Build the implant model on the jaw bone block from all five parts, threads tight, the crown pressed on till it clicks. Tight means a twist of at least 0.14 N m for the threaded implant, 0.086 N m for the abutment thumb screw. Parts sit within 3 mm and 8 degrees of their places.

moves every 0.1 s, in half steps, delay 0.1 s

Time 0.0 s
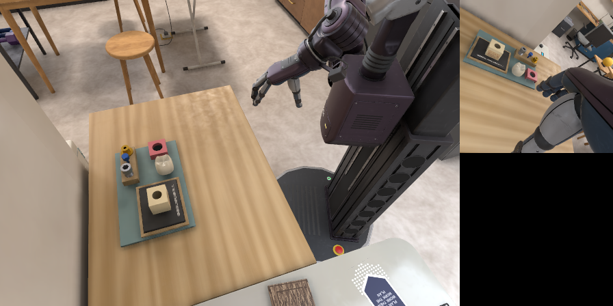C552 R527606372500600500401500511080t513490603i518589604m503590605r489590602l476588586e566553436

hold
B500500503
B500500511
B500500523
B500500535
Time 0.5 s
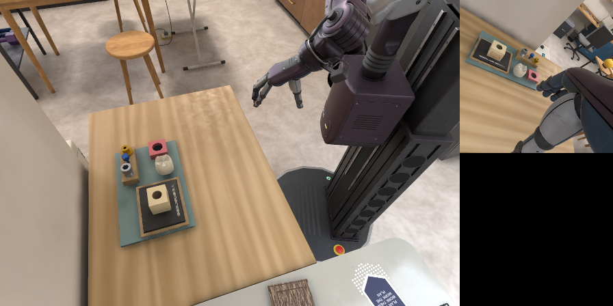C552 R528606371500600500400500509080t513490603i518589604m503590605r489590602l476588586e565553435

B500500546
B500500556
B500500564
B500500571
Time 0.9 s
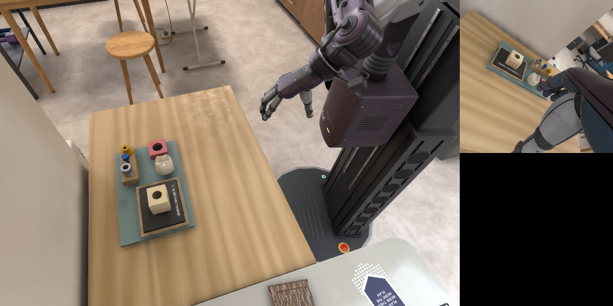C552 R534606358500600500400500492080t513490603i518589604m503590605r489590602l476588586e560553428

B500500576
B500500579
B500500583
B500500583
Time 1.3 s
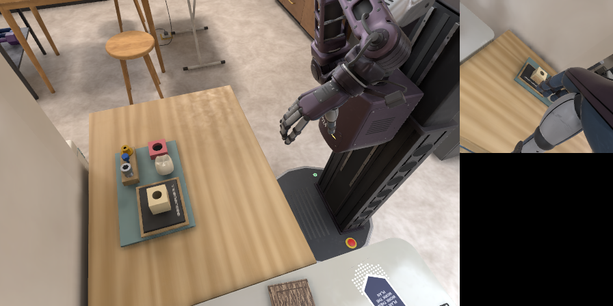C552 R545606344500600500405500470080t513490603i518589604m503590605r489590602l476588586e555553418

B500500581
B500500577
B500500572
B500500565
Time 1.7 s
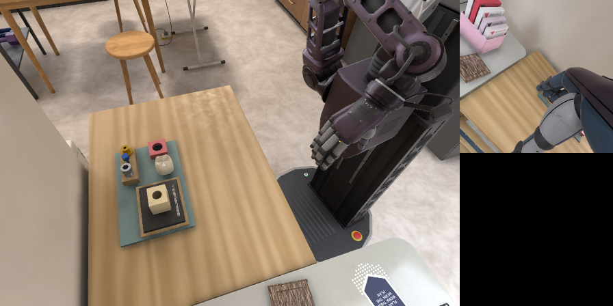C552 R558606333500600500413500451080t513490603i518589604m503590605r489590602l476588586e552553409

B500500556
B500500547
B500500537
B500500525
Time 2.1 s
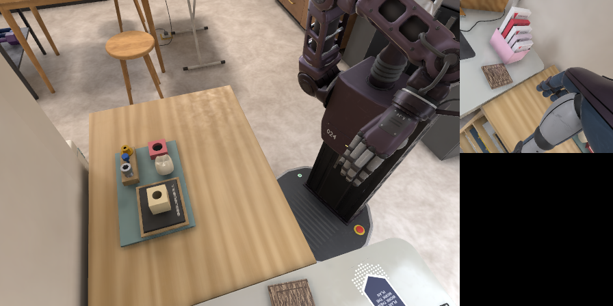C552 R569606326500600500421500438080t513490603i518589604m503590605r489590602l476588586e552553400

B500500513
R500500500
hold
hold
hold
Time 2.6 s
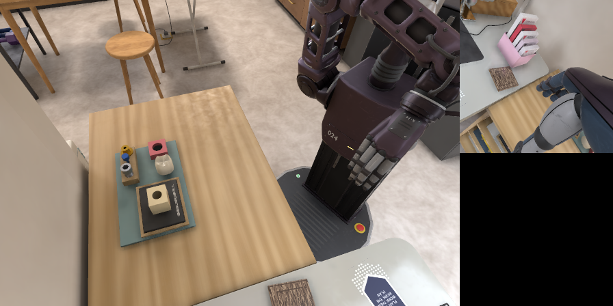C552 R571606325500600500423500436080t513490603i518589604m503590605r489590602l476588586e552553397

hold
Re501494499
R500502500e500488497
Re500482494
Re500476494
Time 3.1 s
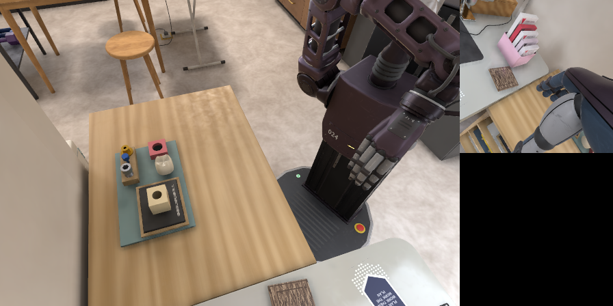C552 R571606325500600500423500436080t513490603i518589604m503590605r489590602l476588586e552551397

Re502472493
Re502468490
R501502499e503464489
Re505460487
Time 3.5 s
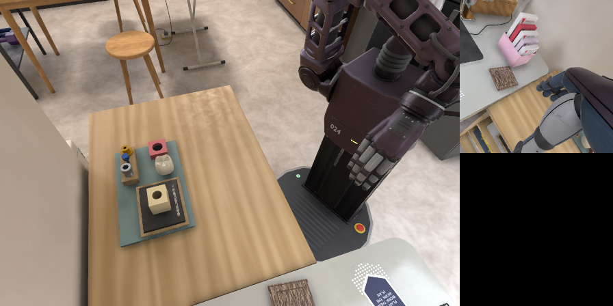C552 R571606325500600500423500436080t513490603i518589604m503590605r489590602l476588586e552544395

Re506460486
Re505460485
Re506460483
Re506460483
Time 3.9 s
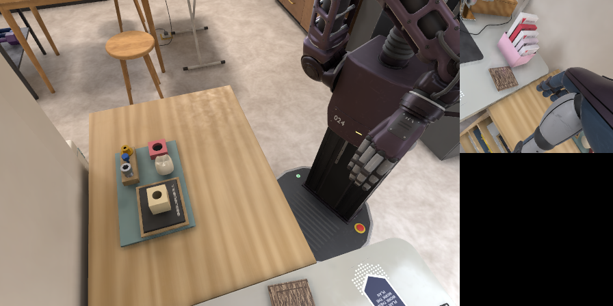C552 R571607325500600500423500436080t513490603i518589604m503590605r489590602l476588586e553538393

Re509460483
Re511462482
Re509464483
Re508470485
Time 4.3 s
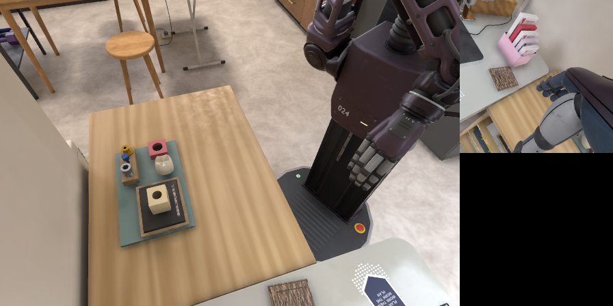C552 R571607325500600500423500436080t513490603i518589604m503590605r489590602l476588586e554530390

R500498500e508476488
Re507480490
hold
Re503490494
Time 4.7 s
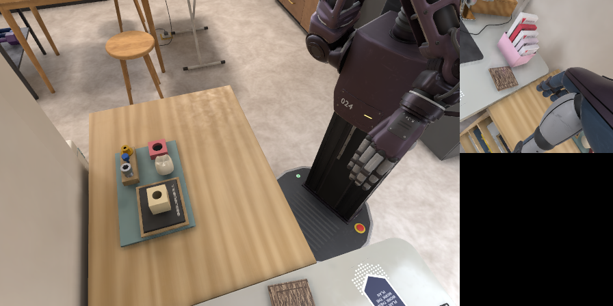C552 R571606325500600500423500436080t513490603i518589604m503590605r489590602l476588586e556525387

hold
hold
hold
hold
hold
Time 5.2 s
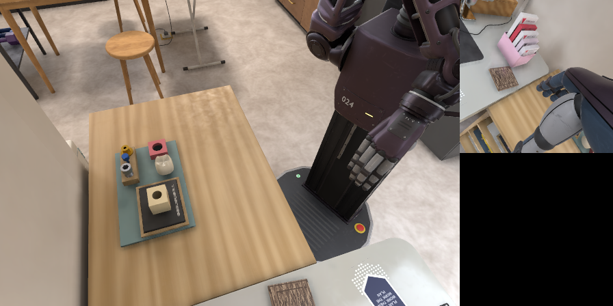C552 R571606325500600500423500436080t513490603i518589604m503590605r489590602l476588586e557524386

Rr500499500
Ri501500500m501500500r500483501l501493503
Ri502500500r501456489l503469505
Rm502500500r502446464l506449489
Rr502463455l505453465
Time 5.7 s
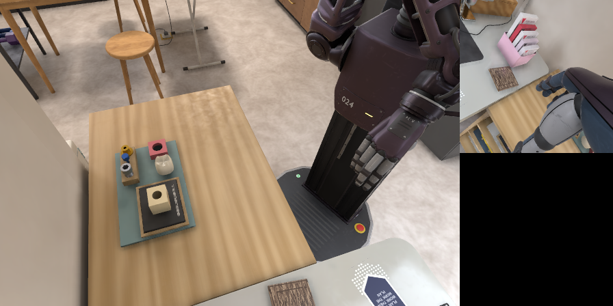C552 R571606325500600500423500436080t513490603i519589604m504590605r490559599l478569591e557524386

Rr501486465l504475460
Rl501496474
Rr500500496l500500493
R497500500t500505501i500493501m500494500r500500498l500501497
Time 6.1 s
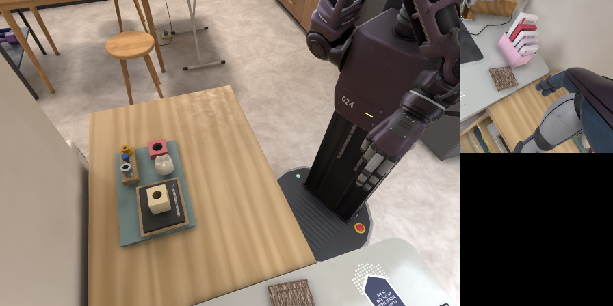C552 R571606325500600500423500436080t513489603i520589604m505590605r491534557l482533552e556524386

R479506506t500512501i500485501m500488500l500500498e465506497
R453514514t500512501m500488500e428516496
R423524523t500513500i500489500m500488500e391528500
R400530527t500512500i500490500m500488500e382534514
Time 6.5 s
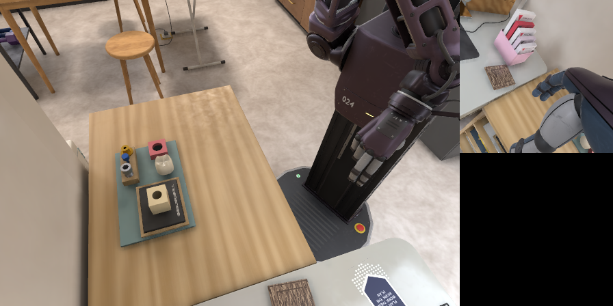C552 R563609328500600500423500436060t513502605i520574605m505577605r491534556l482533550e544526386

R388532530t500511500i500495500m500489500e394530530
R384534534t500506500i500495500m500495500e404530543
R383534535501502501500t500501500i500499500e393546553
R381536536t500507499i500495499m500497499r500500499
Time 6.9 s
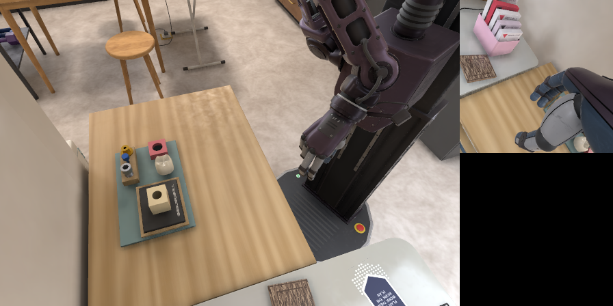C552 R542615333500600500423500436043t513512605i520567605m505567605r491534556l482533550e528531391

R380536535t500501500i500498500m500498500r500501500
R380536535t500507499i500496499m500495499r500500499
R384534534t500498500i500501500m500500501r500500501e425564578
R384534534m500501500e422586586
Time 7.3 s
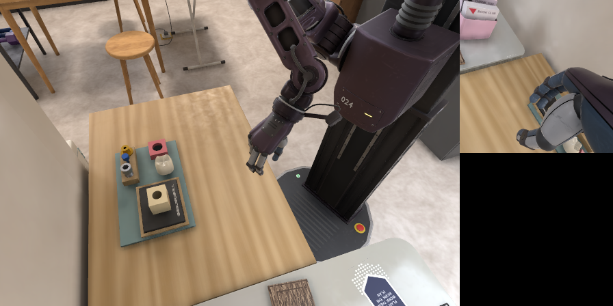C552 R515623341501600500423501436035t513516604i520564605m505564605r492534555l482533550e505545409

R381536534499502501500e426602591
R378536534e443604588
R381534534e464586579
R384534534r500500499e479576569
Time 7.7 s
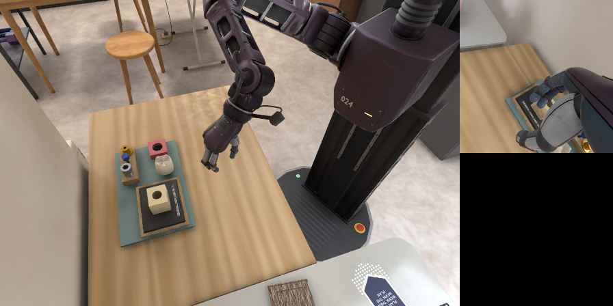C552 R490630348501600500423501437040t513513604i520565605m505566605r492534556l482533550e493565426

R381534534500502503500e487566556
R381534534
R381532534
R381532534e495542521
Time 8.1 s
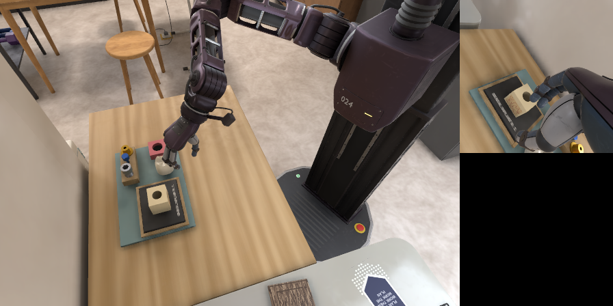C552 R469637354500600500422500437040t513513604i520565605m505566605r492534555l482533550e491574434

R381534534e494538508
R383534532e493534495
R388530530
R399526526499502501500
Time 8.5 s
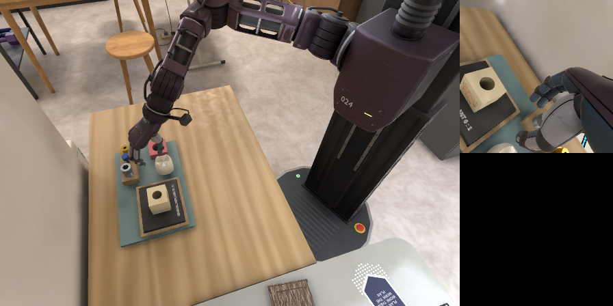C552 R445644362500600500422501437040t513513604i520565605m505566605r492534555l482533550e490581436

R417520519
R439514513
R467504503
hold
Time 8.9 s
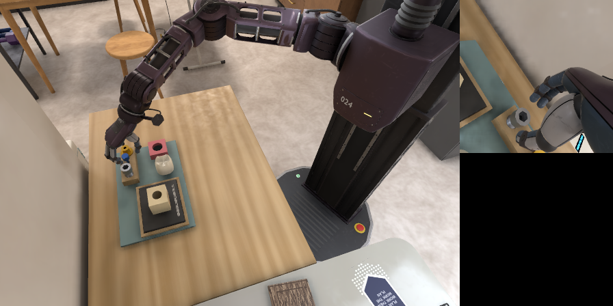C552 R429649366501600500422501438040t513513604i520565605m505566605r492534555l482533550e488587431

hold
hold
hold
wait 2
R504496499
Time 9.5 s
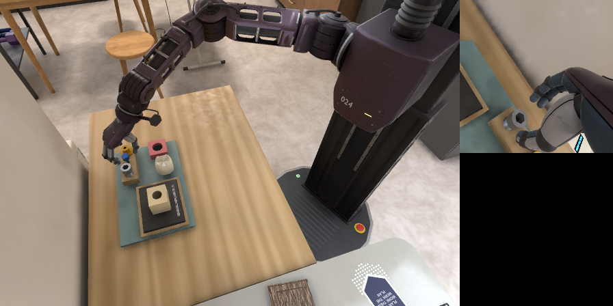C552 R429649366500600500422500438040t513513604i520565605m505566605r492534555l482533550e488587431

R506496497
hold
hold
hold
R493514498
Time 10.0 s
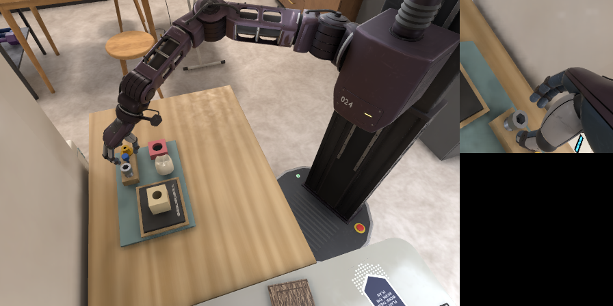C552 R429648366500600500422500438040t513513604i520565605m505566605r492534555l482533550e488587431

R486530497
R485542495
R486542497
R490540498
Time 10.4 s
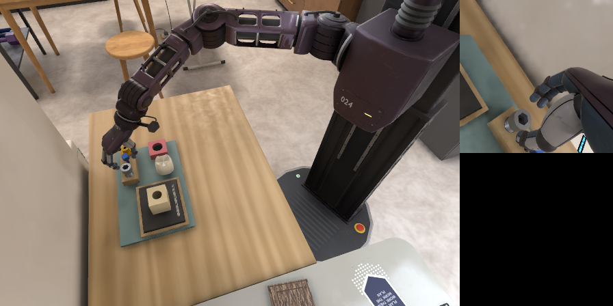C552 R426656365500600500422500438040t513513604i520565605m505566605r492534555l482533550e488592426

R497534500t500506500i500495500m500494500
R501526499t500502500i500499500m500498500
R504516499t500508499i500497500m500497499r500500499l500500499
R503508500t500504500i500496500m500495500r500500501l501500500
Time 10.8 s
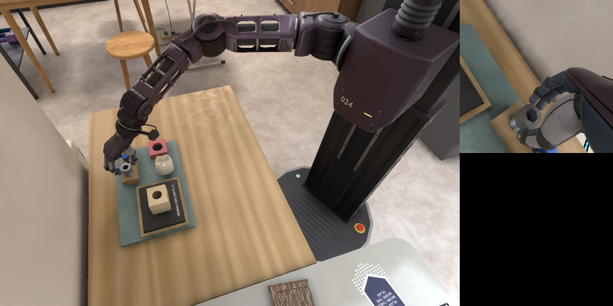C552 R425662365500600500422500438033t513517604i520563605m505563605r492534555l482533550e487595425

Rm500496500e499494496
Rt500502501m500496501r500500501l500500501
Rt500503500i500496500m500496500
Rm500496500
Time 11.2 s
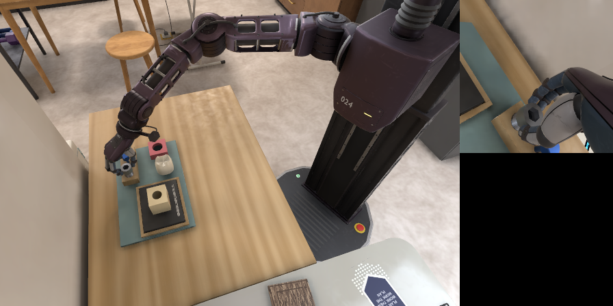C552 R425662365500600500422500438026t513520604i520559605m505559605r492533556l482533550e487594424

Rt500499500i500496500m500500499
Rt500506499i500499500m500498499r500500499
Rt501513497i500497499m500495498r500500498l501500498
Rt502519495i499495499m500492498r500500497
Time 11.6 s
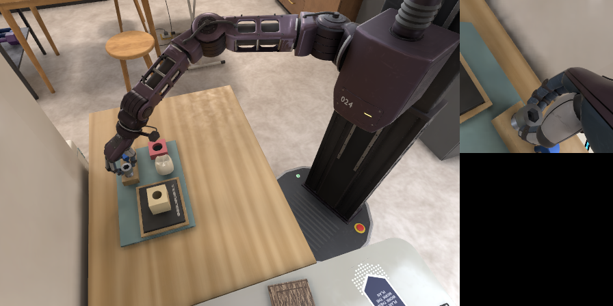C552 R425662365500600500422500438024t513520604i520557605m505558605r492534556l482533550e487594424

Ri499493498m500492497
Rt501516495i499491497m500491497r500500497l501500498
Ri499490497m499490496
Rt501516495m499490497r500500498l501500498
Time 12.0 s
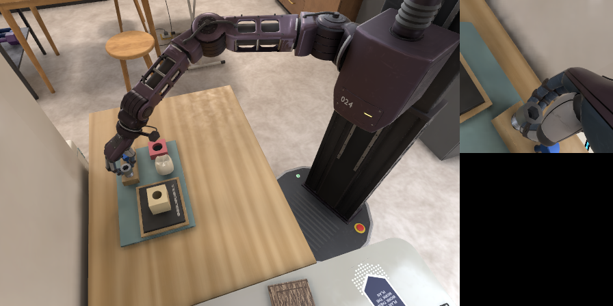C552 R425662365500600500422500438021t513523604i520557605m506557605r492533552l483533548e487594424

R504498502t502517495r500500498l500500498
Rr500500498
Rt502518494r500500498l500500498
Rr500501498
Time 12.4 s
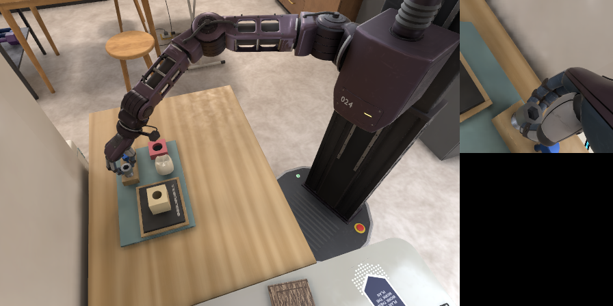C552 R425662365500600500422500438020t513523604i520557605m504555605r492533550l482533545e487594424

R501496499
R503488500
R503474500500498500500t501517495r500501499l500501499
R503456500500494500500
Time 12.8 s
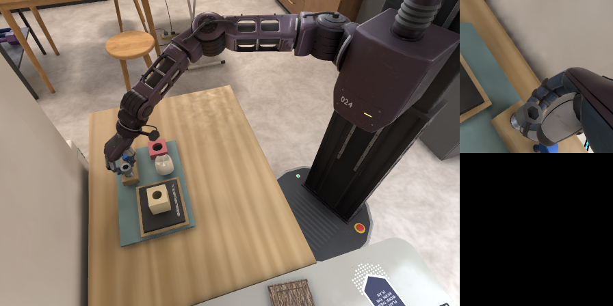C552 R425660365500600500422500438020t513524604i520557605m504555605r492534549l482533544e487593425

R506436497500482500500
R510418493500466500500t501516495m501493497r499501499l500501499
R526420478500448500500
R553444454500434500500t501515496
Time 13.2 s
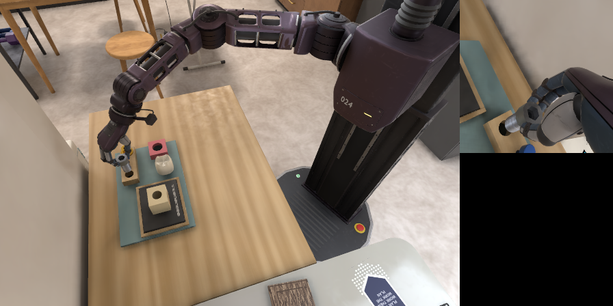C552 R426648364500600500433500426020t513523604i520557605m505555605r492535548l482534543e488591427

R573466435500426500500r500501499l500501500
R582480430500424500500e497504470
R580484431500428500500t502515495i498492498
R579486432500434500500
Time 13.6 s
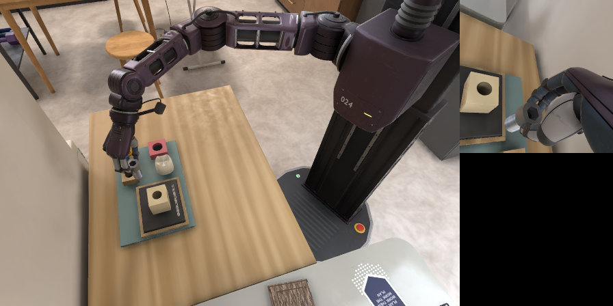C552 R441641351500600500483500402020t513523604i520557605m506555605r491536547l482535543e487590423

R567496443500448500500
R547516462499464499500
R525522480499478499500
R510514493t501517495i499491498
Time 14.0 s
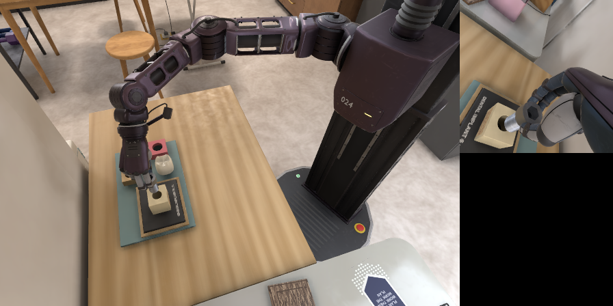C552 R451642342500600500510500400020t513523604i520557605m506555605r491536547l482535543e487592417

hold
R504498499500500500500
hold
R503500500t502515496
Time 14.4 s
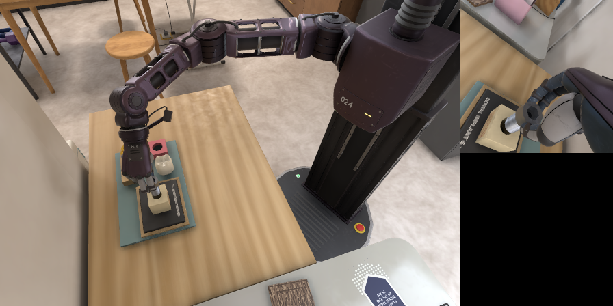C552 R451643342500600500512500401020t513523604i520557605m506556605r491536547l482535543e487594416

R501506501500504500500
R500510500500508500500
R501510499
R503506500
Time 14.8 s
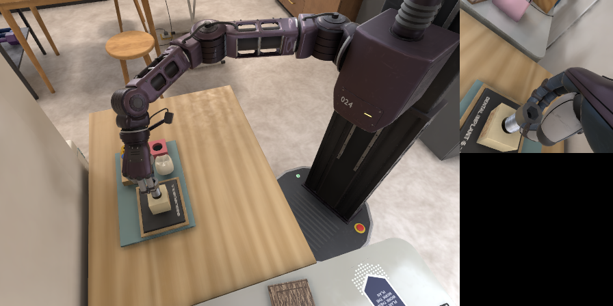C552 R451645342500600500509500400020t513523604i520557605m506555605r491536547l482535543e487594416

R503508500t502514496i498492498m500494498
R503510500
R501508499t502513496
hold
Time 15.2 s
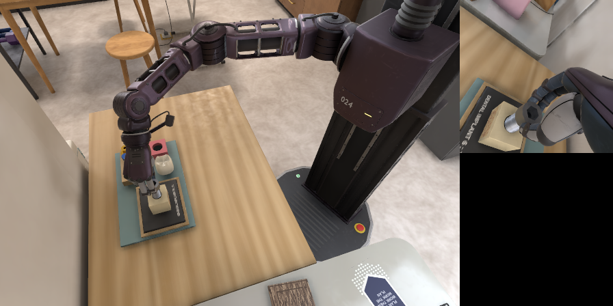C552 R451647342500600500509500400020t513523604i520557605m506556605r491536547l482535543e487595416

R503500500
hold
Rt501515496
R503504500
R503514500m499493498
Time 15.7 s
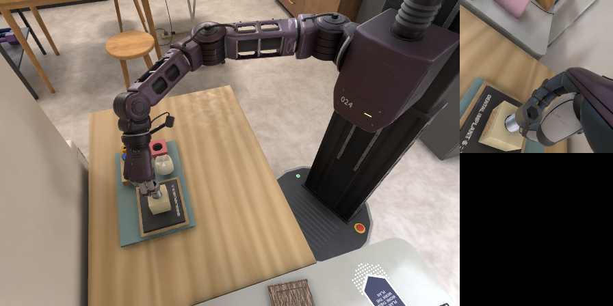C552 R451648342500600500509500400020t514523604i520557605m506556605r491536547l482535543e487596416

R500520500
R500522500
R500518500t501514496
R501516501m501494497
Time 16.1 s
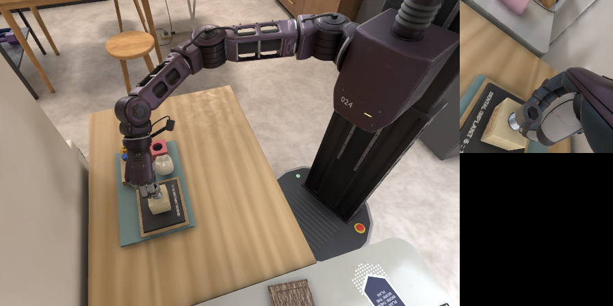C552 R451651342500600500509500400020t514523604i520557605m505555605r491536547l482535543e487598416

R501510501501504501500t500513497m501495498e499498499
R503504500501510501500e498490504
R501502501501528501500t500512497i499492498
R500502503501554501500
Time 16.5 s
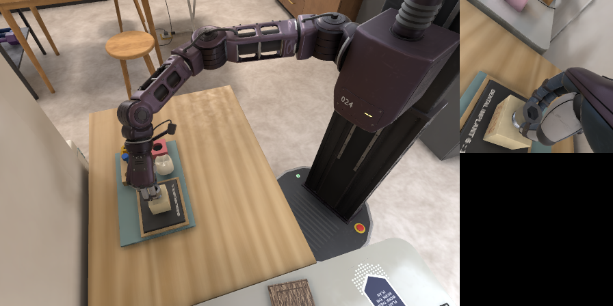C552 R451653342500600500506500400020t513523604i520557605m505555605r491536547l482535543e487598416

R500502503500574500500i499493498
R501502501500580500500t501511497e502436511
R503502503500578500500e502444496
R503502503500576500500e501478499
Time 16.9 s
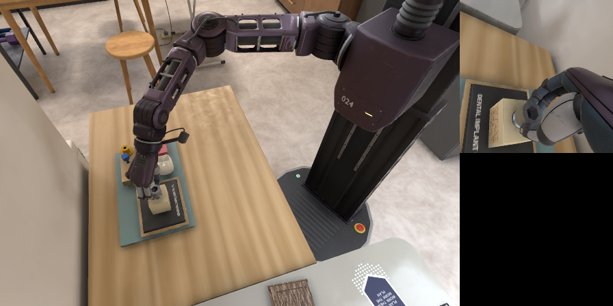C552 R451654342500600501457500410020t513523604i520557605m506555605r491536547l482535543e487587420

R501502501500586500500e499508490
R501500501500602500500t502513496i498492498
R501500501500610503500
R503500500500612503500e506498424
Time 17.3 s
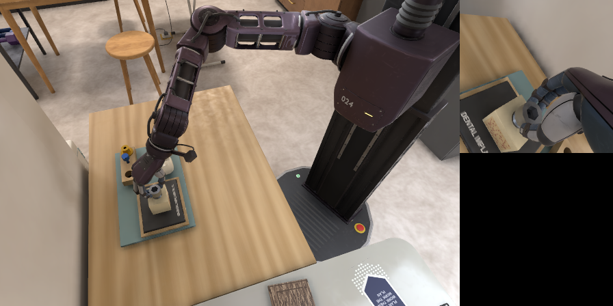C552 R451654342501600500412501452020t513523604i520557605m506555605r491536547l482535543e488588415

R503500500501612501500t501514496e513490409
R503502500501614499500t502515496e524478391
R501502501503614500500e537474378
R501500501503612500500t502513497i499494499e547482377
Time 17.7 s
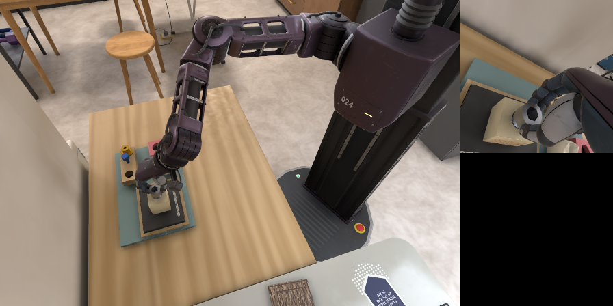C552 R451654342500600500401501517020t512522604i519556605m506554605r491536547l482535543e490586401

R503500500501576501500t501506499i500498500m500499500e537494417
R503500500500528500500t501500500i500501500m500501500
R501500501500468500500t501498500i500503500m500503500
R500500503500422500500t501496500i500505500m500505500e479464557
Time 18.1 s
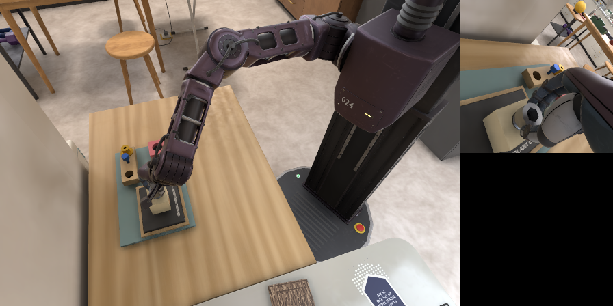C552 R452654342500600500423500564022t511521605i520556605m506554605r491536547l482535543e496583385

R503500503500396500500e467480588
R504500502500390497500i500502500e462516612
R501500499499390499500e466540619
R500498500500390500500m500502500r500499504l501498502
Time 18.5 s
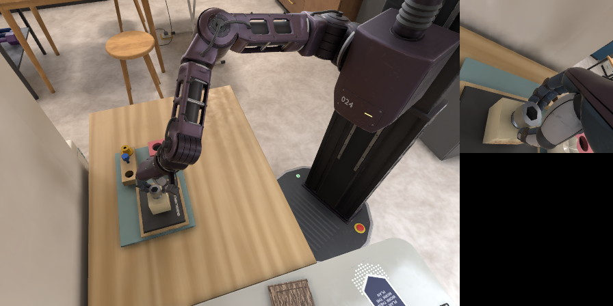C552 R451654343501600501400501498030t513517605i520560605m506559605r491536547l482535543e489583406

R501496499499394501500i500501500r500499503l500499502
R504496496499398499500r500498506l500498505
R503498497499404499500r500500503l500499503
R501498499497414500500r500500503
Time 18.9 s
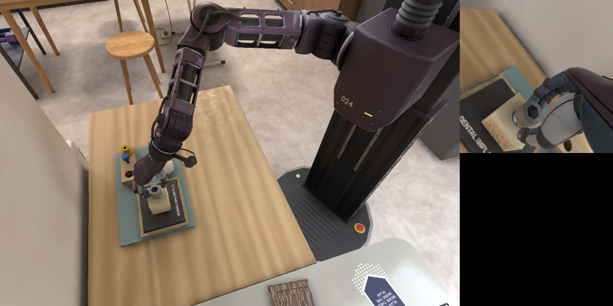C552 R451654342500600501421501439032t512517605i520561605m506561605r492535550l482534545e488585417

R500498497497422500500r500500502l501500501
R500496497497422500500r500499502l501500501
R500496497500416500500r500500501
R501498499497418500500t500506500i500496500m500496500r500500502l500500502e502578479
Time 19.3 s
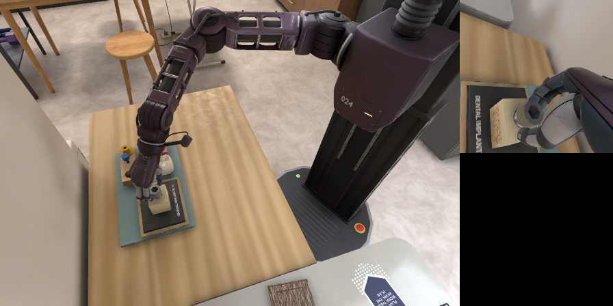C552 R451654342500600501466501406032t512517605i520562605m506561605r492534554l482533548e487590420

R504498499497444500500l500500502
R504500502499474501500i500496500m500496500
R503496500500494503500t500501500i501500500m499500500
R503498500500504500500t501506498i500497499m499497499r500500499
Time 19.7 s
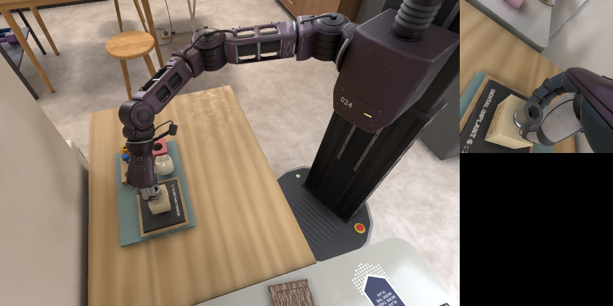C552 R451654342500600500506500400025t513521605i520559605m506559605r492534556l482533550e488601417

R503498500500510500500t501513496i499494499m500494498r500500497l500500498
R503498500500518500500t502518494i499491498m500491497l501500498
R501498501501544501500i499491498
R501498501501570501500t502511497i499493498m500494498r500500498l501500498
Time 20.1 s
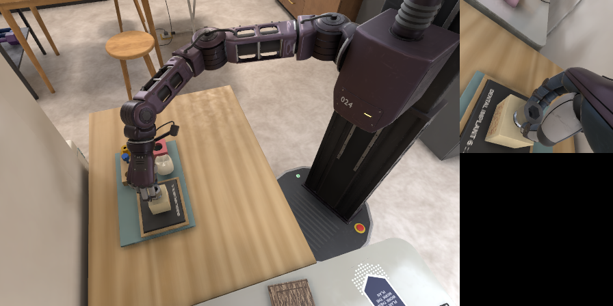C552 R451654342500600500496500400020t512524604i520558605m505557605r492534553l482533548e487599419

R504498502500584500500r500500498
R504498502500586500500t502513496i498492498r500500498l500500498
R503498500500586500500t502516495i498490498m500493498r500500498l500500498
R503498500500594500500r500500498
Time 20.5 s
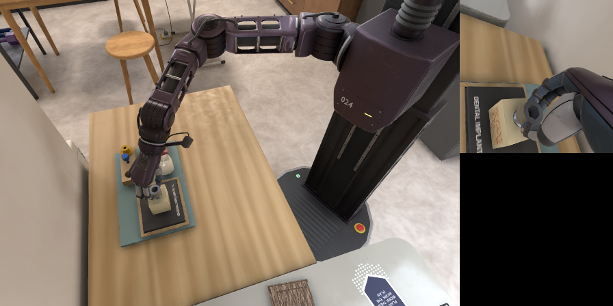C552 R451654342500600501449501414020t512524604i520558605m505556604r492534551l483533547e487593422

R503498500499604501500r500500498l500500498
R503498500499612501500i499490497r500500498l500501498
R503498500499612501500e506496421
R503500500500610500500e515470402
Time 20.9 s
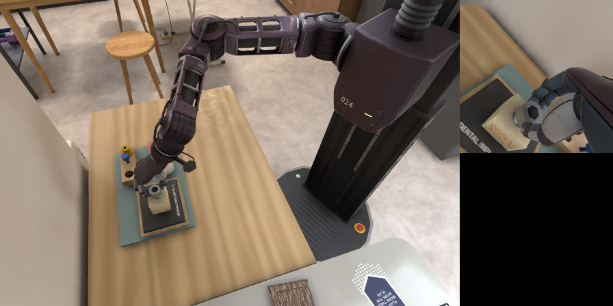C552 R452654342500600500406500466020t512524604i520558605m505556605r492534549l482533544e487593415

R503500500503610500500t503517495r500501499l500501499e526456384
R501498501503612500500e539458380
R501498501501604501500e547470380
R501496501501568501500t503515496i498493499m500497499r499501499l500501500e539480418
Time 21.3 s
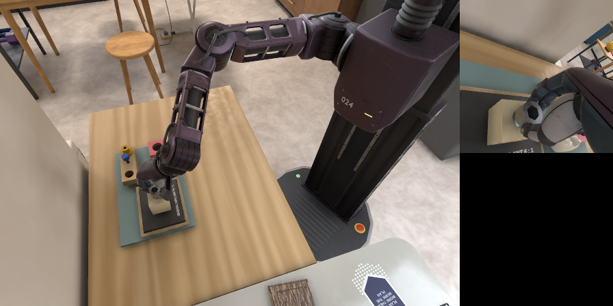C552 R452654342501600500409501541020t512523604i521557605m505555604r492535548l482534543e492586394

Rt503517495m500496499
R500498503500506500500i498493498
R500498503t503516495m499497498r500501500
Rt503514496i499494498m499498499
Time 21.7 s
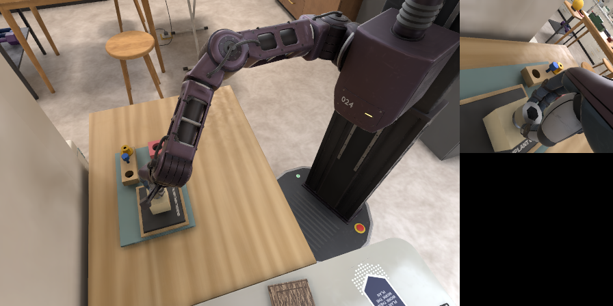C552 R452654342500600500425500566020t512523604i520556605m505555605r491536547l482535543e497583383

R500498500500496500500t502507498i500497499m500499499
R499500496500494500500t500501500i500500501m501500500r500499500
R499500496499470499500t500498500i500502500m501502500
R499500496499432499500t500496500i500504500m501505500
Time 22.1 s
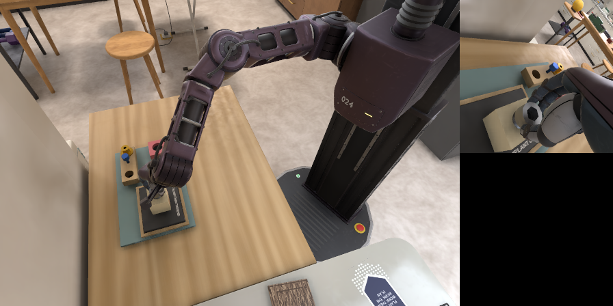C552 R452654342500600501424499565021t512522604i520557605m505555604r491536547l482535543e497584383

R500502497499402499500t501496500i500505500
R503502497499390499500i500503500m500503500e463500605
R506500497499388499500e461536623
R503498500497388500500m500502501r500500501l500499501
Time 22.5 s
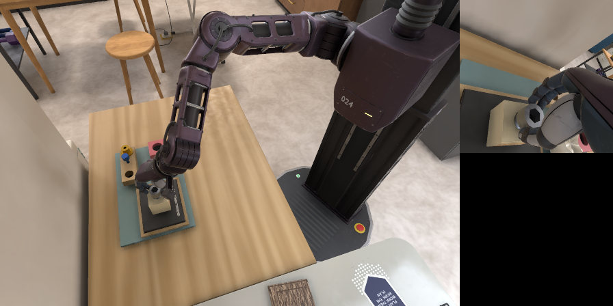C552 R451655341500600501400500504030t512517604i520561605m506560604r491535547l482535543e490583403

R501496501497392500500r500499505l500498504
R503496500499396501500l500499503
R504498499499402499500t501500500r500499503l501499504
R501498499499412499500r500500502l501499503
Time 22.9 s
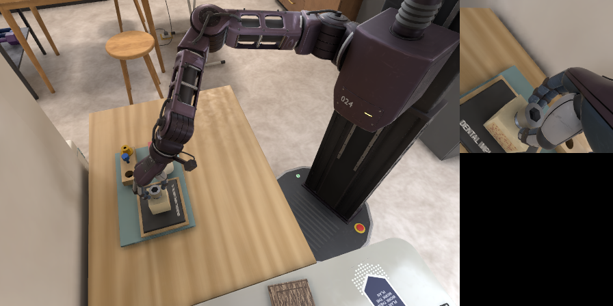C552 R452655342500600501418501443031t512517604i520561605m506561605r492534551l481534546e488585415

R500498497497420500500r500500502l501499503
R500496497497422500500
R500498500499418501500r500500502
R500498500497416500500t500504500i500497500m499496500r500500502l500500501e503582486
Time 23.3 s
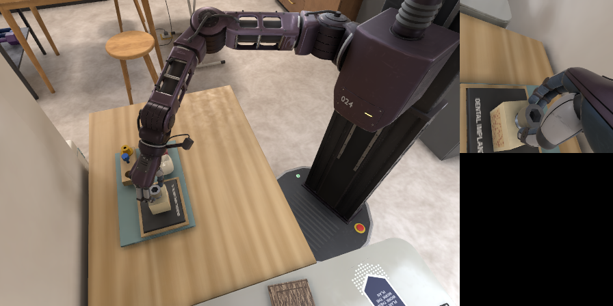C552 R451654341500600501469501405031t513517604i520561605m506561605r492534554l482533549e487593419

R504498499497436500500t500505500i500495500m499495500
R504502502499464499500m500495500
R503498500500490503500t499500500i500498500m500498500
R503498500501504501500t500507499i500499500m500497499r500500499
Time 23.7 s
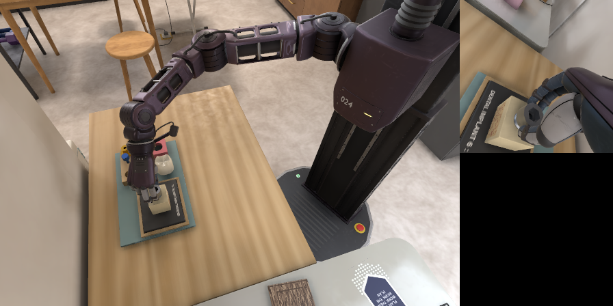C552 R451654341500600500506500400025t513519605i520557605m505557606r492534555l482533550e488601416

R503498500500508500500t501515496i499496498m500494497r500500497l500500498
R503498500500512500500t501520494i499492498m500491496l501500498
R503500500501534501500
R501500499501564501500t501519494i499492498m499490496r500500498l501501498
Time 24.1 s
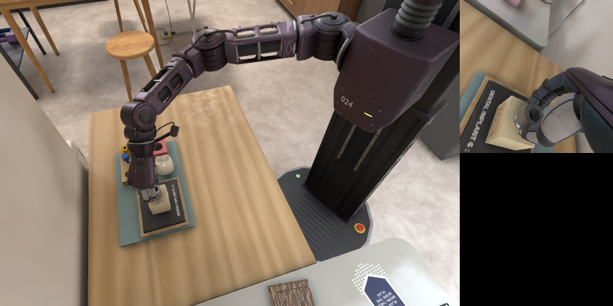C552 R451654341500600500501500400022t513521604i520556605m505557605r492534553l482533549e488601417

R501498499499582501500r500500498
R503498500497586500500t503518495i498492498r500500498l500500498
R503500500499584499500m500491497r500500498l500500498
R501500499500592500500
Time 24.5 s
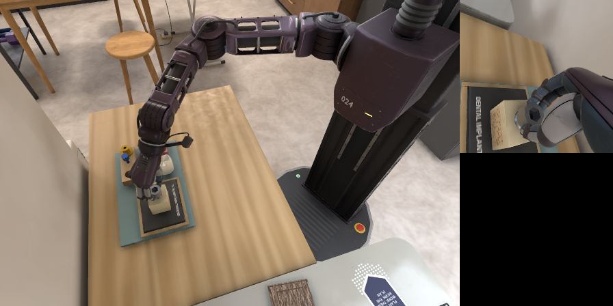C552 R452654342500600500453500412021t512522604i520556605m504556605r492534551l483534547e487595422

R501498499500602500500i499491498r500500498l500500498
R501498499499610501500
R503500497500612500500e504500425
R503500497501612501500t503517495r500501499l500501499
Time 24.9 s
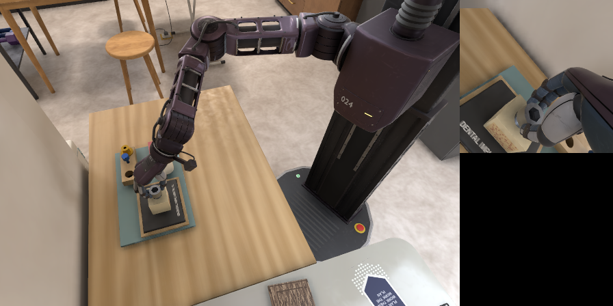C552 R452654342501600500408500460021t512522604i520556605m504556605r492534549l482533544e487593416

R503500497503612500500
R503500500503610500500t504516496i499493498m500492498r500501499
R503500500503610500500t504514496i499494498m500493498e555432362
R501498499501580501500t501506499i499497499m500497499e549454394
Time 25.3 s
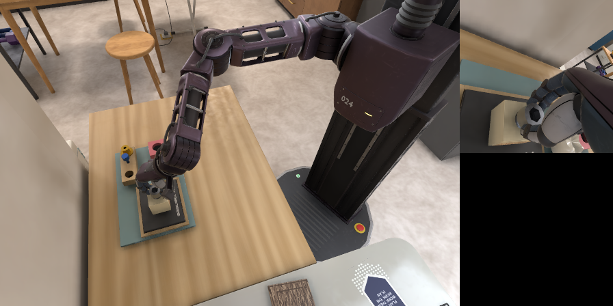C552 R452655342501600500406501534021t512522604i520556605m504556605r492535548l482534544e491590396

R503498497499534501500t499500500i499500500m500501500
R501500499500474500500t500497500i500502500m500502500
R501500501501426499500t500496500i500504500m500504500e481464553
R503500500501400499500t500497500i500504500e470474585
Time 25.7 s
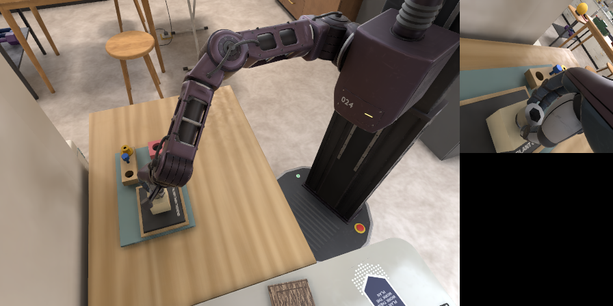C552 R451655341499600500419500558024t511520604i520557605m504558605r492535548l482534543e496583385

R506500500500392497500i500503500e462508612
R504498499499390499500t500499500r500500502l500500501e463538622
R501498501497390500500t501499500i500501500m501501500r500500503
R501498501499392501500r500499503l500499504
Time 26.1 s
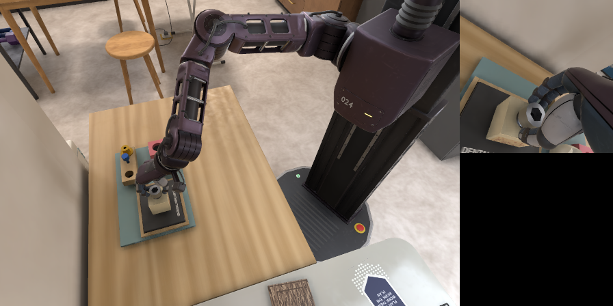C552 R452655341501600501400501491031t511517604i520561605m504561605r492535548l482534544e490583404

R503498500500400500500t501500500r500499505
R501498499499406499500l500499502
R500498500499414499500r500500504l500500501
R497496500497422500500l500500501
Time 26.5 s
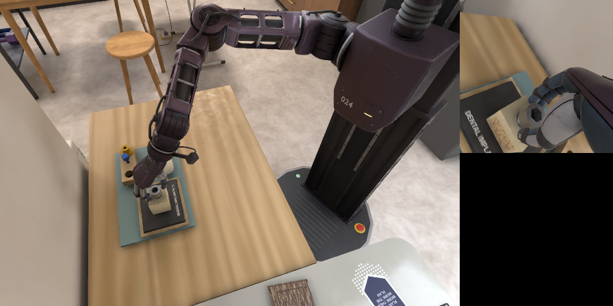C552 R452655341500600501431501428032t512517604i520561605m505562605r492534553l482533547e488586417

R499496499499422501500
R500498500500418500500l500500501
R503498500497418500500t500505500i500495500m500495500l501500502e501578480
R503498500497442500500
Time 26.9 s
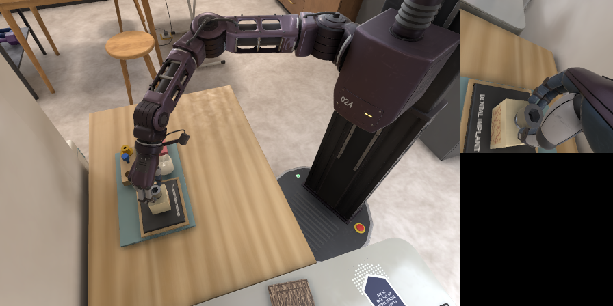C552 R451655341500600501479501402032t512517604i520561605m505562605r492534555l482533548e487594419

R503502503499470501500t500505500m500495500
R503498500500492500500t500502500i500499500m500499500
R503498500500504500500t501509498i499497499m500496498r500500499l500500499
R501500499500510500500t501516495i499493498m500493497r500500497l500500498
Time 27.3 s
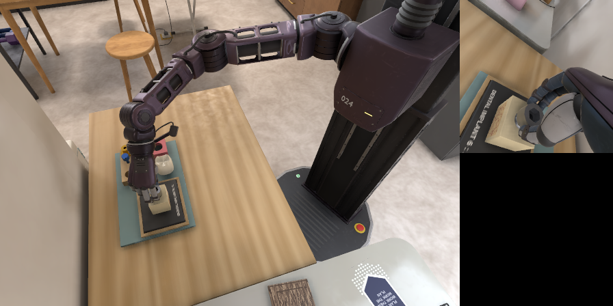C552 R451655341500600500506500400025t513520605i520557605m505558606r492534555l482533550e488601416

R501500499501516501500t502519494i499491497m500491496
R501498499501540501500i499492498l500500498
R501498499501568501500t502518495i499491498m499490497r500500498l501500498
R503498500499582501500m499491497r500500498
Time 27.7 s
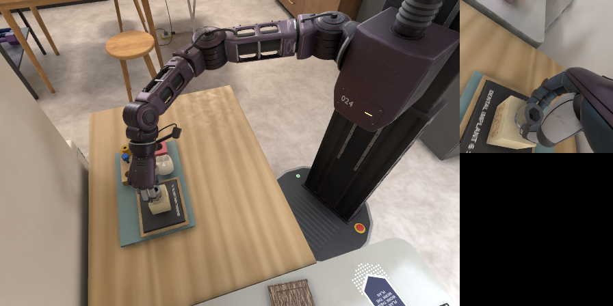C552 R451655341500600501485501401022t513522604i520556605m506557605r492534553l482533547e487598420

R503498500499584501500r500500498l500500498
R503500500499582499500
R503500500499592499500r500500498l500500498
R503498500500604500500
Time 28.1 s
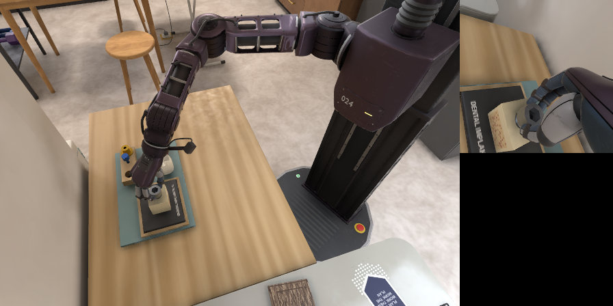C552 R451655341500600501440500420021t512522604i521556605m505557605r492534551l482533546e487593421

R501498499501610501500
R503498497501610501500r499501498l500501499e506494424
R504500499500612500500
R504500499500612500500
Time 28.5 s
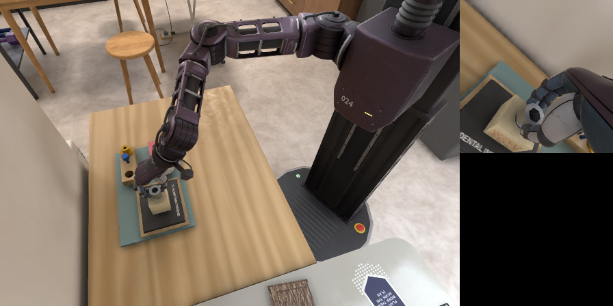C552 R451655341500600500402500480021t512522604i521556605m505557605r492534549l482534544e488593411

R503500500503612500500
R504500502503610500500e553438361
R503496500501578501500t504517495i498492498m500492497r500501499l500501499e548456396
R503496497500536500500
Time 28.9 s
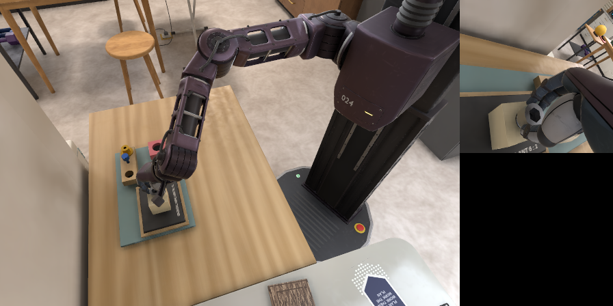C552 R451655342500600500415500553021t512522604i521556605m505557605r491535548l482534544e494586388

hold
R503496500500502500500
Rt503515496i499493498m500492498r500501500
hold
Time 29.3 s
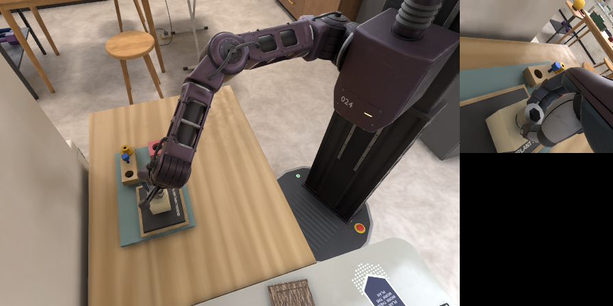C552 R451655342500600500425500566022t512522604i520556605m505557605r491535547l482535543e497585383

R503498500500498500500t502509498i499496499m500495499
R504500499500494500500t500502500i500499500m500499500r500499500
R501500499500478500500t500498500i500502500m500502499r500499500
R501500499500442500500t500496500i500504500m500504499
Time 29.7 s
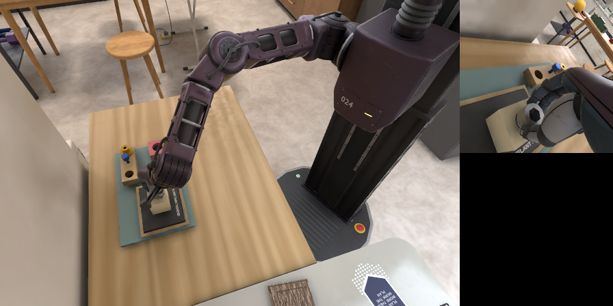C552 R451655341500600500423500564023t512521605i520557605m505558606r492536547l482535543e497584383

R503500500500408500500
R504500502500392500500m500502500e462494600
R506500500499390499500t500499500e462528617
R501498501499388499500t500499500i500501500r500500501l500499501e469540616
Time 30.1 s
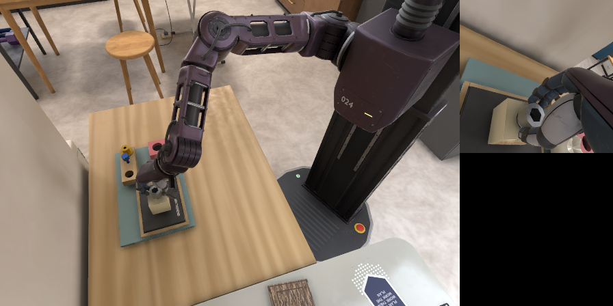C552 R452655341500600500400500508030t512518604i520561605m505561605r492535547l482535543e492580396

R500498500500392500500r500499505l500498504
R501496499499398501500m501501500l500499503
R503500500499404499500l501498504
R501498501499410499500l501499504e497508532
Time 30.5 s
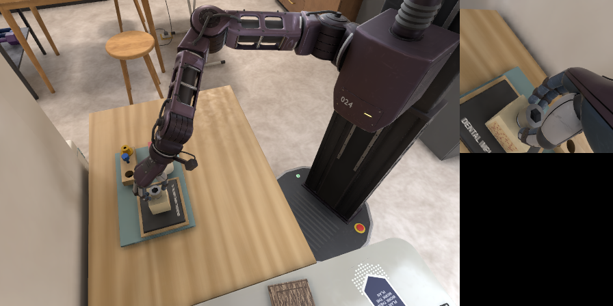C552 R452655341500600501421501439031t512517604i520561605m505561605r492534551l482534546e488586414

R500498500497418500500r500500502
R500498497499422501500
R500498500499420501500r500500502
R500498500499416501500t501501500i500499500m500499500r500500502l500500501e502584490
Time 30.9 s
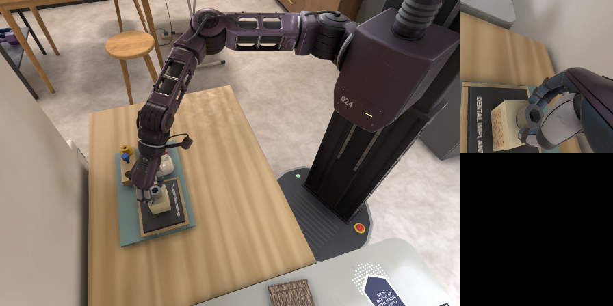C552 R451655341500600501466501406032t512517604i520561605m506562605r492534554l482533549e487589419

R503498500497430500500t501505500i500495500m500496500
R504502502499458499500
Rt500505500i500495500m500496500
R503498500501502501500t500501500i500499500
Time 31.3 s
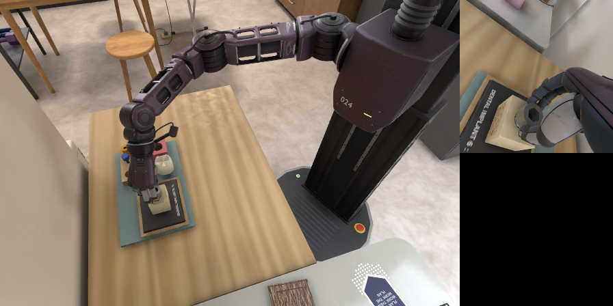C552 R451655341500600500506500400026t513519605i520558606m506559605r492534555l482533550e488601416

R503498500501508501500t500508498i499496499m500498499l500500499
R503500500500510500500t501515496i499492498m500495498r500500497l501500498
R503500500500530500500t502520494i498490497m499493497
R501500499501560501500l501500498
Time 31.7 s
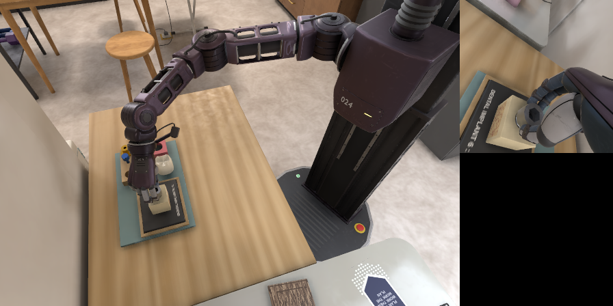C552 R451655341500600500500500400023t512521604i520557605m506557604r492534554l482533549e488601417

R503498500501580501500t502513497i499492498m500495499r500500498l501500498
R503498500499584501500t503515496i499491498m500494499r500500498
R503498500499582499500t503517495i499490497m500493498r500500498l500500498
R503498500499586499500t504519494i498489497m499492497r500500498l500500498
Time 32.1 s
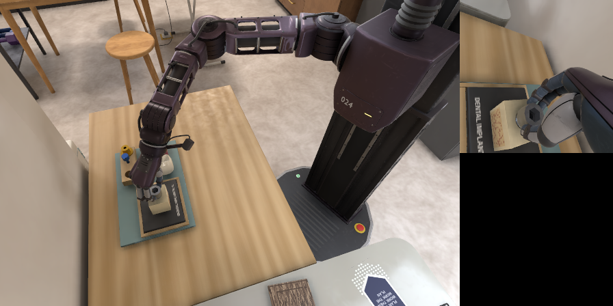C552 R451655342500600501444501417022t511522604i520557605m505557605r492534551l483533546e487593421

R501500499500598500500r500500498
R501498499500606503500r500500498l500500498
R503498497500610503500r500501498
R504500499500610500500
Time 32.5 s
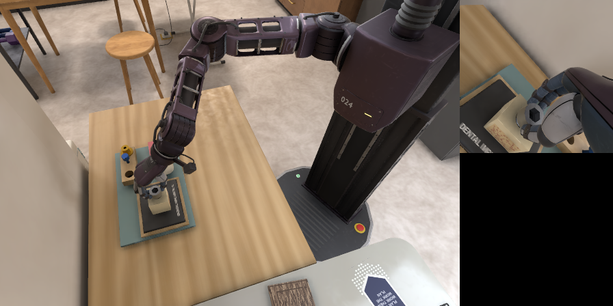C552 R451655341500600500407500464022t511522604i520557605m505556604r492534549l482533544e487593416

R504500499501612499500
R503500500501612499500
R503500500503612500500t505519494r499501499l500501500e548430357
R503496500501592501500t503510498i499494499m500496499r500501499e551442379
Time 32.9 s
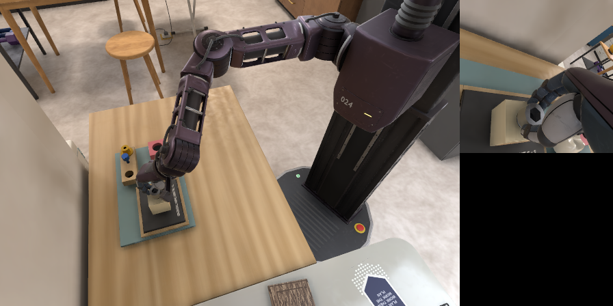C552 R451656342501600500408501538021t511522604i520557605m505556604r492535548l482533544e490592399

R503496497t500501500i500499500m500499500r500499500l500499500
R501498499500492500500t500498500i500502500m500502500r500499500l500499500
R503500500500440500500t500496500i500504500m500504500e486466540
R503500500500406500500e473466574
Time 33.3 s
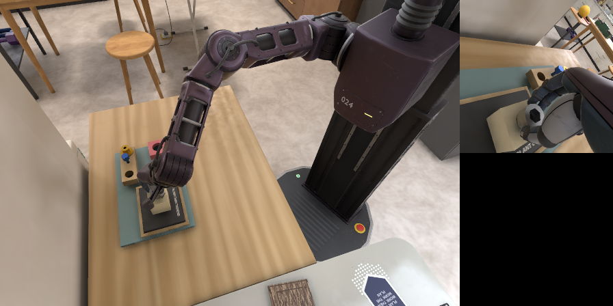C552 R451655341500600500417500556025t511520604i520558606m505558605r492534548l482532544e496584385

R506500500501392499500t500498500m500502500e464496602
R504500499500388497500e461532623
R503498500499388499500t500499500r500500501l501500501
R501498501499392501500t501499500r500500503l500500502
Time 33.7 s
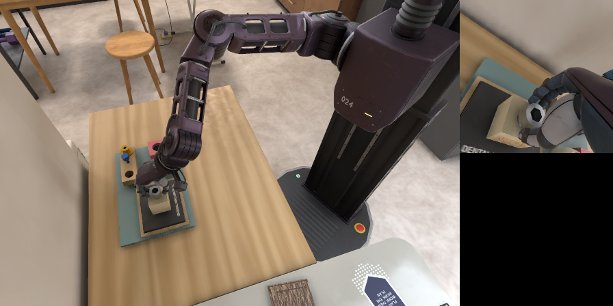C552 R452656341501600501401501487031t511517604i519561606m505560605r492534548l482532544e490583402

R503496500499396501500m500501501r500499503l501500503
R503498500499404499500t501500500r500500505l500501504
R500498500499412499500r500500504
R499498499500420500500
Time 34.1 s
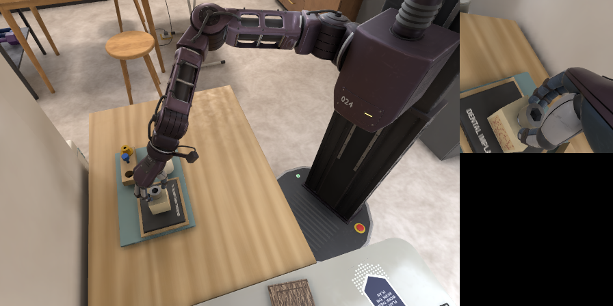C552 R452656341500600501438501421032t512517604i519561606m505561606r492534553l482533548e488586418

R499498499499422501500m501500500r500500502l500500501e495556515
R500498497497420500500l500500501
R500500503499418499500t500501500i500498500m500498500l500500502e502580487
R503498500500432500500t500505500i500494500m500494500r500500501
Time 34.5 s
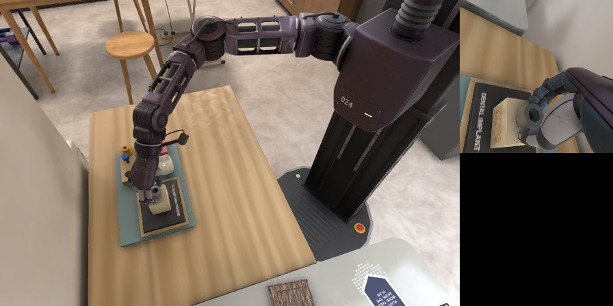C552 R451655341500600500488500401031t512517604i519561606m505561606r492534555l482533549e487598418

R504500502499460501500
R504496499499486501500
R503498500500502500500i500497499m500499499
R501498499500508500500t501510498i500494498m500496498r500500498l501500498
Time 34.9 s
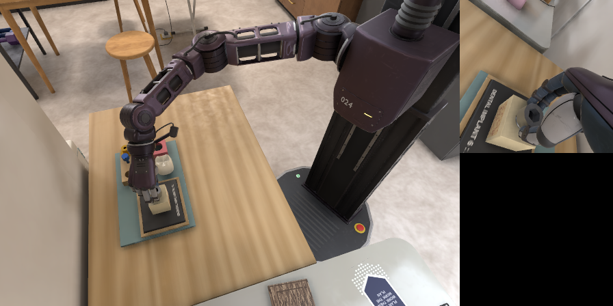C552 R451655341500600500505500400025t512519605i520557606m505557606r492534556l482533550e488601416

R501498499501510501500t502514496i499492497m500494497
R501498501501530501500i499493498r500500497
R501498501501558501500t502515496i499492498m500494498l501500498
R503498500499580501500r500500498
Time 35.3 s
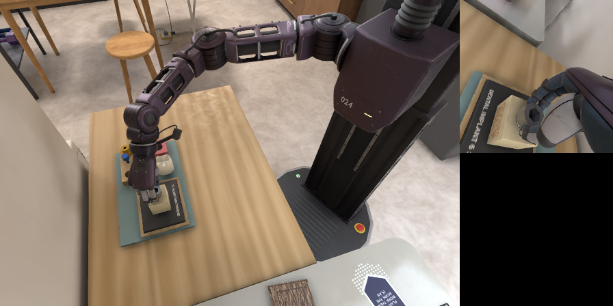C552 R451656341500600501483501401022t513521604i520557605m506555604r492534553l483533548e487599420

R503498500499584501500t501516496i498490498m499493498r500500498l500500498
R503498500499582499500t502518495i498490497m499492497r500500498l500500498
R503498500499586499500t502519495i498489497m499491497r500500498l500500498
R503498500500598500500r500500498l500500498
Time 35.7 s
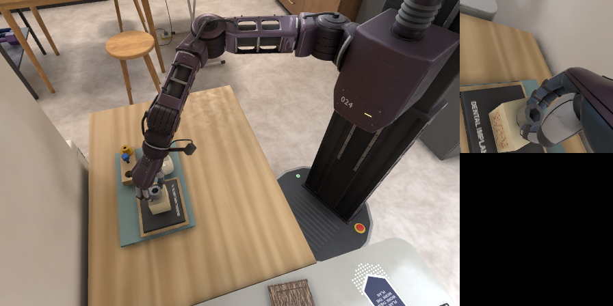C552 R451656341500600500438501421021t512521604i520556605m505555605r492534551l482533546e487594421

R501498499500608500500t503518495r500500498
R501498499500610500500t503517495i498490497m500492497r500501498l500501498
R504498499501610501500t503516496m500493498
R504498499501612501500t503515496i498492498m500494498
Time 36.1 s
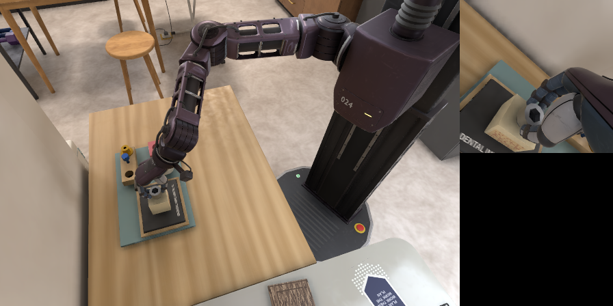C552 R451656341501600500402501482021t512521604i520556605m505555605r492534549l482534544e488594413

R504500499503612500500t503514496r499501499l500501499
R504500502501610499500t503513496i499493498m500495498e546428362
R503496500501592501500t502512497i499492498e551446379
R503494497500552503500t501513496m500494498r500501499
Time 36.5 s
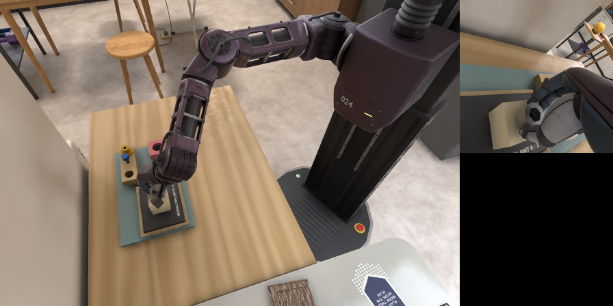C552 R451656342500600500416500554022t513521604i520556606m505555605r491535547l482535543e493588391

Rt502516496i498490498m500493498
Ri498490497
Rt503511497i499493498m500495498
Rt503510498i499494498m500496499
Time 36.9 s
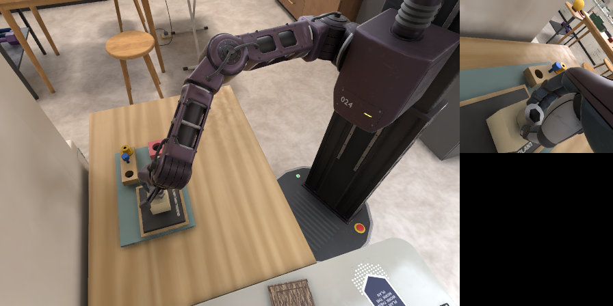C552 R451656341499600500424500566022t512521604i520556606m505555605r492536547l482535543e497586383

hold
Rt501505499i499496499m500498499
R503498500500496500500t500501500i500499500m500499500
R503500500500474500500t500498500i500502500m500502500
R503500500500436500500t500496500i500504500m500504500e481468545
R503500500500406500500t500496500i500504500m500504500
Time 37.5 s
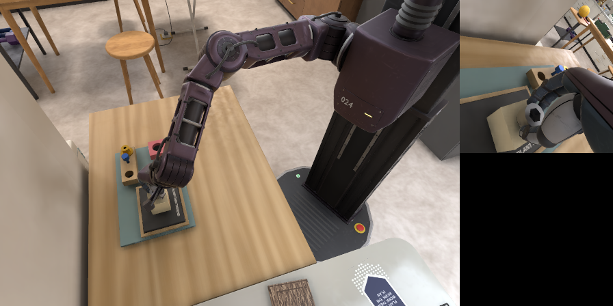C552 R451656341500600500417499556025t512520604i520558606m505557606r492536547l482535543e496585384

R504500502500394497500e464496602
R503500500499392499500i500503500m500502500e462530617
R499498501499390499500i500501500r500498502l500499501e470540618
R500498500499392501500
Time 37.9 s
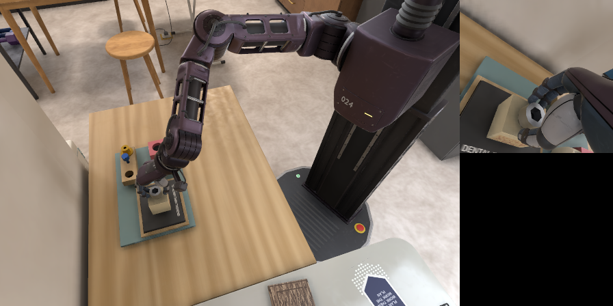C552 R452656341501600501403501477033t512516604i520562606m505561606r492535547l482535543e489585408

R503496500499396501500t501501500r500499505l500498504
R503498500499404499500r500500504
R500498500499416499500r500500503
R499498501497422500500m501500500r500500502
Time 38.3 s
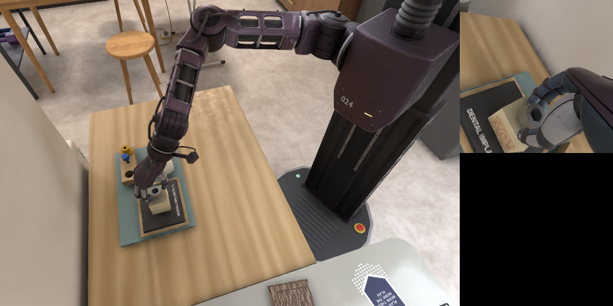C552 R452656341500600501438501422032t513517604i520562606m505562606r492534552l482533547e487587418

R500498500499426501500r500500502l501500501
R499498499499422501500l501500501
R501498499500418500500r500500502l501500501e503580489
R503500500500430500500t500505500i499493500m500494500r500500502l500500503
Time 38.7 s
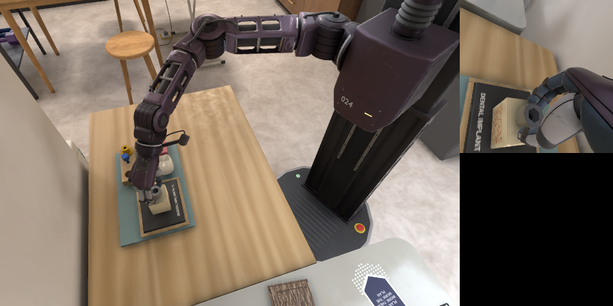C552 R451656341500600500479500402032t513517604i520562606m506561606r492534554l482533548e487593419

R503502503500456500500
Rt500505500m500494500
R504498499500500500500t500504499i500497499m500499499
R503498500500508500500t500510497i500495498m500497498r500500498l500500498
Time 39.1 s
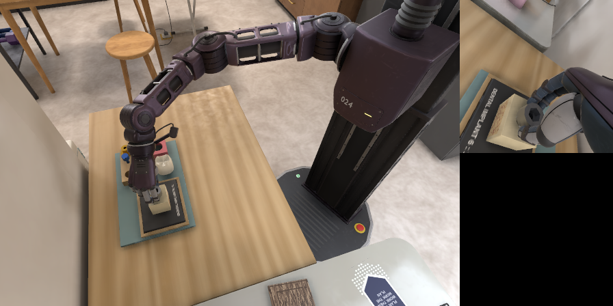C552 R451656341500600500505500400025t513519605i520557606m506556606r492534555l482533550e488602416

R503498500500510500500t501514496i499494497m499496497l501500498
R503498500500526500500i499494498r500500497
R501498499501552501500t501514497i499493498m500494498l501501498
R501496499500574503500r500500498
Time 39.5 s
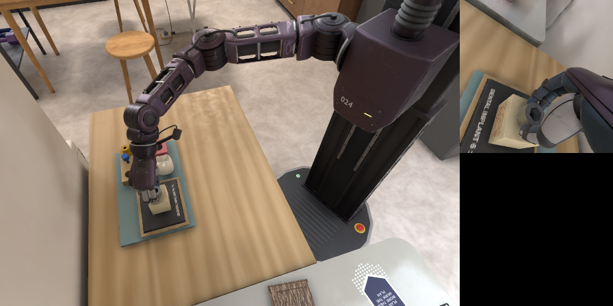C552 R451656342500600501492501400022t512521604i520556605m505556604r492534553l483533548e488601418

R503496500499582501500t502514497i499492499r500500498l500500498
R503496500497584500500t502516496i498492498m499493498r500500498l500500498
R503498500499586499500t503519494i498490497m499492497r500500498
R501498499500596500500r500500498l500500498
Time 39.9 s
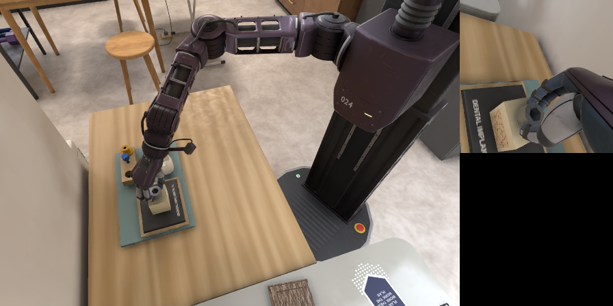C552 R452656342500600500440500420022t512521604i520556605m505556605r492534551l482533546e487594422

R501498499500606500500t503518495r500500498
R501496499500610503500r500501498l500501498
R501498499501610501500e507492420
R503498500501612501500
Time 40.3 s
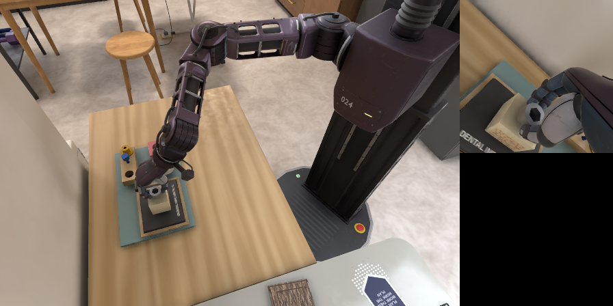C552 R452656341500600500401500487021t512521604i520556605m505556605r492534548l482534544e488594409

R503498500500612500500
R503500500501612499500t503517495i499491498m500493498r500501499l500501499
R503496500503598500500t502511497i499494499m500496499e555442370
R501494499501558501500t500503500i500499500m500499500r499500500l500500501
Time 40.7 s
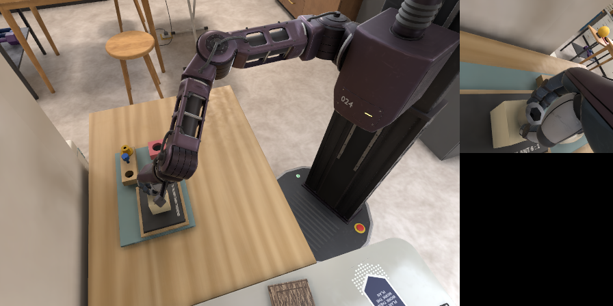C552 R452656342501600500414501552021t513521604i520556605m505556605r492535548l482535543e492590393

R501496499500504503500t499498500i500501500m500501500r500499501l500499501
R501500501500448500500t500496500i500503499m500503499e487470536
R503500500500410500500t501496500i500504500m500504500
R504500502501392499500m500503500e464490602
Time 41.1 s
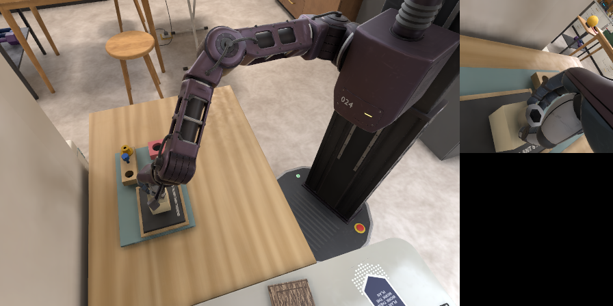C552 R451656341500600500411500545027t512518605i520558605m505558605r492534548l482534544e496583386

R506500500501390499500e460528619
R503498500499388499500i500501500m500501500r500500502l500500501e467540618
R500498500497390500500r500500503l500500503
R503498500497396500500t500501500l500499502
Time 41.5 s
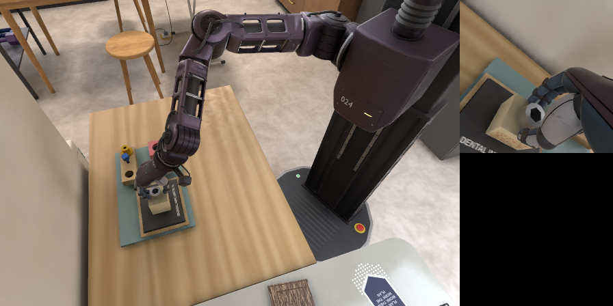C552 R451656341501600501407501463032t512516605i520561605m505561605r492534550l481534545e488586411

R503498500500402500500l501498503
R503498500500410500500r500500502l501499503
R500496500497418500500m501501500l501499502
R499496499497424500500i499501500
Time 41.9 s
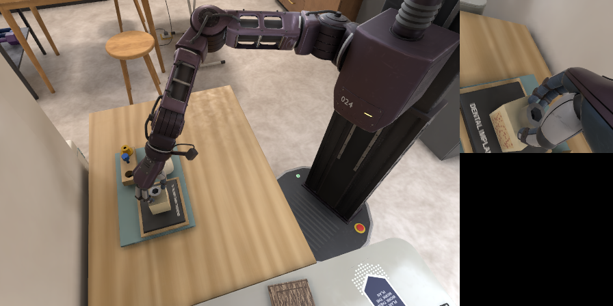C552 R452656342500600502441502419031t512517605i520561605m505561605r492534552l482533548e488587417

R499498499499424501500r500500502l500500501
R501498499499420501500e500580492
R503498500497426500500t500506500i500495500m500495500r500500503l500500502
R503500503499452499500t500501500
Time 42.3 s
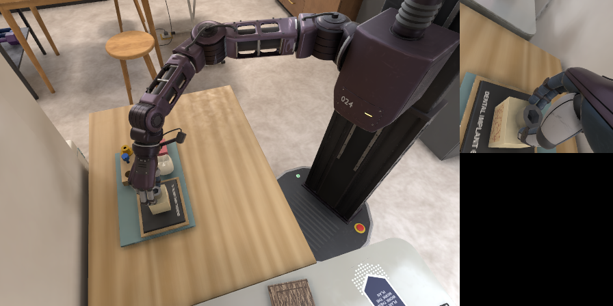C552 R451656341500600501496501400031t513518605i520561605m506561605r492534554l482532549e488600418

R503498500499478501500i500495500
R504498499500498500500t500502500i500499500m499500500
R503498500500506500500t500510498i500497499m499498499r500500499l500501499
R500498500500510500500t501518496i499494498m500495498r500500497l500500498
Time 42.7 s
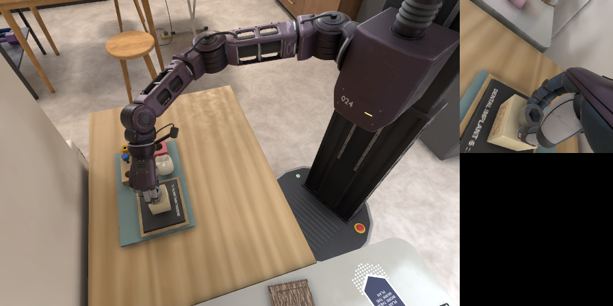C552 R452656341501600500505500400026t513518605i520557606m505558605r492534556l482532550e488602416

R500498500501522501500t502522493i499491497m500492497l501500498
R501498499501548501500t502520494l501500498
R501498499501572501500t502520494i499490497m500492497r499500498l501500498
R501498499499582501500i499491498r499500498
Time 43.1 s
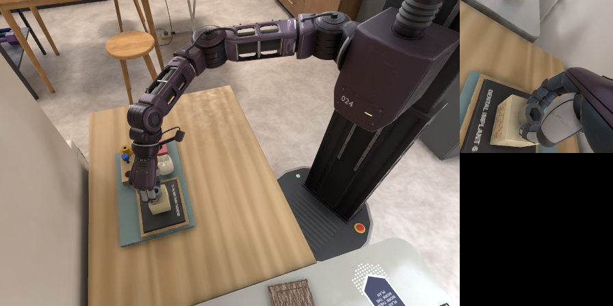C552 R452656342500600501482501402022t513521604i520556605m505556604r492534553l483533548e488600419

R501498499499582501500r500500498l500500498
R501498499500584500500r500500498l500500498
R501498499500592500500
R501498499499604501500r500500498l500500498
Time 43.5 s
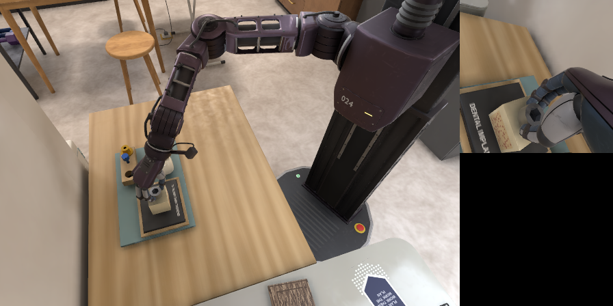C552 R452656341501600501425501434021t512521604i521555605m506556604r492534550l482533545e487593419

R501498499499610501500
R501498499500612500500e506496421
R503500500501612499500t503518495i498493498m499493498r500501498l500501499
R503498500503610500500
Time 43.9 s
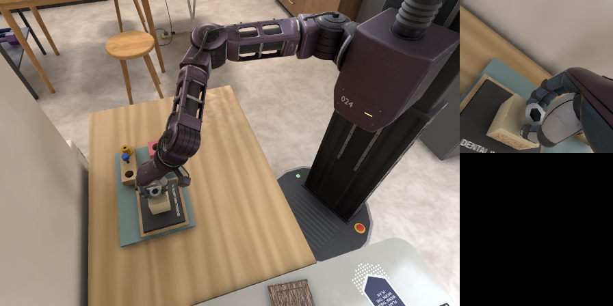C552 R452656341500600500400500494021t512521604i521555605m506556604r492534549l482533544e488594410

R504500502503610500500
R503498503501604501500t503514496i499494498m500494498r500501499l500501499e552440368
R503494500500570503500t502512497m500495499
Rt502514496i499493498m500494498
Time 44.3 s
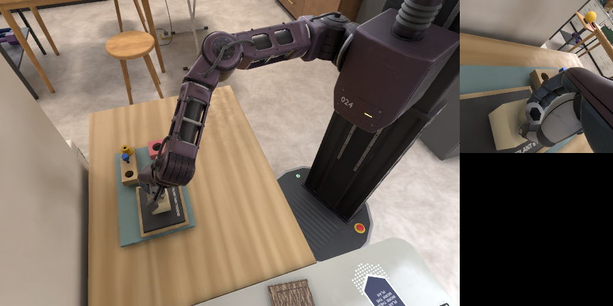C552 R452656341500600500421500561022t513522604i520556605m505556605r492535547l482534543e494587387

Rt502517495i498491497m499492497l500501500
Rt501512497i499494499m499494498r499501500
Rt501515496i498493498m500493498
R503498500500498500500t500507498i499496499m500497499e502496496
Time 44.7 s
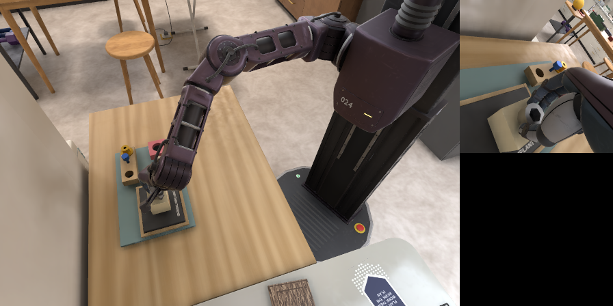C552 R451656341500600500425500566021t514522604i520556605m505556605r491536547l481535543e497586383

R501500501500494500500t500499500i500500499m501500500r501499500l500499500
R501500501500472500500t500498500i500502500m500502500
R501500501500436500500t500496500i500504500m500504500
R503500500500408500500m500504500
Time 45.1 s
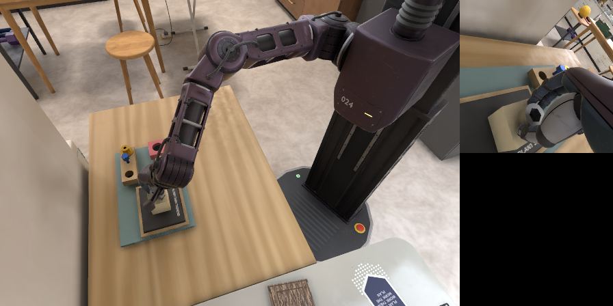C552 R451657341500600500417500556025t515520604i520557605m505558605r492535547l481534543e496585384

R504500502501398499500e464504602
R503498500500396500500m500501500r500500501l500500501
R500498500497396500500i500501500r499500503l501499503e472532605
R501496499497394500500t499500500i500501500r499499503
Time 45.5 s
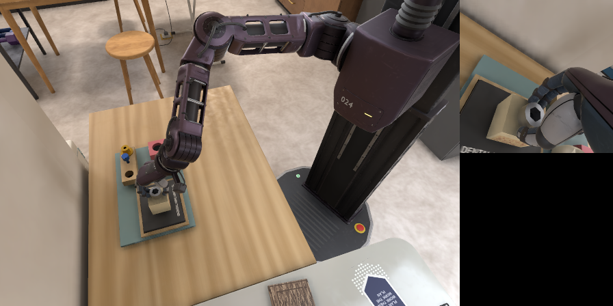C552 R451657342500600501401500490030t514517604i520560605m505561605r492535548l481534543e490583402

R503498500500394500500i500501500r500499506l501499504
R503498500500402500500m500501500
R501498499497414500500l500500503
R500496500497426500500t499501500i500499500m500499500r500500503l500500503
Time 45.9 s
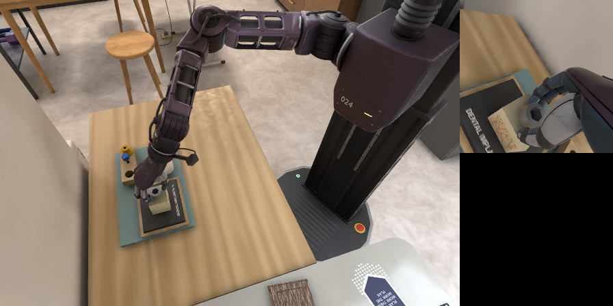C552 R452657341500600501430501428031t513517604i520561605m505561605r492534554l482533547e488586416

R500496500497444500500t499505500i500496500m500496500
R501498499499466501500
R501498499499488501500t500504500i500496500m500496500
R501498499500502500500t500499500i500501500m500496500
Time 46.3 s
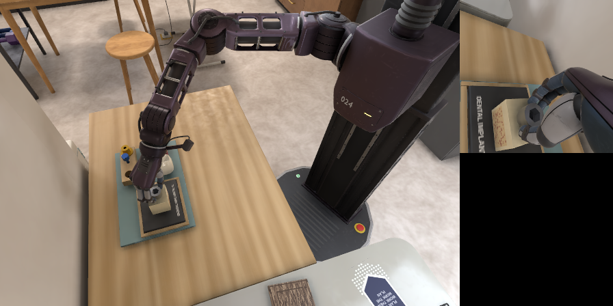C552 R451657341500600500458500409026t512520605i520558605m505558605r492534556l482533550e487590419

R503498500500508500500i500501500m500496500
R503500500500510500500t501509498i499496499m500498499r500500499
R503500500500526500500t502522494i499489498m500493497r500500497l500500498
R504500502501550499500t502524493i499488497m500491496e500488492
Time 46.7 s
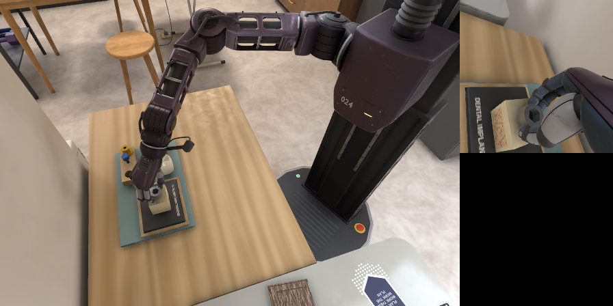C552 R451657341500600500450500414023t512521604i520557605m505556605r492534555l482533550e487589419

R503500500501570501500t503521493i499490497l501500498
R501500499500578503500t504522492i498488496m499488495r500500498l501501498
R501498499499574501500t504525491i498487496m499487495r500500498
R501498499499560501500t505528489i498485495m499486494r500500498l500500498
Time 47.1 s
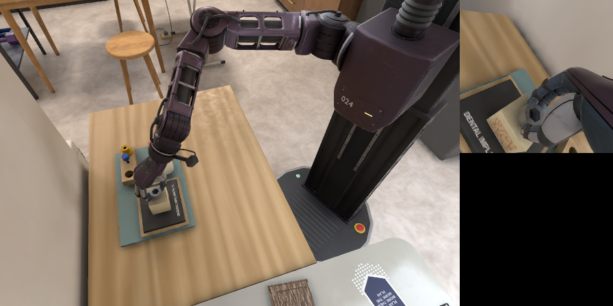C552 R451657341500600500415500448021t512522604i520557605m505556605r492534552l483534547e488587415

R501498499500548500500t505529488i498484495m499485494r499500498l500500498
R503498500500542500500i498485495m499486494r499500498e503496468
R503498500501542501500t505528488r500500498l500500498
R503498500501542501500
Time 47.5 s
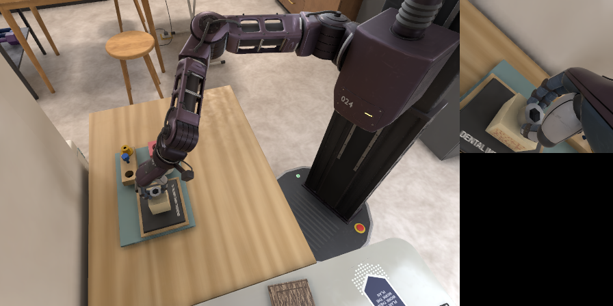C552 R451657341500600500404500473021t512523604i521556605m505556605r491534550l482534545e488588411

R503498500500542500500t505527489i497486495m499487494r500501498l500500498
R503498500500542500500t505526490i497487496l500501499e507496461
R503498500501542501500
R503498500501542501500t507525491r500501499l500501499
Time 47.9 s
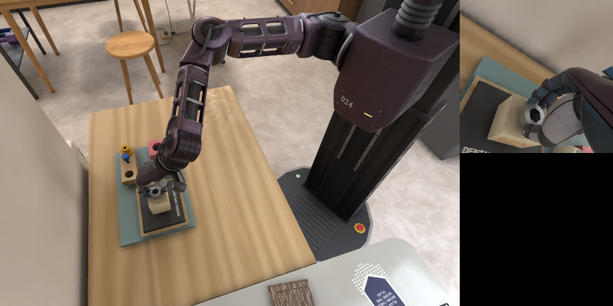C552 R451657341500600500400500502021t510523604i520556605m505557605r492535548l482534543e489587404

R501500501500542500500t508524491e510500464
R503500500500542500500i499488496r500501499e515490454
R504498502501542501500e516488450
R501498499501542501500t509524491m500488495e519492453
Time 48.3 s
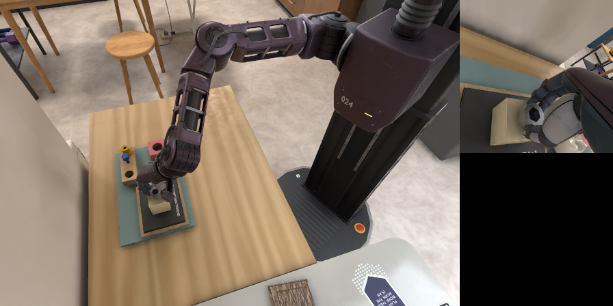C552 R452657342500600500405500531019t509523604i520555605m504555604r492536547l482535543e491586396

R501500499500544500500e519498453
R503500497500544500500t511524491m501490496e522500453
R504500499500534500500
Rt514524491i497490497m500489496
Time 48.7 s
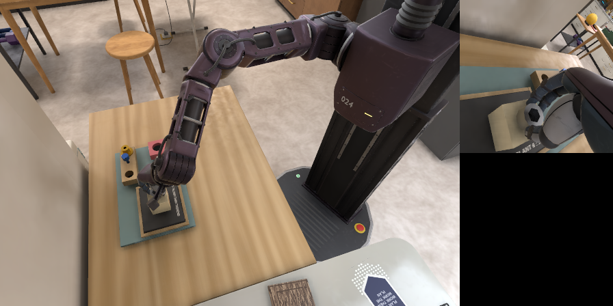C552 R451656342500600500419500559018t506524603i521554604m505556604r492536547l482535543e496585385

R501500499500506500500
Rt516523492
hold
Rt511518495i498492498m500491497
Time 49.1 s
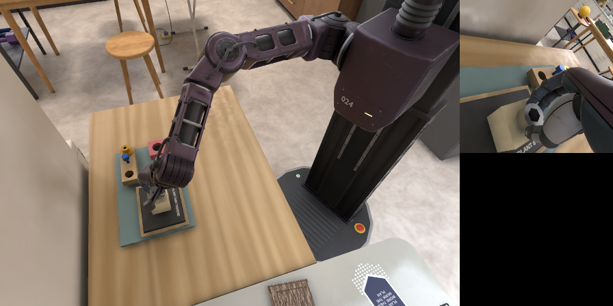C552 R451656342500600500420499560019t507524603i521554604m505555604r492536547l482535543e496586385

R501498499t504506499i499497499m500497499
Rt499499500i500501500m500501500
R501496499t500497500i500503500m500503500
R503490500500500500500t500495500i500505500m500505500
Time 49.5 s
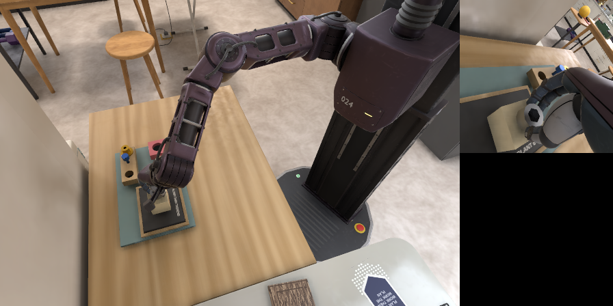C552 R451656341500600500420500560021t506522604i521556605m505556604r492536547l482535543e496586385

R503470500500496500500t504489500i500511500m500511500r500500503l500500502e500476506
R501450507500490500500t504493500i499508500m500508500r500499503l500499503e498456518
R494448535500474500500t505484501i499517501m500516501r500498506l500498505e485444557
R487464572500458500500t503484501i499515501m500515501l500499503e472448605
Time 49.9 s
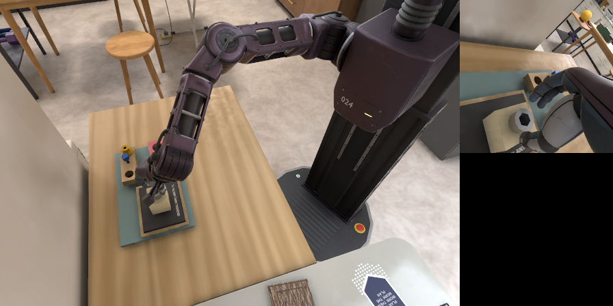C552 R451649344500600500416500554043t510512604i520567605m505568605r492535550l482534545e495578390

R480494605500446500500i500513500r500500503
R480518620499436499500t501493500r500500502l501500501e469504670
R481530624500430497500r500500502e481540692
R481530624500430500500l500500501e501566695
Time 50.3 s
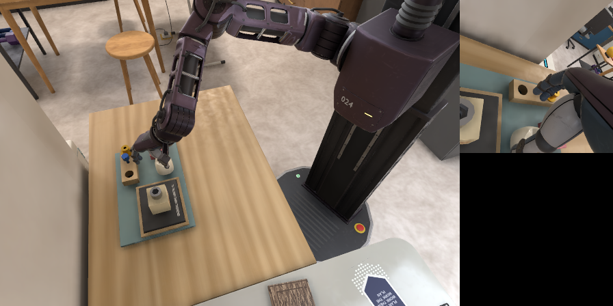C552 R447650363500600500402500520069t512498605i520580605m505580606r492534554l482533548e490575412

R480526620499438501500t501500500l500500501e520572672
R480526611499448501500r500500501l500500501e534558643
R484528586500462500500l500500501
R491530555500474500500l500500501
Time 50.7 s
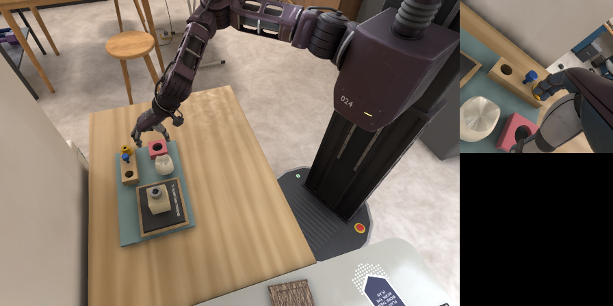C552 R443655386500600500402500479069t512498605i520580605m505580606r492534555l482533549e492587447

R496522525
R498510510500496500500
R501500501
hold
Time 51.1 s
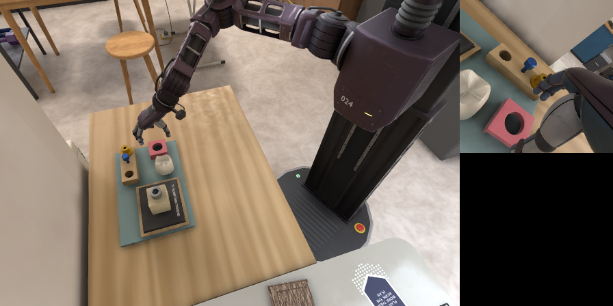C552 R442659391500600500404500471069t513498605i520580605m505580606r492534556l482533549e495590454

hold
R500520497
R499542496e492522488
R499550496e492526486
R500546497t500505500i500494500m500495500
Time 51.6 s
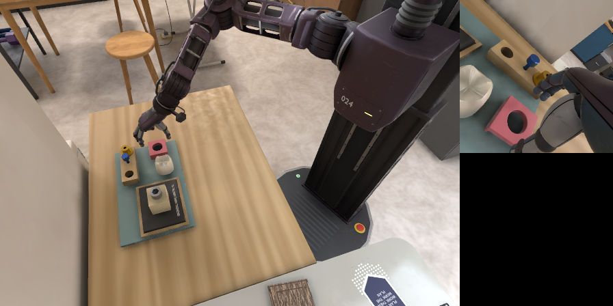C552 R441664391500600500404500471069t513498605i520580605m505580606r492534556l482533549e494593452

R503532500t500511500m500490500
R504520499i500494500m500490500
Rt500503499i500494500m500495499
R501502499t500501500i500497500
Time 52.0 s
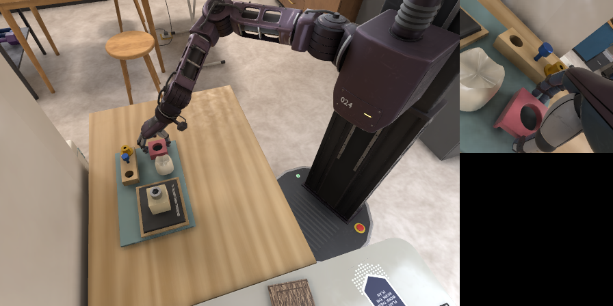C552 R441670391500600500404500471055t513506605i520575605m505572606r492534556l482533549e494595450

Rt501510500i499494500m500495499r500500498l501500499
Rt501520499i499492500m500491499l501500498
Rt501523498i499490500m500490499r500500497
Rt502524496i499489499m500488498l500500498
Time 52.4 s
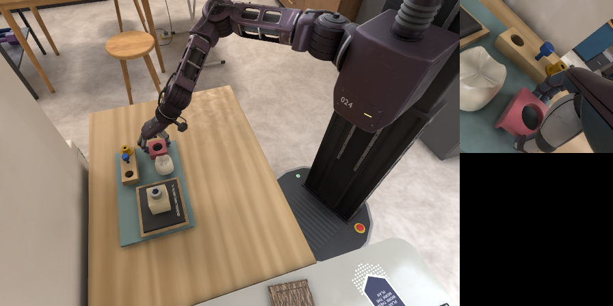C552 R441671391500600500404500471051t513507605i520571605m505571605r492534554l482533548e494595450

Rr500500498l500500498
Rt501522497r500500498
Rt501520497m500489498r500500498l500500498
Rt501517498i500491500m500491499r500500498
Rt501515499i500493500m500492499r500500498l500501498
R501500499t500513499i500494500m500493499r500500498
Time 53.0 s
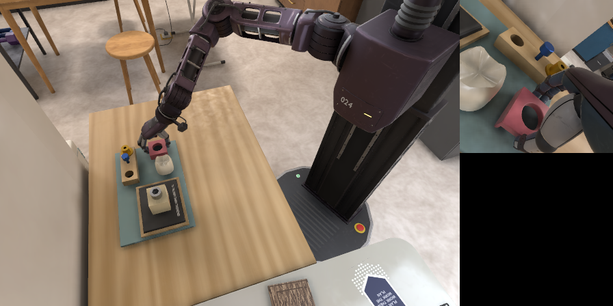C552 R441671391500600500404500471051t513507605i520571605m505571605r492534550l482533545e494595450

Rt500512499r500501498
Rl500501499
Rt500513499
hold
Rr499501499
R501486499500496500500
R501460499500484500500
R502428496500466500500
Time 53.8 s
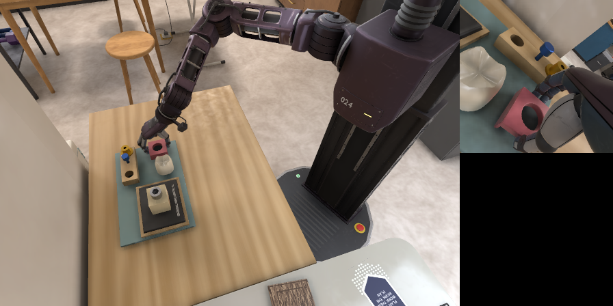C552 R441670391500600500405500470051t513507604i520571605m505571605r491535548l482535543e494595451

R503404489500448500500
R508406465500432500500
R515432428500420500500
R521460399500416500500
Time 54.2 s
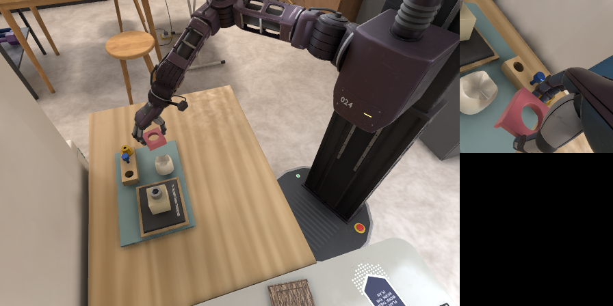C552 R442654388500600500419500441051t513507604i520571605m505571605r491535548l482535543e496590456

R521474388500414500500
R523478386500414500500
R524478388500414500500e470510394
R526478386499418501500
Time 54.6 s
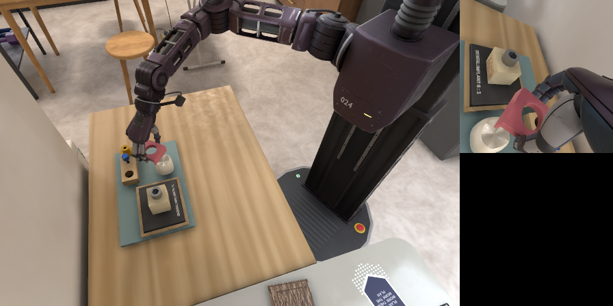C552 R446647367500600501465501406051t513507604i520571605m505571605r491535548l482535543e491589442

R526478386499424501500
R524492402499436501500
R517516433499454501500
R508526468499474501500
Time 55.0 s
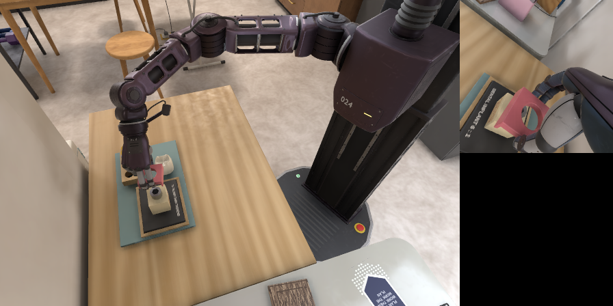C552 R451645344500600500521500402051t513507604i520571605m505571605r491535548l482535543e488594413

R503516489500488500500
hold
hold
R503498500t501513499r500501499
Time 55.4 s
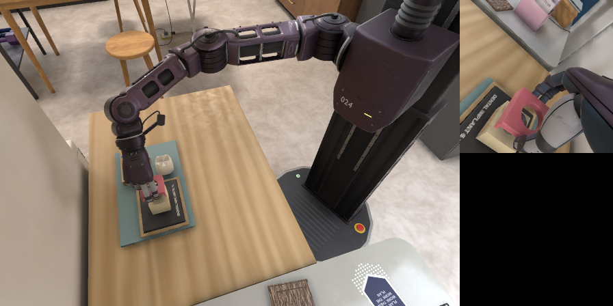C552 R451648341500600500529500404051t513507604i520571605m505571605r491535548l482535543e488596409

R503502500
R504516502
R503530503
R501528501
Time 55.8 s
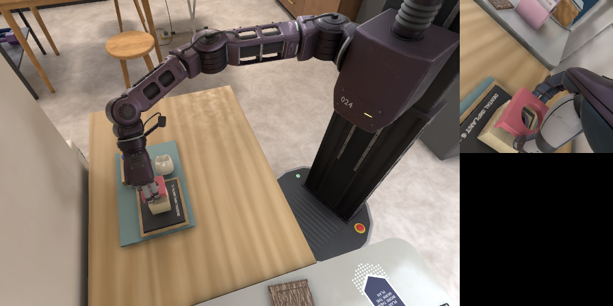C552 R451650341500600500529500404051t513507604i520571605m505571605r491536547l482535543e488597409

R503520500
R504516499
R503520500
R503522500
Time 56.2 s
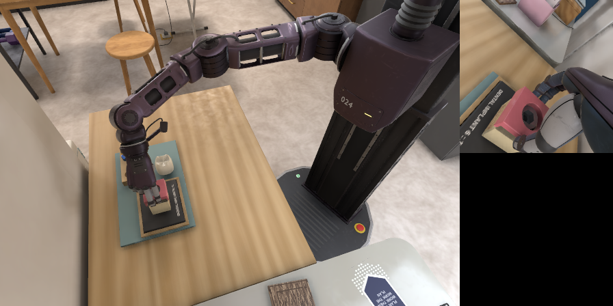C552 R451655341500600500529500404051t513507604i520571605m505571605r491536547l482535543e488600408

R503516500
hold
hold
R501500499
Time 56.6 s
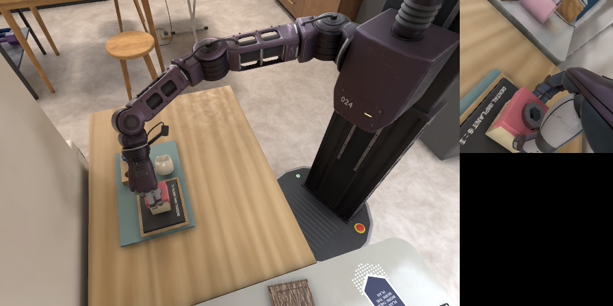C552 R451657341500600500529500404051t513507604i520571605m506571605r491536547l482535543e489602408

hold
hold
Rt500507500i500497500m500497500
R501498501t501500500i499500500m500499500
R503496500t500498500i500502500m500502500
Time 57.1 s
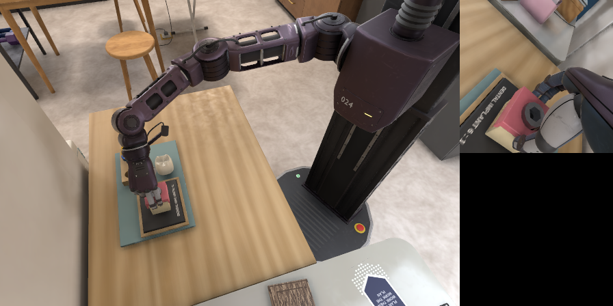C552 R451657341500600500529500404052t513506604i521571605m506571605r491536547l482535543e489602408

R503490500500502500500t500496500i500504500m500504500
R503470500500506500500t499493500i500508500m500508500r500500501l500500501e495474510
R498452504500512500500t499505500i500496500m500496500r500498509l501498507
R482450528499530501500t499512500i499489500m500489500
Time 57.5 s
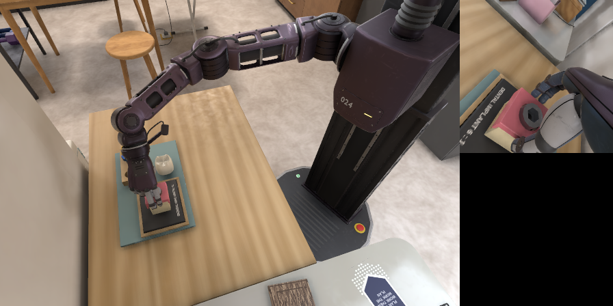C552 R451655341500600500527500404060t513502605i520575606m506575605r491536547l482535543e488600409

R463462554500552500500t500512500i500489500
R449482574500568500500t500503500i499500500m500498500r500500502l500500502
R445500579500576500500t501512498i500495499m499494498r500500499l500500499
R445510579500578500500t500501500i500498500m500498500r500499500l500499500e507476567
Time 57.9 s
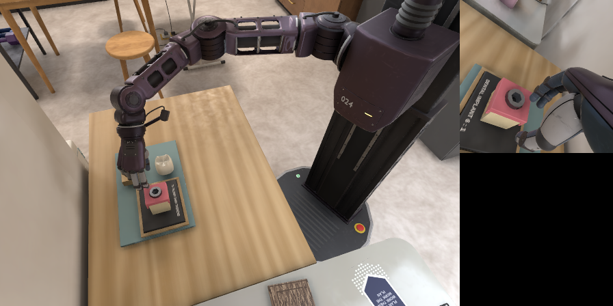C552 R443648352500600500489500401042t513512605i520568606m506566605r491534556l482533550e487592425

R446512577500580500500t500509499i500493499m500494499r500500499l500500499
R446512577500582500500t500498501i500500501m500501501r500500501l500500501
R446512577500580500500t500498500i500499500
R445510579501576501500i500501500e505496523
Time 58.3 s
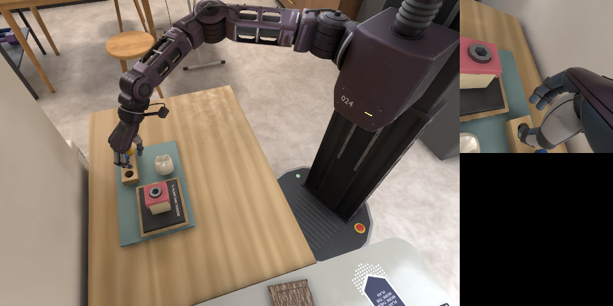C552 R431651368501600500438500421032t513518604i520563606m505562605r491534555l482533550e489588434

R445510579501570501500e502510517
R452510566501554501500
R464508552501538501500
R480504529501520501500
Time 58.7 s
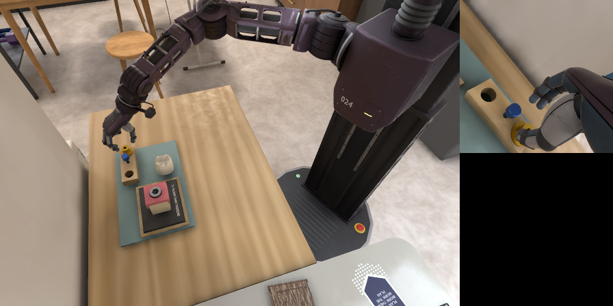C552 R422653381500600500412500452036t513515604i520563605m505564605r491534556l482533550e489589436

hold
hold
hold
hold
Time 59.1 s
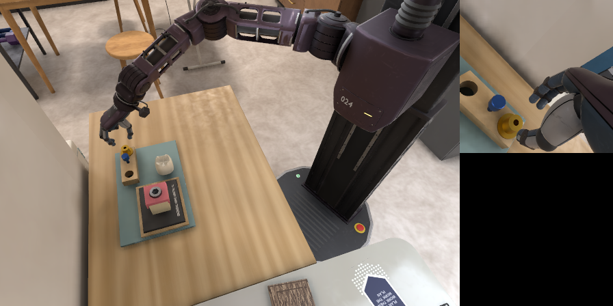C552 R419654385500600500408500460036t513515604i520563605m505564605r491534556l482533550e489589436

hold
R504496499
hold
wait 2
R501520499
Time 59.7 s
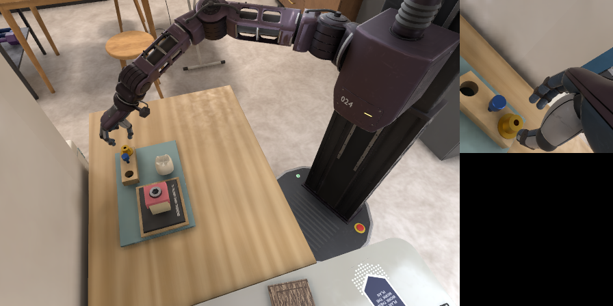C552 R419653385500600500409500460036t513515604i520563605m505564605r491534556l482533550e489589436

R500542500
R501552501
R503544500t500506500i500494500m500494500
R503532500t500503500i500497500m500497500
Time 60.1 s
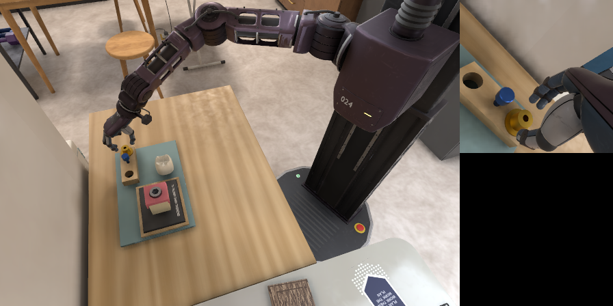C552 R419661385500600500409500460036t513515604i520563605m505564605r491534556l482533550e489593435

R503520497t500508499i500497500m500497499r500500499l500500499
Rt500504500i500495500m500495500
R503500500
Rt500502500i500495500
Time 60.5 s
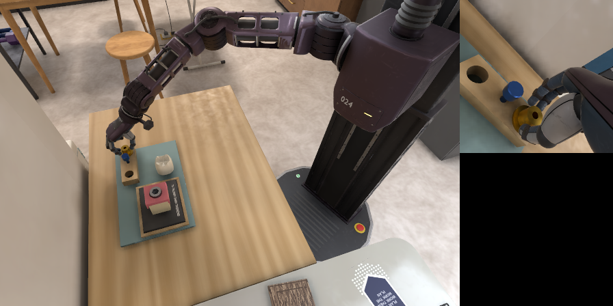C552 R419665385500600500409500459024t513521604i520558605m505558605r491534555l482533550e488595433

Rt500503500i500496500m500495500r500500501l500500501
hold
Rt500505499i500497499m500497499r501500500l501500500
Rt501512497i499495498m500495497r500500498l501500498
Rt501518494i499493497m500493496
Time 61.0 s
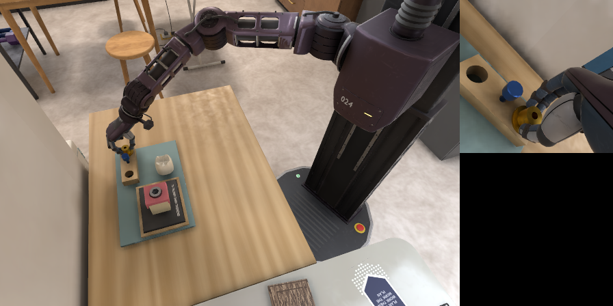C552 R419665385500600500409500460019t513522604i520554605m505554606r492534555l482533550e488595433

Rt501517495r500500497l501500498
R503494500t501517495i499491498m500492497l501500498
R503488500t501516495r500500498
R503474500r500500498l500500498
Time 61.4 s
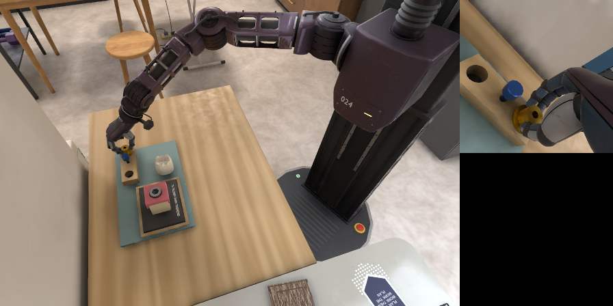C552 R419665385500600500409500460017t513524604i520554605m505554605r492534553l483533548e489595434

R503456500r500500498l500500498
R507434493e502466511
R515420481500498500500r500500498l500500498e504458510
R533426459
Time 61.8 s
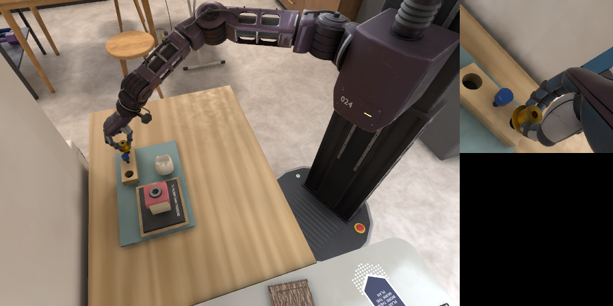C552 R419655384500600500409500459017t513524604i521553605m506554605r492534550l483533545e489589436

R554452431
R569474409500498500500r499501498l500501499
R575484401e495476459
R577486398
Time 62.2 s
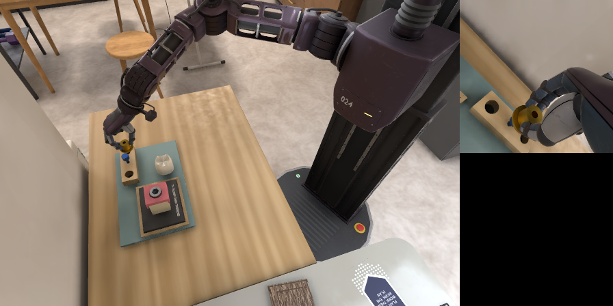C552 R428647373500600500409500459017t513524604i521553605m506554605r492534549l482533544e489585434

R575486401500498500500
R573486405
R568488412
R555496427499498499500e502490449
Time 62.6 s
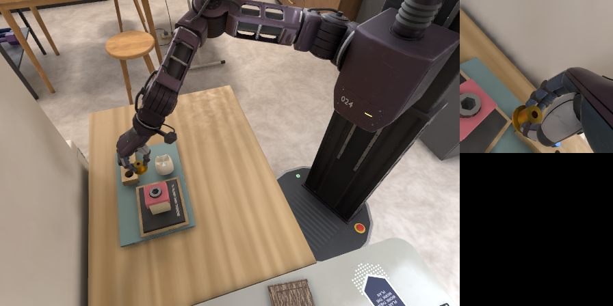C552 R444644351499600500409500458017t513524604i521553605m506554605r491534548l482534543e488580421

R540510449e502496458
R525514471
hold
hold
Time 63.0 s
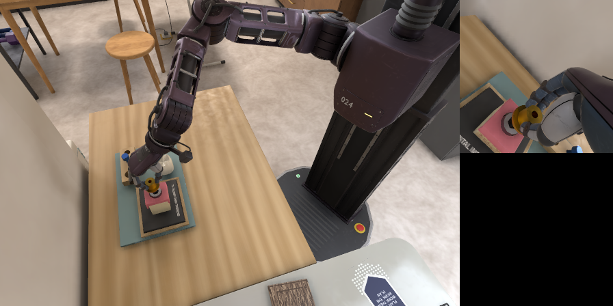C552 R451646342500600500410500457017t513524604i521553605m506554605r491534548l482534543e489580415

hold
R501498499
R501500499t502516495i498491497r500501499l500501499
R503506500500496500500
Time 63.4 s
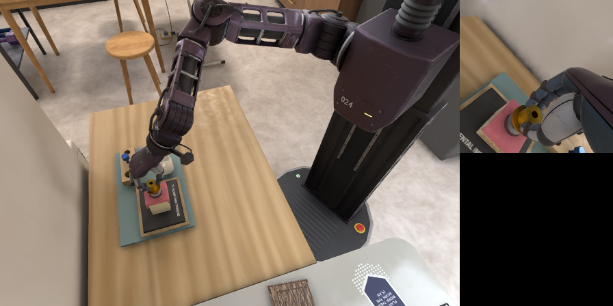C552 R451646341500600500410500457017t513524604i521553605m506554605r491534548l482534543e489580414

R504510499501492501500
R504510499501492501500
R503506500
R503504500
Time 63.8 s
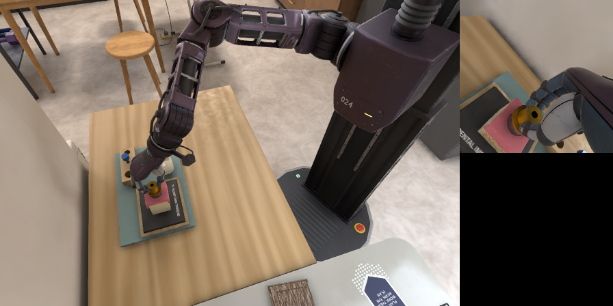C552 R451648341500600500412500453017t513524604i520553605m506554605r491535547l482535543e488581414

R503504500
R503508500
R501510501
R501510501
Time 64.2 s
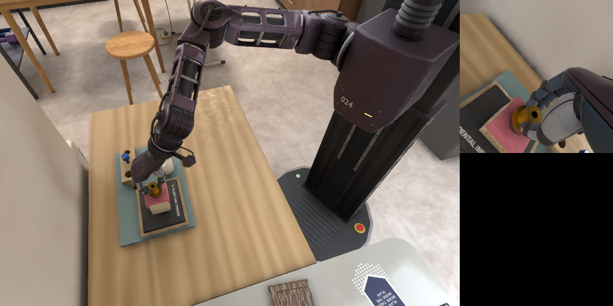C552 R451649341500600500412500453017t514524604i520553605m506554605r491535547l482535543e488582414

R501506501
R503504500
hold
hold
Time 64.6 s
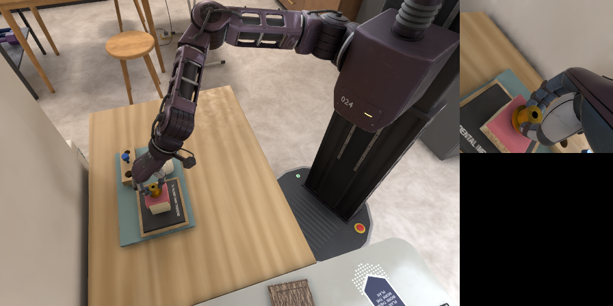C552 R451651341500600500412500453017t514524604i520553605m505554605r491536547l482535543e488583414

R503500500t501513497i499493498m499495499r500501500
R503498500t500504499i500498499m500498499
R501496499t500499500i500501500m500501500r500499500
R501492499t500497500i500503500m501503500r500499500
R503472500t500495500i500505500m500505500
R500454503t500499500i500503500m500502500r500500501l500500501
R485446519t500496500i500506500m500505500r500499503l500499503
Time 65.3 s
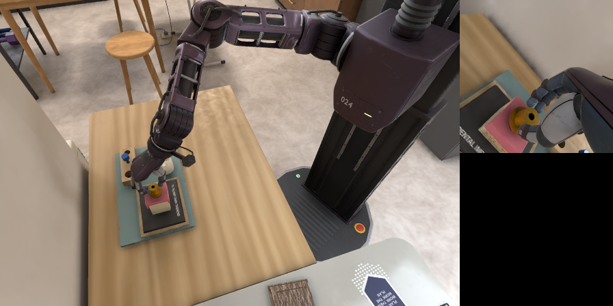C552 R451647341500600500412500453025t513520604i521557605m506558605r492535547l482535543e488582415

R469456540m500504500l500499502
R448484565500498500500t499497500r500499506l501499504e501494548
R433514581i499501500l500499502
R424530589
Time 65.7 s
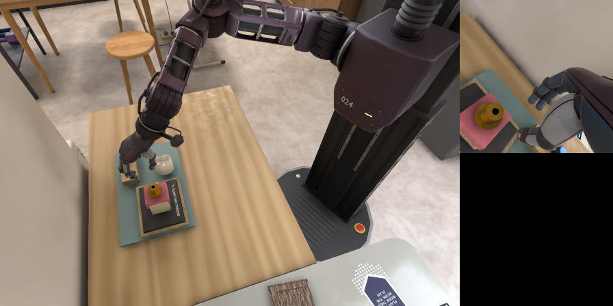C552 R443642351500600500412500452032t513517604i521562605m506562605r492534552l482534546e489579421

R427532586r500500502l500500501
R432530582500498500500
R441524574r500500501l501500501
R451520562l500500501
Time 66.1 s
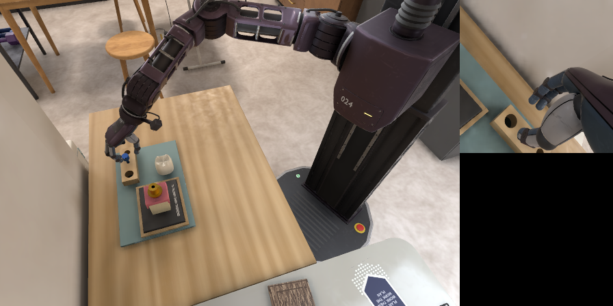C552 R427649370501600500413501451033t513516604i520562605m506562605r492533555l482533548e488586431

R464514544r500500501l500500501e503510509
R481508523l500500501
Rl500500501
Rl500500501
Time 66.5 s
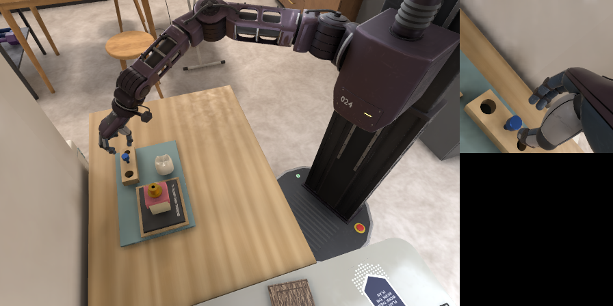C552 R422651376500600500413500451033t513516604i520562605m506562605r492533556l482533549e488588432

R503498500
hold
R503510500l501500501
R501530499
R501544499
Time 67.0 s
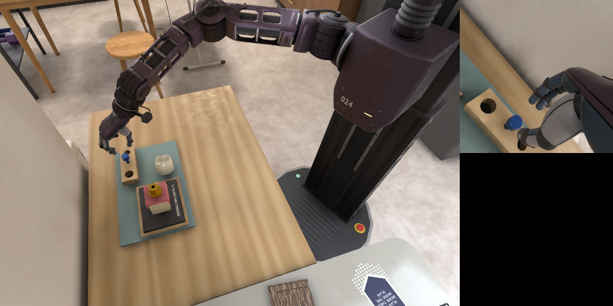C552 R422652376500600500413500451033t513516604i520562605m506562605r492533556l482533550e488588432

R500546500
R503538500t500511500i500489500m500489500
R503526500t500504500i500498500m500498500
R503512500t500503500i500496500m500496500
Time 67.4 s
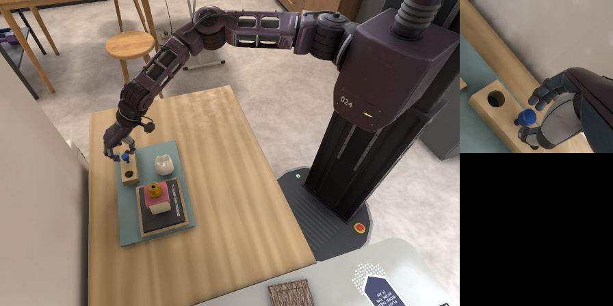C552 R422661376500600500413500451024t512521604i520557606m506558605r492533556l482533550e488593430

R501504499t500504500i500495500m500495500
Rt500504500i500495500m500495500
Ri500495500m500495500
Ri500498499m499499499
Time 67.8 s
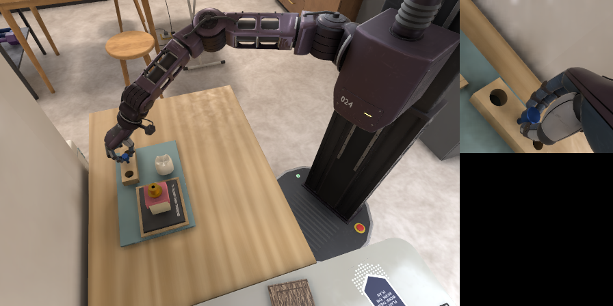C552 R421662375500600500413500451017t512524605i520553606m506553606r492533556l482533550e488594429

Rt501508498i499495499m499496499r500500499l500500499
Rt501514496i499493498m499494497r500500497l500500498
Rt502515495i499493498m500493497
Rt501516495i499491497m500492497l500500498
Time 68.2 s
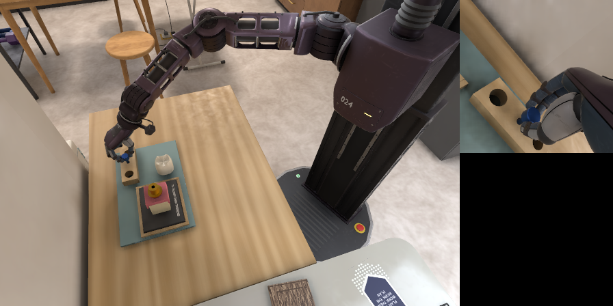C552 R421662375500600500413500451014t513525604i520552606m505552605r492533554l482533548e488594429

R503496500t501515495r500500498l501500498
R503490500r500500498
R504482499m500493497r500500498l500500498
R506462497500496500500
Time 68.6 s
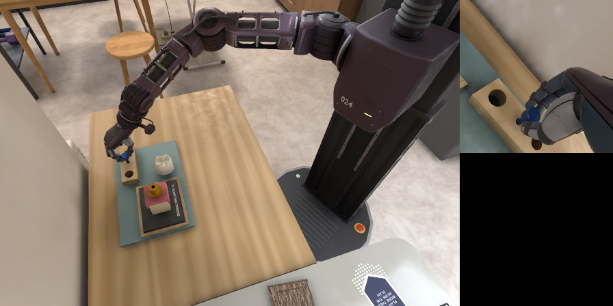C552 R421661375500600500413500452014t512525604i520552606m505552605r492533552l483533547e488594429

R512442492500486500500t502514496r500500498l500500498
R529428470499468501500
R550426445500448500500e503474509
R567426425500430500500t501513496i498492498r500501498l500501499e500476494
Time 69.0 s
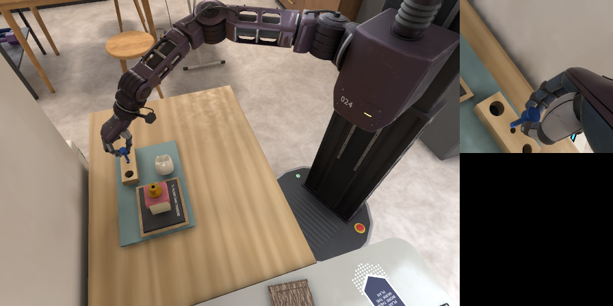C552 R426649370500600500424500435014t513525604i520552605m506552605r492533550l482533545e488588433

R574428415500420500500m499494498l500501499
R577432415500414500500
R575434417500414500500r500501499l500501499
R575440417499420499500t501512497i499493498
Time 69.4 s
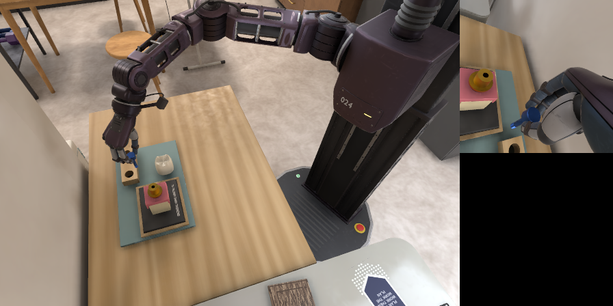C552 R439636356499600500464500407014t512525604i520552606m505552605r492534548l482534544e488586430

R571452421500430497500t501511497m500495498
R550490442500448497500t501510497r499501499
R530524467500466500500i499494498e500514465
R512530489500484500500t501509498
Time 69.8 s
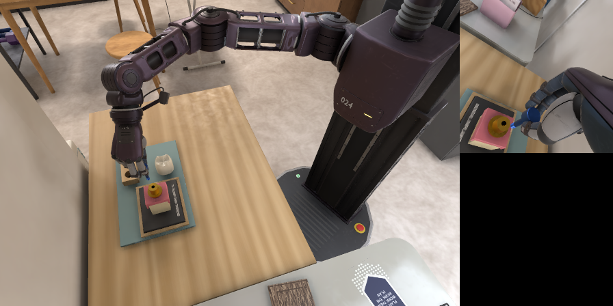C552 R451631342500600500507500400014t512525604i520552606m505552605r492535547l482535543e488587418

R506512497m501496499r500501500
Rm501496498
Rt501511497
Rt501510497i499495498
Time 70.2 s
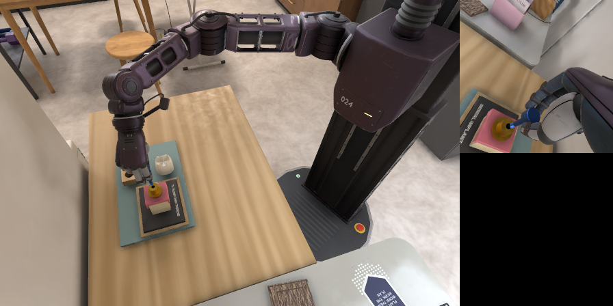C552 R451633341500600500512500401015t512524605i520551606m506552605r491536547l482535543e488588416

R503502500t501509498m500497499
R501508499
R501510499t502512496i499494498m499495498
R501508499t502513496
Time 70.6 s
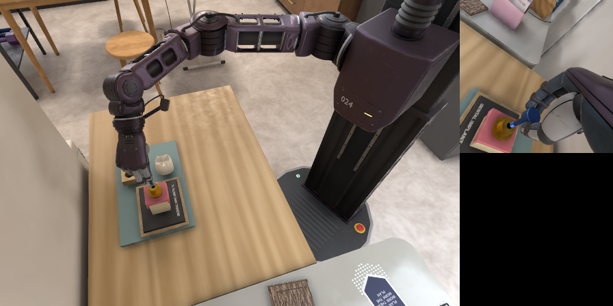C552 R451635341500600500511500401015t512524605i520551605m506552605r492536547l482535543e487588415

R503506500
R503510500t502513496i498492498m500494498
R503510500t502515495i498491497m500493497
hold
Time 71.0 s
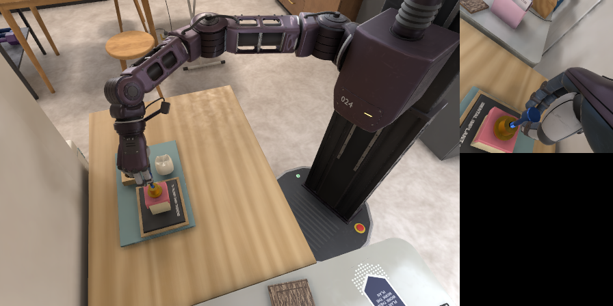C552 R451637341500600500511500401014t512525604i520552606m505552605r492536547l482535543e487590415

Rt502514496
R503500500i499492497
hold
hold
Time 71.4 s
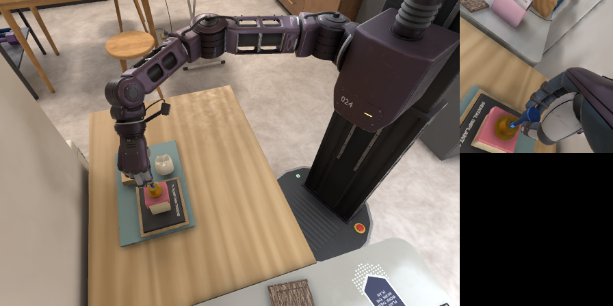C552 R451637341500600500511500401014t512525604i520551605m505552605r492536547l482535543e487590415

hold
R503512500
R503526500
R501534501
R500530500
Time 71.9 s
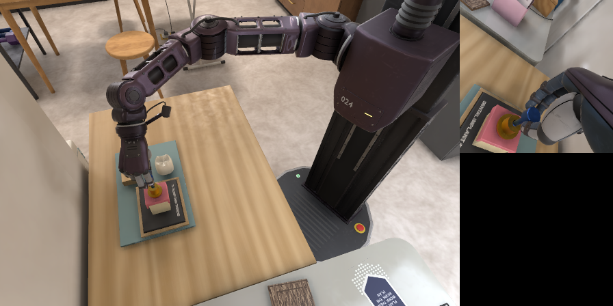C552 R451640341500600500511500401014t512525604i520551605m505552605r492536547l482535543e487592415

R501526499
R503520500
R503510500500504500500
R503502500499516501500m500495498
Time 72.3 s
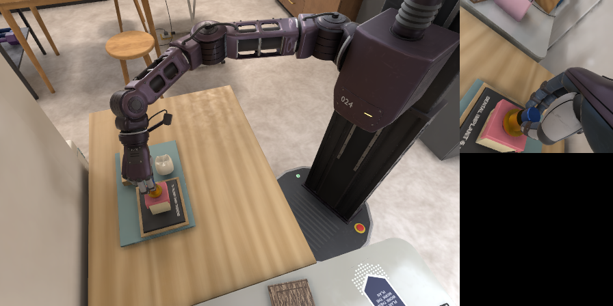C552 R451646341500600500511500401014t513525604i520552605m505551605r492536547l482535543e487595415

R500502500501544501500
R500502500501572501500e502448534
R500502500500584500500
R503502500497586500500
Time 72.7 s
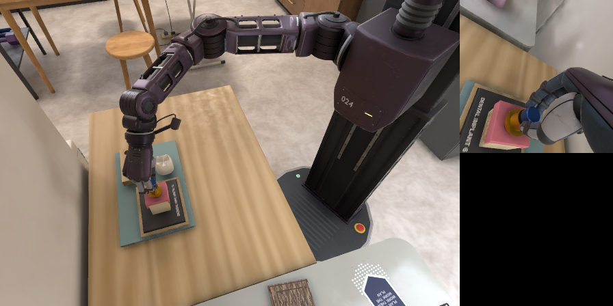C552 R451646341500600501484501401014t513525604i520551605m505551605r492536547l482535543e487590419

R503502500500582500500t500515495i498491497e504464496
R503502500500588500500e500494489
R501502499500600500500
R501502499500608500500
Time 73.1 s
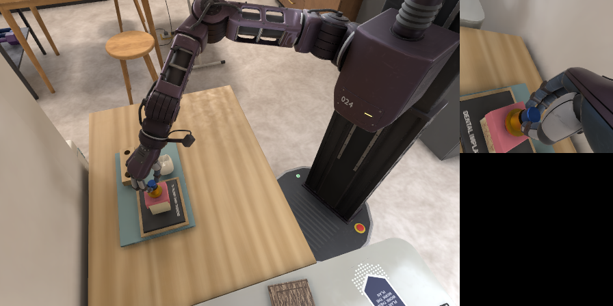C552 R451646342500600500426500433013t512525604i520551605m505552605r492536547l482535543e488582418

R501502499501612501500
R501502499501616501500e513490409
R501502499501614501500e525476392
R501502499503614500500t504515495e540470376
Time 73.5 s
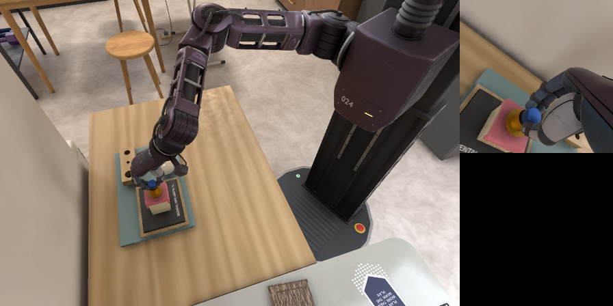C552 R451646341500600499400500494013t511525604i520551605m505552605r492536547l482535543e489582407

R503502500503614500500t504515496i498493498e550482369
R503498497503586500500t502507498i499497499m500497499e546494400
R503494497500538500500t499500500i500501500m500501500
R501494499500480500500t500498500i500502500m500502500
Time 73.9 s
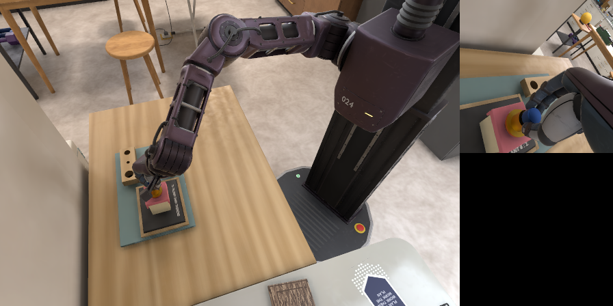C552 R451646341500600500421500561014t511525604i520551605m505552605r492536547l482535543e497577384

R503496500500430500500t501496500i500504500m500504500
R506498500501400499500t501497500e468478592
R507498502500388497500e457512619
R503498500499386499500t501500500i500503500m500502500r500500501l500499502e460536624
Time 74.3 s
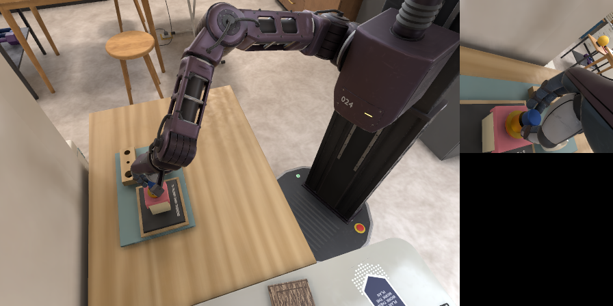C552 R451646341500600500404500529021t510521604i520554605m505555605r492536547l482535543e495573393

R501498501497388500500r500497503l501498503
R503498500499390501500t502500500i500502500r500498505l500498504
R503496500500398500500m500501500r500499503
R503498500500404500500i500501500r500500502
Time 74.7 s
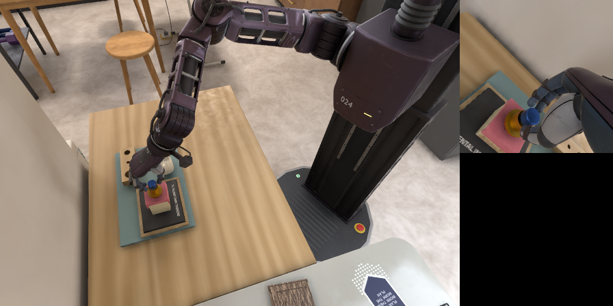C552 R451646341500600500411500455024t511520604i520557605m505557605r492534550l482533546e489579414

R500498500499412499500r500500502l501500501
R500498500497416500500l501500501
R499496499499416499500r500500502l501500501e495564510
R501498499500410500500r500500502l500500501
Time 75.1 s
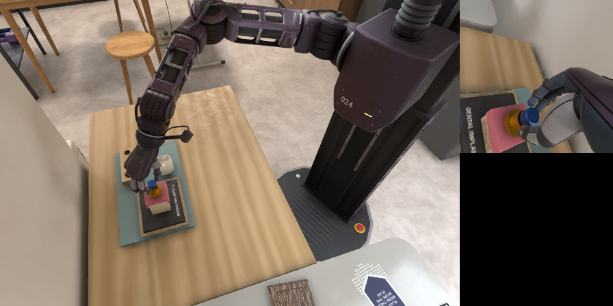C552 R451646341500600501455501411025t512520604i520558605m505558605r492534553l482533548e488584421

R501500501499412499500t500504500i500495500m500495500r500500502l500500502
R504500499497438500500e501546466
R504498499499470501500t500504500i500495500m500495500
R503498500501496501500t500501500i500496500m500497500
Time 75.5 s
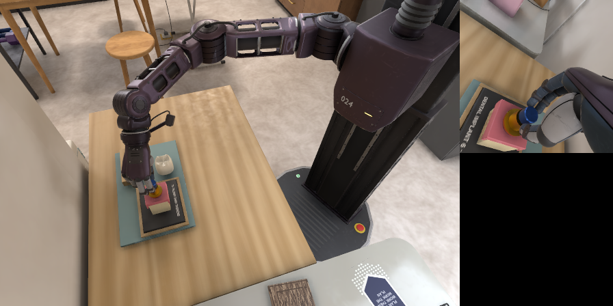C552 R451645341500600500508500400019t512523604i520555605m505555605r492534555l482533550e487596416

R501498501500506500500t501504499i500499499m500499499
R503500500500510500500t501509497i499496498m500497498r500500498l500500498
R503500500500518500500t502514496i499494498m499495498l501500498
R503498500501546501500i499493498r500500497
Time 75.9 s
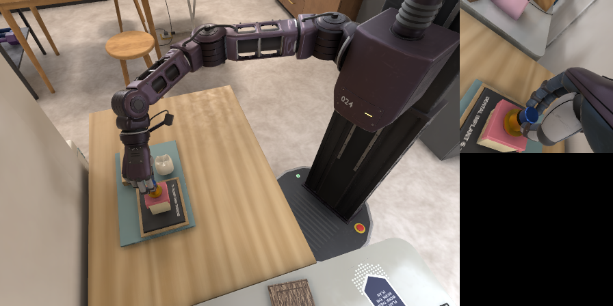C552 R451646341500600500506500400015t512525604i520553605m505552604r492534554l482533549e487596417

R503498500501574501500i499493498m500495498l501500498
R503498500499588501500t502513497i499492498r500500498
R504498499499592501500r500500498l500500498
R504498499499594499500r500500498l500500498
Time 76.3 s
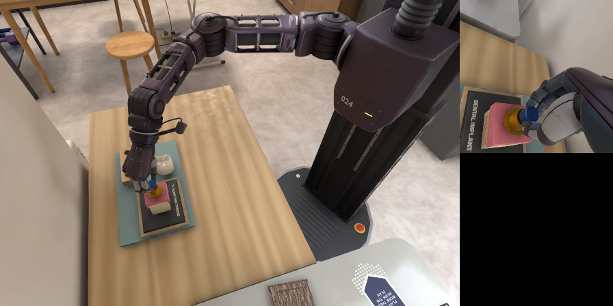C552 R451646342500600501465501406014t512525604i520553605m505551604r492534552l483533547e487592422

R503498497500600500500
R503498497500608500500r500500498l500500498
R504498496500612500500e503490429
R504500496500614500500e511468408
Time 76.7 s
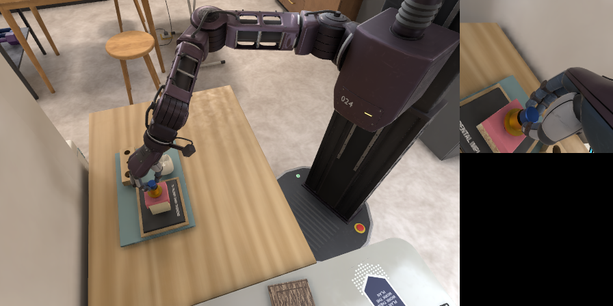C552 R451646342500600500414501449014t511525604i520552605m506551604r492534550l482533545e487588418

R504500496501614501500t504513496r500501498l500501499e521454388
R503498497503614500500e534450378
R503500497503614500500e547462369
R502498496503600500500e554476376
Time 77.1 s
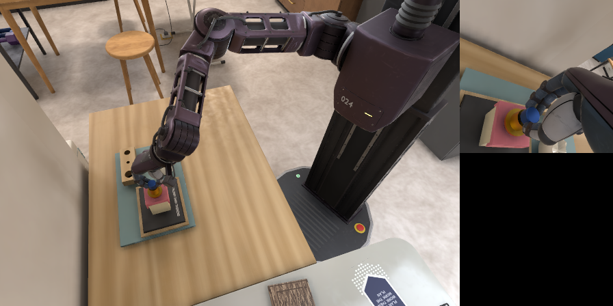C552 R451646342501600499403501525013t510525604i520552605m506551604r492534548l482534543e491580399

R502496496501562501500t506513496r499501499l500501500
hold
hold
hold
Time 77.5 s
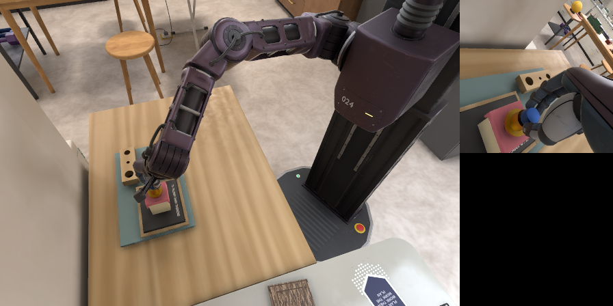C552 R451646342500600500425500566014t510525604i520552605m506552604r491535547l482535543e498578383

R502498496500498500500t506513496i498494498r500501500e504494496
R503498494500486500500t503506498i499497499m500498499
R502498496500450500500t500499500i500501500m500501500r500499500
R502500496500414497500t500497500i501502500m500503500r500499500
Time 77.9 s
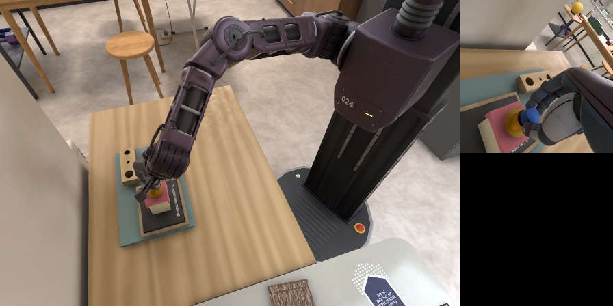C552 R451646342499600500423499563014t510525604i520552605m505552604r491536547l482535543e498576383

R503500497500392497500t500496500i501504500m500504500e461494605
R506500497499386499500e454528624
R504496502497388500500t500499500e463538622
R501496501499390501500t501500500i500502500m500501500r500500501l500500501
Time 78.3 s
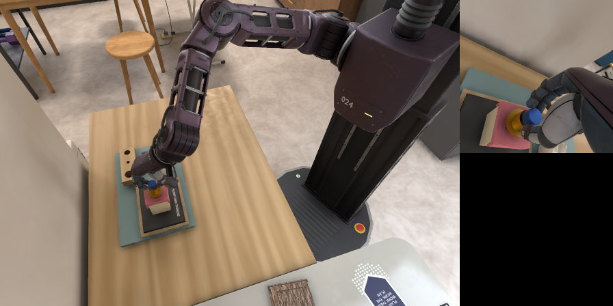C552 R451646341500600501400500502022t510521604i521555605m505555604r491535547l482535543e492575401

R503496500500396500500i499502500m500502500r500499503
R503498500500402500500t502500500m500502500l501498504
R501498501499408499500m500502501r500499505l500499503
R499498501499412499500m500501501r500500504
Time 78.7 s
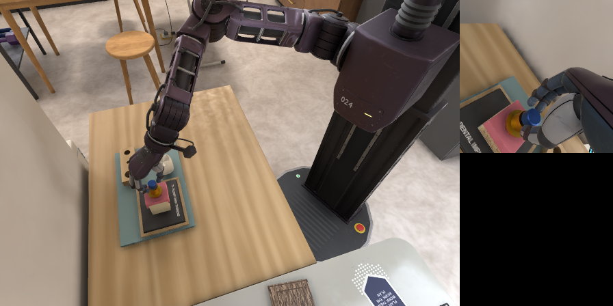C552 R452646341500600501424501435024t511521604i520558605m505557604r491534550l482534545e488580417

R499498499499416499500r500500503l500500501e494562517
R499498499500412500500r500500502l500500501e493584501
R500500500500406500500t501500501m500499500r500500502l501499503
R503500500497424500500t501503501i500496500m500495500e500556462
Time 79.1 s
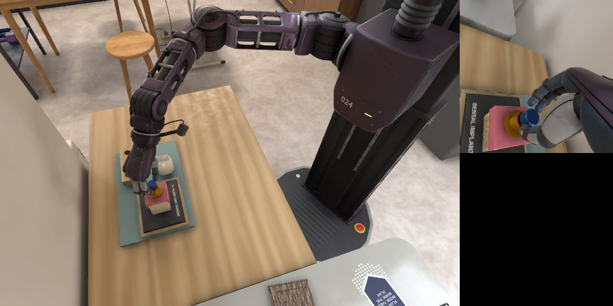C552 R451645341500600501475501403024t512521604i520558605m505558605r491534554l481533547e487591421

R504498499497454500500t500504500
R504500502t500505500i500496500m500495500
R503500500500502500500t500501500m500498500
R503498500500508500500t500505499m500499499
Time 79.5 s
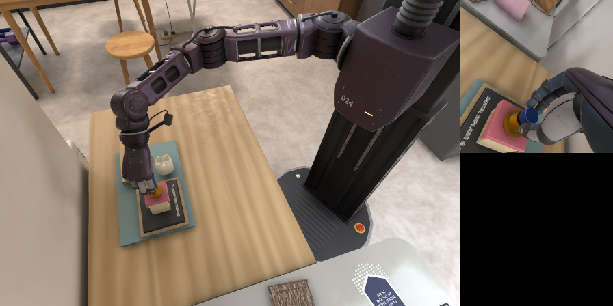C552 R451646341500600500511500401018t513523605i520554605m505554605r491534555l482533550e488598415

R503498500500510500500t501510497i499497499m500497498r500500498l500501498
R503498500501530501500t502515495i499494498m499494497l501500498
R501498499501562501500r500500497
R504498499500586500500t502514496i499493498m500494498l501500498
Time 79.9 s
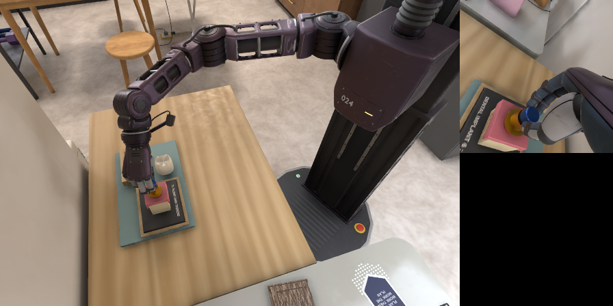C552 R451646341500600500501500400015t512525604i520553605m505552604r491534554l482533548e487597418

R504498499499594501500r500500498
R504498499499594501500r500500498l500500498
R504498499500600500500r500500498l500500498
R504498496500606500500
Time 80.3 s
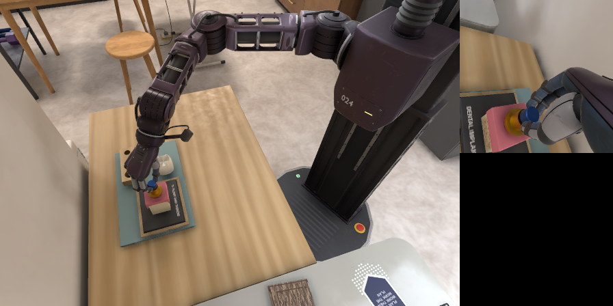C552 R451646342500600501443500418014t512526604i520553605m506552604r492534552l483533546e487592423

R504498496500612500500r500500498l500501498e501494439
R504498496500614500500e506480421
R504498496500614500500e514458397
R504498496501614501500r500501498l500501499e526448384
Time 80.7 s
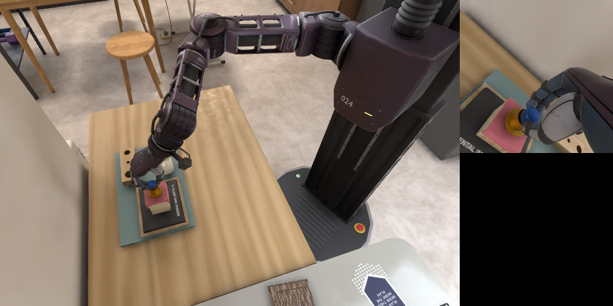C552 R451646342501600499401501488014t511526604i520553605m506552604r492534549l482534544e488587408

R503500497503614500500e543440367
R503500497503610500500t504512496i499495498m499495498e559450361
R502496496501576501500t501505499i500498499m500498499r500500501e552466397
R502496496501528501500t500499500i500501500m500501500l500499501
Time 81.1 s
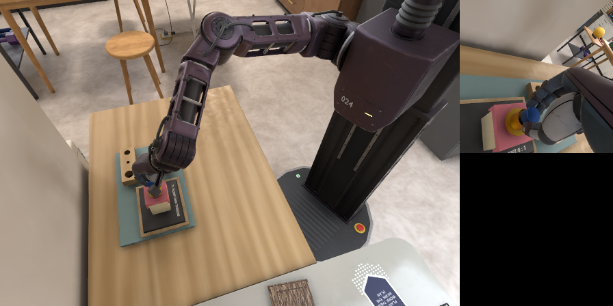C552 R452646342500600500415500553014t511526604i520553605m505552604r492534548l482535543e495578389

R500498497500470500500t500497500i500502500m501502500r500499501
R501498499501422499500t501496500i500504500m500503500
R506498500500396497500i500503500e462488600
R507500502500388497500i500501500e456520623
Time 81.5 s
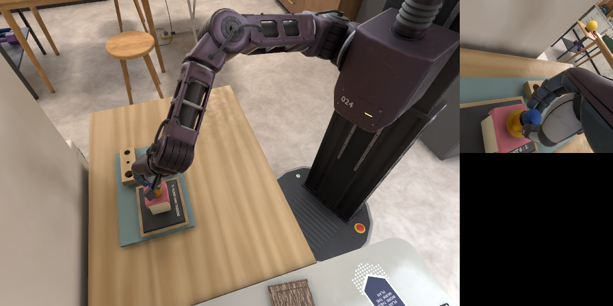C552 R451646341500600500410499543019t510522604i520555605m506555605r492534549l482534544e497573388

R503498503499388499500i500501500m500502500r500500501l501500501e460540624
R500496500499388501500
R501498501499392501500t501499500r500500502l500500501
R503498500499400499500l500500501e494512558
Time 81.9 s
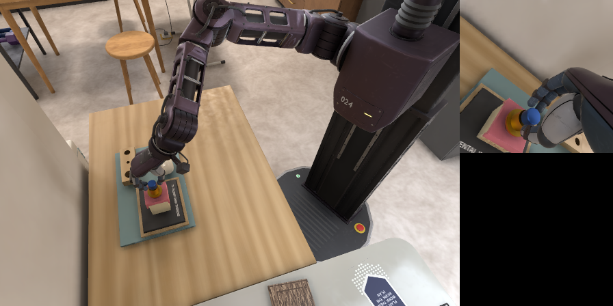C552 R451646341500600501409500459023t511521604i520557605m505557605r492533550l482534545e489579415

R501500501499408499500r500501504l500500501
R500498500497412500500i500501501l501498503
R500500500499416501500e492560521
R497498500500412500500t501500500r500500502e493586507
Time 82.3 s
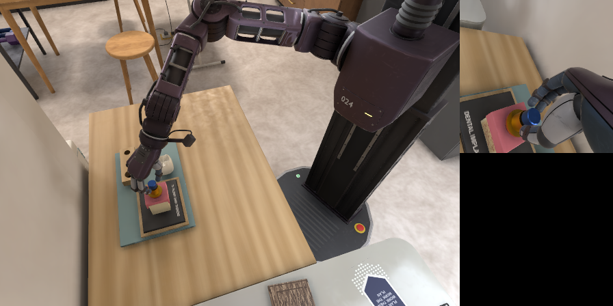C552 R452646341500600501445500416024t512520604i520558605m505557605r492534553l482533546e488582420

R500498500501408499500m500501501l500500501
R501500501499418499500t501504501i500494500m500496501l500501502e500566462
R504500499497448500500t500504500
Rt500504501i500494500m500494500
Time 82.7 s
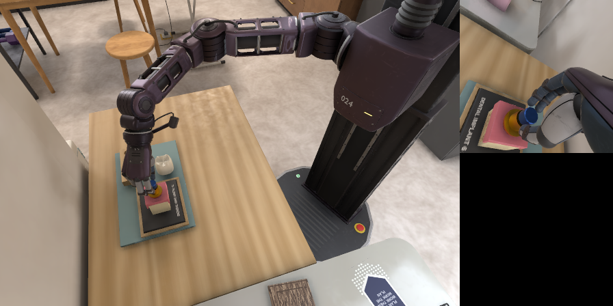C552 R451645341500600500502500400024t512521604i520557606m505558605r492534555l482532549e487596417

R503496500500500500500t500501499i500498499m500499499
R503498500500508500500t500506498i500497498m500498498
R503498500501510501500t501511497i499494498m500496498r500500497l500500498
R503498500501524501500t501513496m500495498
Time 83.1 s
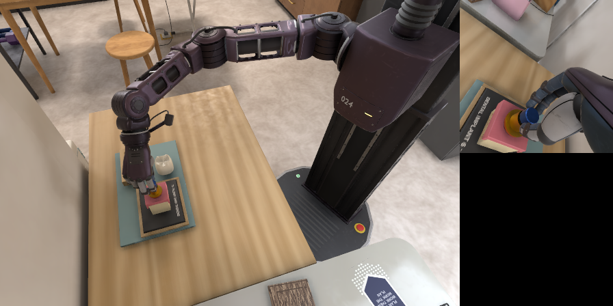C552 R451646341500600500508500400017t513523604i520553605m505553605r492534555l482533550e487598416

R501498499501554501500i499494499l501500498
R503498500500582500500i499493498m499495498r500500498l501500498
R503498500499592501500t502513497r500500498
R504498499499594501500t502514496i499492497r500500498l500500498
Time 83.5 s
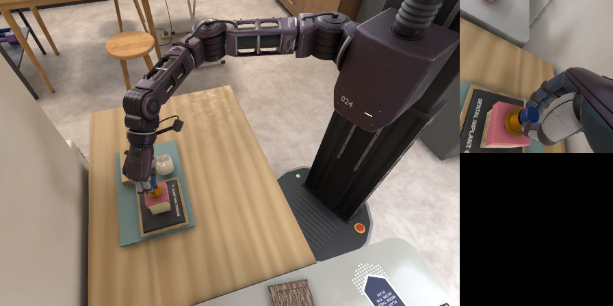C552 R451646341500600501476501403014t512525604i520552605m505552604r492534552l483533548e487595422

R504498499500598500500m500495498r500500498l500500498
R503498497500606500500r500500498
R503498497500612500500t504513496m500494498r500500498l500500498
R503498497499614501500e504484425
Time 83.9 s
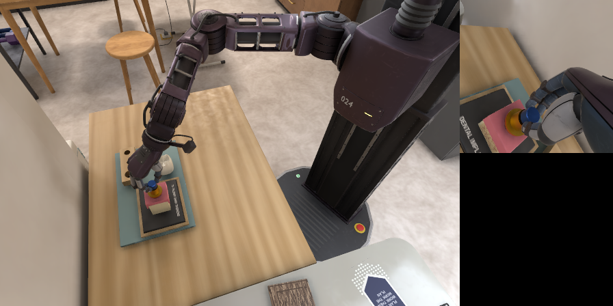C552 R451646341500600501420501440014t511525604i520552605m505552604r492534550l483533545e487591420

R504498496500614500500e512462404
R504498496501614501500t504514496i498493498r499501499l500501499e524444385
R504500496503614500500e540440370
R504500499503614500500e558448359
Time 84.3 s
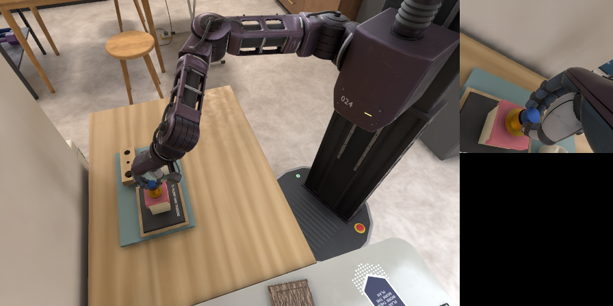C552 R451646341500600500401500513014t511525604i520552605m505551604r492534548l482533544e490584403

R503496497500588500500e554466385
R502496496500546500500r500501499l500501500
hold
R503498497500502500500
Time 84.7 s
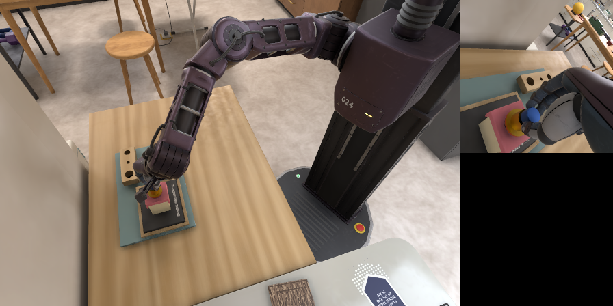C552 R451646341500600500424500565014t511525604i520552605m505552605r491535548l482534543e498577383

hold
hold
R503498497500496500500t503510497i499495498m500496498
R503498497500486500500t501503500i500498500m500499500
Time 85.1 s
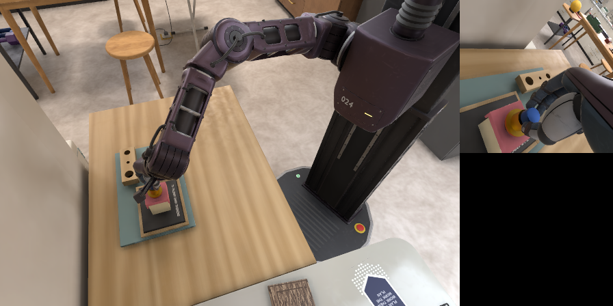C552 R451646341499600500425500566014t511525604i520552605m505552605r491535547l482535543e499577383

R503498497501450499500t500499500i500501500m500501500
R503498497500414497500t500497500i500503500m500504500
R504500499500392497500t500496500i500504500m500504500e462490606
R504500499499386499500e454528624
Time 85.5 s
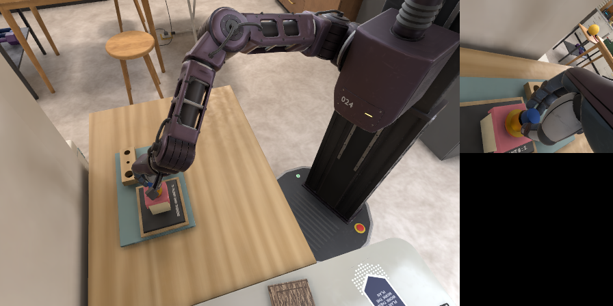C552 R451646341500600501408499540017t511523605i520553605m505553605r491535547l482535543e496573389

R503498500499386499500t500499500
R501496501499388499500t501500500i500502500m500502500r500500503l500500501
R503498500500394500500t501500500r500499503l500499504
R503498500500402500500m501502500r500499506
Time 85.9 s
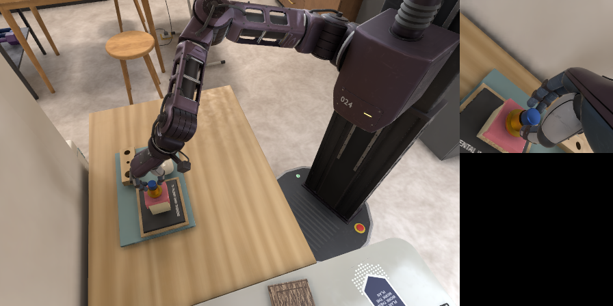C552 R451646341500600501407501464023t511521604i520557605m505556605r491535548l482535543e489577411

R501498501499408499500l500499502
R500498500497412500500l500500501
R497500500497416500500r500500502l500500501
R497498500500412500500e493572498
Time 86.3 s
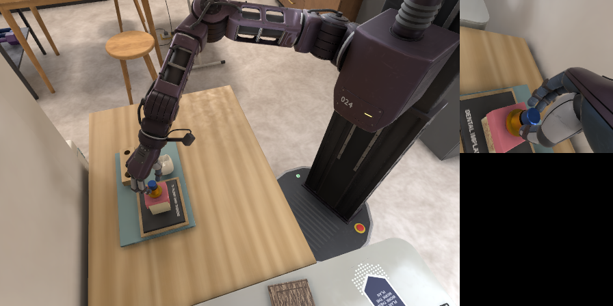C552 R452646341500600501448501415025t512521604i520558605m505558605r492534553l481534547e488582420

R500498500499406499500t501502500i500499500m500499500r500499502l501499503
R503500500499422499500t501505500i500495500m500496500
R504500499497454500500
Rt500505500i500495500m500496500
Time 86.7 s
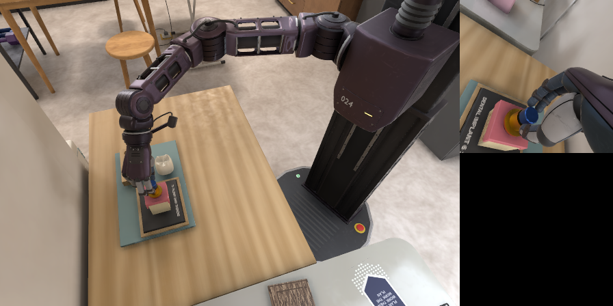C552 R451646341500600500504500400022t513522604i520557605m506557605r492534555l482533549e487594417

R503498500500502500500t500501500i500499500m499500500
R503498500500508500500t500506498i500497499m500498499r500500499l500500499
R503498500500510500500t501512496i499494498m500496498r500500498l500500498
R503498500501532501500t502515495i499493498m500494498r500500497l501500498
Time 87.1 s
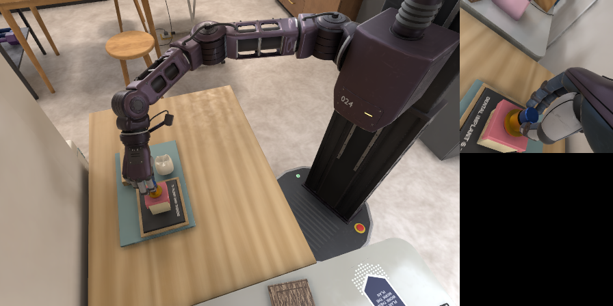C552 R451646341500600500508500400017t512524605i520553606m505554605r492533555l482533550e487595416

R501498499501562501500i499493498l501500498
R504498499501584501500t502514496i499492498r500500498l501501498
R504498499499588501500r500500498
R504498499497588500500r500500498l500500498
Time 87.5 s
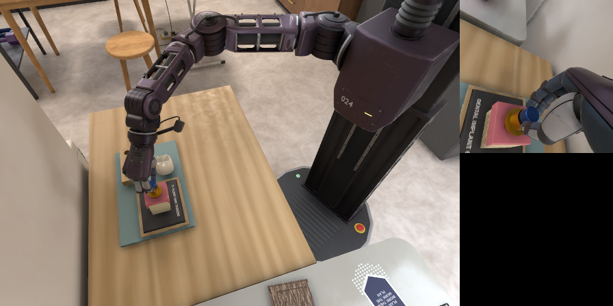C552 R451646342500600501473501404014t512526604i520553605m505552604r492533553l483533547e487590421

R504498499499592499500t503514496r500500498l500500498e501484486
R503498497500600500500
R503498497501608501500t504514496i498492497m500495498r500500498l500500498
R503498497501612501500e506486424
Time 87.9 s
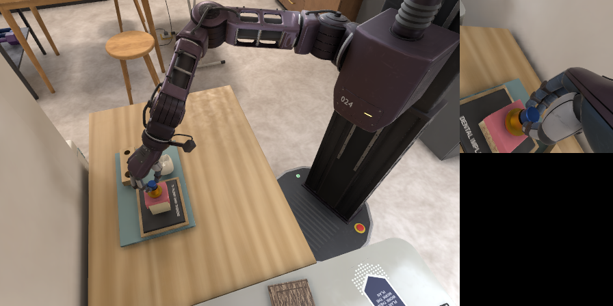C552 R451646342501600500421501439014t511526604i520552605m505552604r492533550l482533545e488586419

R504500496500614500500e514476406
R504500496500614500500t505514496r500501499l500501499e526462386
R503500497503614500500e540460376
R503500497503614500500e552474368
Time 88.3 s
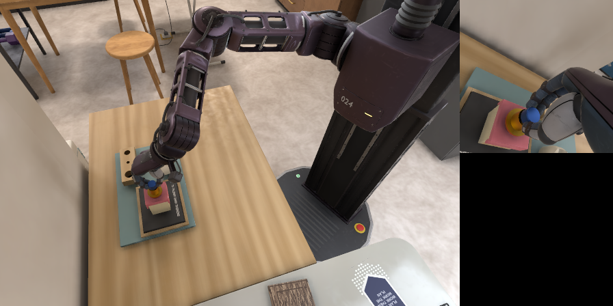C552 R451646341500600499401500512014t511526604i520552605m505552604r492533549l482533544e490581402

R502498496501590501500t502507498i500496499m500498499e549486392
Rt499500500i500500501m500501500r500499500l500499500
R503498497500486500500t500498500i500502500m500502500
R501498499501434499500t501496500i500504500m500504500
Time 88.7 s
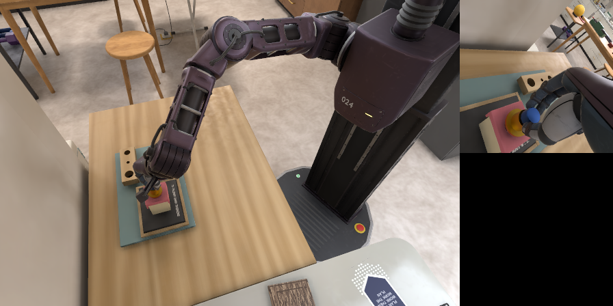C552 R451646341499600500423499564015t510525604i520553605m505553604r492534548l482534543e498577383

R503500500500402497500e468476589
R506500500500390497500i500503500m500502500e459506614
R506498500499386499500i500502500r500500501l500500501e457536624
R501498501500386500500t501499500m500501501r500500503l501500504
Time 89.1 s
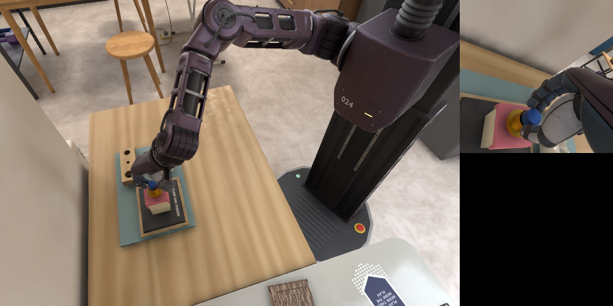C552 R451646341500600500401500512022t511521604i520556605m505557604r492533548l482533543e493574398

R501498501499392501500l500500503
R503498500499400501500r500501504
R503498500499406499500t501500500r500501503l500500501
R500500503499410499500r500501503l500500501
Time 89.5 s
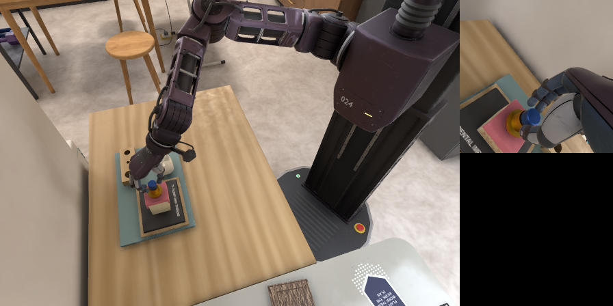C552 R452646341500600501419500441024t512521604i520558605m505558605r492533552l482533546e489579416

R499498501499414499500r500500502
R497498500500414500500m500501500r500500502l500500501e495562510
R499498499500408500500l500500501
R501500501499410499500t500504500i500495500m500495500l501500503
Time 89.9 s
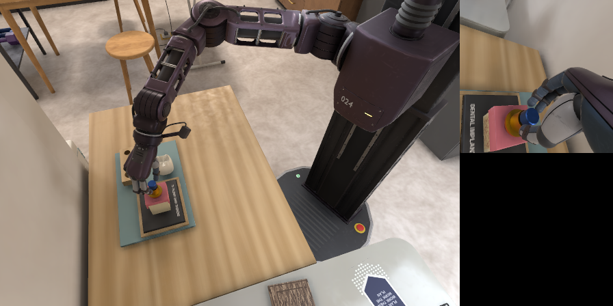C552 R451646341500600501467501406024t512521604i520558605m505558605r492534555l482533547e487587421

R504500499497438500500m500495500
R504500499497472500500t500504500i500494500m500495500
R503498500500494500500t500499500i500499500m500499500
R503498500501504501500t501505499i500497499m500498499r500500499l500500499
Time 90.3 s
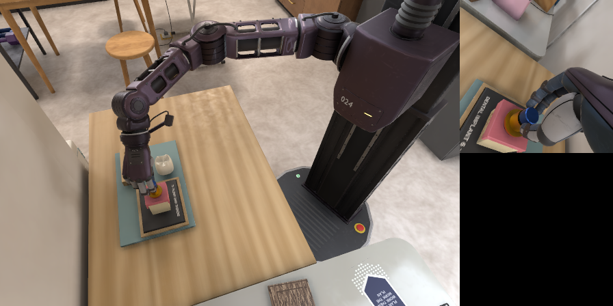C552 R451646341500600499511499401017t512523604i520553606m505553605r492534556l482533550e487595415

R503498500501510501500t501511497i499495498m500496498r500500497l500500498
R503498500500518500500t501510497
R503498500500546500500t501508498m500497499l500500498
R503498500501574501500t501508498i499494499m500496499r500500498l501500498
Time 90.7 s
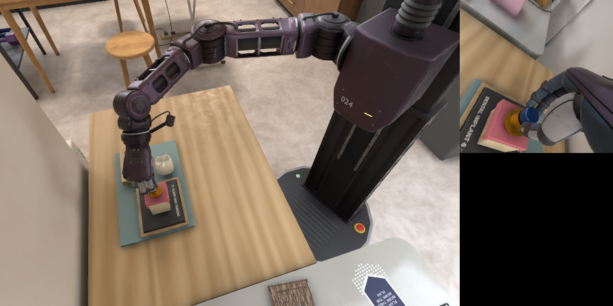C552 R451646341500600500504500400015t512525604i520553605m505552604r492534553l482533549e487594417

R503498500500588500500t502510498r500500498
R504498499500588500500t502511497i499493498r500500498l500500498
R504498499500590500500t502513497m499495498r499500498l500500498e502480496
R504498499499596501500t502513496i499493497r499500498
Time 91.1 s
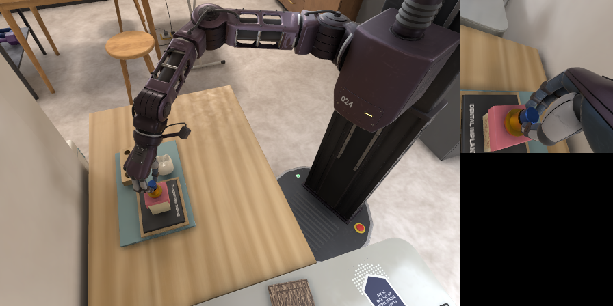C552 R451646341500600501452501412014t512525604i520552606m505552605r492534551l483533546e488587421

R504498499499604501500t503513496m500494497r500500498l500500498
R503498497500610500500r500501498e504490436
R503498497500614500500e509482415
R504498496501614501500e520468395
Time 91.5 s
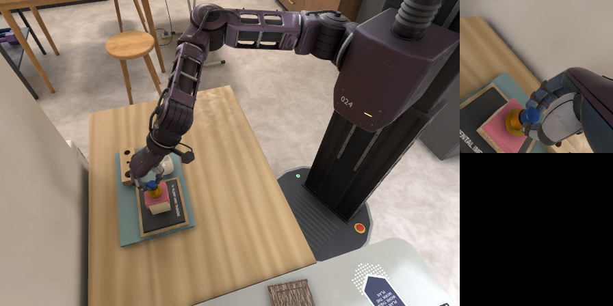C552 R451646342501600500407500463014t511525604i520552605m505551604r492534549l482533544e488585415

R504500496503614500500e533460380
R503498497503614500500e546466373
R503498497501608501500t505513496r500501499l500501499e554480376
R504496496501570501500e541492415
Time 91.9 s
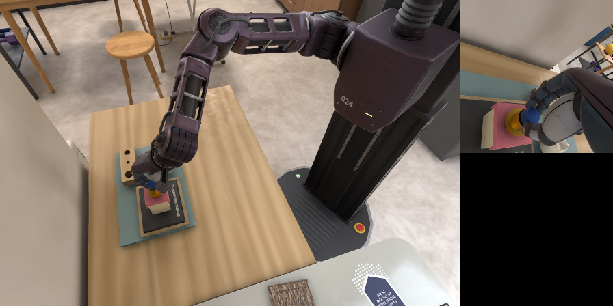C552 R451646342500600500408500540014t511525604i520552605m506551604r492534548l482533544e494578393

R503496494500530500500
hold
hold
R503498497500496500500t504510498i499495499m499495499r500501500l500501500
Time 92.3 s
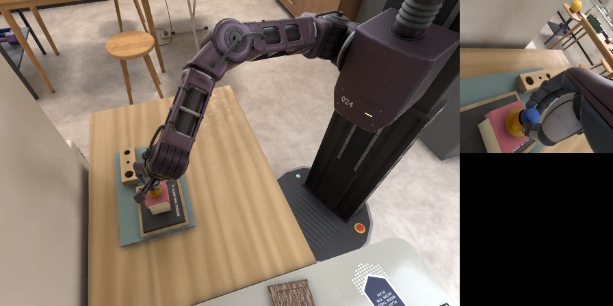C552 R451646341500600500425500566014t511525604i520552605m506552604r492535547l482534543e499577382

R503498497500486500500t501503499i500498499m500498499r500501500
R503498497499452499500t500499500i500501500m500501500r500499500l500499500
R503500497500414497500t500497500i500503500m501504500r500499500l500499500
R504500499500392497500t500497500i500504500e462490606
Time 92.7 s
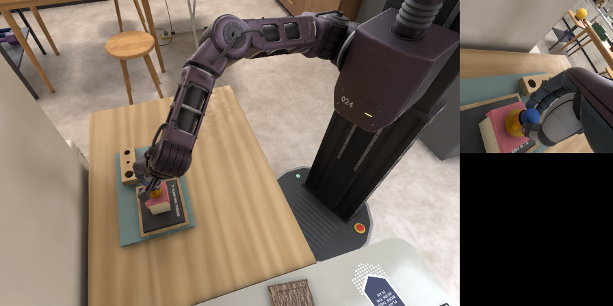C552 R451646341499600500417499555016t510524604i520552605m505552605r492536547l482535543e497575385

R506500500499386499500i500503500e454528624
R503498500499386499500t500499500
R501496501499388501500i500501500m500501500
R503496500499396501500t501500500i500501500m500502500r500500503l500500502
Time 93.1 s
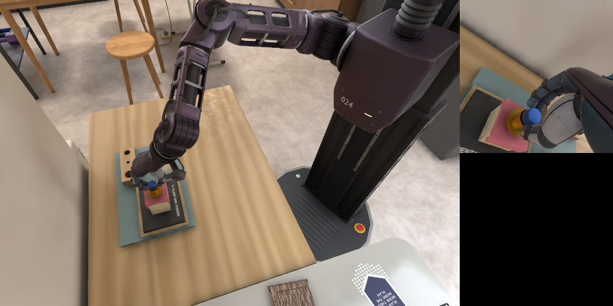C552 R451646341500600500402501482022t511521604i520556605m506556605r492535547l481534543e490577407

R503498500499402499500i500502500m499502500r500499503
R500500500499406499500t502500500l501499505
R500498500499412499500r500499505
R500498500500416500500e494560520
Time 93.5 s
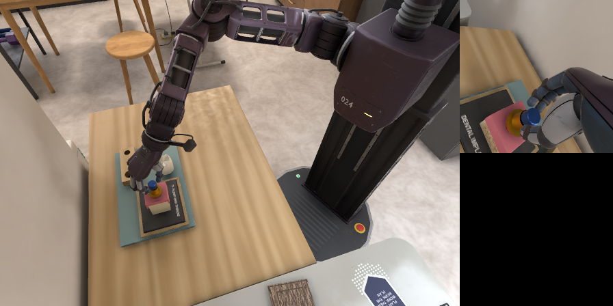C552 R452646341500600501436501424024t512521604i520557605m505557605r492534550l482533545e488580419

R499498499500412500500l500500502e493584501
R500500500499406499500r500500502l500500502
R501502501497424500500t500504500i500496500m500496500
R504498499497454500500
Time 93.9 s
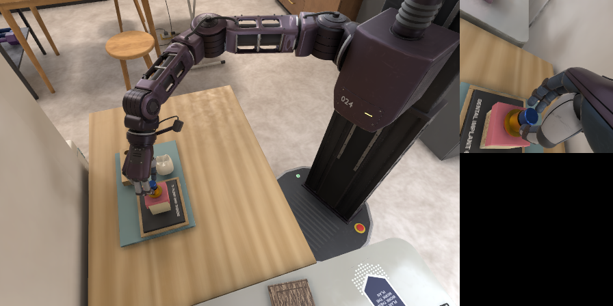C552 R451646341500600500499500400024t513521604i520558605m505558605r492533555l482533549e487596417

Rm500496500
R503498500500502500500t500498500i500496500m500496500
R503500500501510501500t500503500i499500500m500499500
R503498500501512501500t501508498i499498499m500498499r500501498l500500498
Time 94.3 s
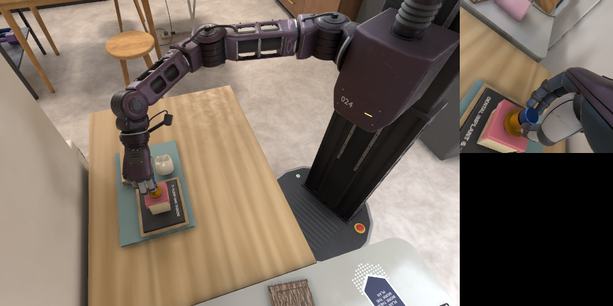C552 R451646341500600500509500400018t512522604i520553605m505553605r492533555l482533550e487596416

R503498500501530501500t502514496i499496498m500496498r500500497l501500498
R501498499500562500500i499495498
R503498500499584501500t501513497i499493499m500494498r500500498l501500498
R504498499499590501500m500495498r500500498
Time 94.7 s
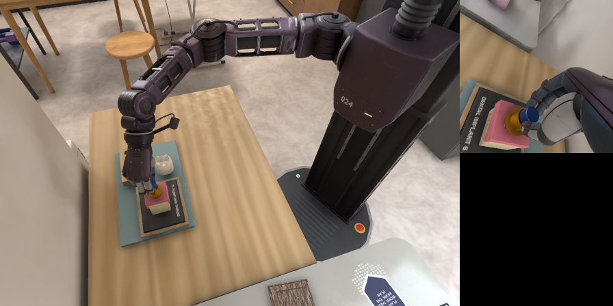C552 R451646341500600501487501401014t513525604i520553604m505552604r492534553l483533548e487594420

R506498497500590500500r500500498l500500498e501476504
R504498499500596500500t502513496i499493498r500500498l500500498
R503498497500606500500r500500498
R503498497500612500500
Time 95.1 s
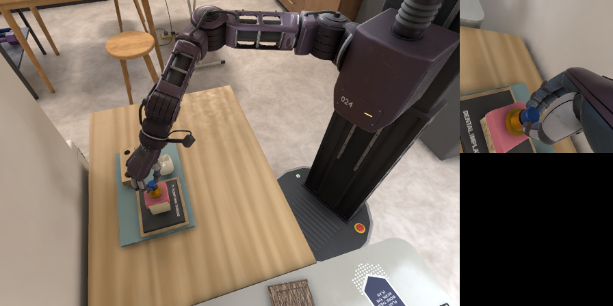C552 R451646342500600501431501427014t511526604i520552605m505552604r492534551l483533546e487589421

R503498497500614500500i499494498r499501498l500501498e506486424
R504500496500616500500e515466404
R504500496501614501500e527452385
R503500497503614500500e540454373
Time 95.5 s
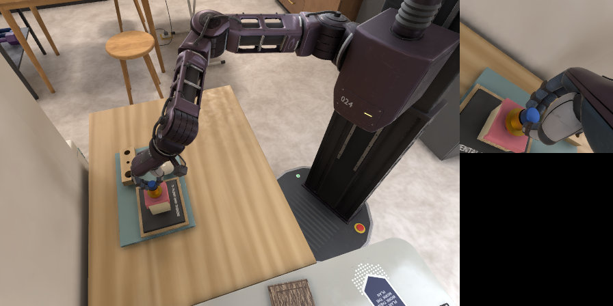C552 R451646341501600499400501505014t510526604i520552605m505552604r491534548l482534544e490583402

R503500497503612500500t505511497i499495498r500501499e556462363
R503498497503580500500t502505499i499498499m500498499e551476396
R502496496501536501500t500499500i500501500m500501500r500499500
R500498497500476500500t500497500i500502500m500502500r500499501
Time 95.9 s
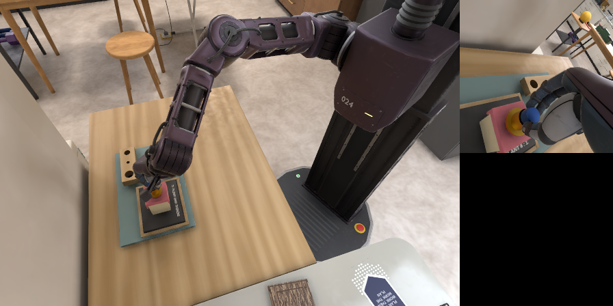C552 R451646341500600500421500561014t511526604i520553605m505553604r491535548l482534543e498577384

R501500499500426500500t500496500i500504500m500504500
R506500500500396497500m500503500e464482596
R507500502500388497500e456514620
R504498502499388499500t501499500r500500502l500500501e460536622
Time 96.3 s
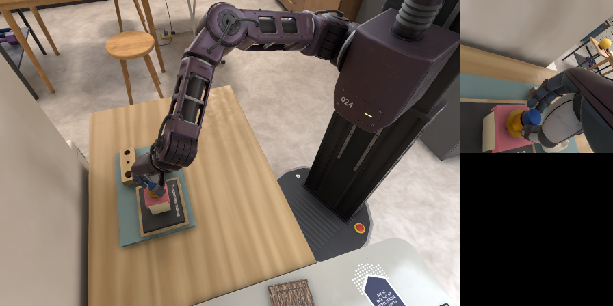C552 R451646341500600500404500526022t510521604i520556605m505556605r492534548l482534543e495573393

R501498501499388501500t502499500i500501500m500501500r500500503l500499504
R501496501499394501500
R503498500500400500500
R501498501499404499500t501500500r500500502
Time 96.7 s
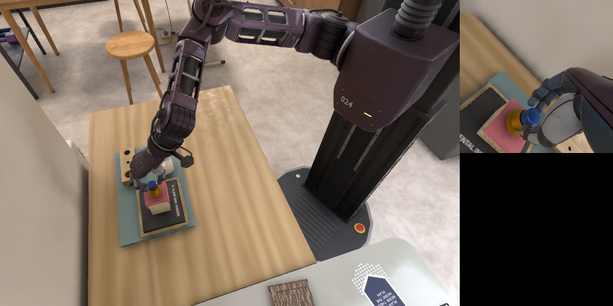C552 R451646341500600500412500453024t511521604i520558605m505557605r492534551l482533546e489578414

R500500500499410499500l500500501
R497498500499416499500r500500502l500500501
R499498499500416500500r500500502l500500501e494570505
R500498500500408500500l501500501
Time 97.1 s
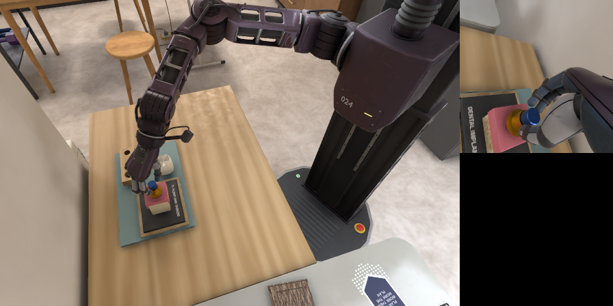C552 R451646341500600501456501410024t512520604i520558605m505558605r492534553l482533548e488584420

R501500501497416500500t500504500i500496500m500496500r500500502l501500502e501568469
R504500499497444500500
R504500502500476500500t500504500l500500501
R503498500501498501500t500499500i500496500m500496500
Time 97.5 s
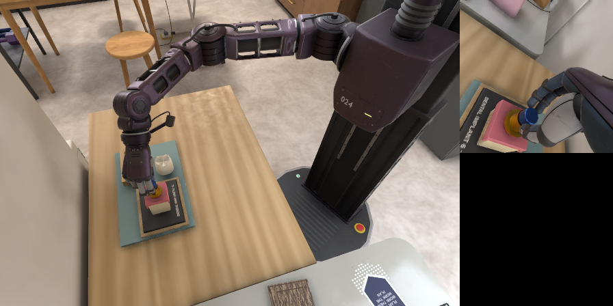C552 R451646341500600500508500400020t512523604i520555605m505555605r492534555l482533550e487597416

R503498500500506500500t501502499i499500500m500499500
R501498499500510500500t501508498i500498499m500498499r500500498l500500499
R501498501501522501500t502514496i499496498m500496498l501500498
R501498501501552501500i500495498r500500497
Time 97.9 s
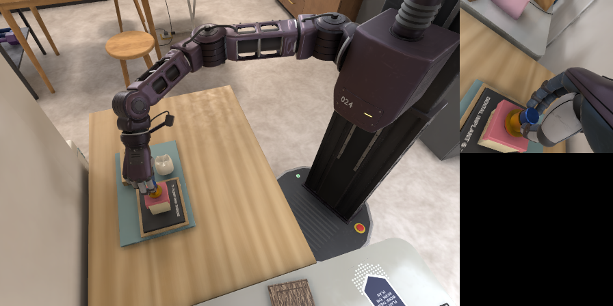C552 R451646341500600500507500400017t512523604i519553605m505553605r492534555l482533550e487597416

R503498500501578501500t501513496i499494498m500495498l501500498
R504498499499590501500t501512497i499493498r500500498l501500498
R506498497497592500500r500500498l500500498
R506498497497594500500r500500498l500500498
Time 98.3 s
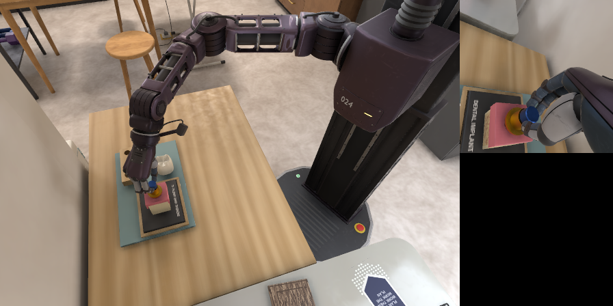C552 R451646342500600501462501407014t512526604i520553604m506552604r492534552l483533547e487592422

R503498497500602500500r500500498l500500498
R503498497500610500500
R503498497500614500500t503512497i499494499r500500498l500501498e504492431
R504500496500614500500e511476406
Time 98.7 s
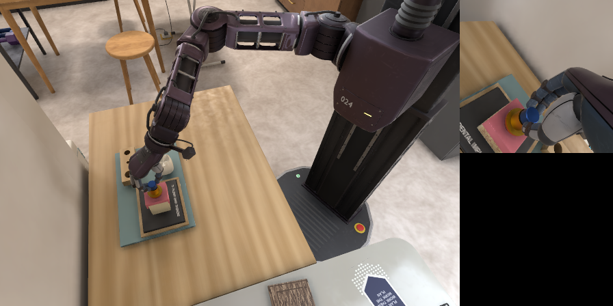C552 R451646341501600500412500453014t511525604i520552604m506552604r492534550l482533545e487588418

R504500496503614500500e523458386
R503500497503614500500t504513496r500501499l500501499e536454377
R503500497503614500500e550462366
R503498497501594501500e554472382
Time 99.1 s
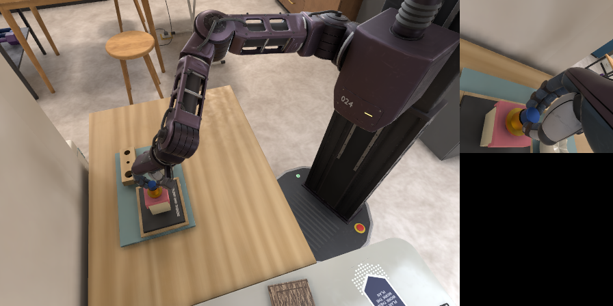C552 R451646341501600500404501529014t511526604i520552605m506552604r492534548l482534544e491581397

R502496496501552501500
R502496496500520500500t505512496i499494498m499494498r499501499l500501500
hold
R503498497
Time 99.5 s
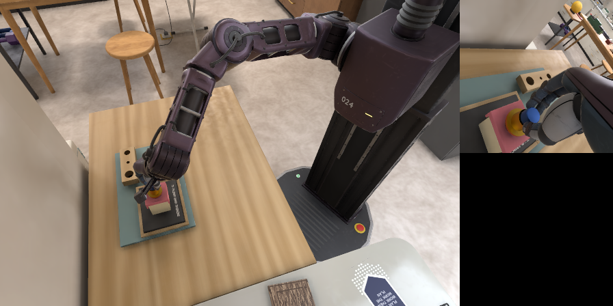C552 R451646341500600500425500566014t510526604i520552605m505552604r492535548l482535543e498578383

Rt504510497i499496498m500496498
R503498497500496500500t501504499i500498499m500499499
R502498496500488500500t500499500i500501500m500501500
R502498496501454499500t500497500i500503500m500503500
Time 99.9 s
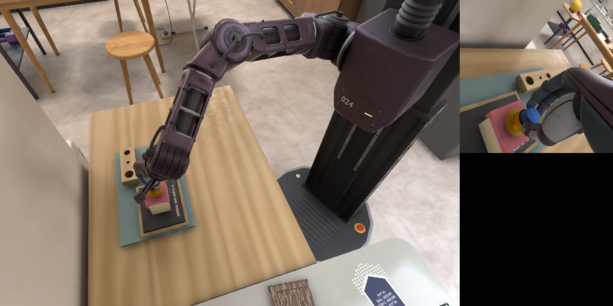C552 R451646341499600500424500566015t511525604i520553605m505552604r491535547l482535543e498578383

R503500500500414497500t500497500i500503500m500503500
R504500502500390497500e459492609
R507500502499384499500e454526627
R503498500499386499500t501499500i500502500m500502500r500500501l500499502
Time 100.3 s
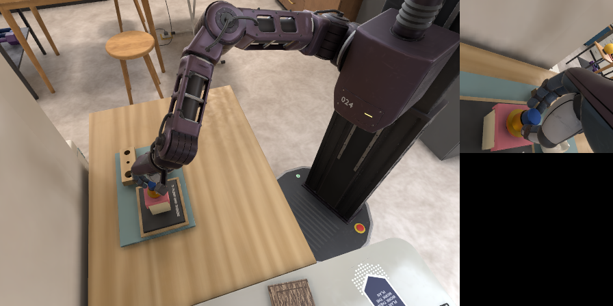C552 R451646341500600501402500522021t511522604i520555605m505555604r491535547l482535543e494574395

R501498501500386500500i500502501m501502501r500499505
R501496499499392501500l501498504
R503498500499400499500t501499501r500499503l500499502
R501498501499408499500m500501500r500500502l501498503
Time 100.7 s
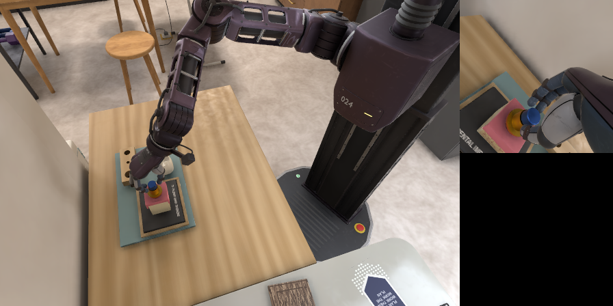C552 R452646341500600501416500446024t511521604i520558605m505557605r491534551l482534545e489579415

R499498501499414499500r500500502
R499498499497418500500t501502500i500498500m500499500r500500503l501500503e494558517
R500498500497434500500t501506500i500494500m500495500
R501500501497462500500
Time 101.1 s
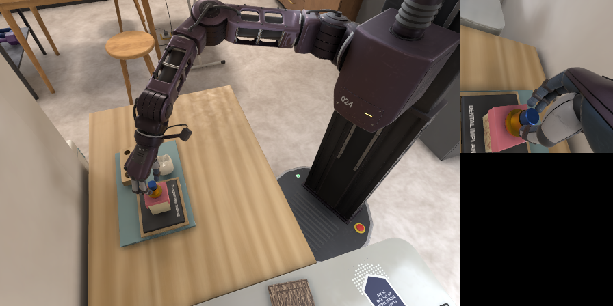C552 R451646341500600501461501408024t512520605i520557606m505558605r491534554l482532548e488586421

Rt500505500i500495500m500495500l500500501
R503498500500502500500t500503499i500498499m500500499
R501500499500508500500t500509497i499496498m500498498r500500499l500500499
R501500499500510500500t501514495i499493497m500496497r500500497l500500498
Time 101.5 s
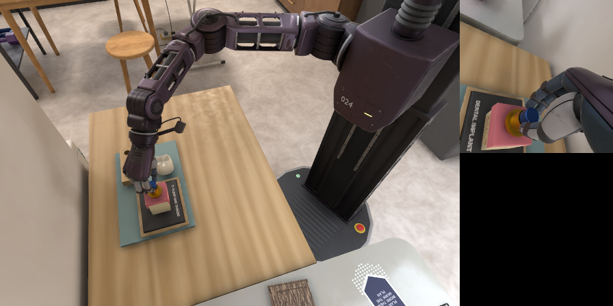C552 R451646341500600500477500403016t513524605i520553606m505553605r491534555l482533550e487590421

R503498500501528501500t501515495m500495498l501500498
R503498500501556501500i499493498l501500498
R504498499500578500500r500500498l501501498e500482497
R504498499500592500500m499495499r500500498e499504490
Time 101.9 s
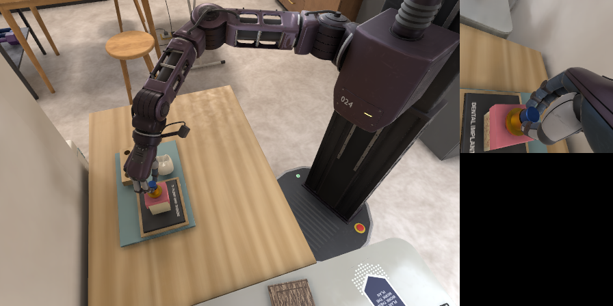C552 R451646342500600501457500410014t512525604i520552605m506552604r491534552l482533548e488586421

R503498497500606500500t503513496r500500498l500500498
R503498497500612500500r500500498l500500498
R503498497500616500500e506490421
R503498497501616501500t503514496r500501498l500500498e517468400
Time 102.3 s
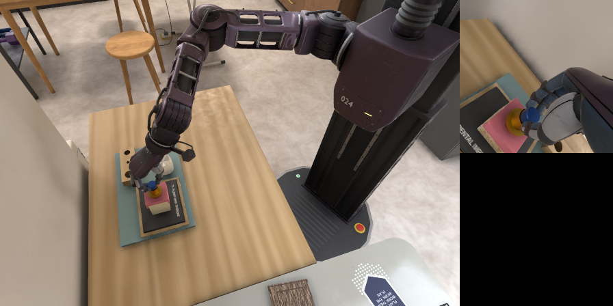C552 R451646341501600500410501457014t512525604i520552605m505552604r491534550l482533545e488586416

R503500497501618501500e530454382
R503498497503618500500e543460370
R503500497503614500500t503512496i499494498m500496498r500501499l500501499e556474366
R503498497501576501500t501505499i500498499m500498499r500500499l500501500e545486404
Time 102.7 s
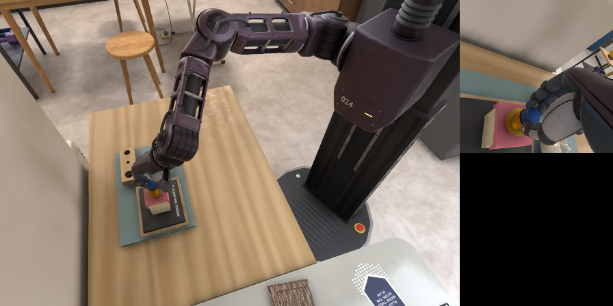C552 R451646341500600500407501536014t512525604i520552605m505552604r492535548l482533544e493579395

R503496497501528501500t500499500i500501500m500501500r500500501l500500501
R501498499500468500500t501497500i500503500m500502500r500499501
R503500500500420497500t501496500i500504500m500503500
R506500500500392497500e459490606
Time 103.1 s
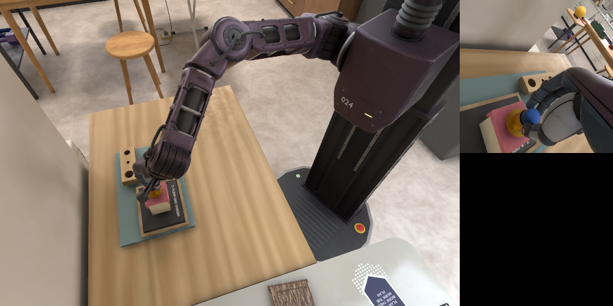C552 R451646341499600500418499557017t511523604i520553605m505553604r492535549l482534544e498576385

R506498500499384499500e453526626
R503498500497384500500i500502500m500502500r500500502l500500501
R501498501500386500500t501500500r500500503l501499503
R503496500500392500500m501502501r500500503
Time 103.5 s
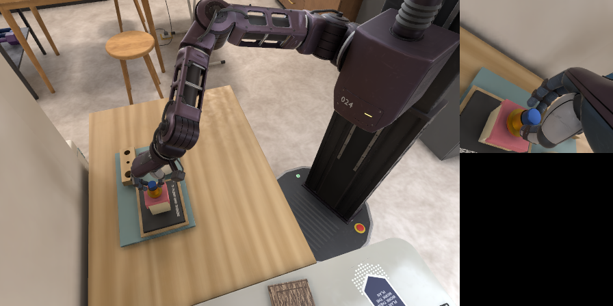C552 R451646341500600500403500474023t512521604i520557605m505556604r492534550l482533545e489578411

R503498500499400499500r500500503l500500502
R501500501499406499500r500500503l500500501
R499500501497412500500r500500502l500500501
R500498500497416500500r500500502l500500501e494556520
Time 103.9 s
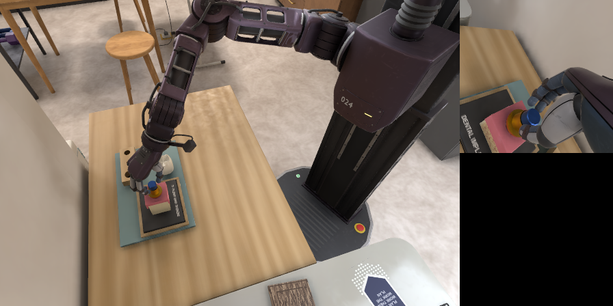C552 R451646341500600501441501419024t512521604i520558605m506558605r492534554l482533548e488583420

R500498500497432500500t500504500i500496500m500495500l500500502
R503498500499458499500
R503498500t500504500m500495500
R503498500500500500500t500499500i500496500m500497500
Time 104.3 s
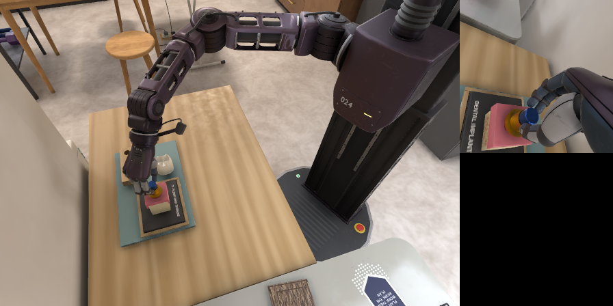C552 R451646341500600500476500403019t513523604i520555605m506555605r492534555l482533549e487590421

R503500500500508500500t500503499i499500500m500499499
R503500500500510500500t501509498i499498499m500497498r500500498l501500499
R503500500501526501500t501515496i499496498m499495497l501500498
R503498500501554501500t501512497r500500498
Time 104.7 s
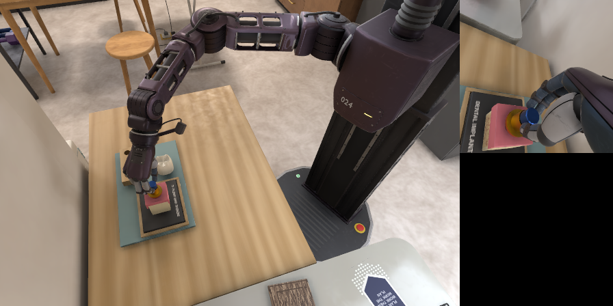C552 R451646341501600500474500403017t512524604i519553605m506553605r492534555l482533549e487589421

R504498499500576500500i500495499m499495498r500500498l501500498e501478501
R504498499500592500500t502512497i499494499m500494499r500500498l501500498e499506493
R501498499500604500500t502512496m500494498r500500498
R503498497500612503500t503513496i499493498m500493498r500500498l500500498
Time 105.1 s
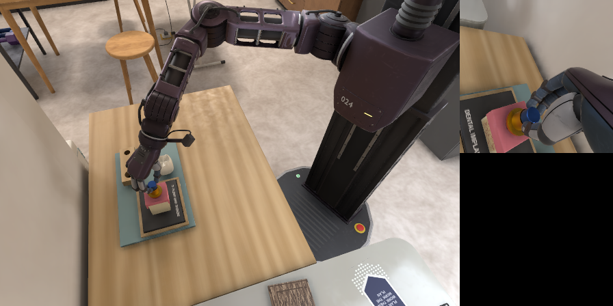C552 R451646341501600501433501425014t512526604i520553605m505552605r492534552l483533547e488586421

R503498497500616503500t502513496r500500498l500500498e506486424
R504500496500616500500e515470402
R503500497500616500500r500500498l500501498e527456382
R503500497503618500500e542460371
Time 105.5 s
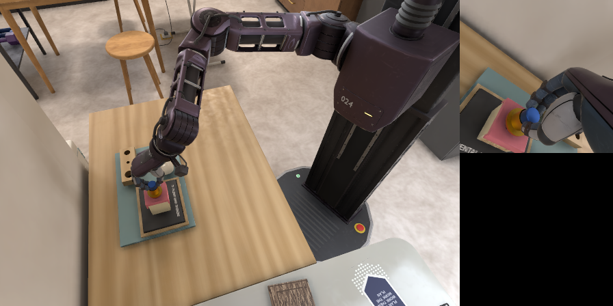C552 R451646341500600499400500494014t512525604i520552605m505552605r492534550l483533545e489584408

R503500497503616500500e555474365
R503498497501584501500t503514496r500501499l500501499e548486399
R503496497500540500500
hold
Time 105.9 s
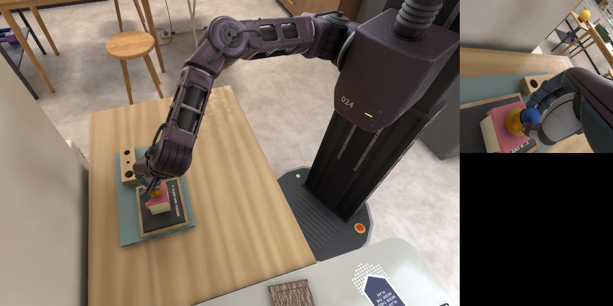C552 R451646341500600500422500562014t511525604i520552605m505552605r492534549l482534543e498578384

R503498497
Rt504514496r499501499l500501500
R503498497500500500500
hold
hold
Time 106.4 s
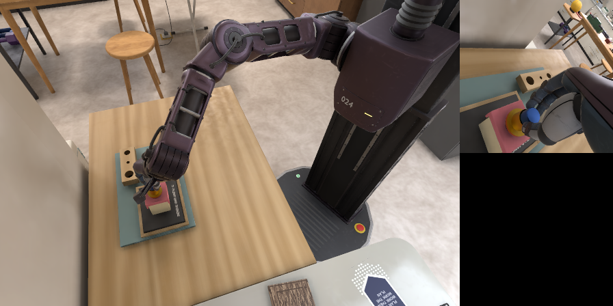C552 R451646341500600500425500566014t511525604i520552605m505552605r491536547l482535543e498578382

R503498497500496500500t503509498i499496499m500496499
R503498497500486500500t501502500i500499500m500499500
R503498497499452499500t500498500i500502500m500501500
R501500499500416497500t500497500i500503500m500504500
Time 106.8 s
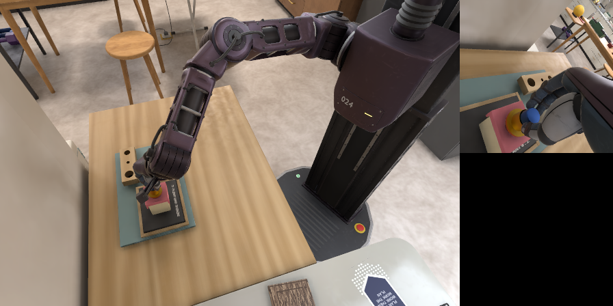C552 R451646341499600500421499561015t511524604i520553605m505552606r491536547l482535543e498577383

R504502499500394497500t500497500i500504500e464488602
R506500500500390497500i500502500e456526620
R504498502499390499500t500499500i500501500m500503500r500500501l500500501
R500496503499390501500t501499500i500501500l500498502
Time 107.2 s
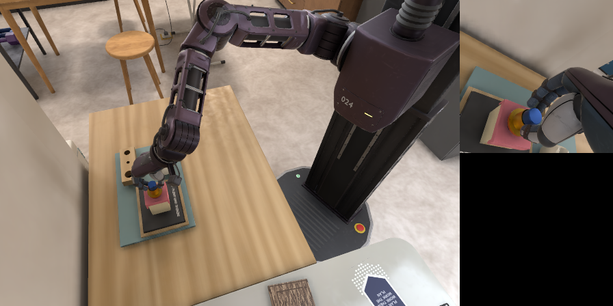C552 R451647341501600501400501494022t511521604i520556605m505556605r491536547l482535543e492576400

R503498500499392501500i500502500r500498505l501498505
R503498500500398500500r500499503l500499503
R503498500499406499500r501498504l500500502
R500498500499412499500t501500500r500499503l500500501
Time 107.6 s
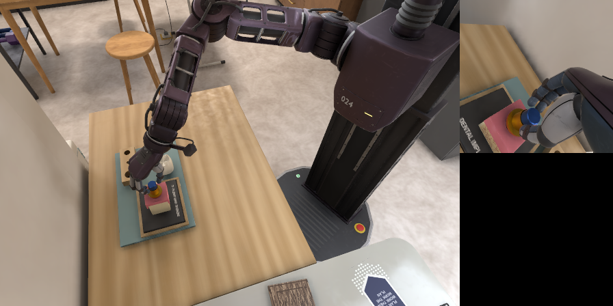C552 R451646341500600501429501429024t512521604i520558605m505558605r491534551l482534547e488579417

R500498500497422500500t501505500i500497500m501495500r500500504l501499503e494550520
R500498500497448500500r500500503
R501498501499476499500i500496500m500495500
R503498500500496500500t500499500i500496501m500496500l500500501
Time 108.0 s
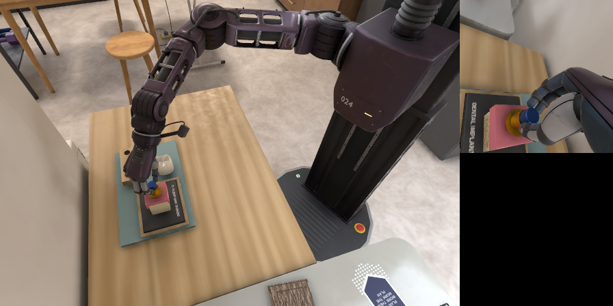C552 R451646341500600500467500406019t513523605i520555605m506554606r492534555l482533549e488587421

R501500499500506500500m500498500
R501500499500510500500t500506499i500500499m500498499r500500499
R503498500500516500500t500511497i499499498m500497498r500500497l500500498
R503498500500540500500t501512497i499498498m500496498l501500498
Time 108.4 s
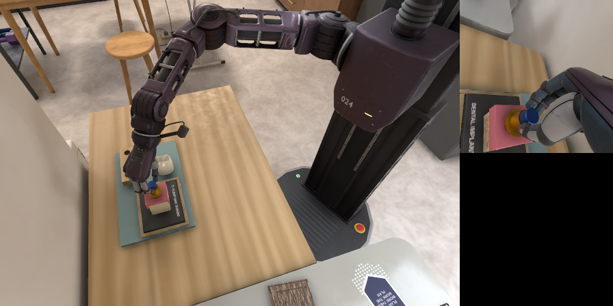C552 R451646341500600500464500407016t513523605i520553605m505552605r492533555l482533550e487587421

R503498500500568500500e502482496
R504498499501586501500i500496499m499495498r500500498l501501498e500502492
R503498497501598501500t501511497i500495499m499494497r500500498
R503498497499608501500t501513496m499493497r500500498l500500498
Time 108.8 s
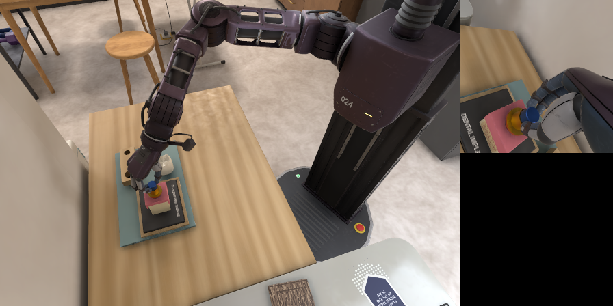C552 R451647342500600501425501434015t513525604i520553604m505552605r492533552l483533547e488585420

R504498496499612501500t502514496i499495499r500500498l500500498e506492427
R504498496501610501500m500494498r500500498e515476407
R504498496503610500500r500500498l500500498e527460385
R503500497503610500500r500501498e540460376
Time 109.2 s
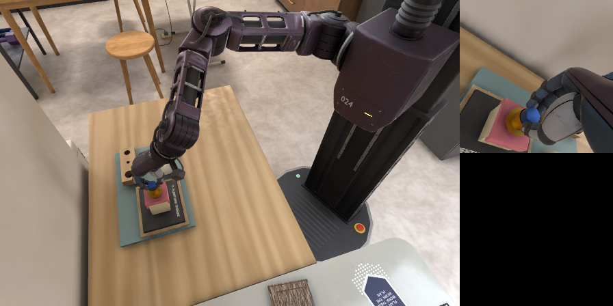C552 R451647341500600500400500503014t512525604i520553605m505551605r492533550l482533545e489583407

R501500499503610500500e550478375
R502498496501586501500t502507498i500497499m500497498e546494400
Rt499500500i500500501m500501500r500499501l500500501
R503498497500486500500t500498500i500502500m500502500r500499501
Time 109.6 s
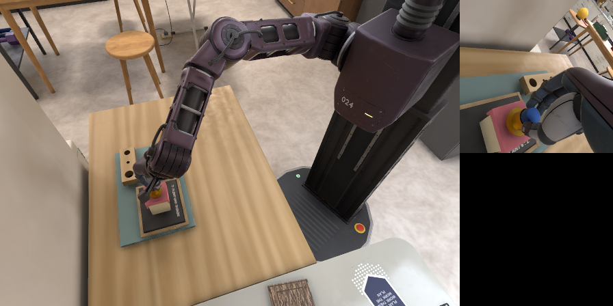C552 R451647341500600500423500563014t511525604i520553605m505552605r492534548l482533544e497578385

R501498499500434500500t501496500i500504500m500503500
R503500500501402499500e468476587
R506500500500392497500i500502500e459506612
R506498500499390499500m500502500r500500501l500500501e458534623
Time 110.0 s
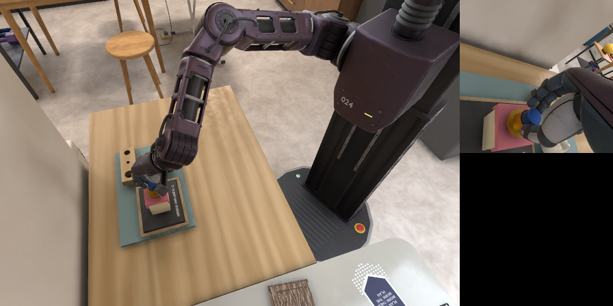C552 R451647341500600501402500522022t511521604i520556605m505555605r492533549l482533545e495574392

R501498501497390500500t501499500i500501500m500502500r500500502l500500503
R501498501499392501500r500501504
R503498500500396500500m501501500l500500503
R501498501500400500500r499500503l501499502e494516546
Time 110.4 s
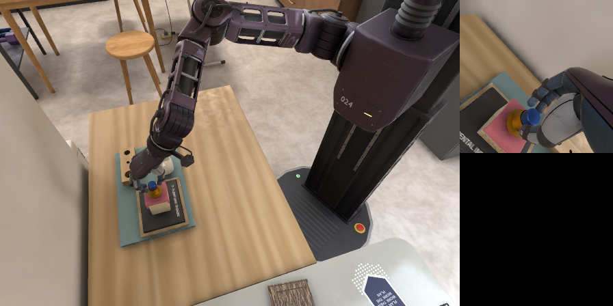C552 R451646341500600500413500450024t512521604i520557605m505557605r492534552l482533548e489579413

R499498501499408499500l500500501
R500498500497416500500m500499500r500500502l500500501
R501498499497434500500t500504500i500496500m500495500l500500501e495548515
R500498500497462500500
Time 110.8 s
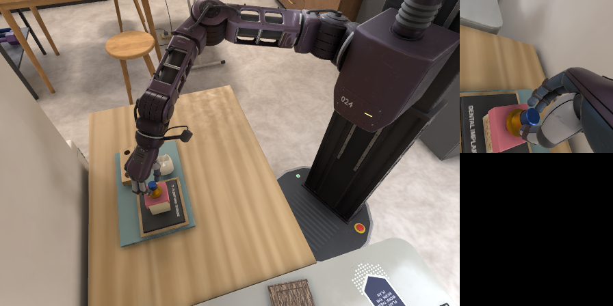C552 R451646341500600500458500409024t512521604i520557605m505557605r492534555l482533549e488584420

Rm500495500
R503498500500502500500t500499500m500499500
R503500500500508500500t500504499m500499499
R503500500500510500500t501510497i499497499m500497498r500500498l500500498
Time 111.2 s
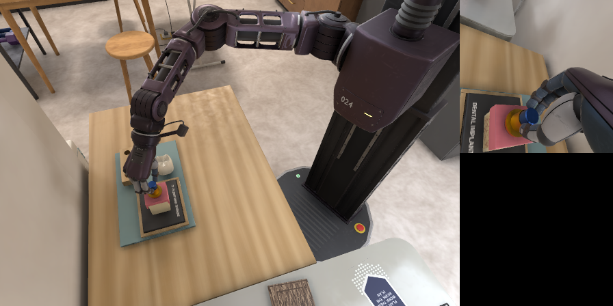C552 R451646341500600500467500406018t513522604i520553605m505553605r492534555l482533550e487588421

R503498500501528501500t501515496i499495499m499494498l501500498
R503498500501556501500r500500497e502476496
R504498499500578500500i499494499l501501498e500494494
R503498497500594500500t501513497i499493498m500494498r500500498
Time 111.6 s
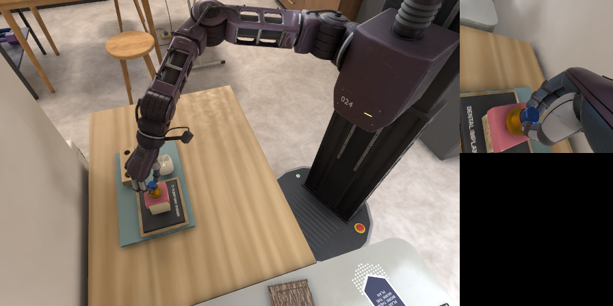C552 R451647341500600501443500418014t512525604i520553605m505552605r492534553l483533548e488585421

R503498497500606500500r500500498l500500498
R503498497500608500500m500493497r500500498l500500498
R503500497500610500500t503514496r500500498e509492421
R503500497501612501500e521470399
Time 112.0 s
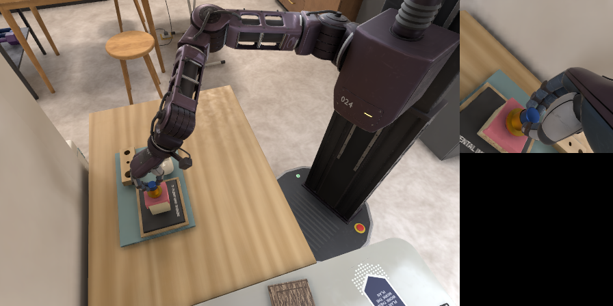C552 R451646341501600500403501475014t511525604i520552605m505551605r492534551l482533546e488585414

R504500496503612500500r499500498l500500498e536456382
R503500497503612500500e546468376
R503498497503604500500e553484377
R503498497501568501500r500501499l500501499
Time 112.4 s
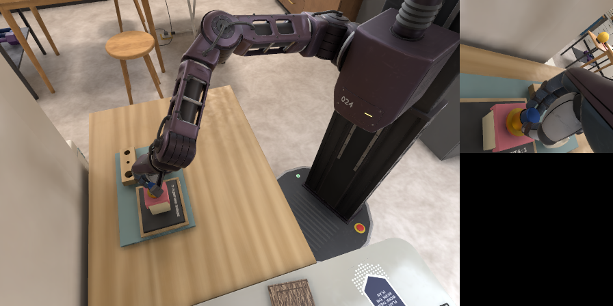C552 R451647341500600500413500549014t511525604i520552605m505551605r491534549l482533544e494579392

hold
R503498497500506500500
R503498497
hold
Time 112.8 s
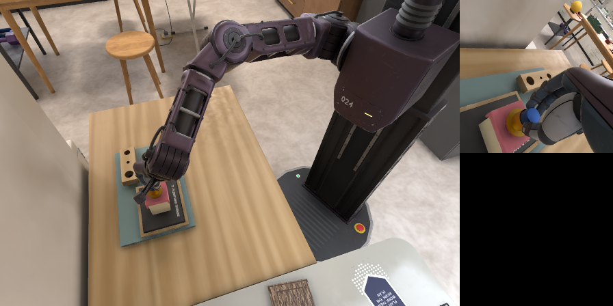C552 R451646341500600500425499566014t511525604i520552605m505552605r492535548l482534543e498579382

R503498497499498499500t502507498i500497499m500497499
R503498497499494499500t500499500i500499500m500499500
R503498497500470500500t500498500i500502500m500502500e495478518
R503500497500432500500t500496500i500504500m500504500
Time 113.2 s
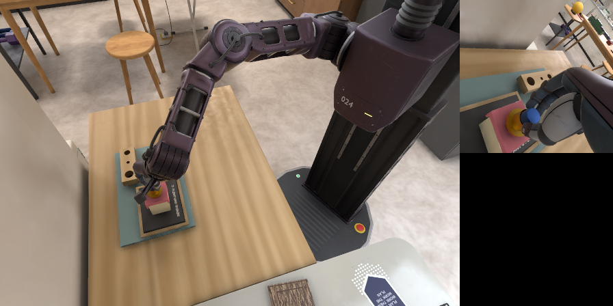C552 R451646341500600500423500563016t511524604i520552605m505552605r492535548l482534543e498578383

R504500499500402497500i500504500e468476589
R506500500500390497500e456512617
R503498500499386499500e457536624
R501498501497388500500t501500500i500501500m500502500r500500502l500500502
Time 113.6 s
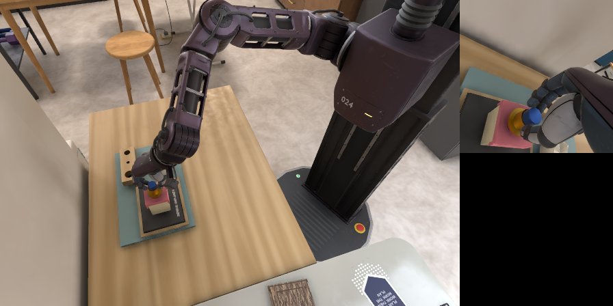C552 R451647341500600501400500502023t511521604i520556605m505556605r492535548l482534543e493575398

R501498501499392501500i500501500r500499505l500499503
R503498500500398500500t502500500i500501500l500499505
R501498501500410500500t501505500i500496500m501496500r500500506l501499505
R500498500499440499500r500500504
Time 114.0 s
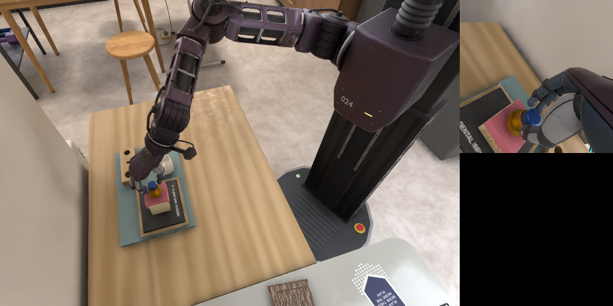C552 R451647341500600501429501430023t512521604i520557605m505557605r492534553l482533548e488581418

R500498500497472500500i500496500m500495500
R501500499499496499500t500499500i500496500m500495500l500500501
R503500500500506500500t501508498i499497499m500497499r500500499
R503500500500510500500t502520493i499492497m500493496r500500498l500500498e502490496
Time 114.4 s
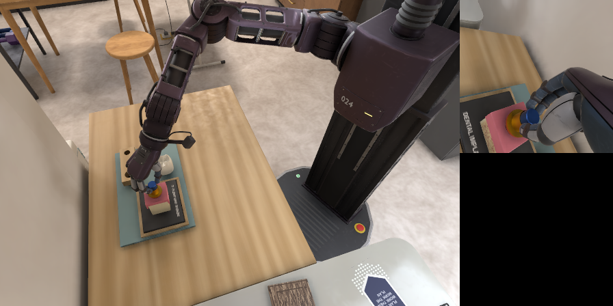C552 R451646341500600500437500422017t513522605i520552605m505552605r492534556l482533550e488582419

R503500500500518500500t503528488i498489495m499490494r500500497e502494496
R503498500500546500500t502522492i499492497m499491496e499502484
R501498499500570500500i498491497r500500498l501500498
R500498497499560501500m500490496r500500498
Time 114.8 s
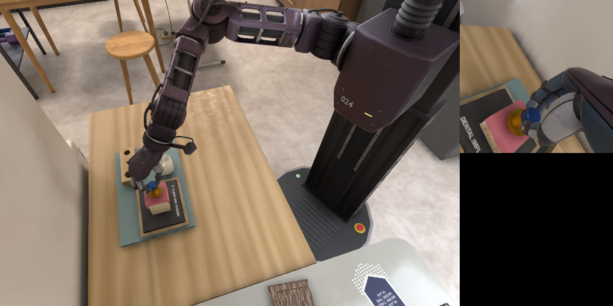C552 R452647341500600500422500438013t513526604i520551604m505552604r492534553l482533548e488581418

R501498499499538501500t502524491i498490496m500489495r500500498l500500498
R500498500500522500500t503527489i498488496m500488495r500500498l500500498
R500498500501518499500t504529487i498487495m500486493r500500498
R501498499501518501500t503526489i499489496m500488494r500500498l500501498
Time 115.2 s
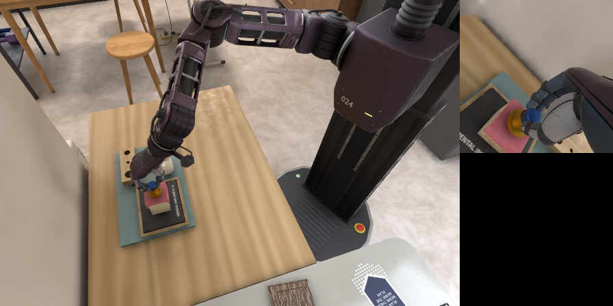C552 R451647341500600499408500461013t512525604i519551604m505552605r492533551l482533545e488581414

R503498500501518501500t504528488i499488495m499487494r500501498
R503498500500518500500t503520493i499493497m498491496l500501498
R501498499500518500500t503518494i499494498m499492496r500501499
R501498499500518500500t503517494i498495498r500501499l500501499
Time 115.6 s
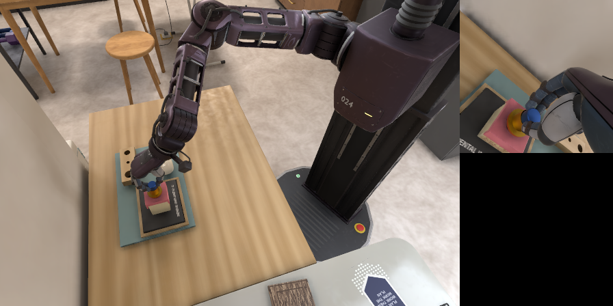C552 R451647341500600500404500473013t511525604i520550604m505552605r492534548l482534543e489581411

R503498500500518500500t503517495m500492497
R503498500500518500500t504519493i498493497m499491496
R501498499500518500500t504518494i499493498r499501499
R501498499500518500500
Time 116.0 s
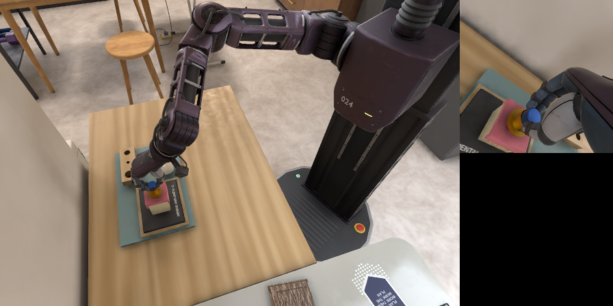C552 R451647341500600500401500485013t511525604i519551604m505553605r492535548l482535543e489581409

R503498500500518500500t504519494e503496483
R503498500501518501500t505522492i499491497m500489495
R503498500501518501500t505521493i499492497m500490496e505492479
R501498501500520500500t505523491i498491496m500488495
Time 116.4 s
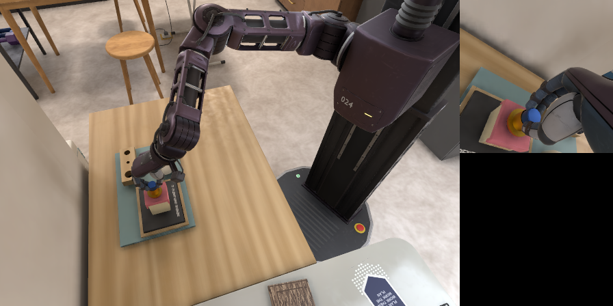C552 R451647341500600500400500497013t511526604i520551605m505553605r491536547l482535543e490581405

R501498499500520500500t506524490i498490496m499487494
R501498499500518500500t506525490
R503498500500518500500t506524490
R503498500500518500500
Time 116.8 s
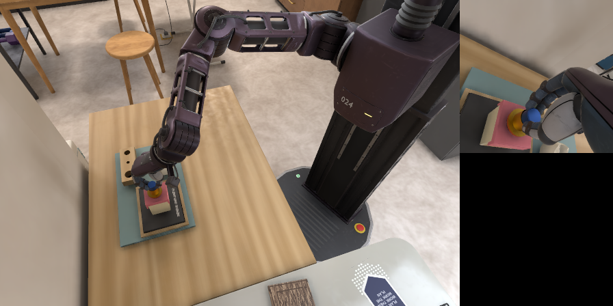C552 R451647341500600500401500510013t511526604i520550604m505553605r491536547l482535543e490580402

R503498500500516500500
R503498500500510500500
Rt507522491i498491497m499488494
R503498500501502501500
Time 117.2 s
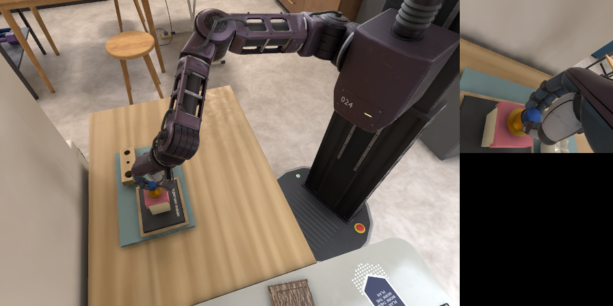C552 R451647341500600500402500519013t511526604i520550604m505553605r491536547l482535543e491581400

hold
hold
R501498499500504500500e503494492
R501498499500512500500t507521492m500489495e506490483
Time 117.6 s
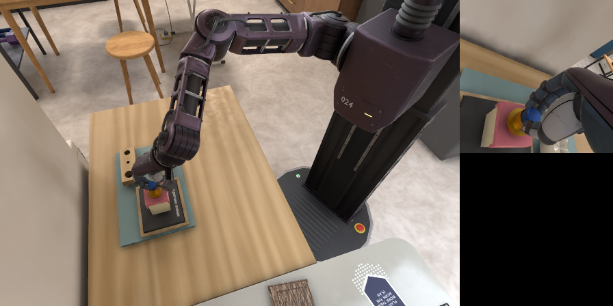C552 R451647341500600500402500520012t511526604i521551605m504552604r491536547l482535543e491581399

R501498499500516500500
R501498499500518500500e508492479
R501498499500518500500
R501498499500518500500e509492478
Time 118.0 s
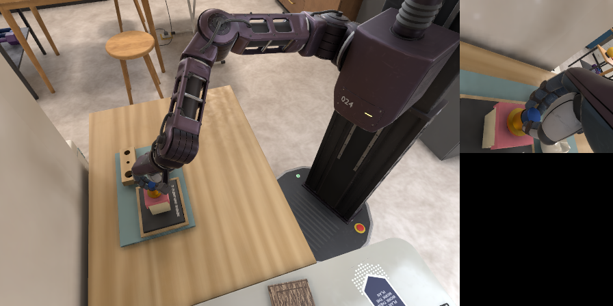C552 R451647341500600500405500530012t511526604i521550605m504552604r491536547l482535543e492579396

R503498500500518500500
R503498500500518500500t508521492e509494481
R503498500500518500500
R501498499500518500500
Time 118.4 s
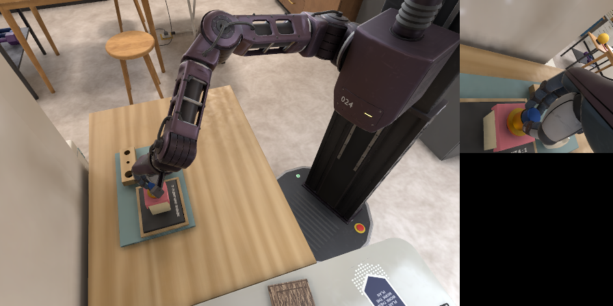C552 R451647341500600500409500542012t511526604i521550605m504553605r491536547l482535543e494578391

R501498499500518500500
R503498500500518500500
R503498500501514501500t510520492
R503498500501508501500
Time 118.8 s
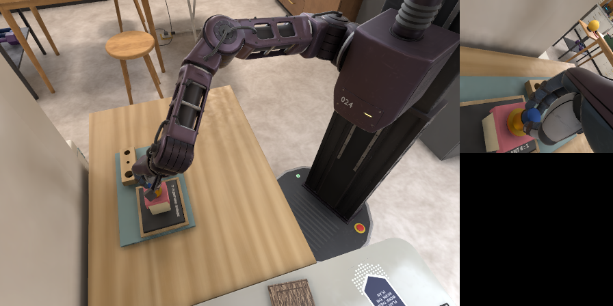C552 R451647341500600500414500552012t510526604i521550605m505553605r491536547l482535543e495579389

hold
hold
R503498500500506500500t511520492e505496490
R503498500500512500500e511490482
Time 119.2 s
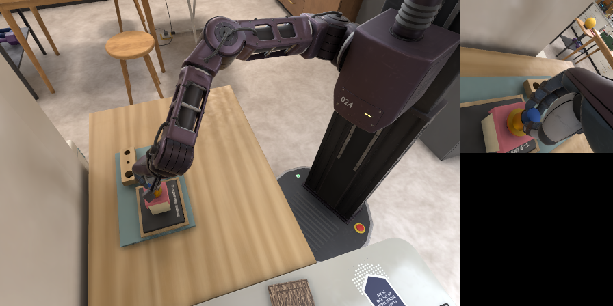C552 R451647341500600500416500554012t510526604i521550605m505553605r491536547l482535543e495579388

R501498499500516500500
R501498499500518500500e512500478
R503498500500516500500t512521492i497491496e512496478
R503498500500516500500
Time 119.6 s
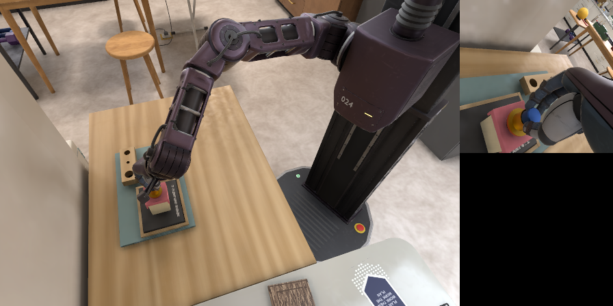C552 R451647341500600500421500562012t510526604i521550604m505553605r491536547l482535543e497579385

R503498500500516500500e512498478
R503498500500516500500
Rt513523491i497490496m500488495
hold
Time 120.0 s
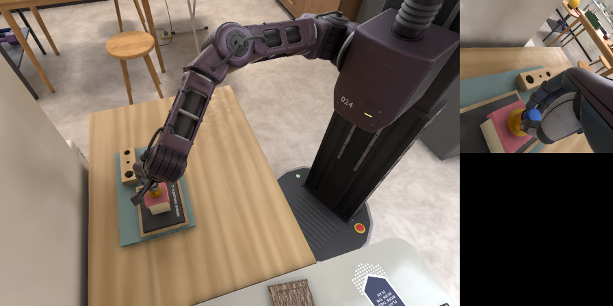C552 R451647341500600500428500569010t518528604i520550604m504553605r491536547l482535543e499578381

Rt499516493i498490496m500486493
Rt492506497i500494498m500491496
Rt491505499i500492498m500491497
R510498496500498500500t493502500i500494498m500493497
R510498496500492500500t491491503i500502500m500501499r500500503l501498502
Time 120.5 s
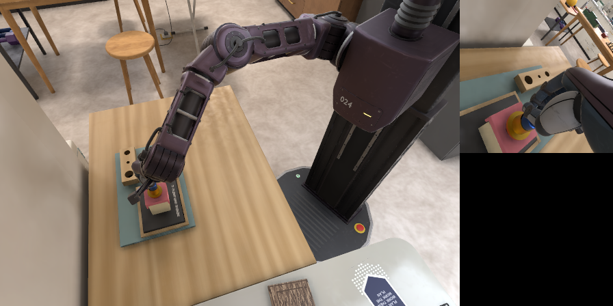C552 R450647341500600500428500570000t524543598i519548604m505549604r491536547l482535543e499578381

R510492496500486500500t492477506i501511501m500510501r500498507l501498504
R510482496500484500500t491472506i501514501m500513501l501498507e501476510
R510478499500484500500t489469506m500512501r500499503
R507482502500484500500t488475502m500506500r500500502l500500503
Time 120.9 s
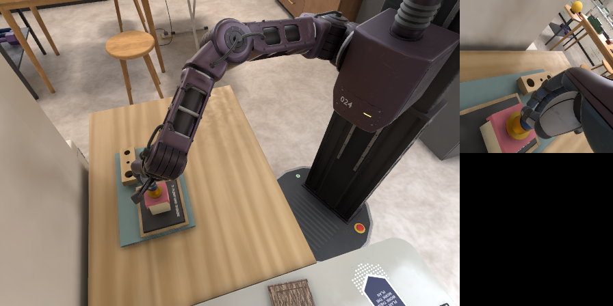C552 R451645341500600500424500565013t521531602i520557605m505557605r491534553l483533547e499576382

R501486501500488500500t495493500r500500502
R500492500t499502500
Rm500499500
hold
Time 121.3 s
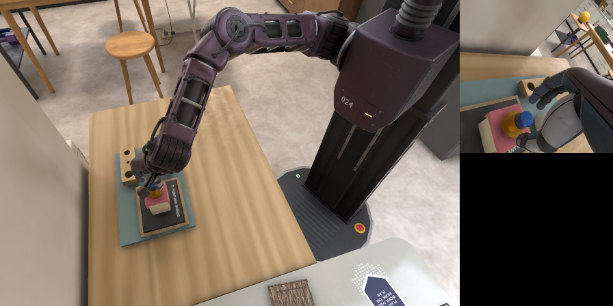C552 R451642341500600500419500558038t511512604i520562605m505563605r491534555l482533550e499573384

Rt501502500
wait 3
R501500501
hold
hold
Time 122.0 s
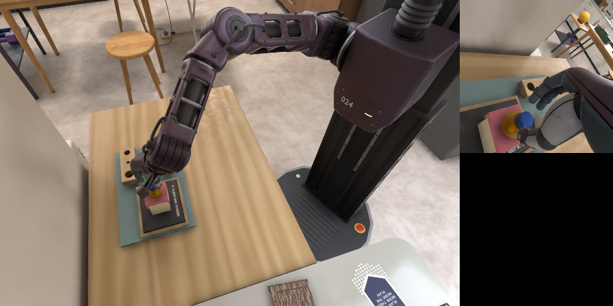C552 R451642341500600500419500558034t512516604i520562605m505562605r491534555l482533550e499573384

hold
R503474503500488500500
R502454514500476500500t500494500i500507500m500507500
R499466552500458500500t500484500i500517500m500517500
R498498589500442500500e467468635
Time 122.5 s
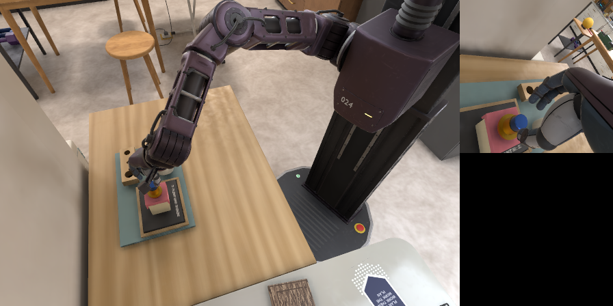C552 R451638342500600500414500552035t513515604i520564605m505563605r491534555l482533550e498569388

R497524612501428499500t500489500e458508678
R498534613499422499500e464548697
R499548599499426499500e480578685
R503560579500434500500e497584647
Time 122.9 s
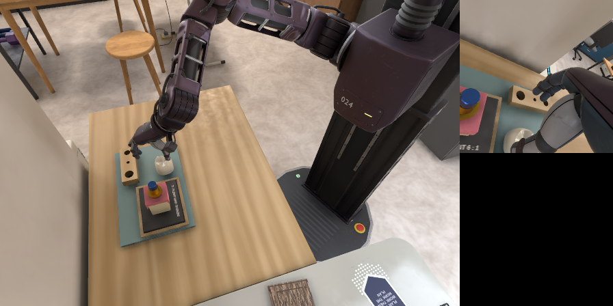C552 R450641362500600500400500508066t512500604i520579605m505579605r491534555l482533550e491569420

R502564550500450500500e502578591
R502556523500468500500e502556547
R500536506500484500500
hold
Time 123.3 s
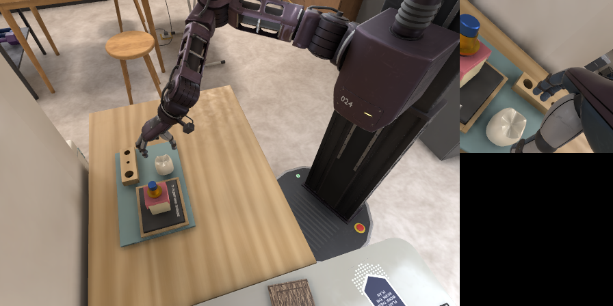C552 R450653373500600500404500471067t512500605i520579605m505579605r491534555l482533550e491583441

R501500499
hold
hold
R500522497500502500500
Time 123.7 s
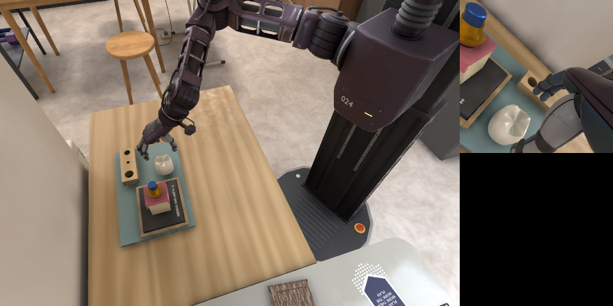C552 R450655374500600500405500469067t512500605i520579605m505579605r491534555l482533550e491585441

R499546496500504500500e495536491
R500558497e493542487
R501552499t500506500i500493500m500494500e496528490
R501534499t500512500i500487500m500488500
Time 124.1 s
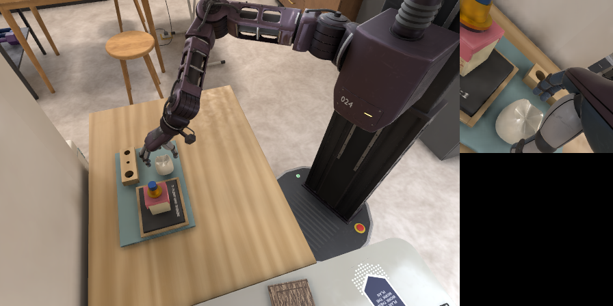C552 R449664373500600500404501471067t512500605i520579605m505579605r491534555l482533550e490590439

R503520497t500512500m500488500
R503508500i499496500m500496500
Rt501517498i499494500m500495499r500500498l500500498
Rt503529495i499488499m500489498
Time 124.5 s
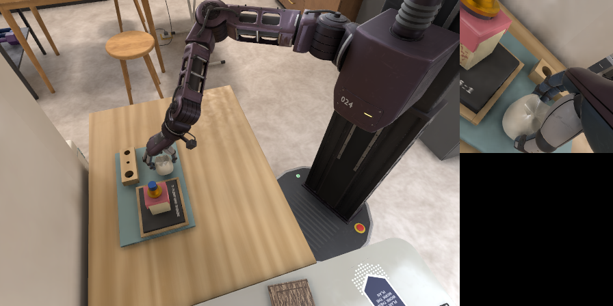C552 R450667373500600500404500470049t512508605i520569605m505570605r491534555l482533550e489592438

Rt503531493i499485498m500487497r500500497
R500502500t503532492i499481497m500483496l501500498
Rt503530492i498483497m500484496r500500498
Rt503527494i498484498m500486497r500500498l501501498
Rt503523496i498488499m500489498r500500498l500500498
Rt502519497i499490499m500491498r500500498
R501488499t502514498i499493499m500494499r500500498l500500498
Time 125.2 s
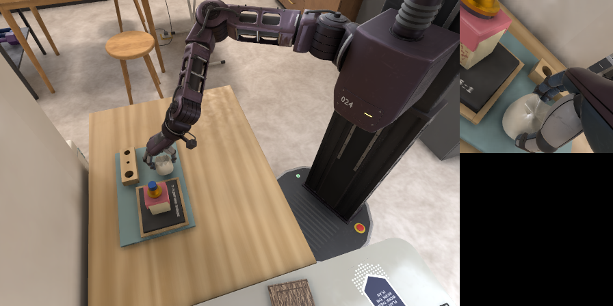C552 R449667373500600500404500470046t512510604i520568605m505568605r492534551l483533546e489592438

R501464499t502511499i499494499m500495499r500501498
R501428499t501510499m500496499r500501498
R503398500t501512499m500495499l500501499
R503380492t501517498i499491499m500493499r500501499e509454519
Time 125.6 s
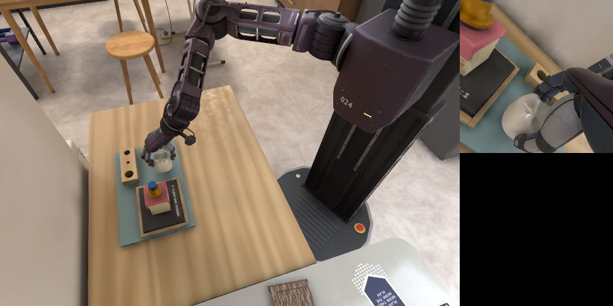C552 R449658373500600500404500471047t513509604i520568605m505569605r492534548l482533544e490587441

R504378477500502500500t501520497i499490499m500491498e506450500
R505396446i499489499r500501499l500501499e497452465
R508428408r500501499e489462423
R509456383e487470395
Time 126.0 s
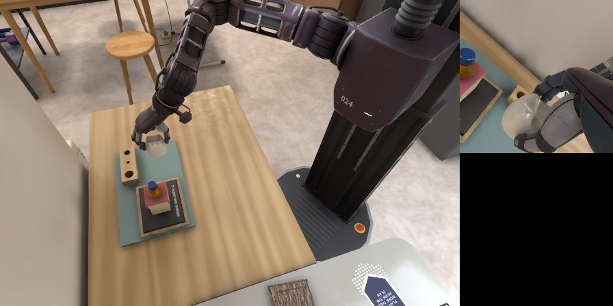C552 R450638369500600500404500471046t513509604i520568605m505568605r492535548l482534543e491580439

R507468379e493478389
R508486400t501518498i499490499m500492499e498490407
R507510434e500504435
R504522466
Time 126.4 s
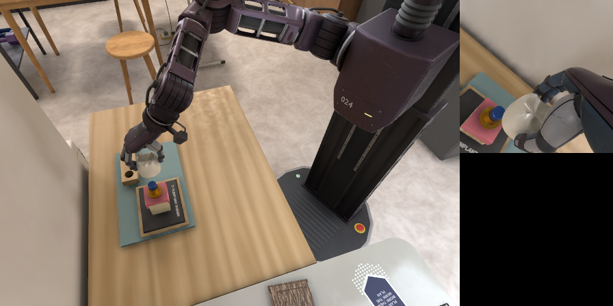C552 R451632346501600501404501471046t513509604i520568605m505568605r492536547l482535542e489576418

R502514487
Rt500517498i499491499
hold
hold
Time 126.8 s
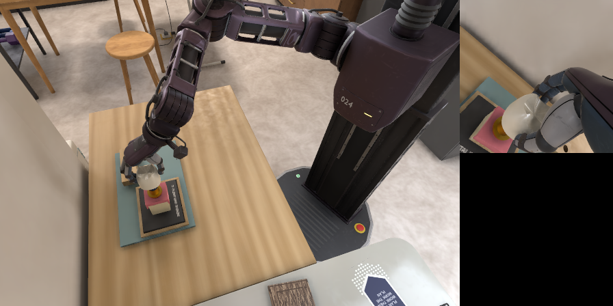C552 R451635341500600500404500471046t513509604i520568605m505568605r492536547l482535542e489577413

R503504500499496501500
R504510502499494501500
R504514502
R503514500
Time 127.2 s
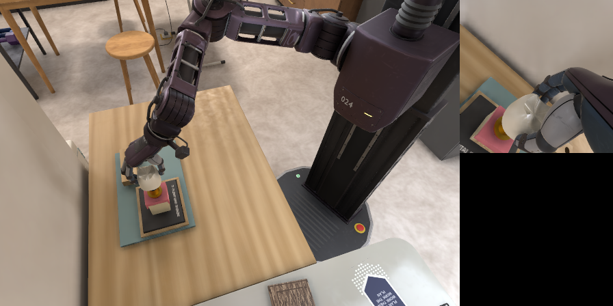C552 R451636342500600500405500469046t512509604i520568605m505568605r492536547l482535542e489578414

R501520499
R501526499
R503526500
R503524500
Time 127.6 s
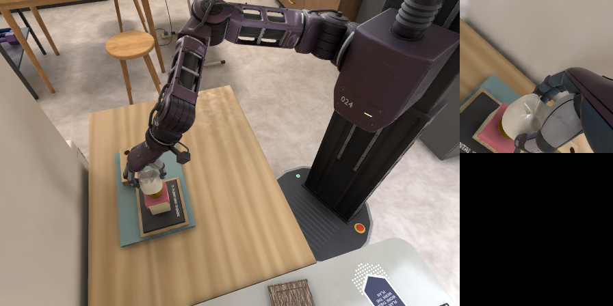C552 R451641341500600500405500469046t512509604i520568605m505568605r492536547l482535542e489580414

R503520500
R503516500
R503514500
R503512500
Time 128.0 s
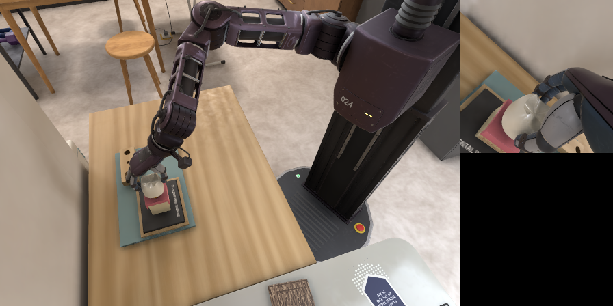C552 R451645341500600499405500469046t512509604i520568605m505568605r492536547l482535542e488582413

R503510500
R503514500
R501516501
R501516501
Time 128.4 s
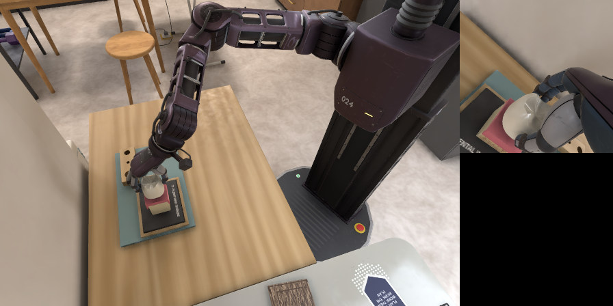C552 R451646341499600499405499469046t512509604i520568605m505568605r492536547l482535542e488583413

Rt502518498
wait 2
R501506501
R501496501
R501494501e501488499
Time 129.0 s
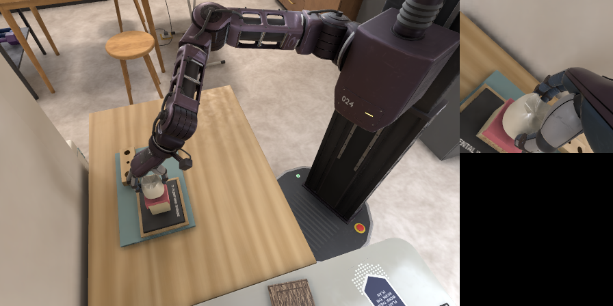C552 R451646341500600499405499469046t512509604i520568605m505568605r492536547l482535542e488583413

R503492500e502488496
R503490500e500494497
hold
R503492500500500500500
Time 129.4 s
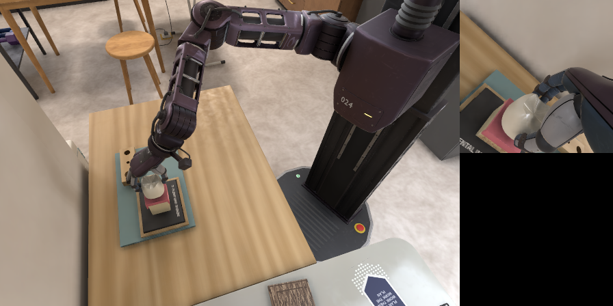C552 R451646341500600500405500469046t513509605i521568605m505568605r492536547l482535542e488582413

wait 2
Rt501509499i499495500m500496499
R503492500t500499500i500499500m500499500
R503490500t500498500i500502500m500502500
R503486500t500496500i500504500m500504500
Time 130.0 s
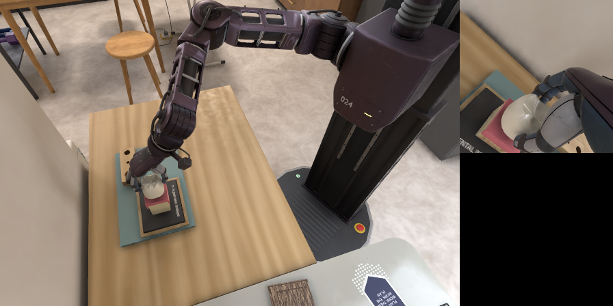C552 R451645341500600500405500469049t513507605i521569605m505569606r492536547l482535542e488582413

R503474500t500491500i500511500m500511500r500500501l500500501
R503456500t500490500i500511500m500511500r500497503l500498504
R507432499t500493500r500498505l500499503
R514418498t500498500i499502500r500499503l501498505
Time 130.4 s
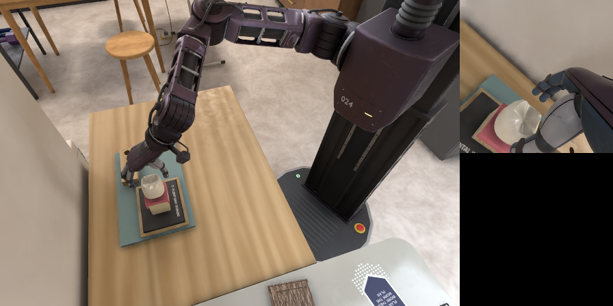C552 R451639341500600500405500469068t513498605i521580605m505579606r492534549l482534545e489580414

R524410497r500500502e511454509
R533416497r500501503l501499503e512454508
R535432497e511460503
R530448497r500501503l500500501e511466500
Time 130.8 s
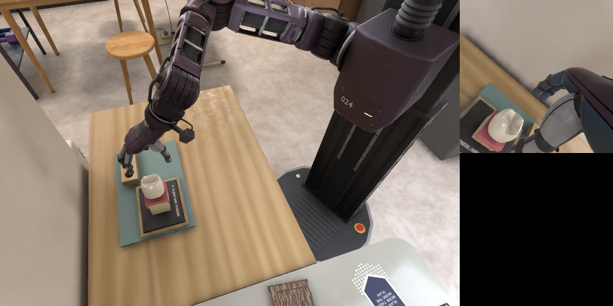C552 R457620341500600500405500469070t513498605i520580605m505581606r492534553l482533549e491570416

R517472498r500500502l500500501e507478499
hold
R503498500
hold
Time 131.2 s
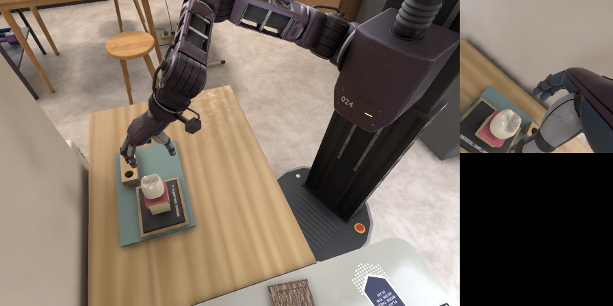C552 R459617341500600500405500469070t513498605i520580606m505581606r492534555l482532550e492567416

hold
hold
hold
hold
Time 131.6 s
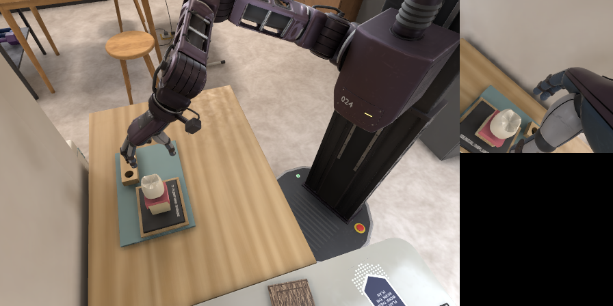C552 R459617341500600500405500469070t513498605i520580606m505581606r492534555l482533550e492567416

hold
hold
hold
hold
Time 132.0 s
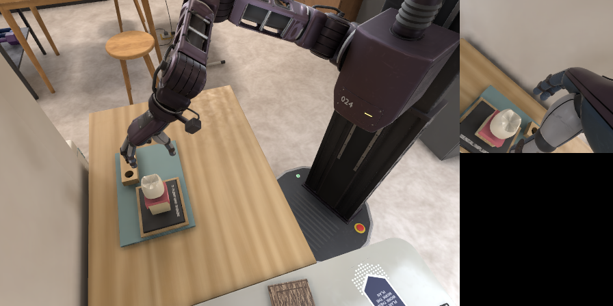C552 R459617341500600500405500469070t513498605i520580606m505581606r492534555l482533550e492567416

done
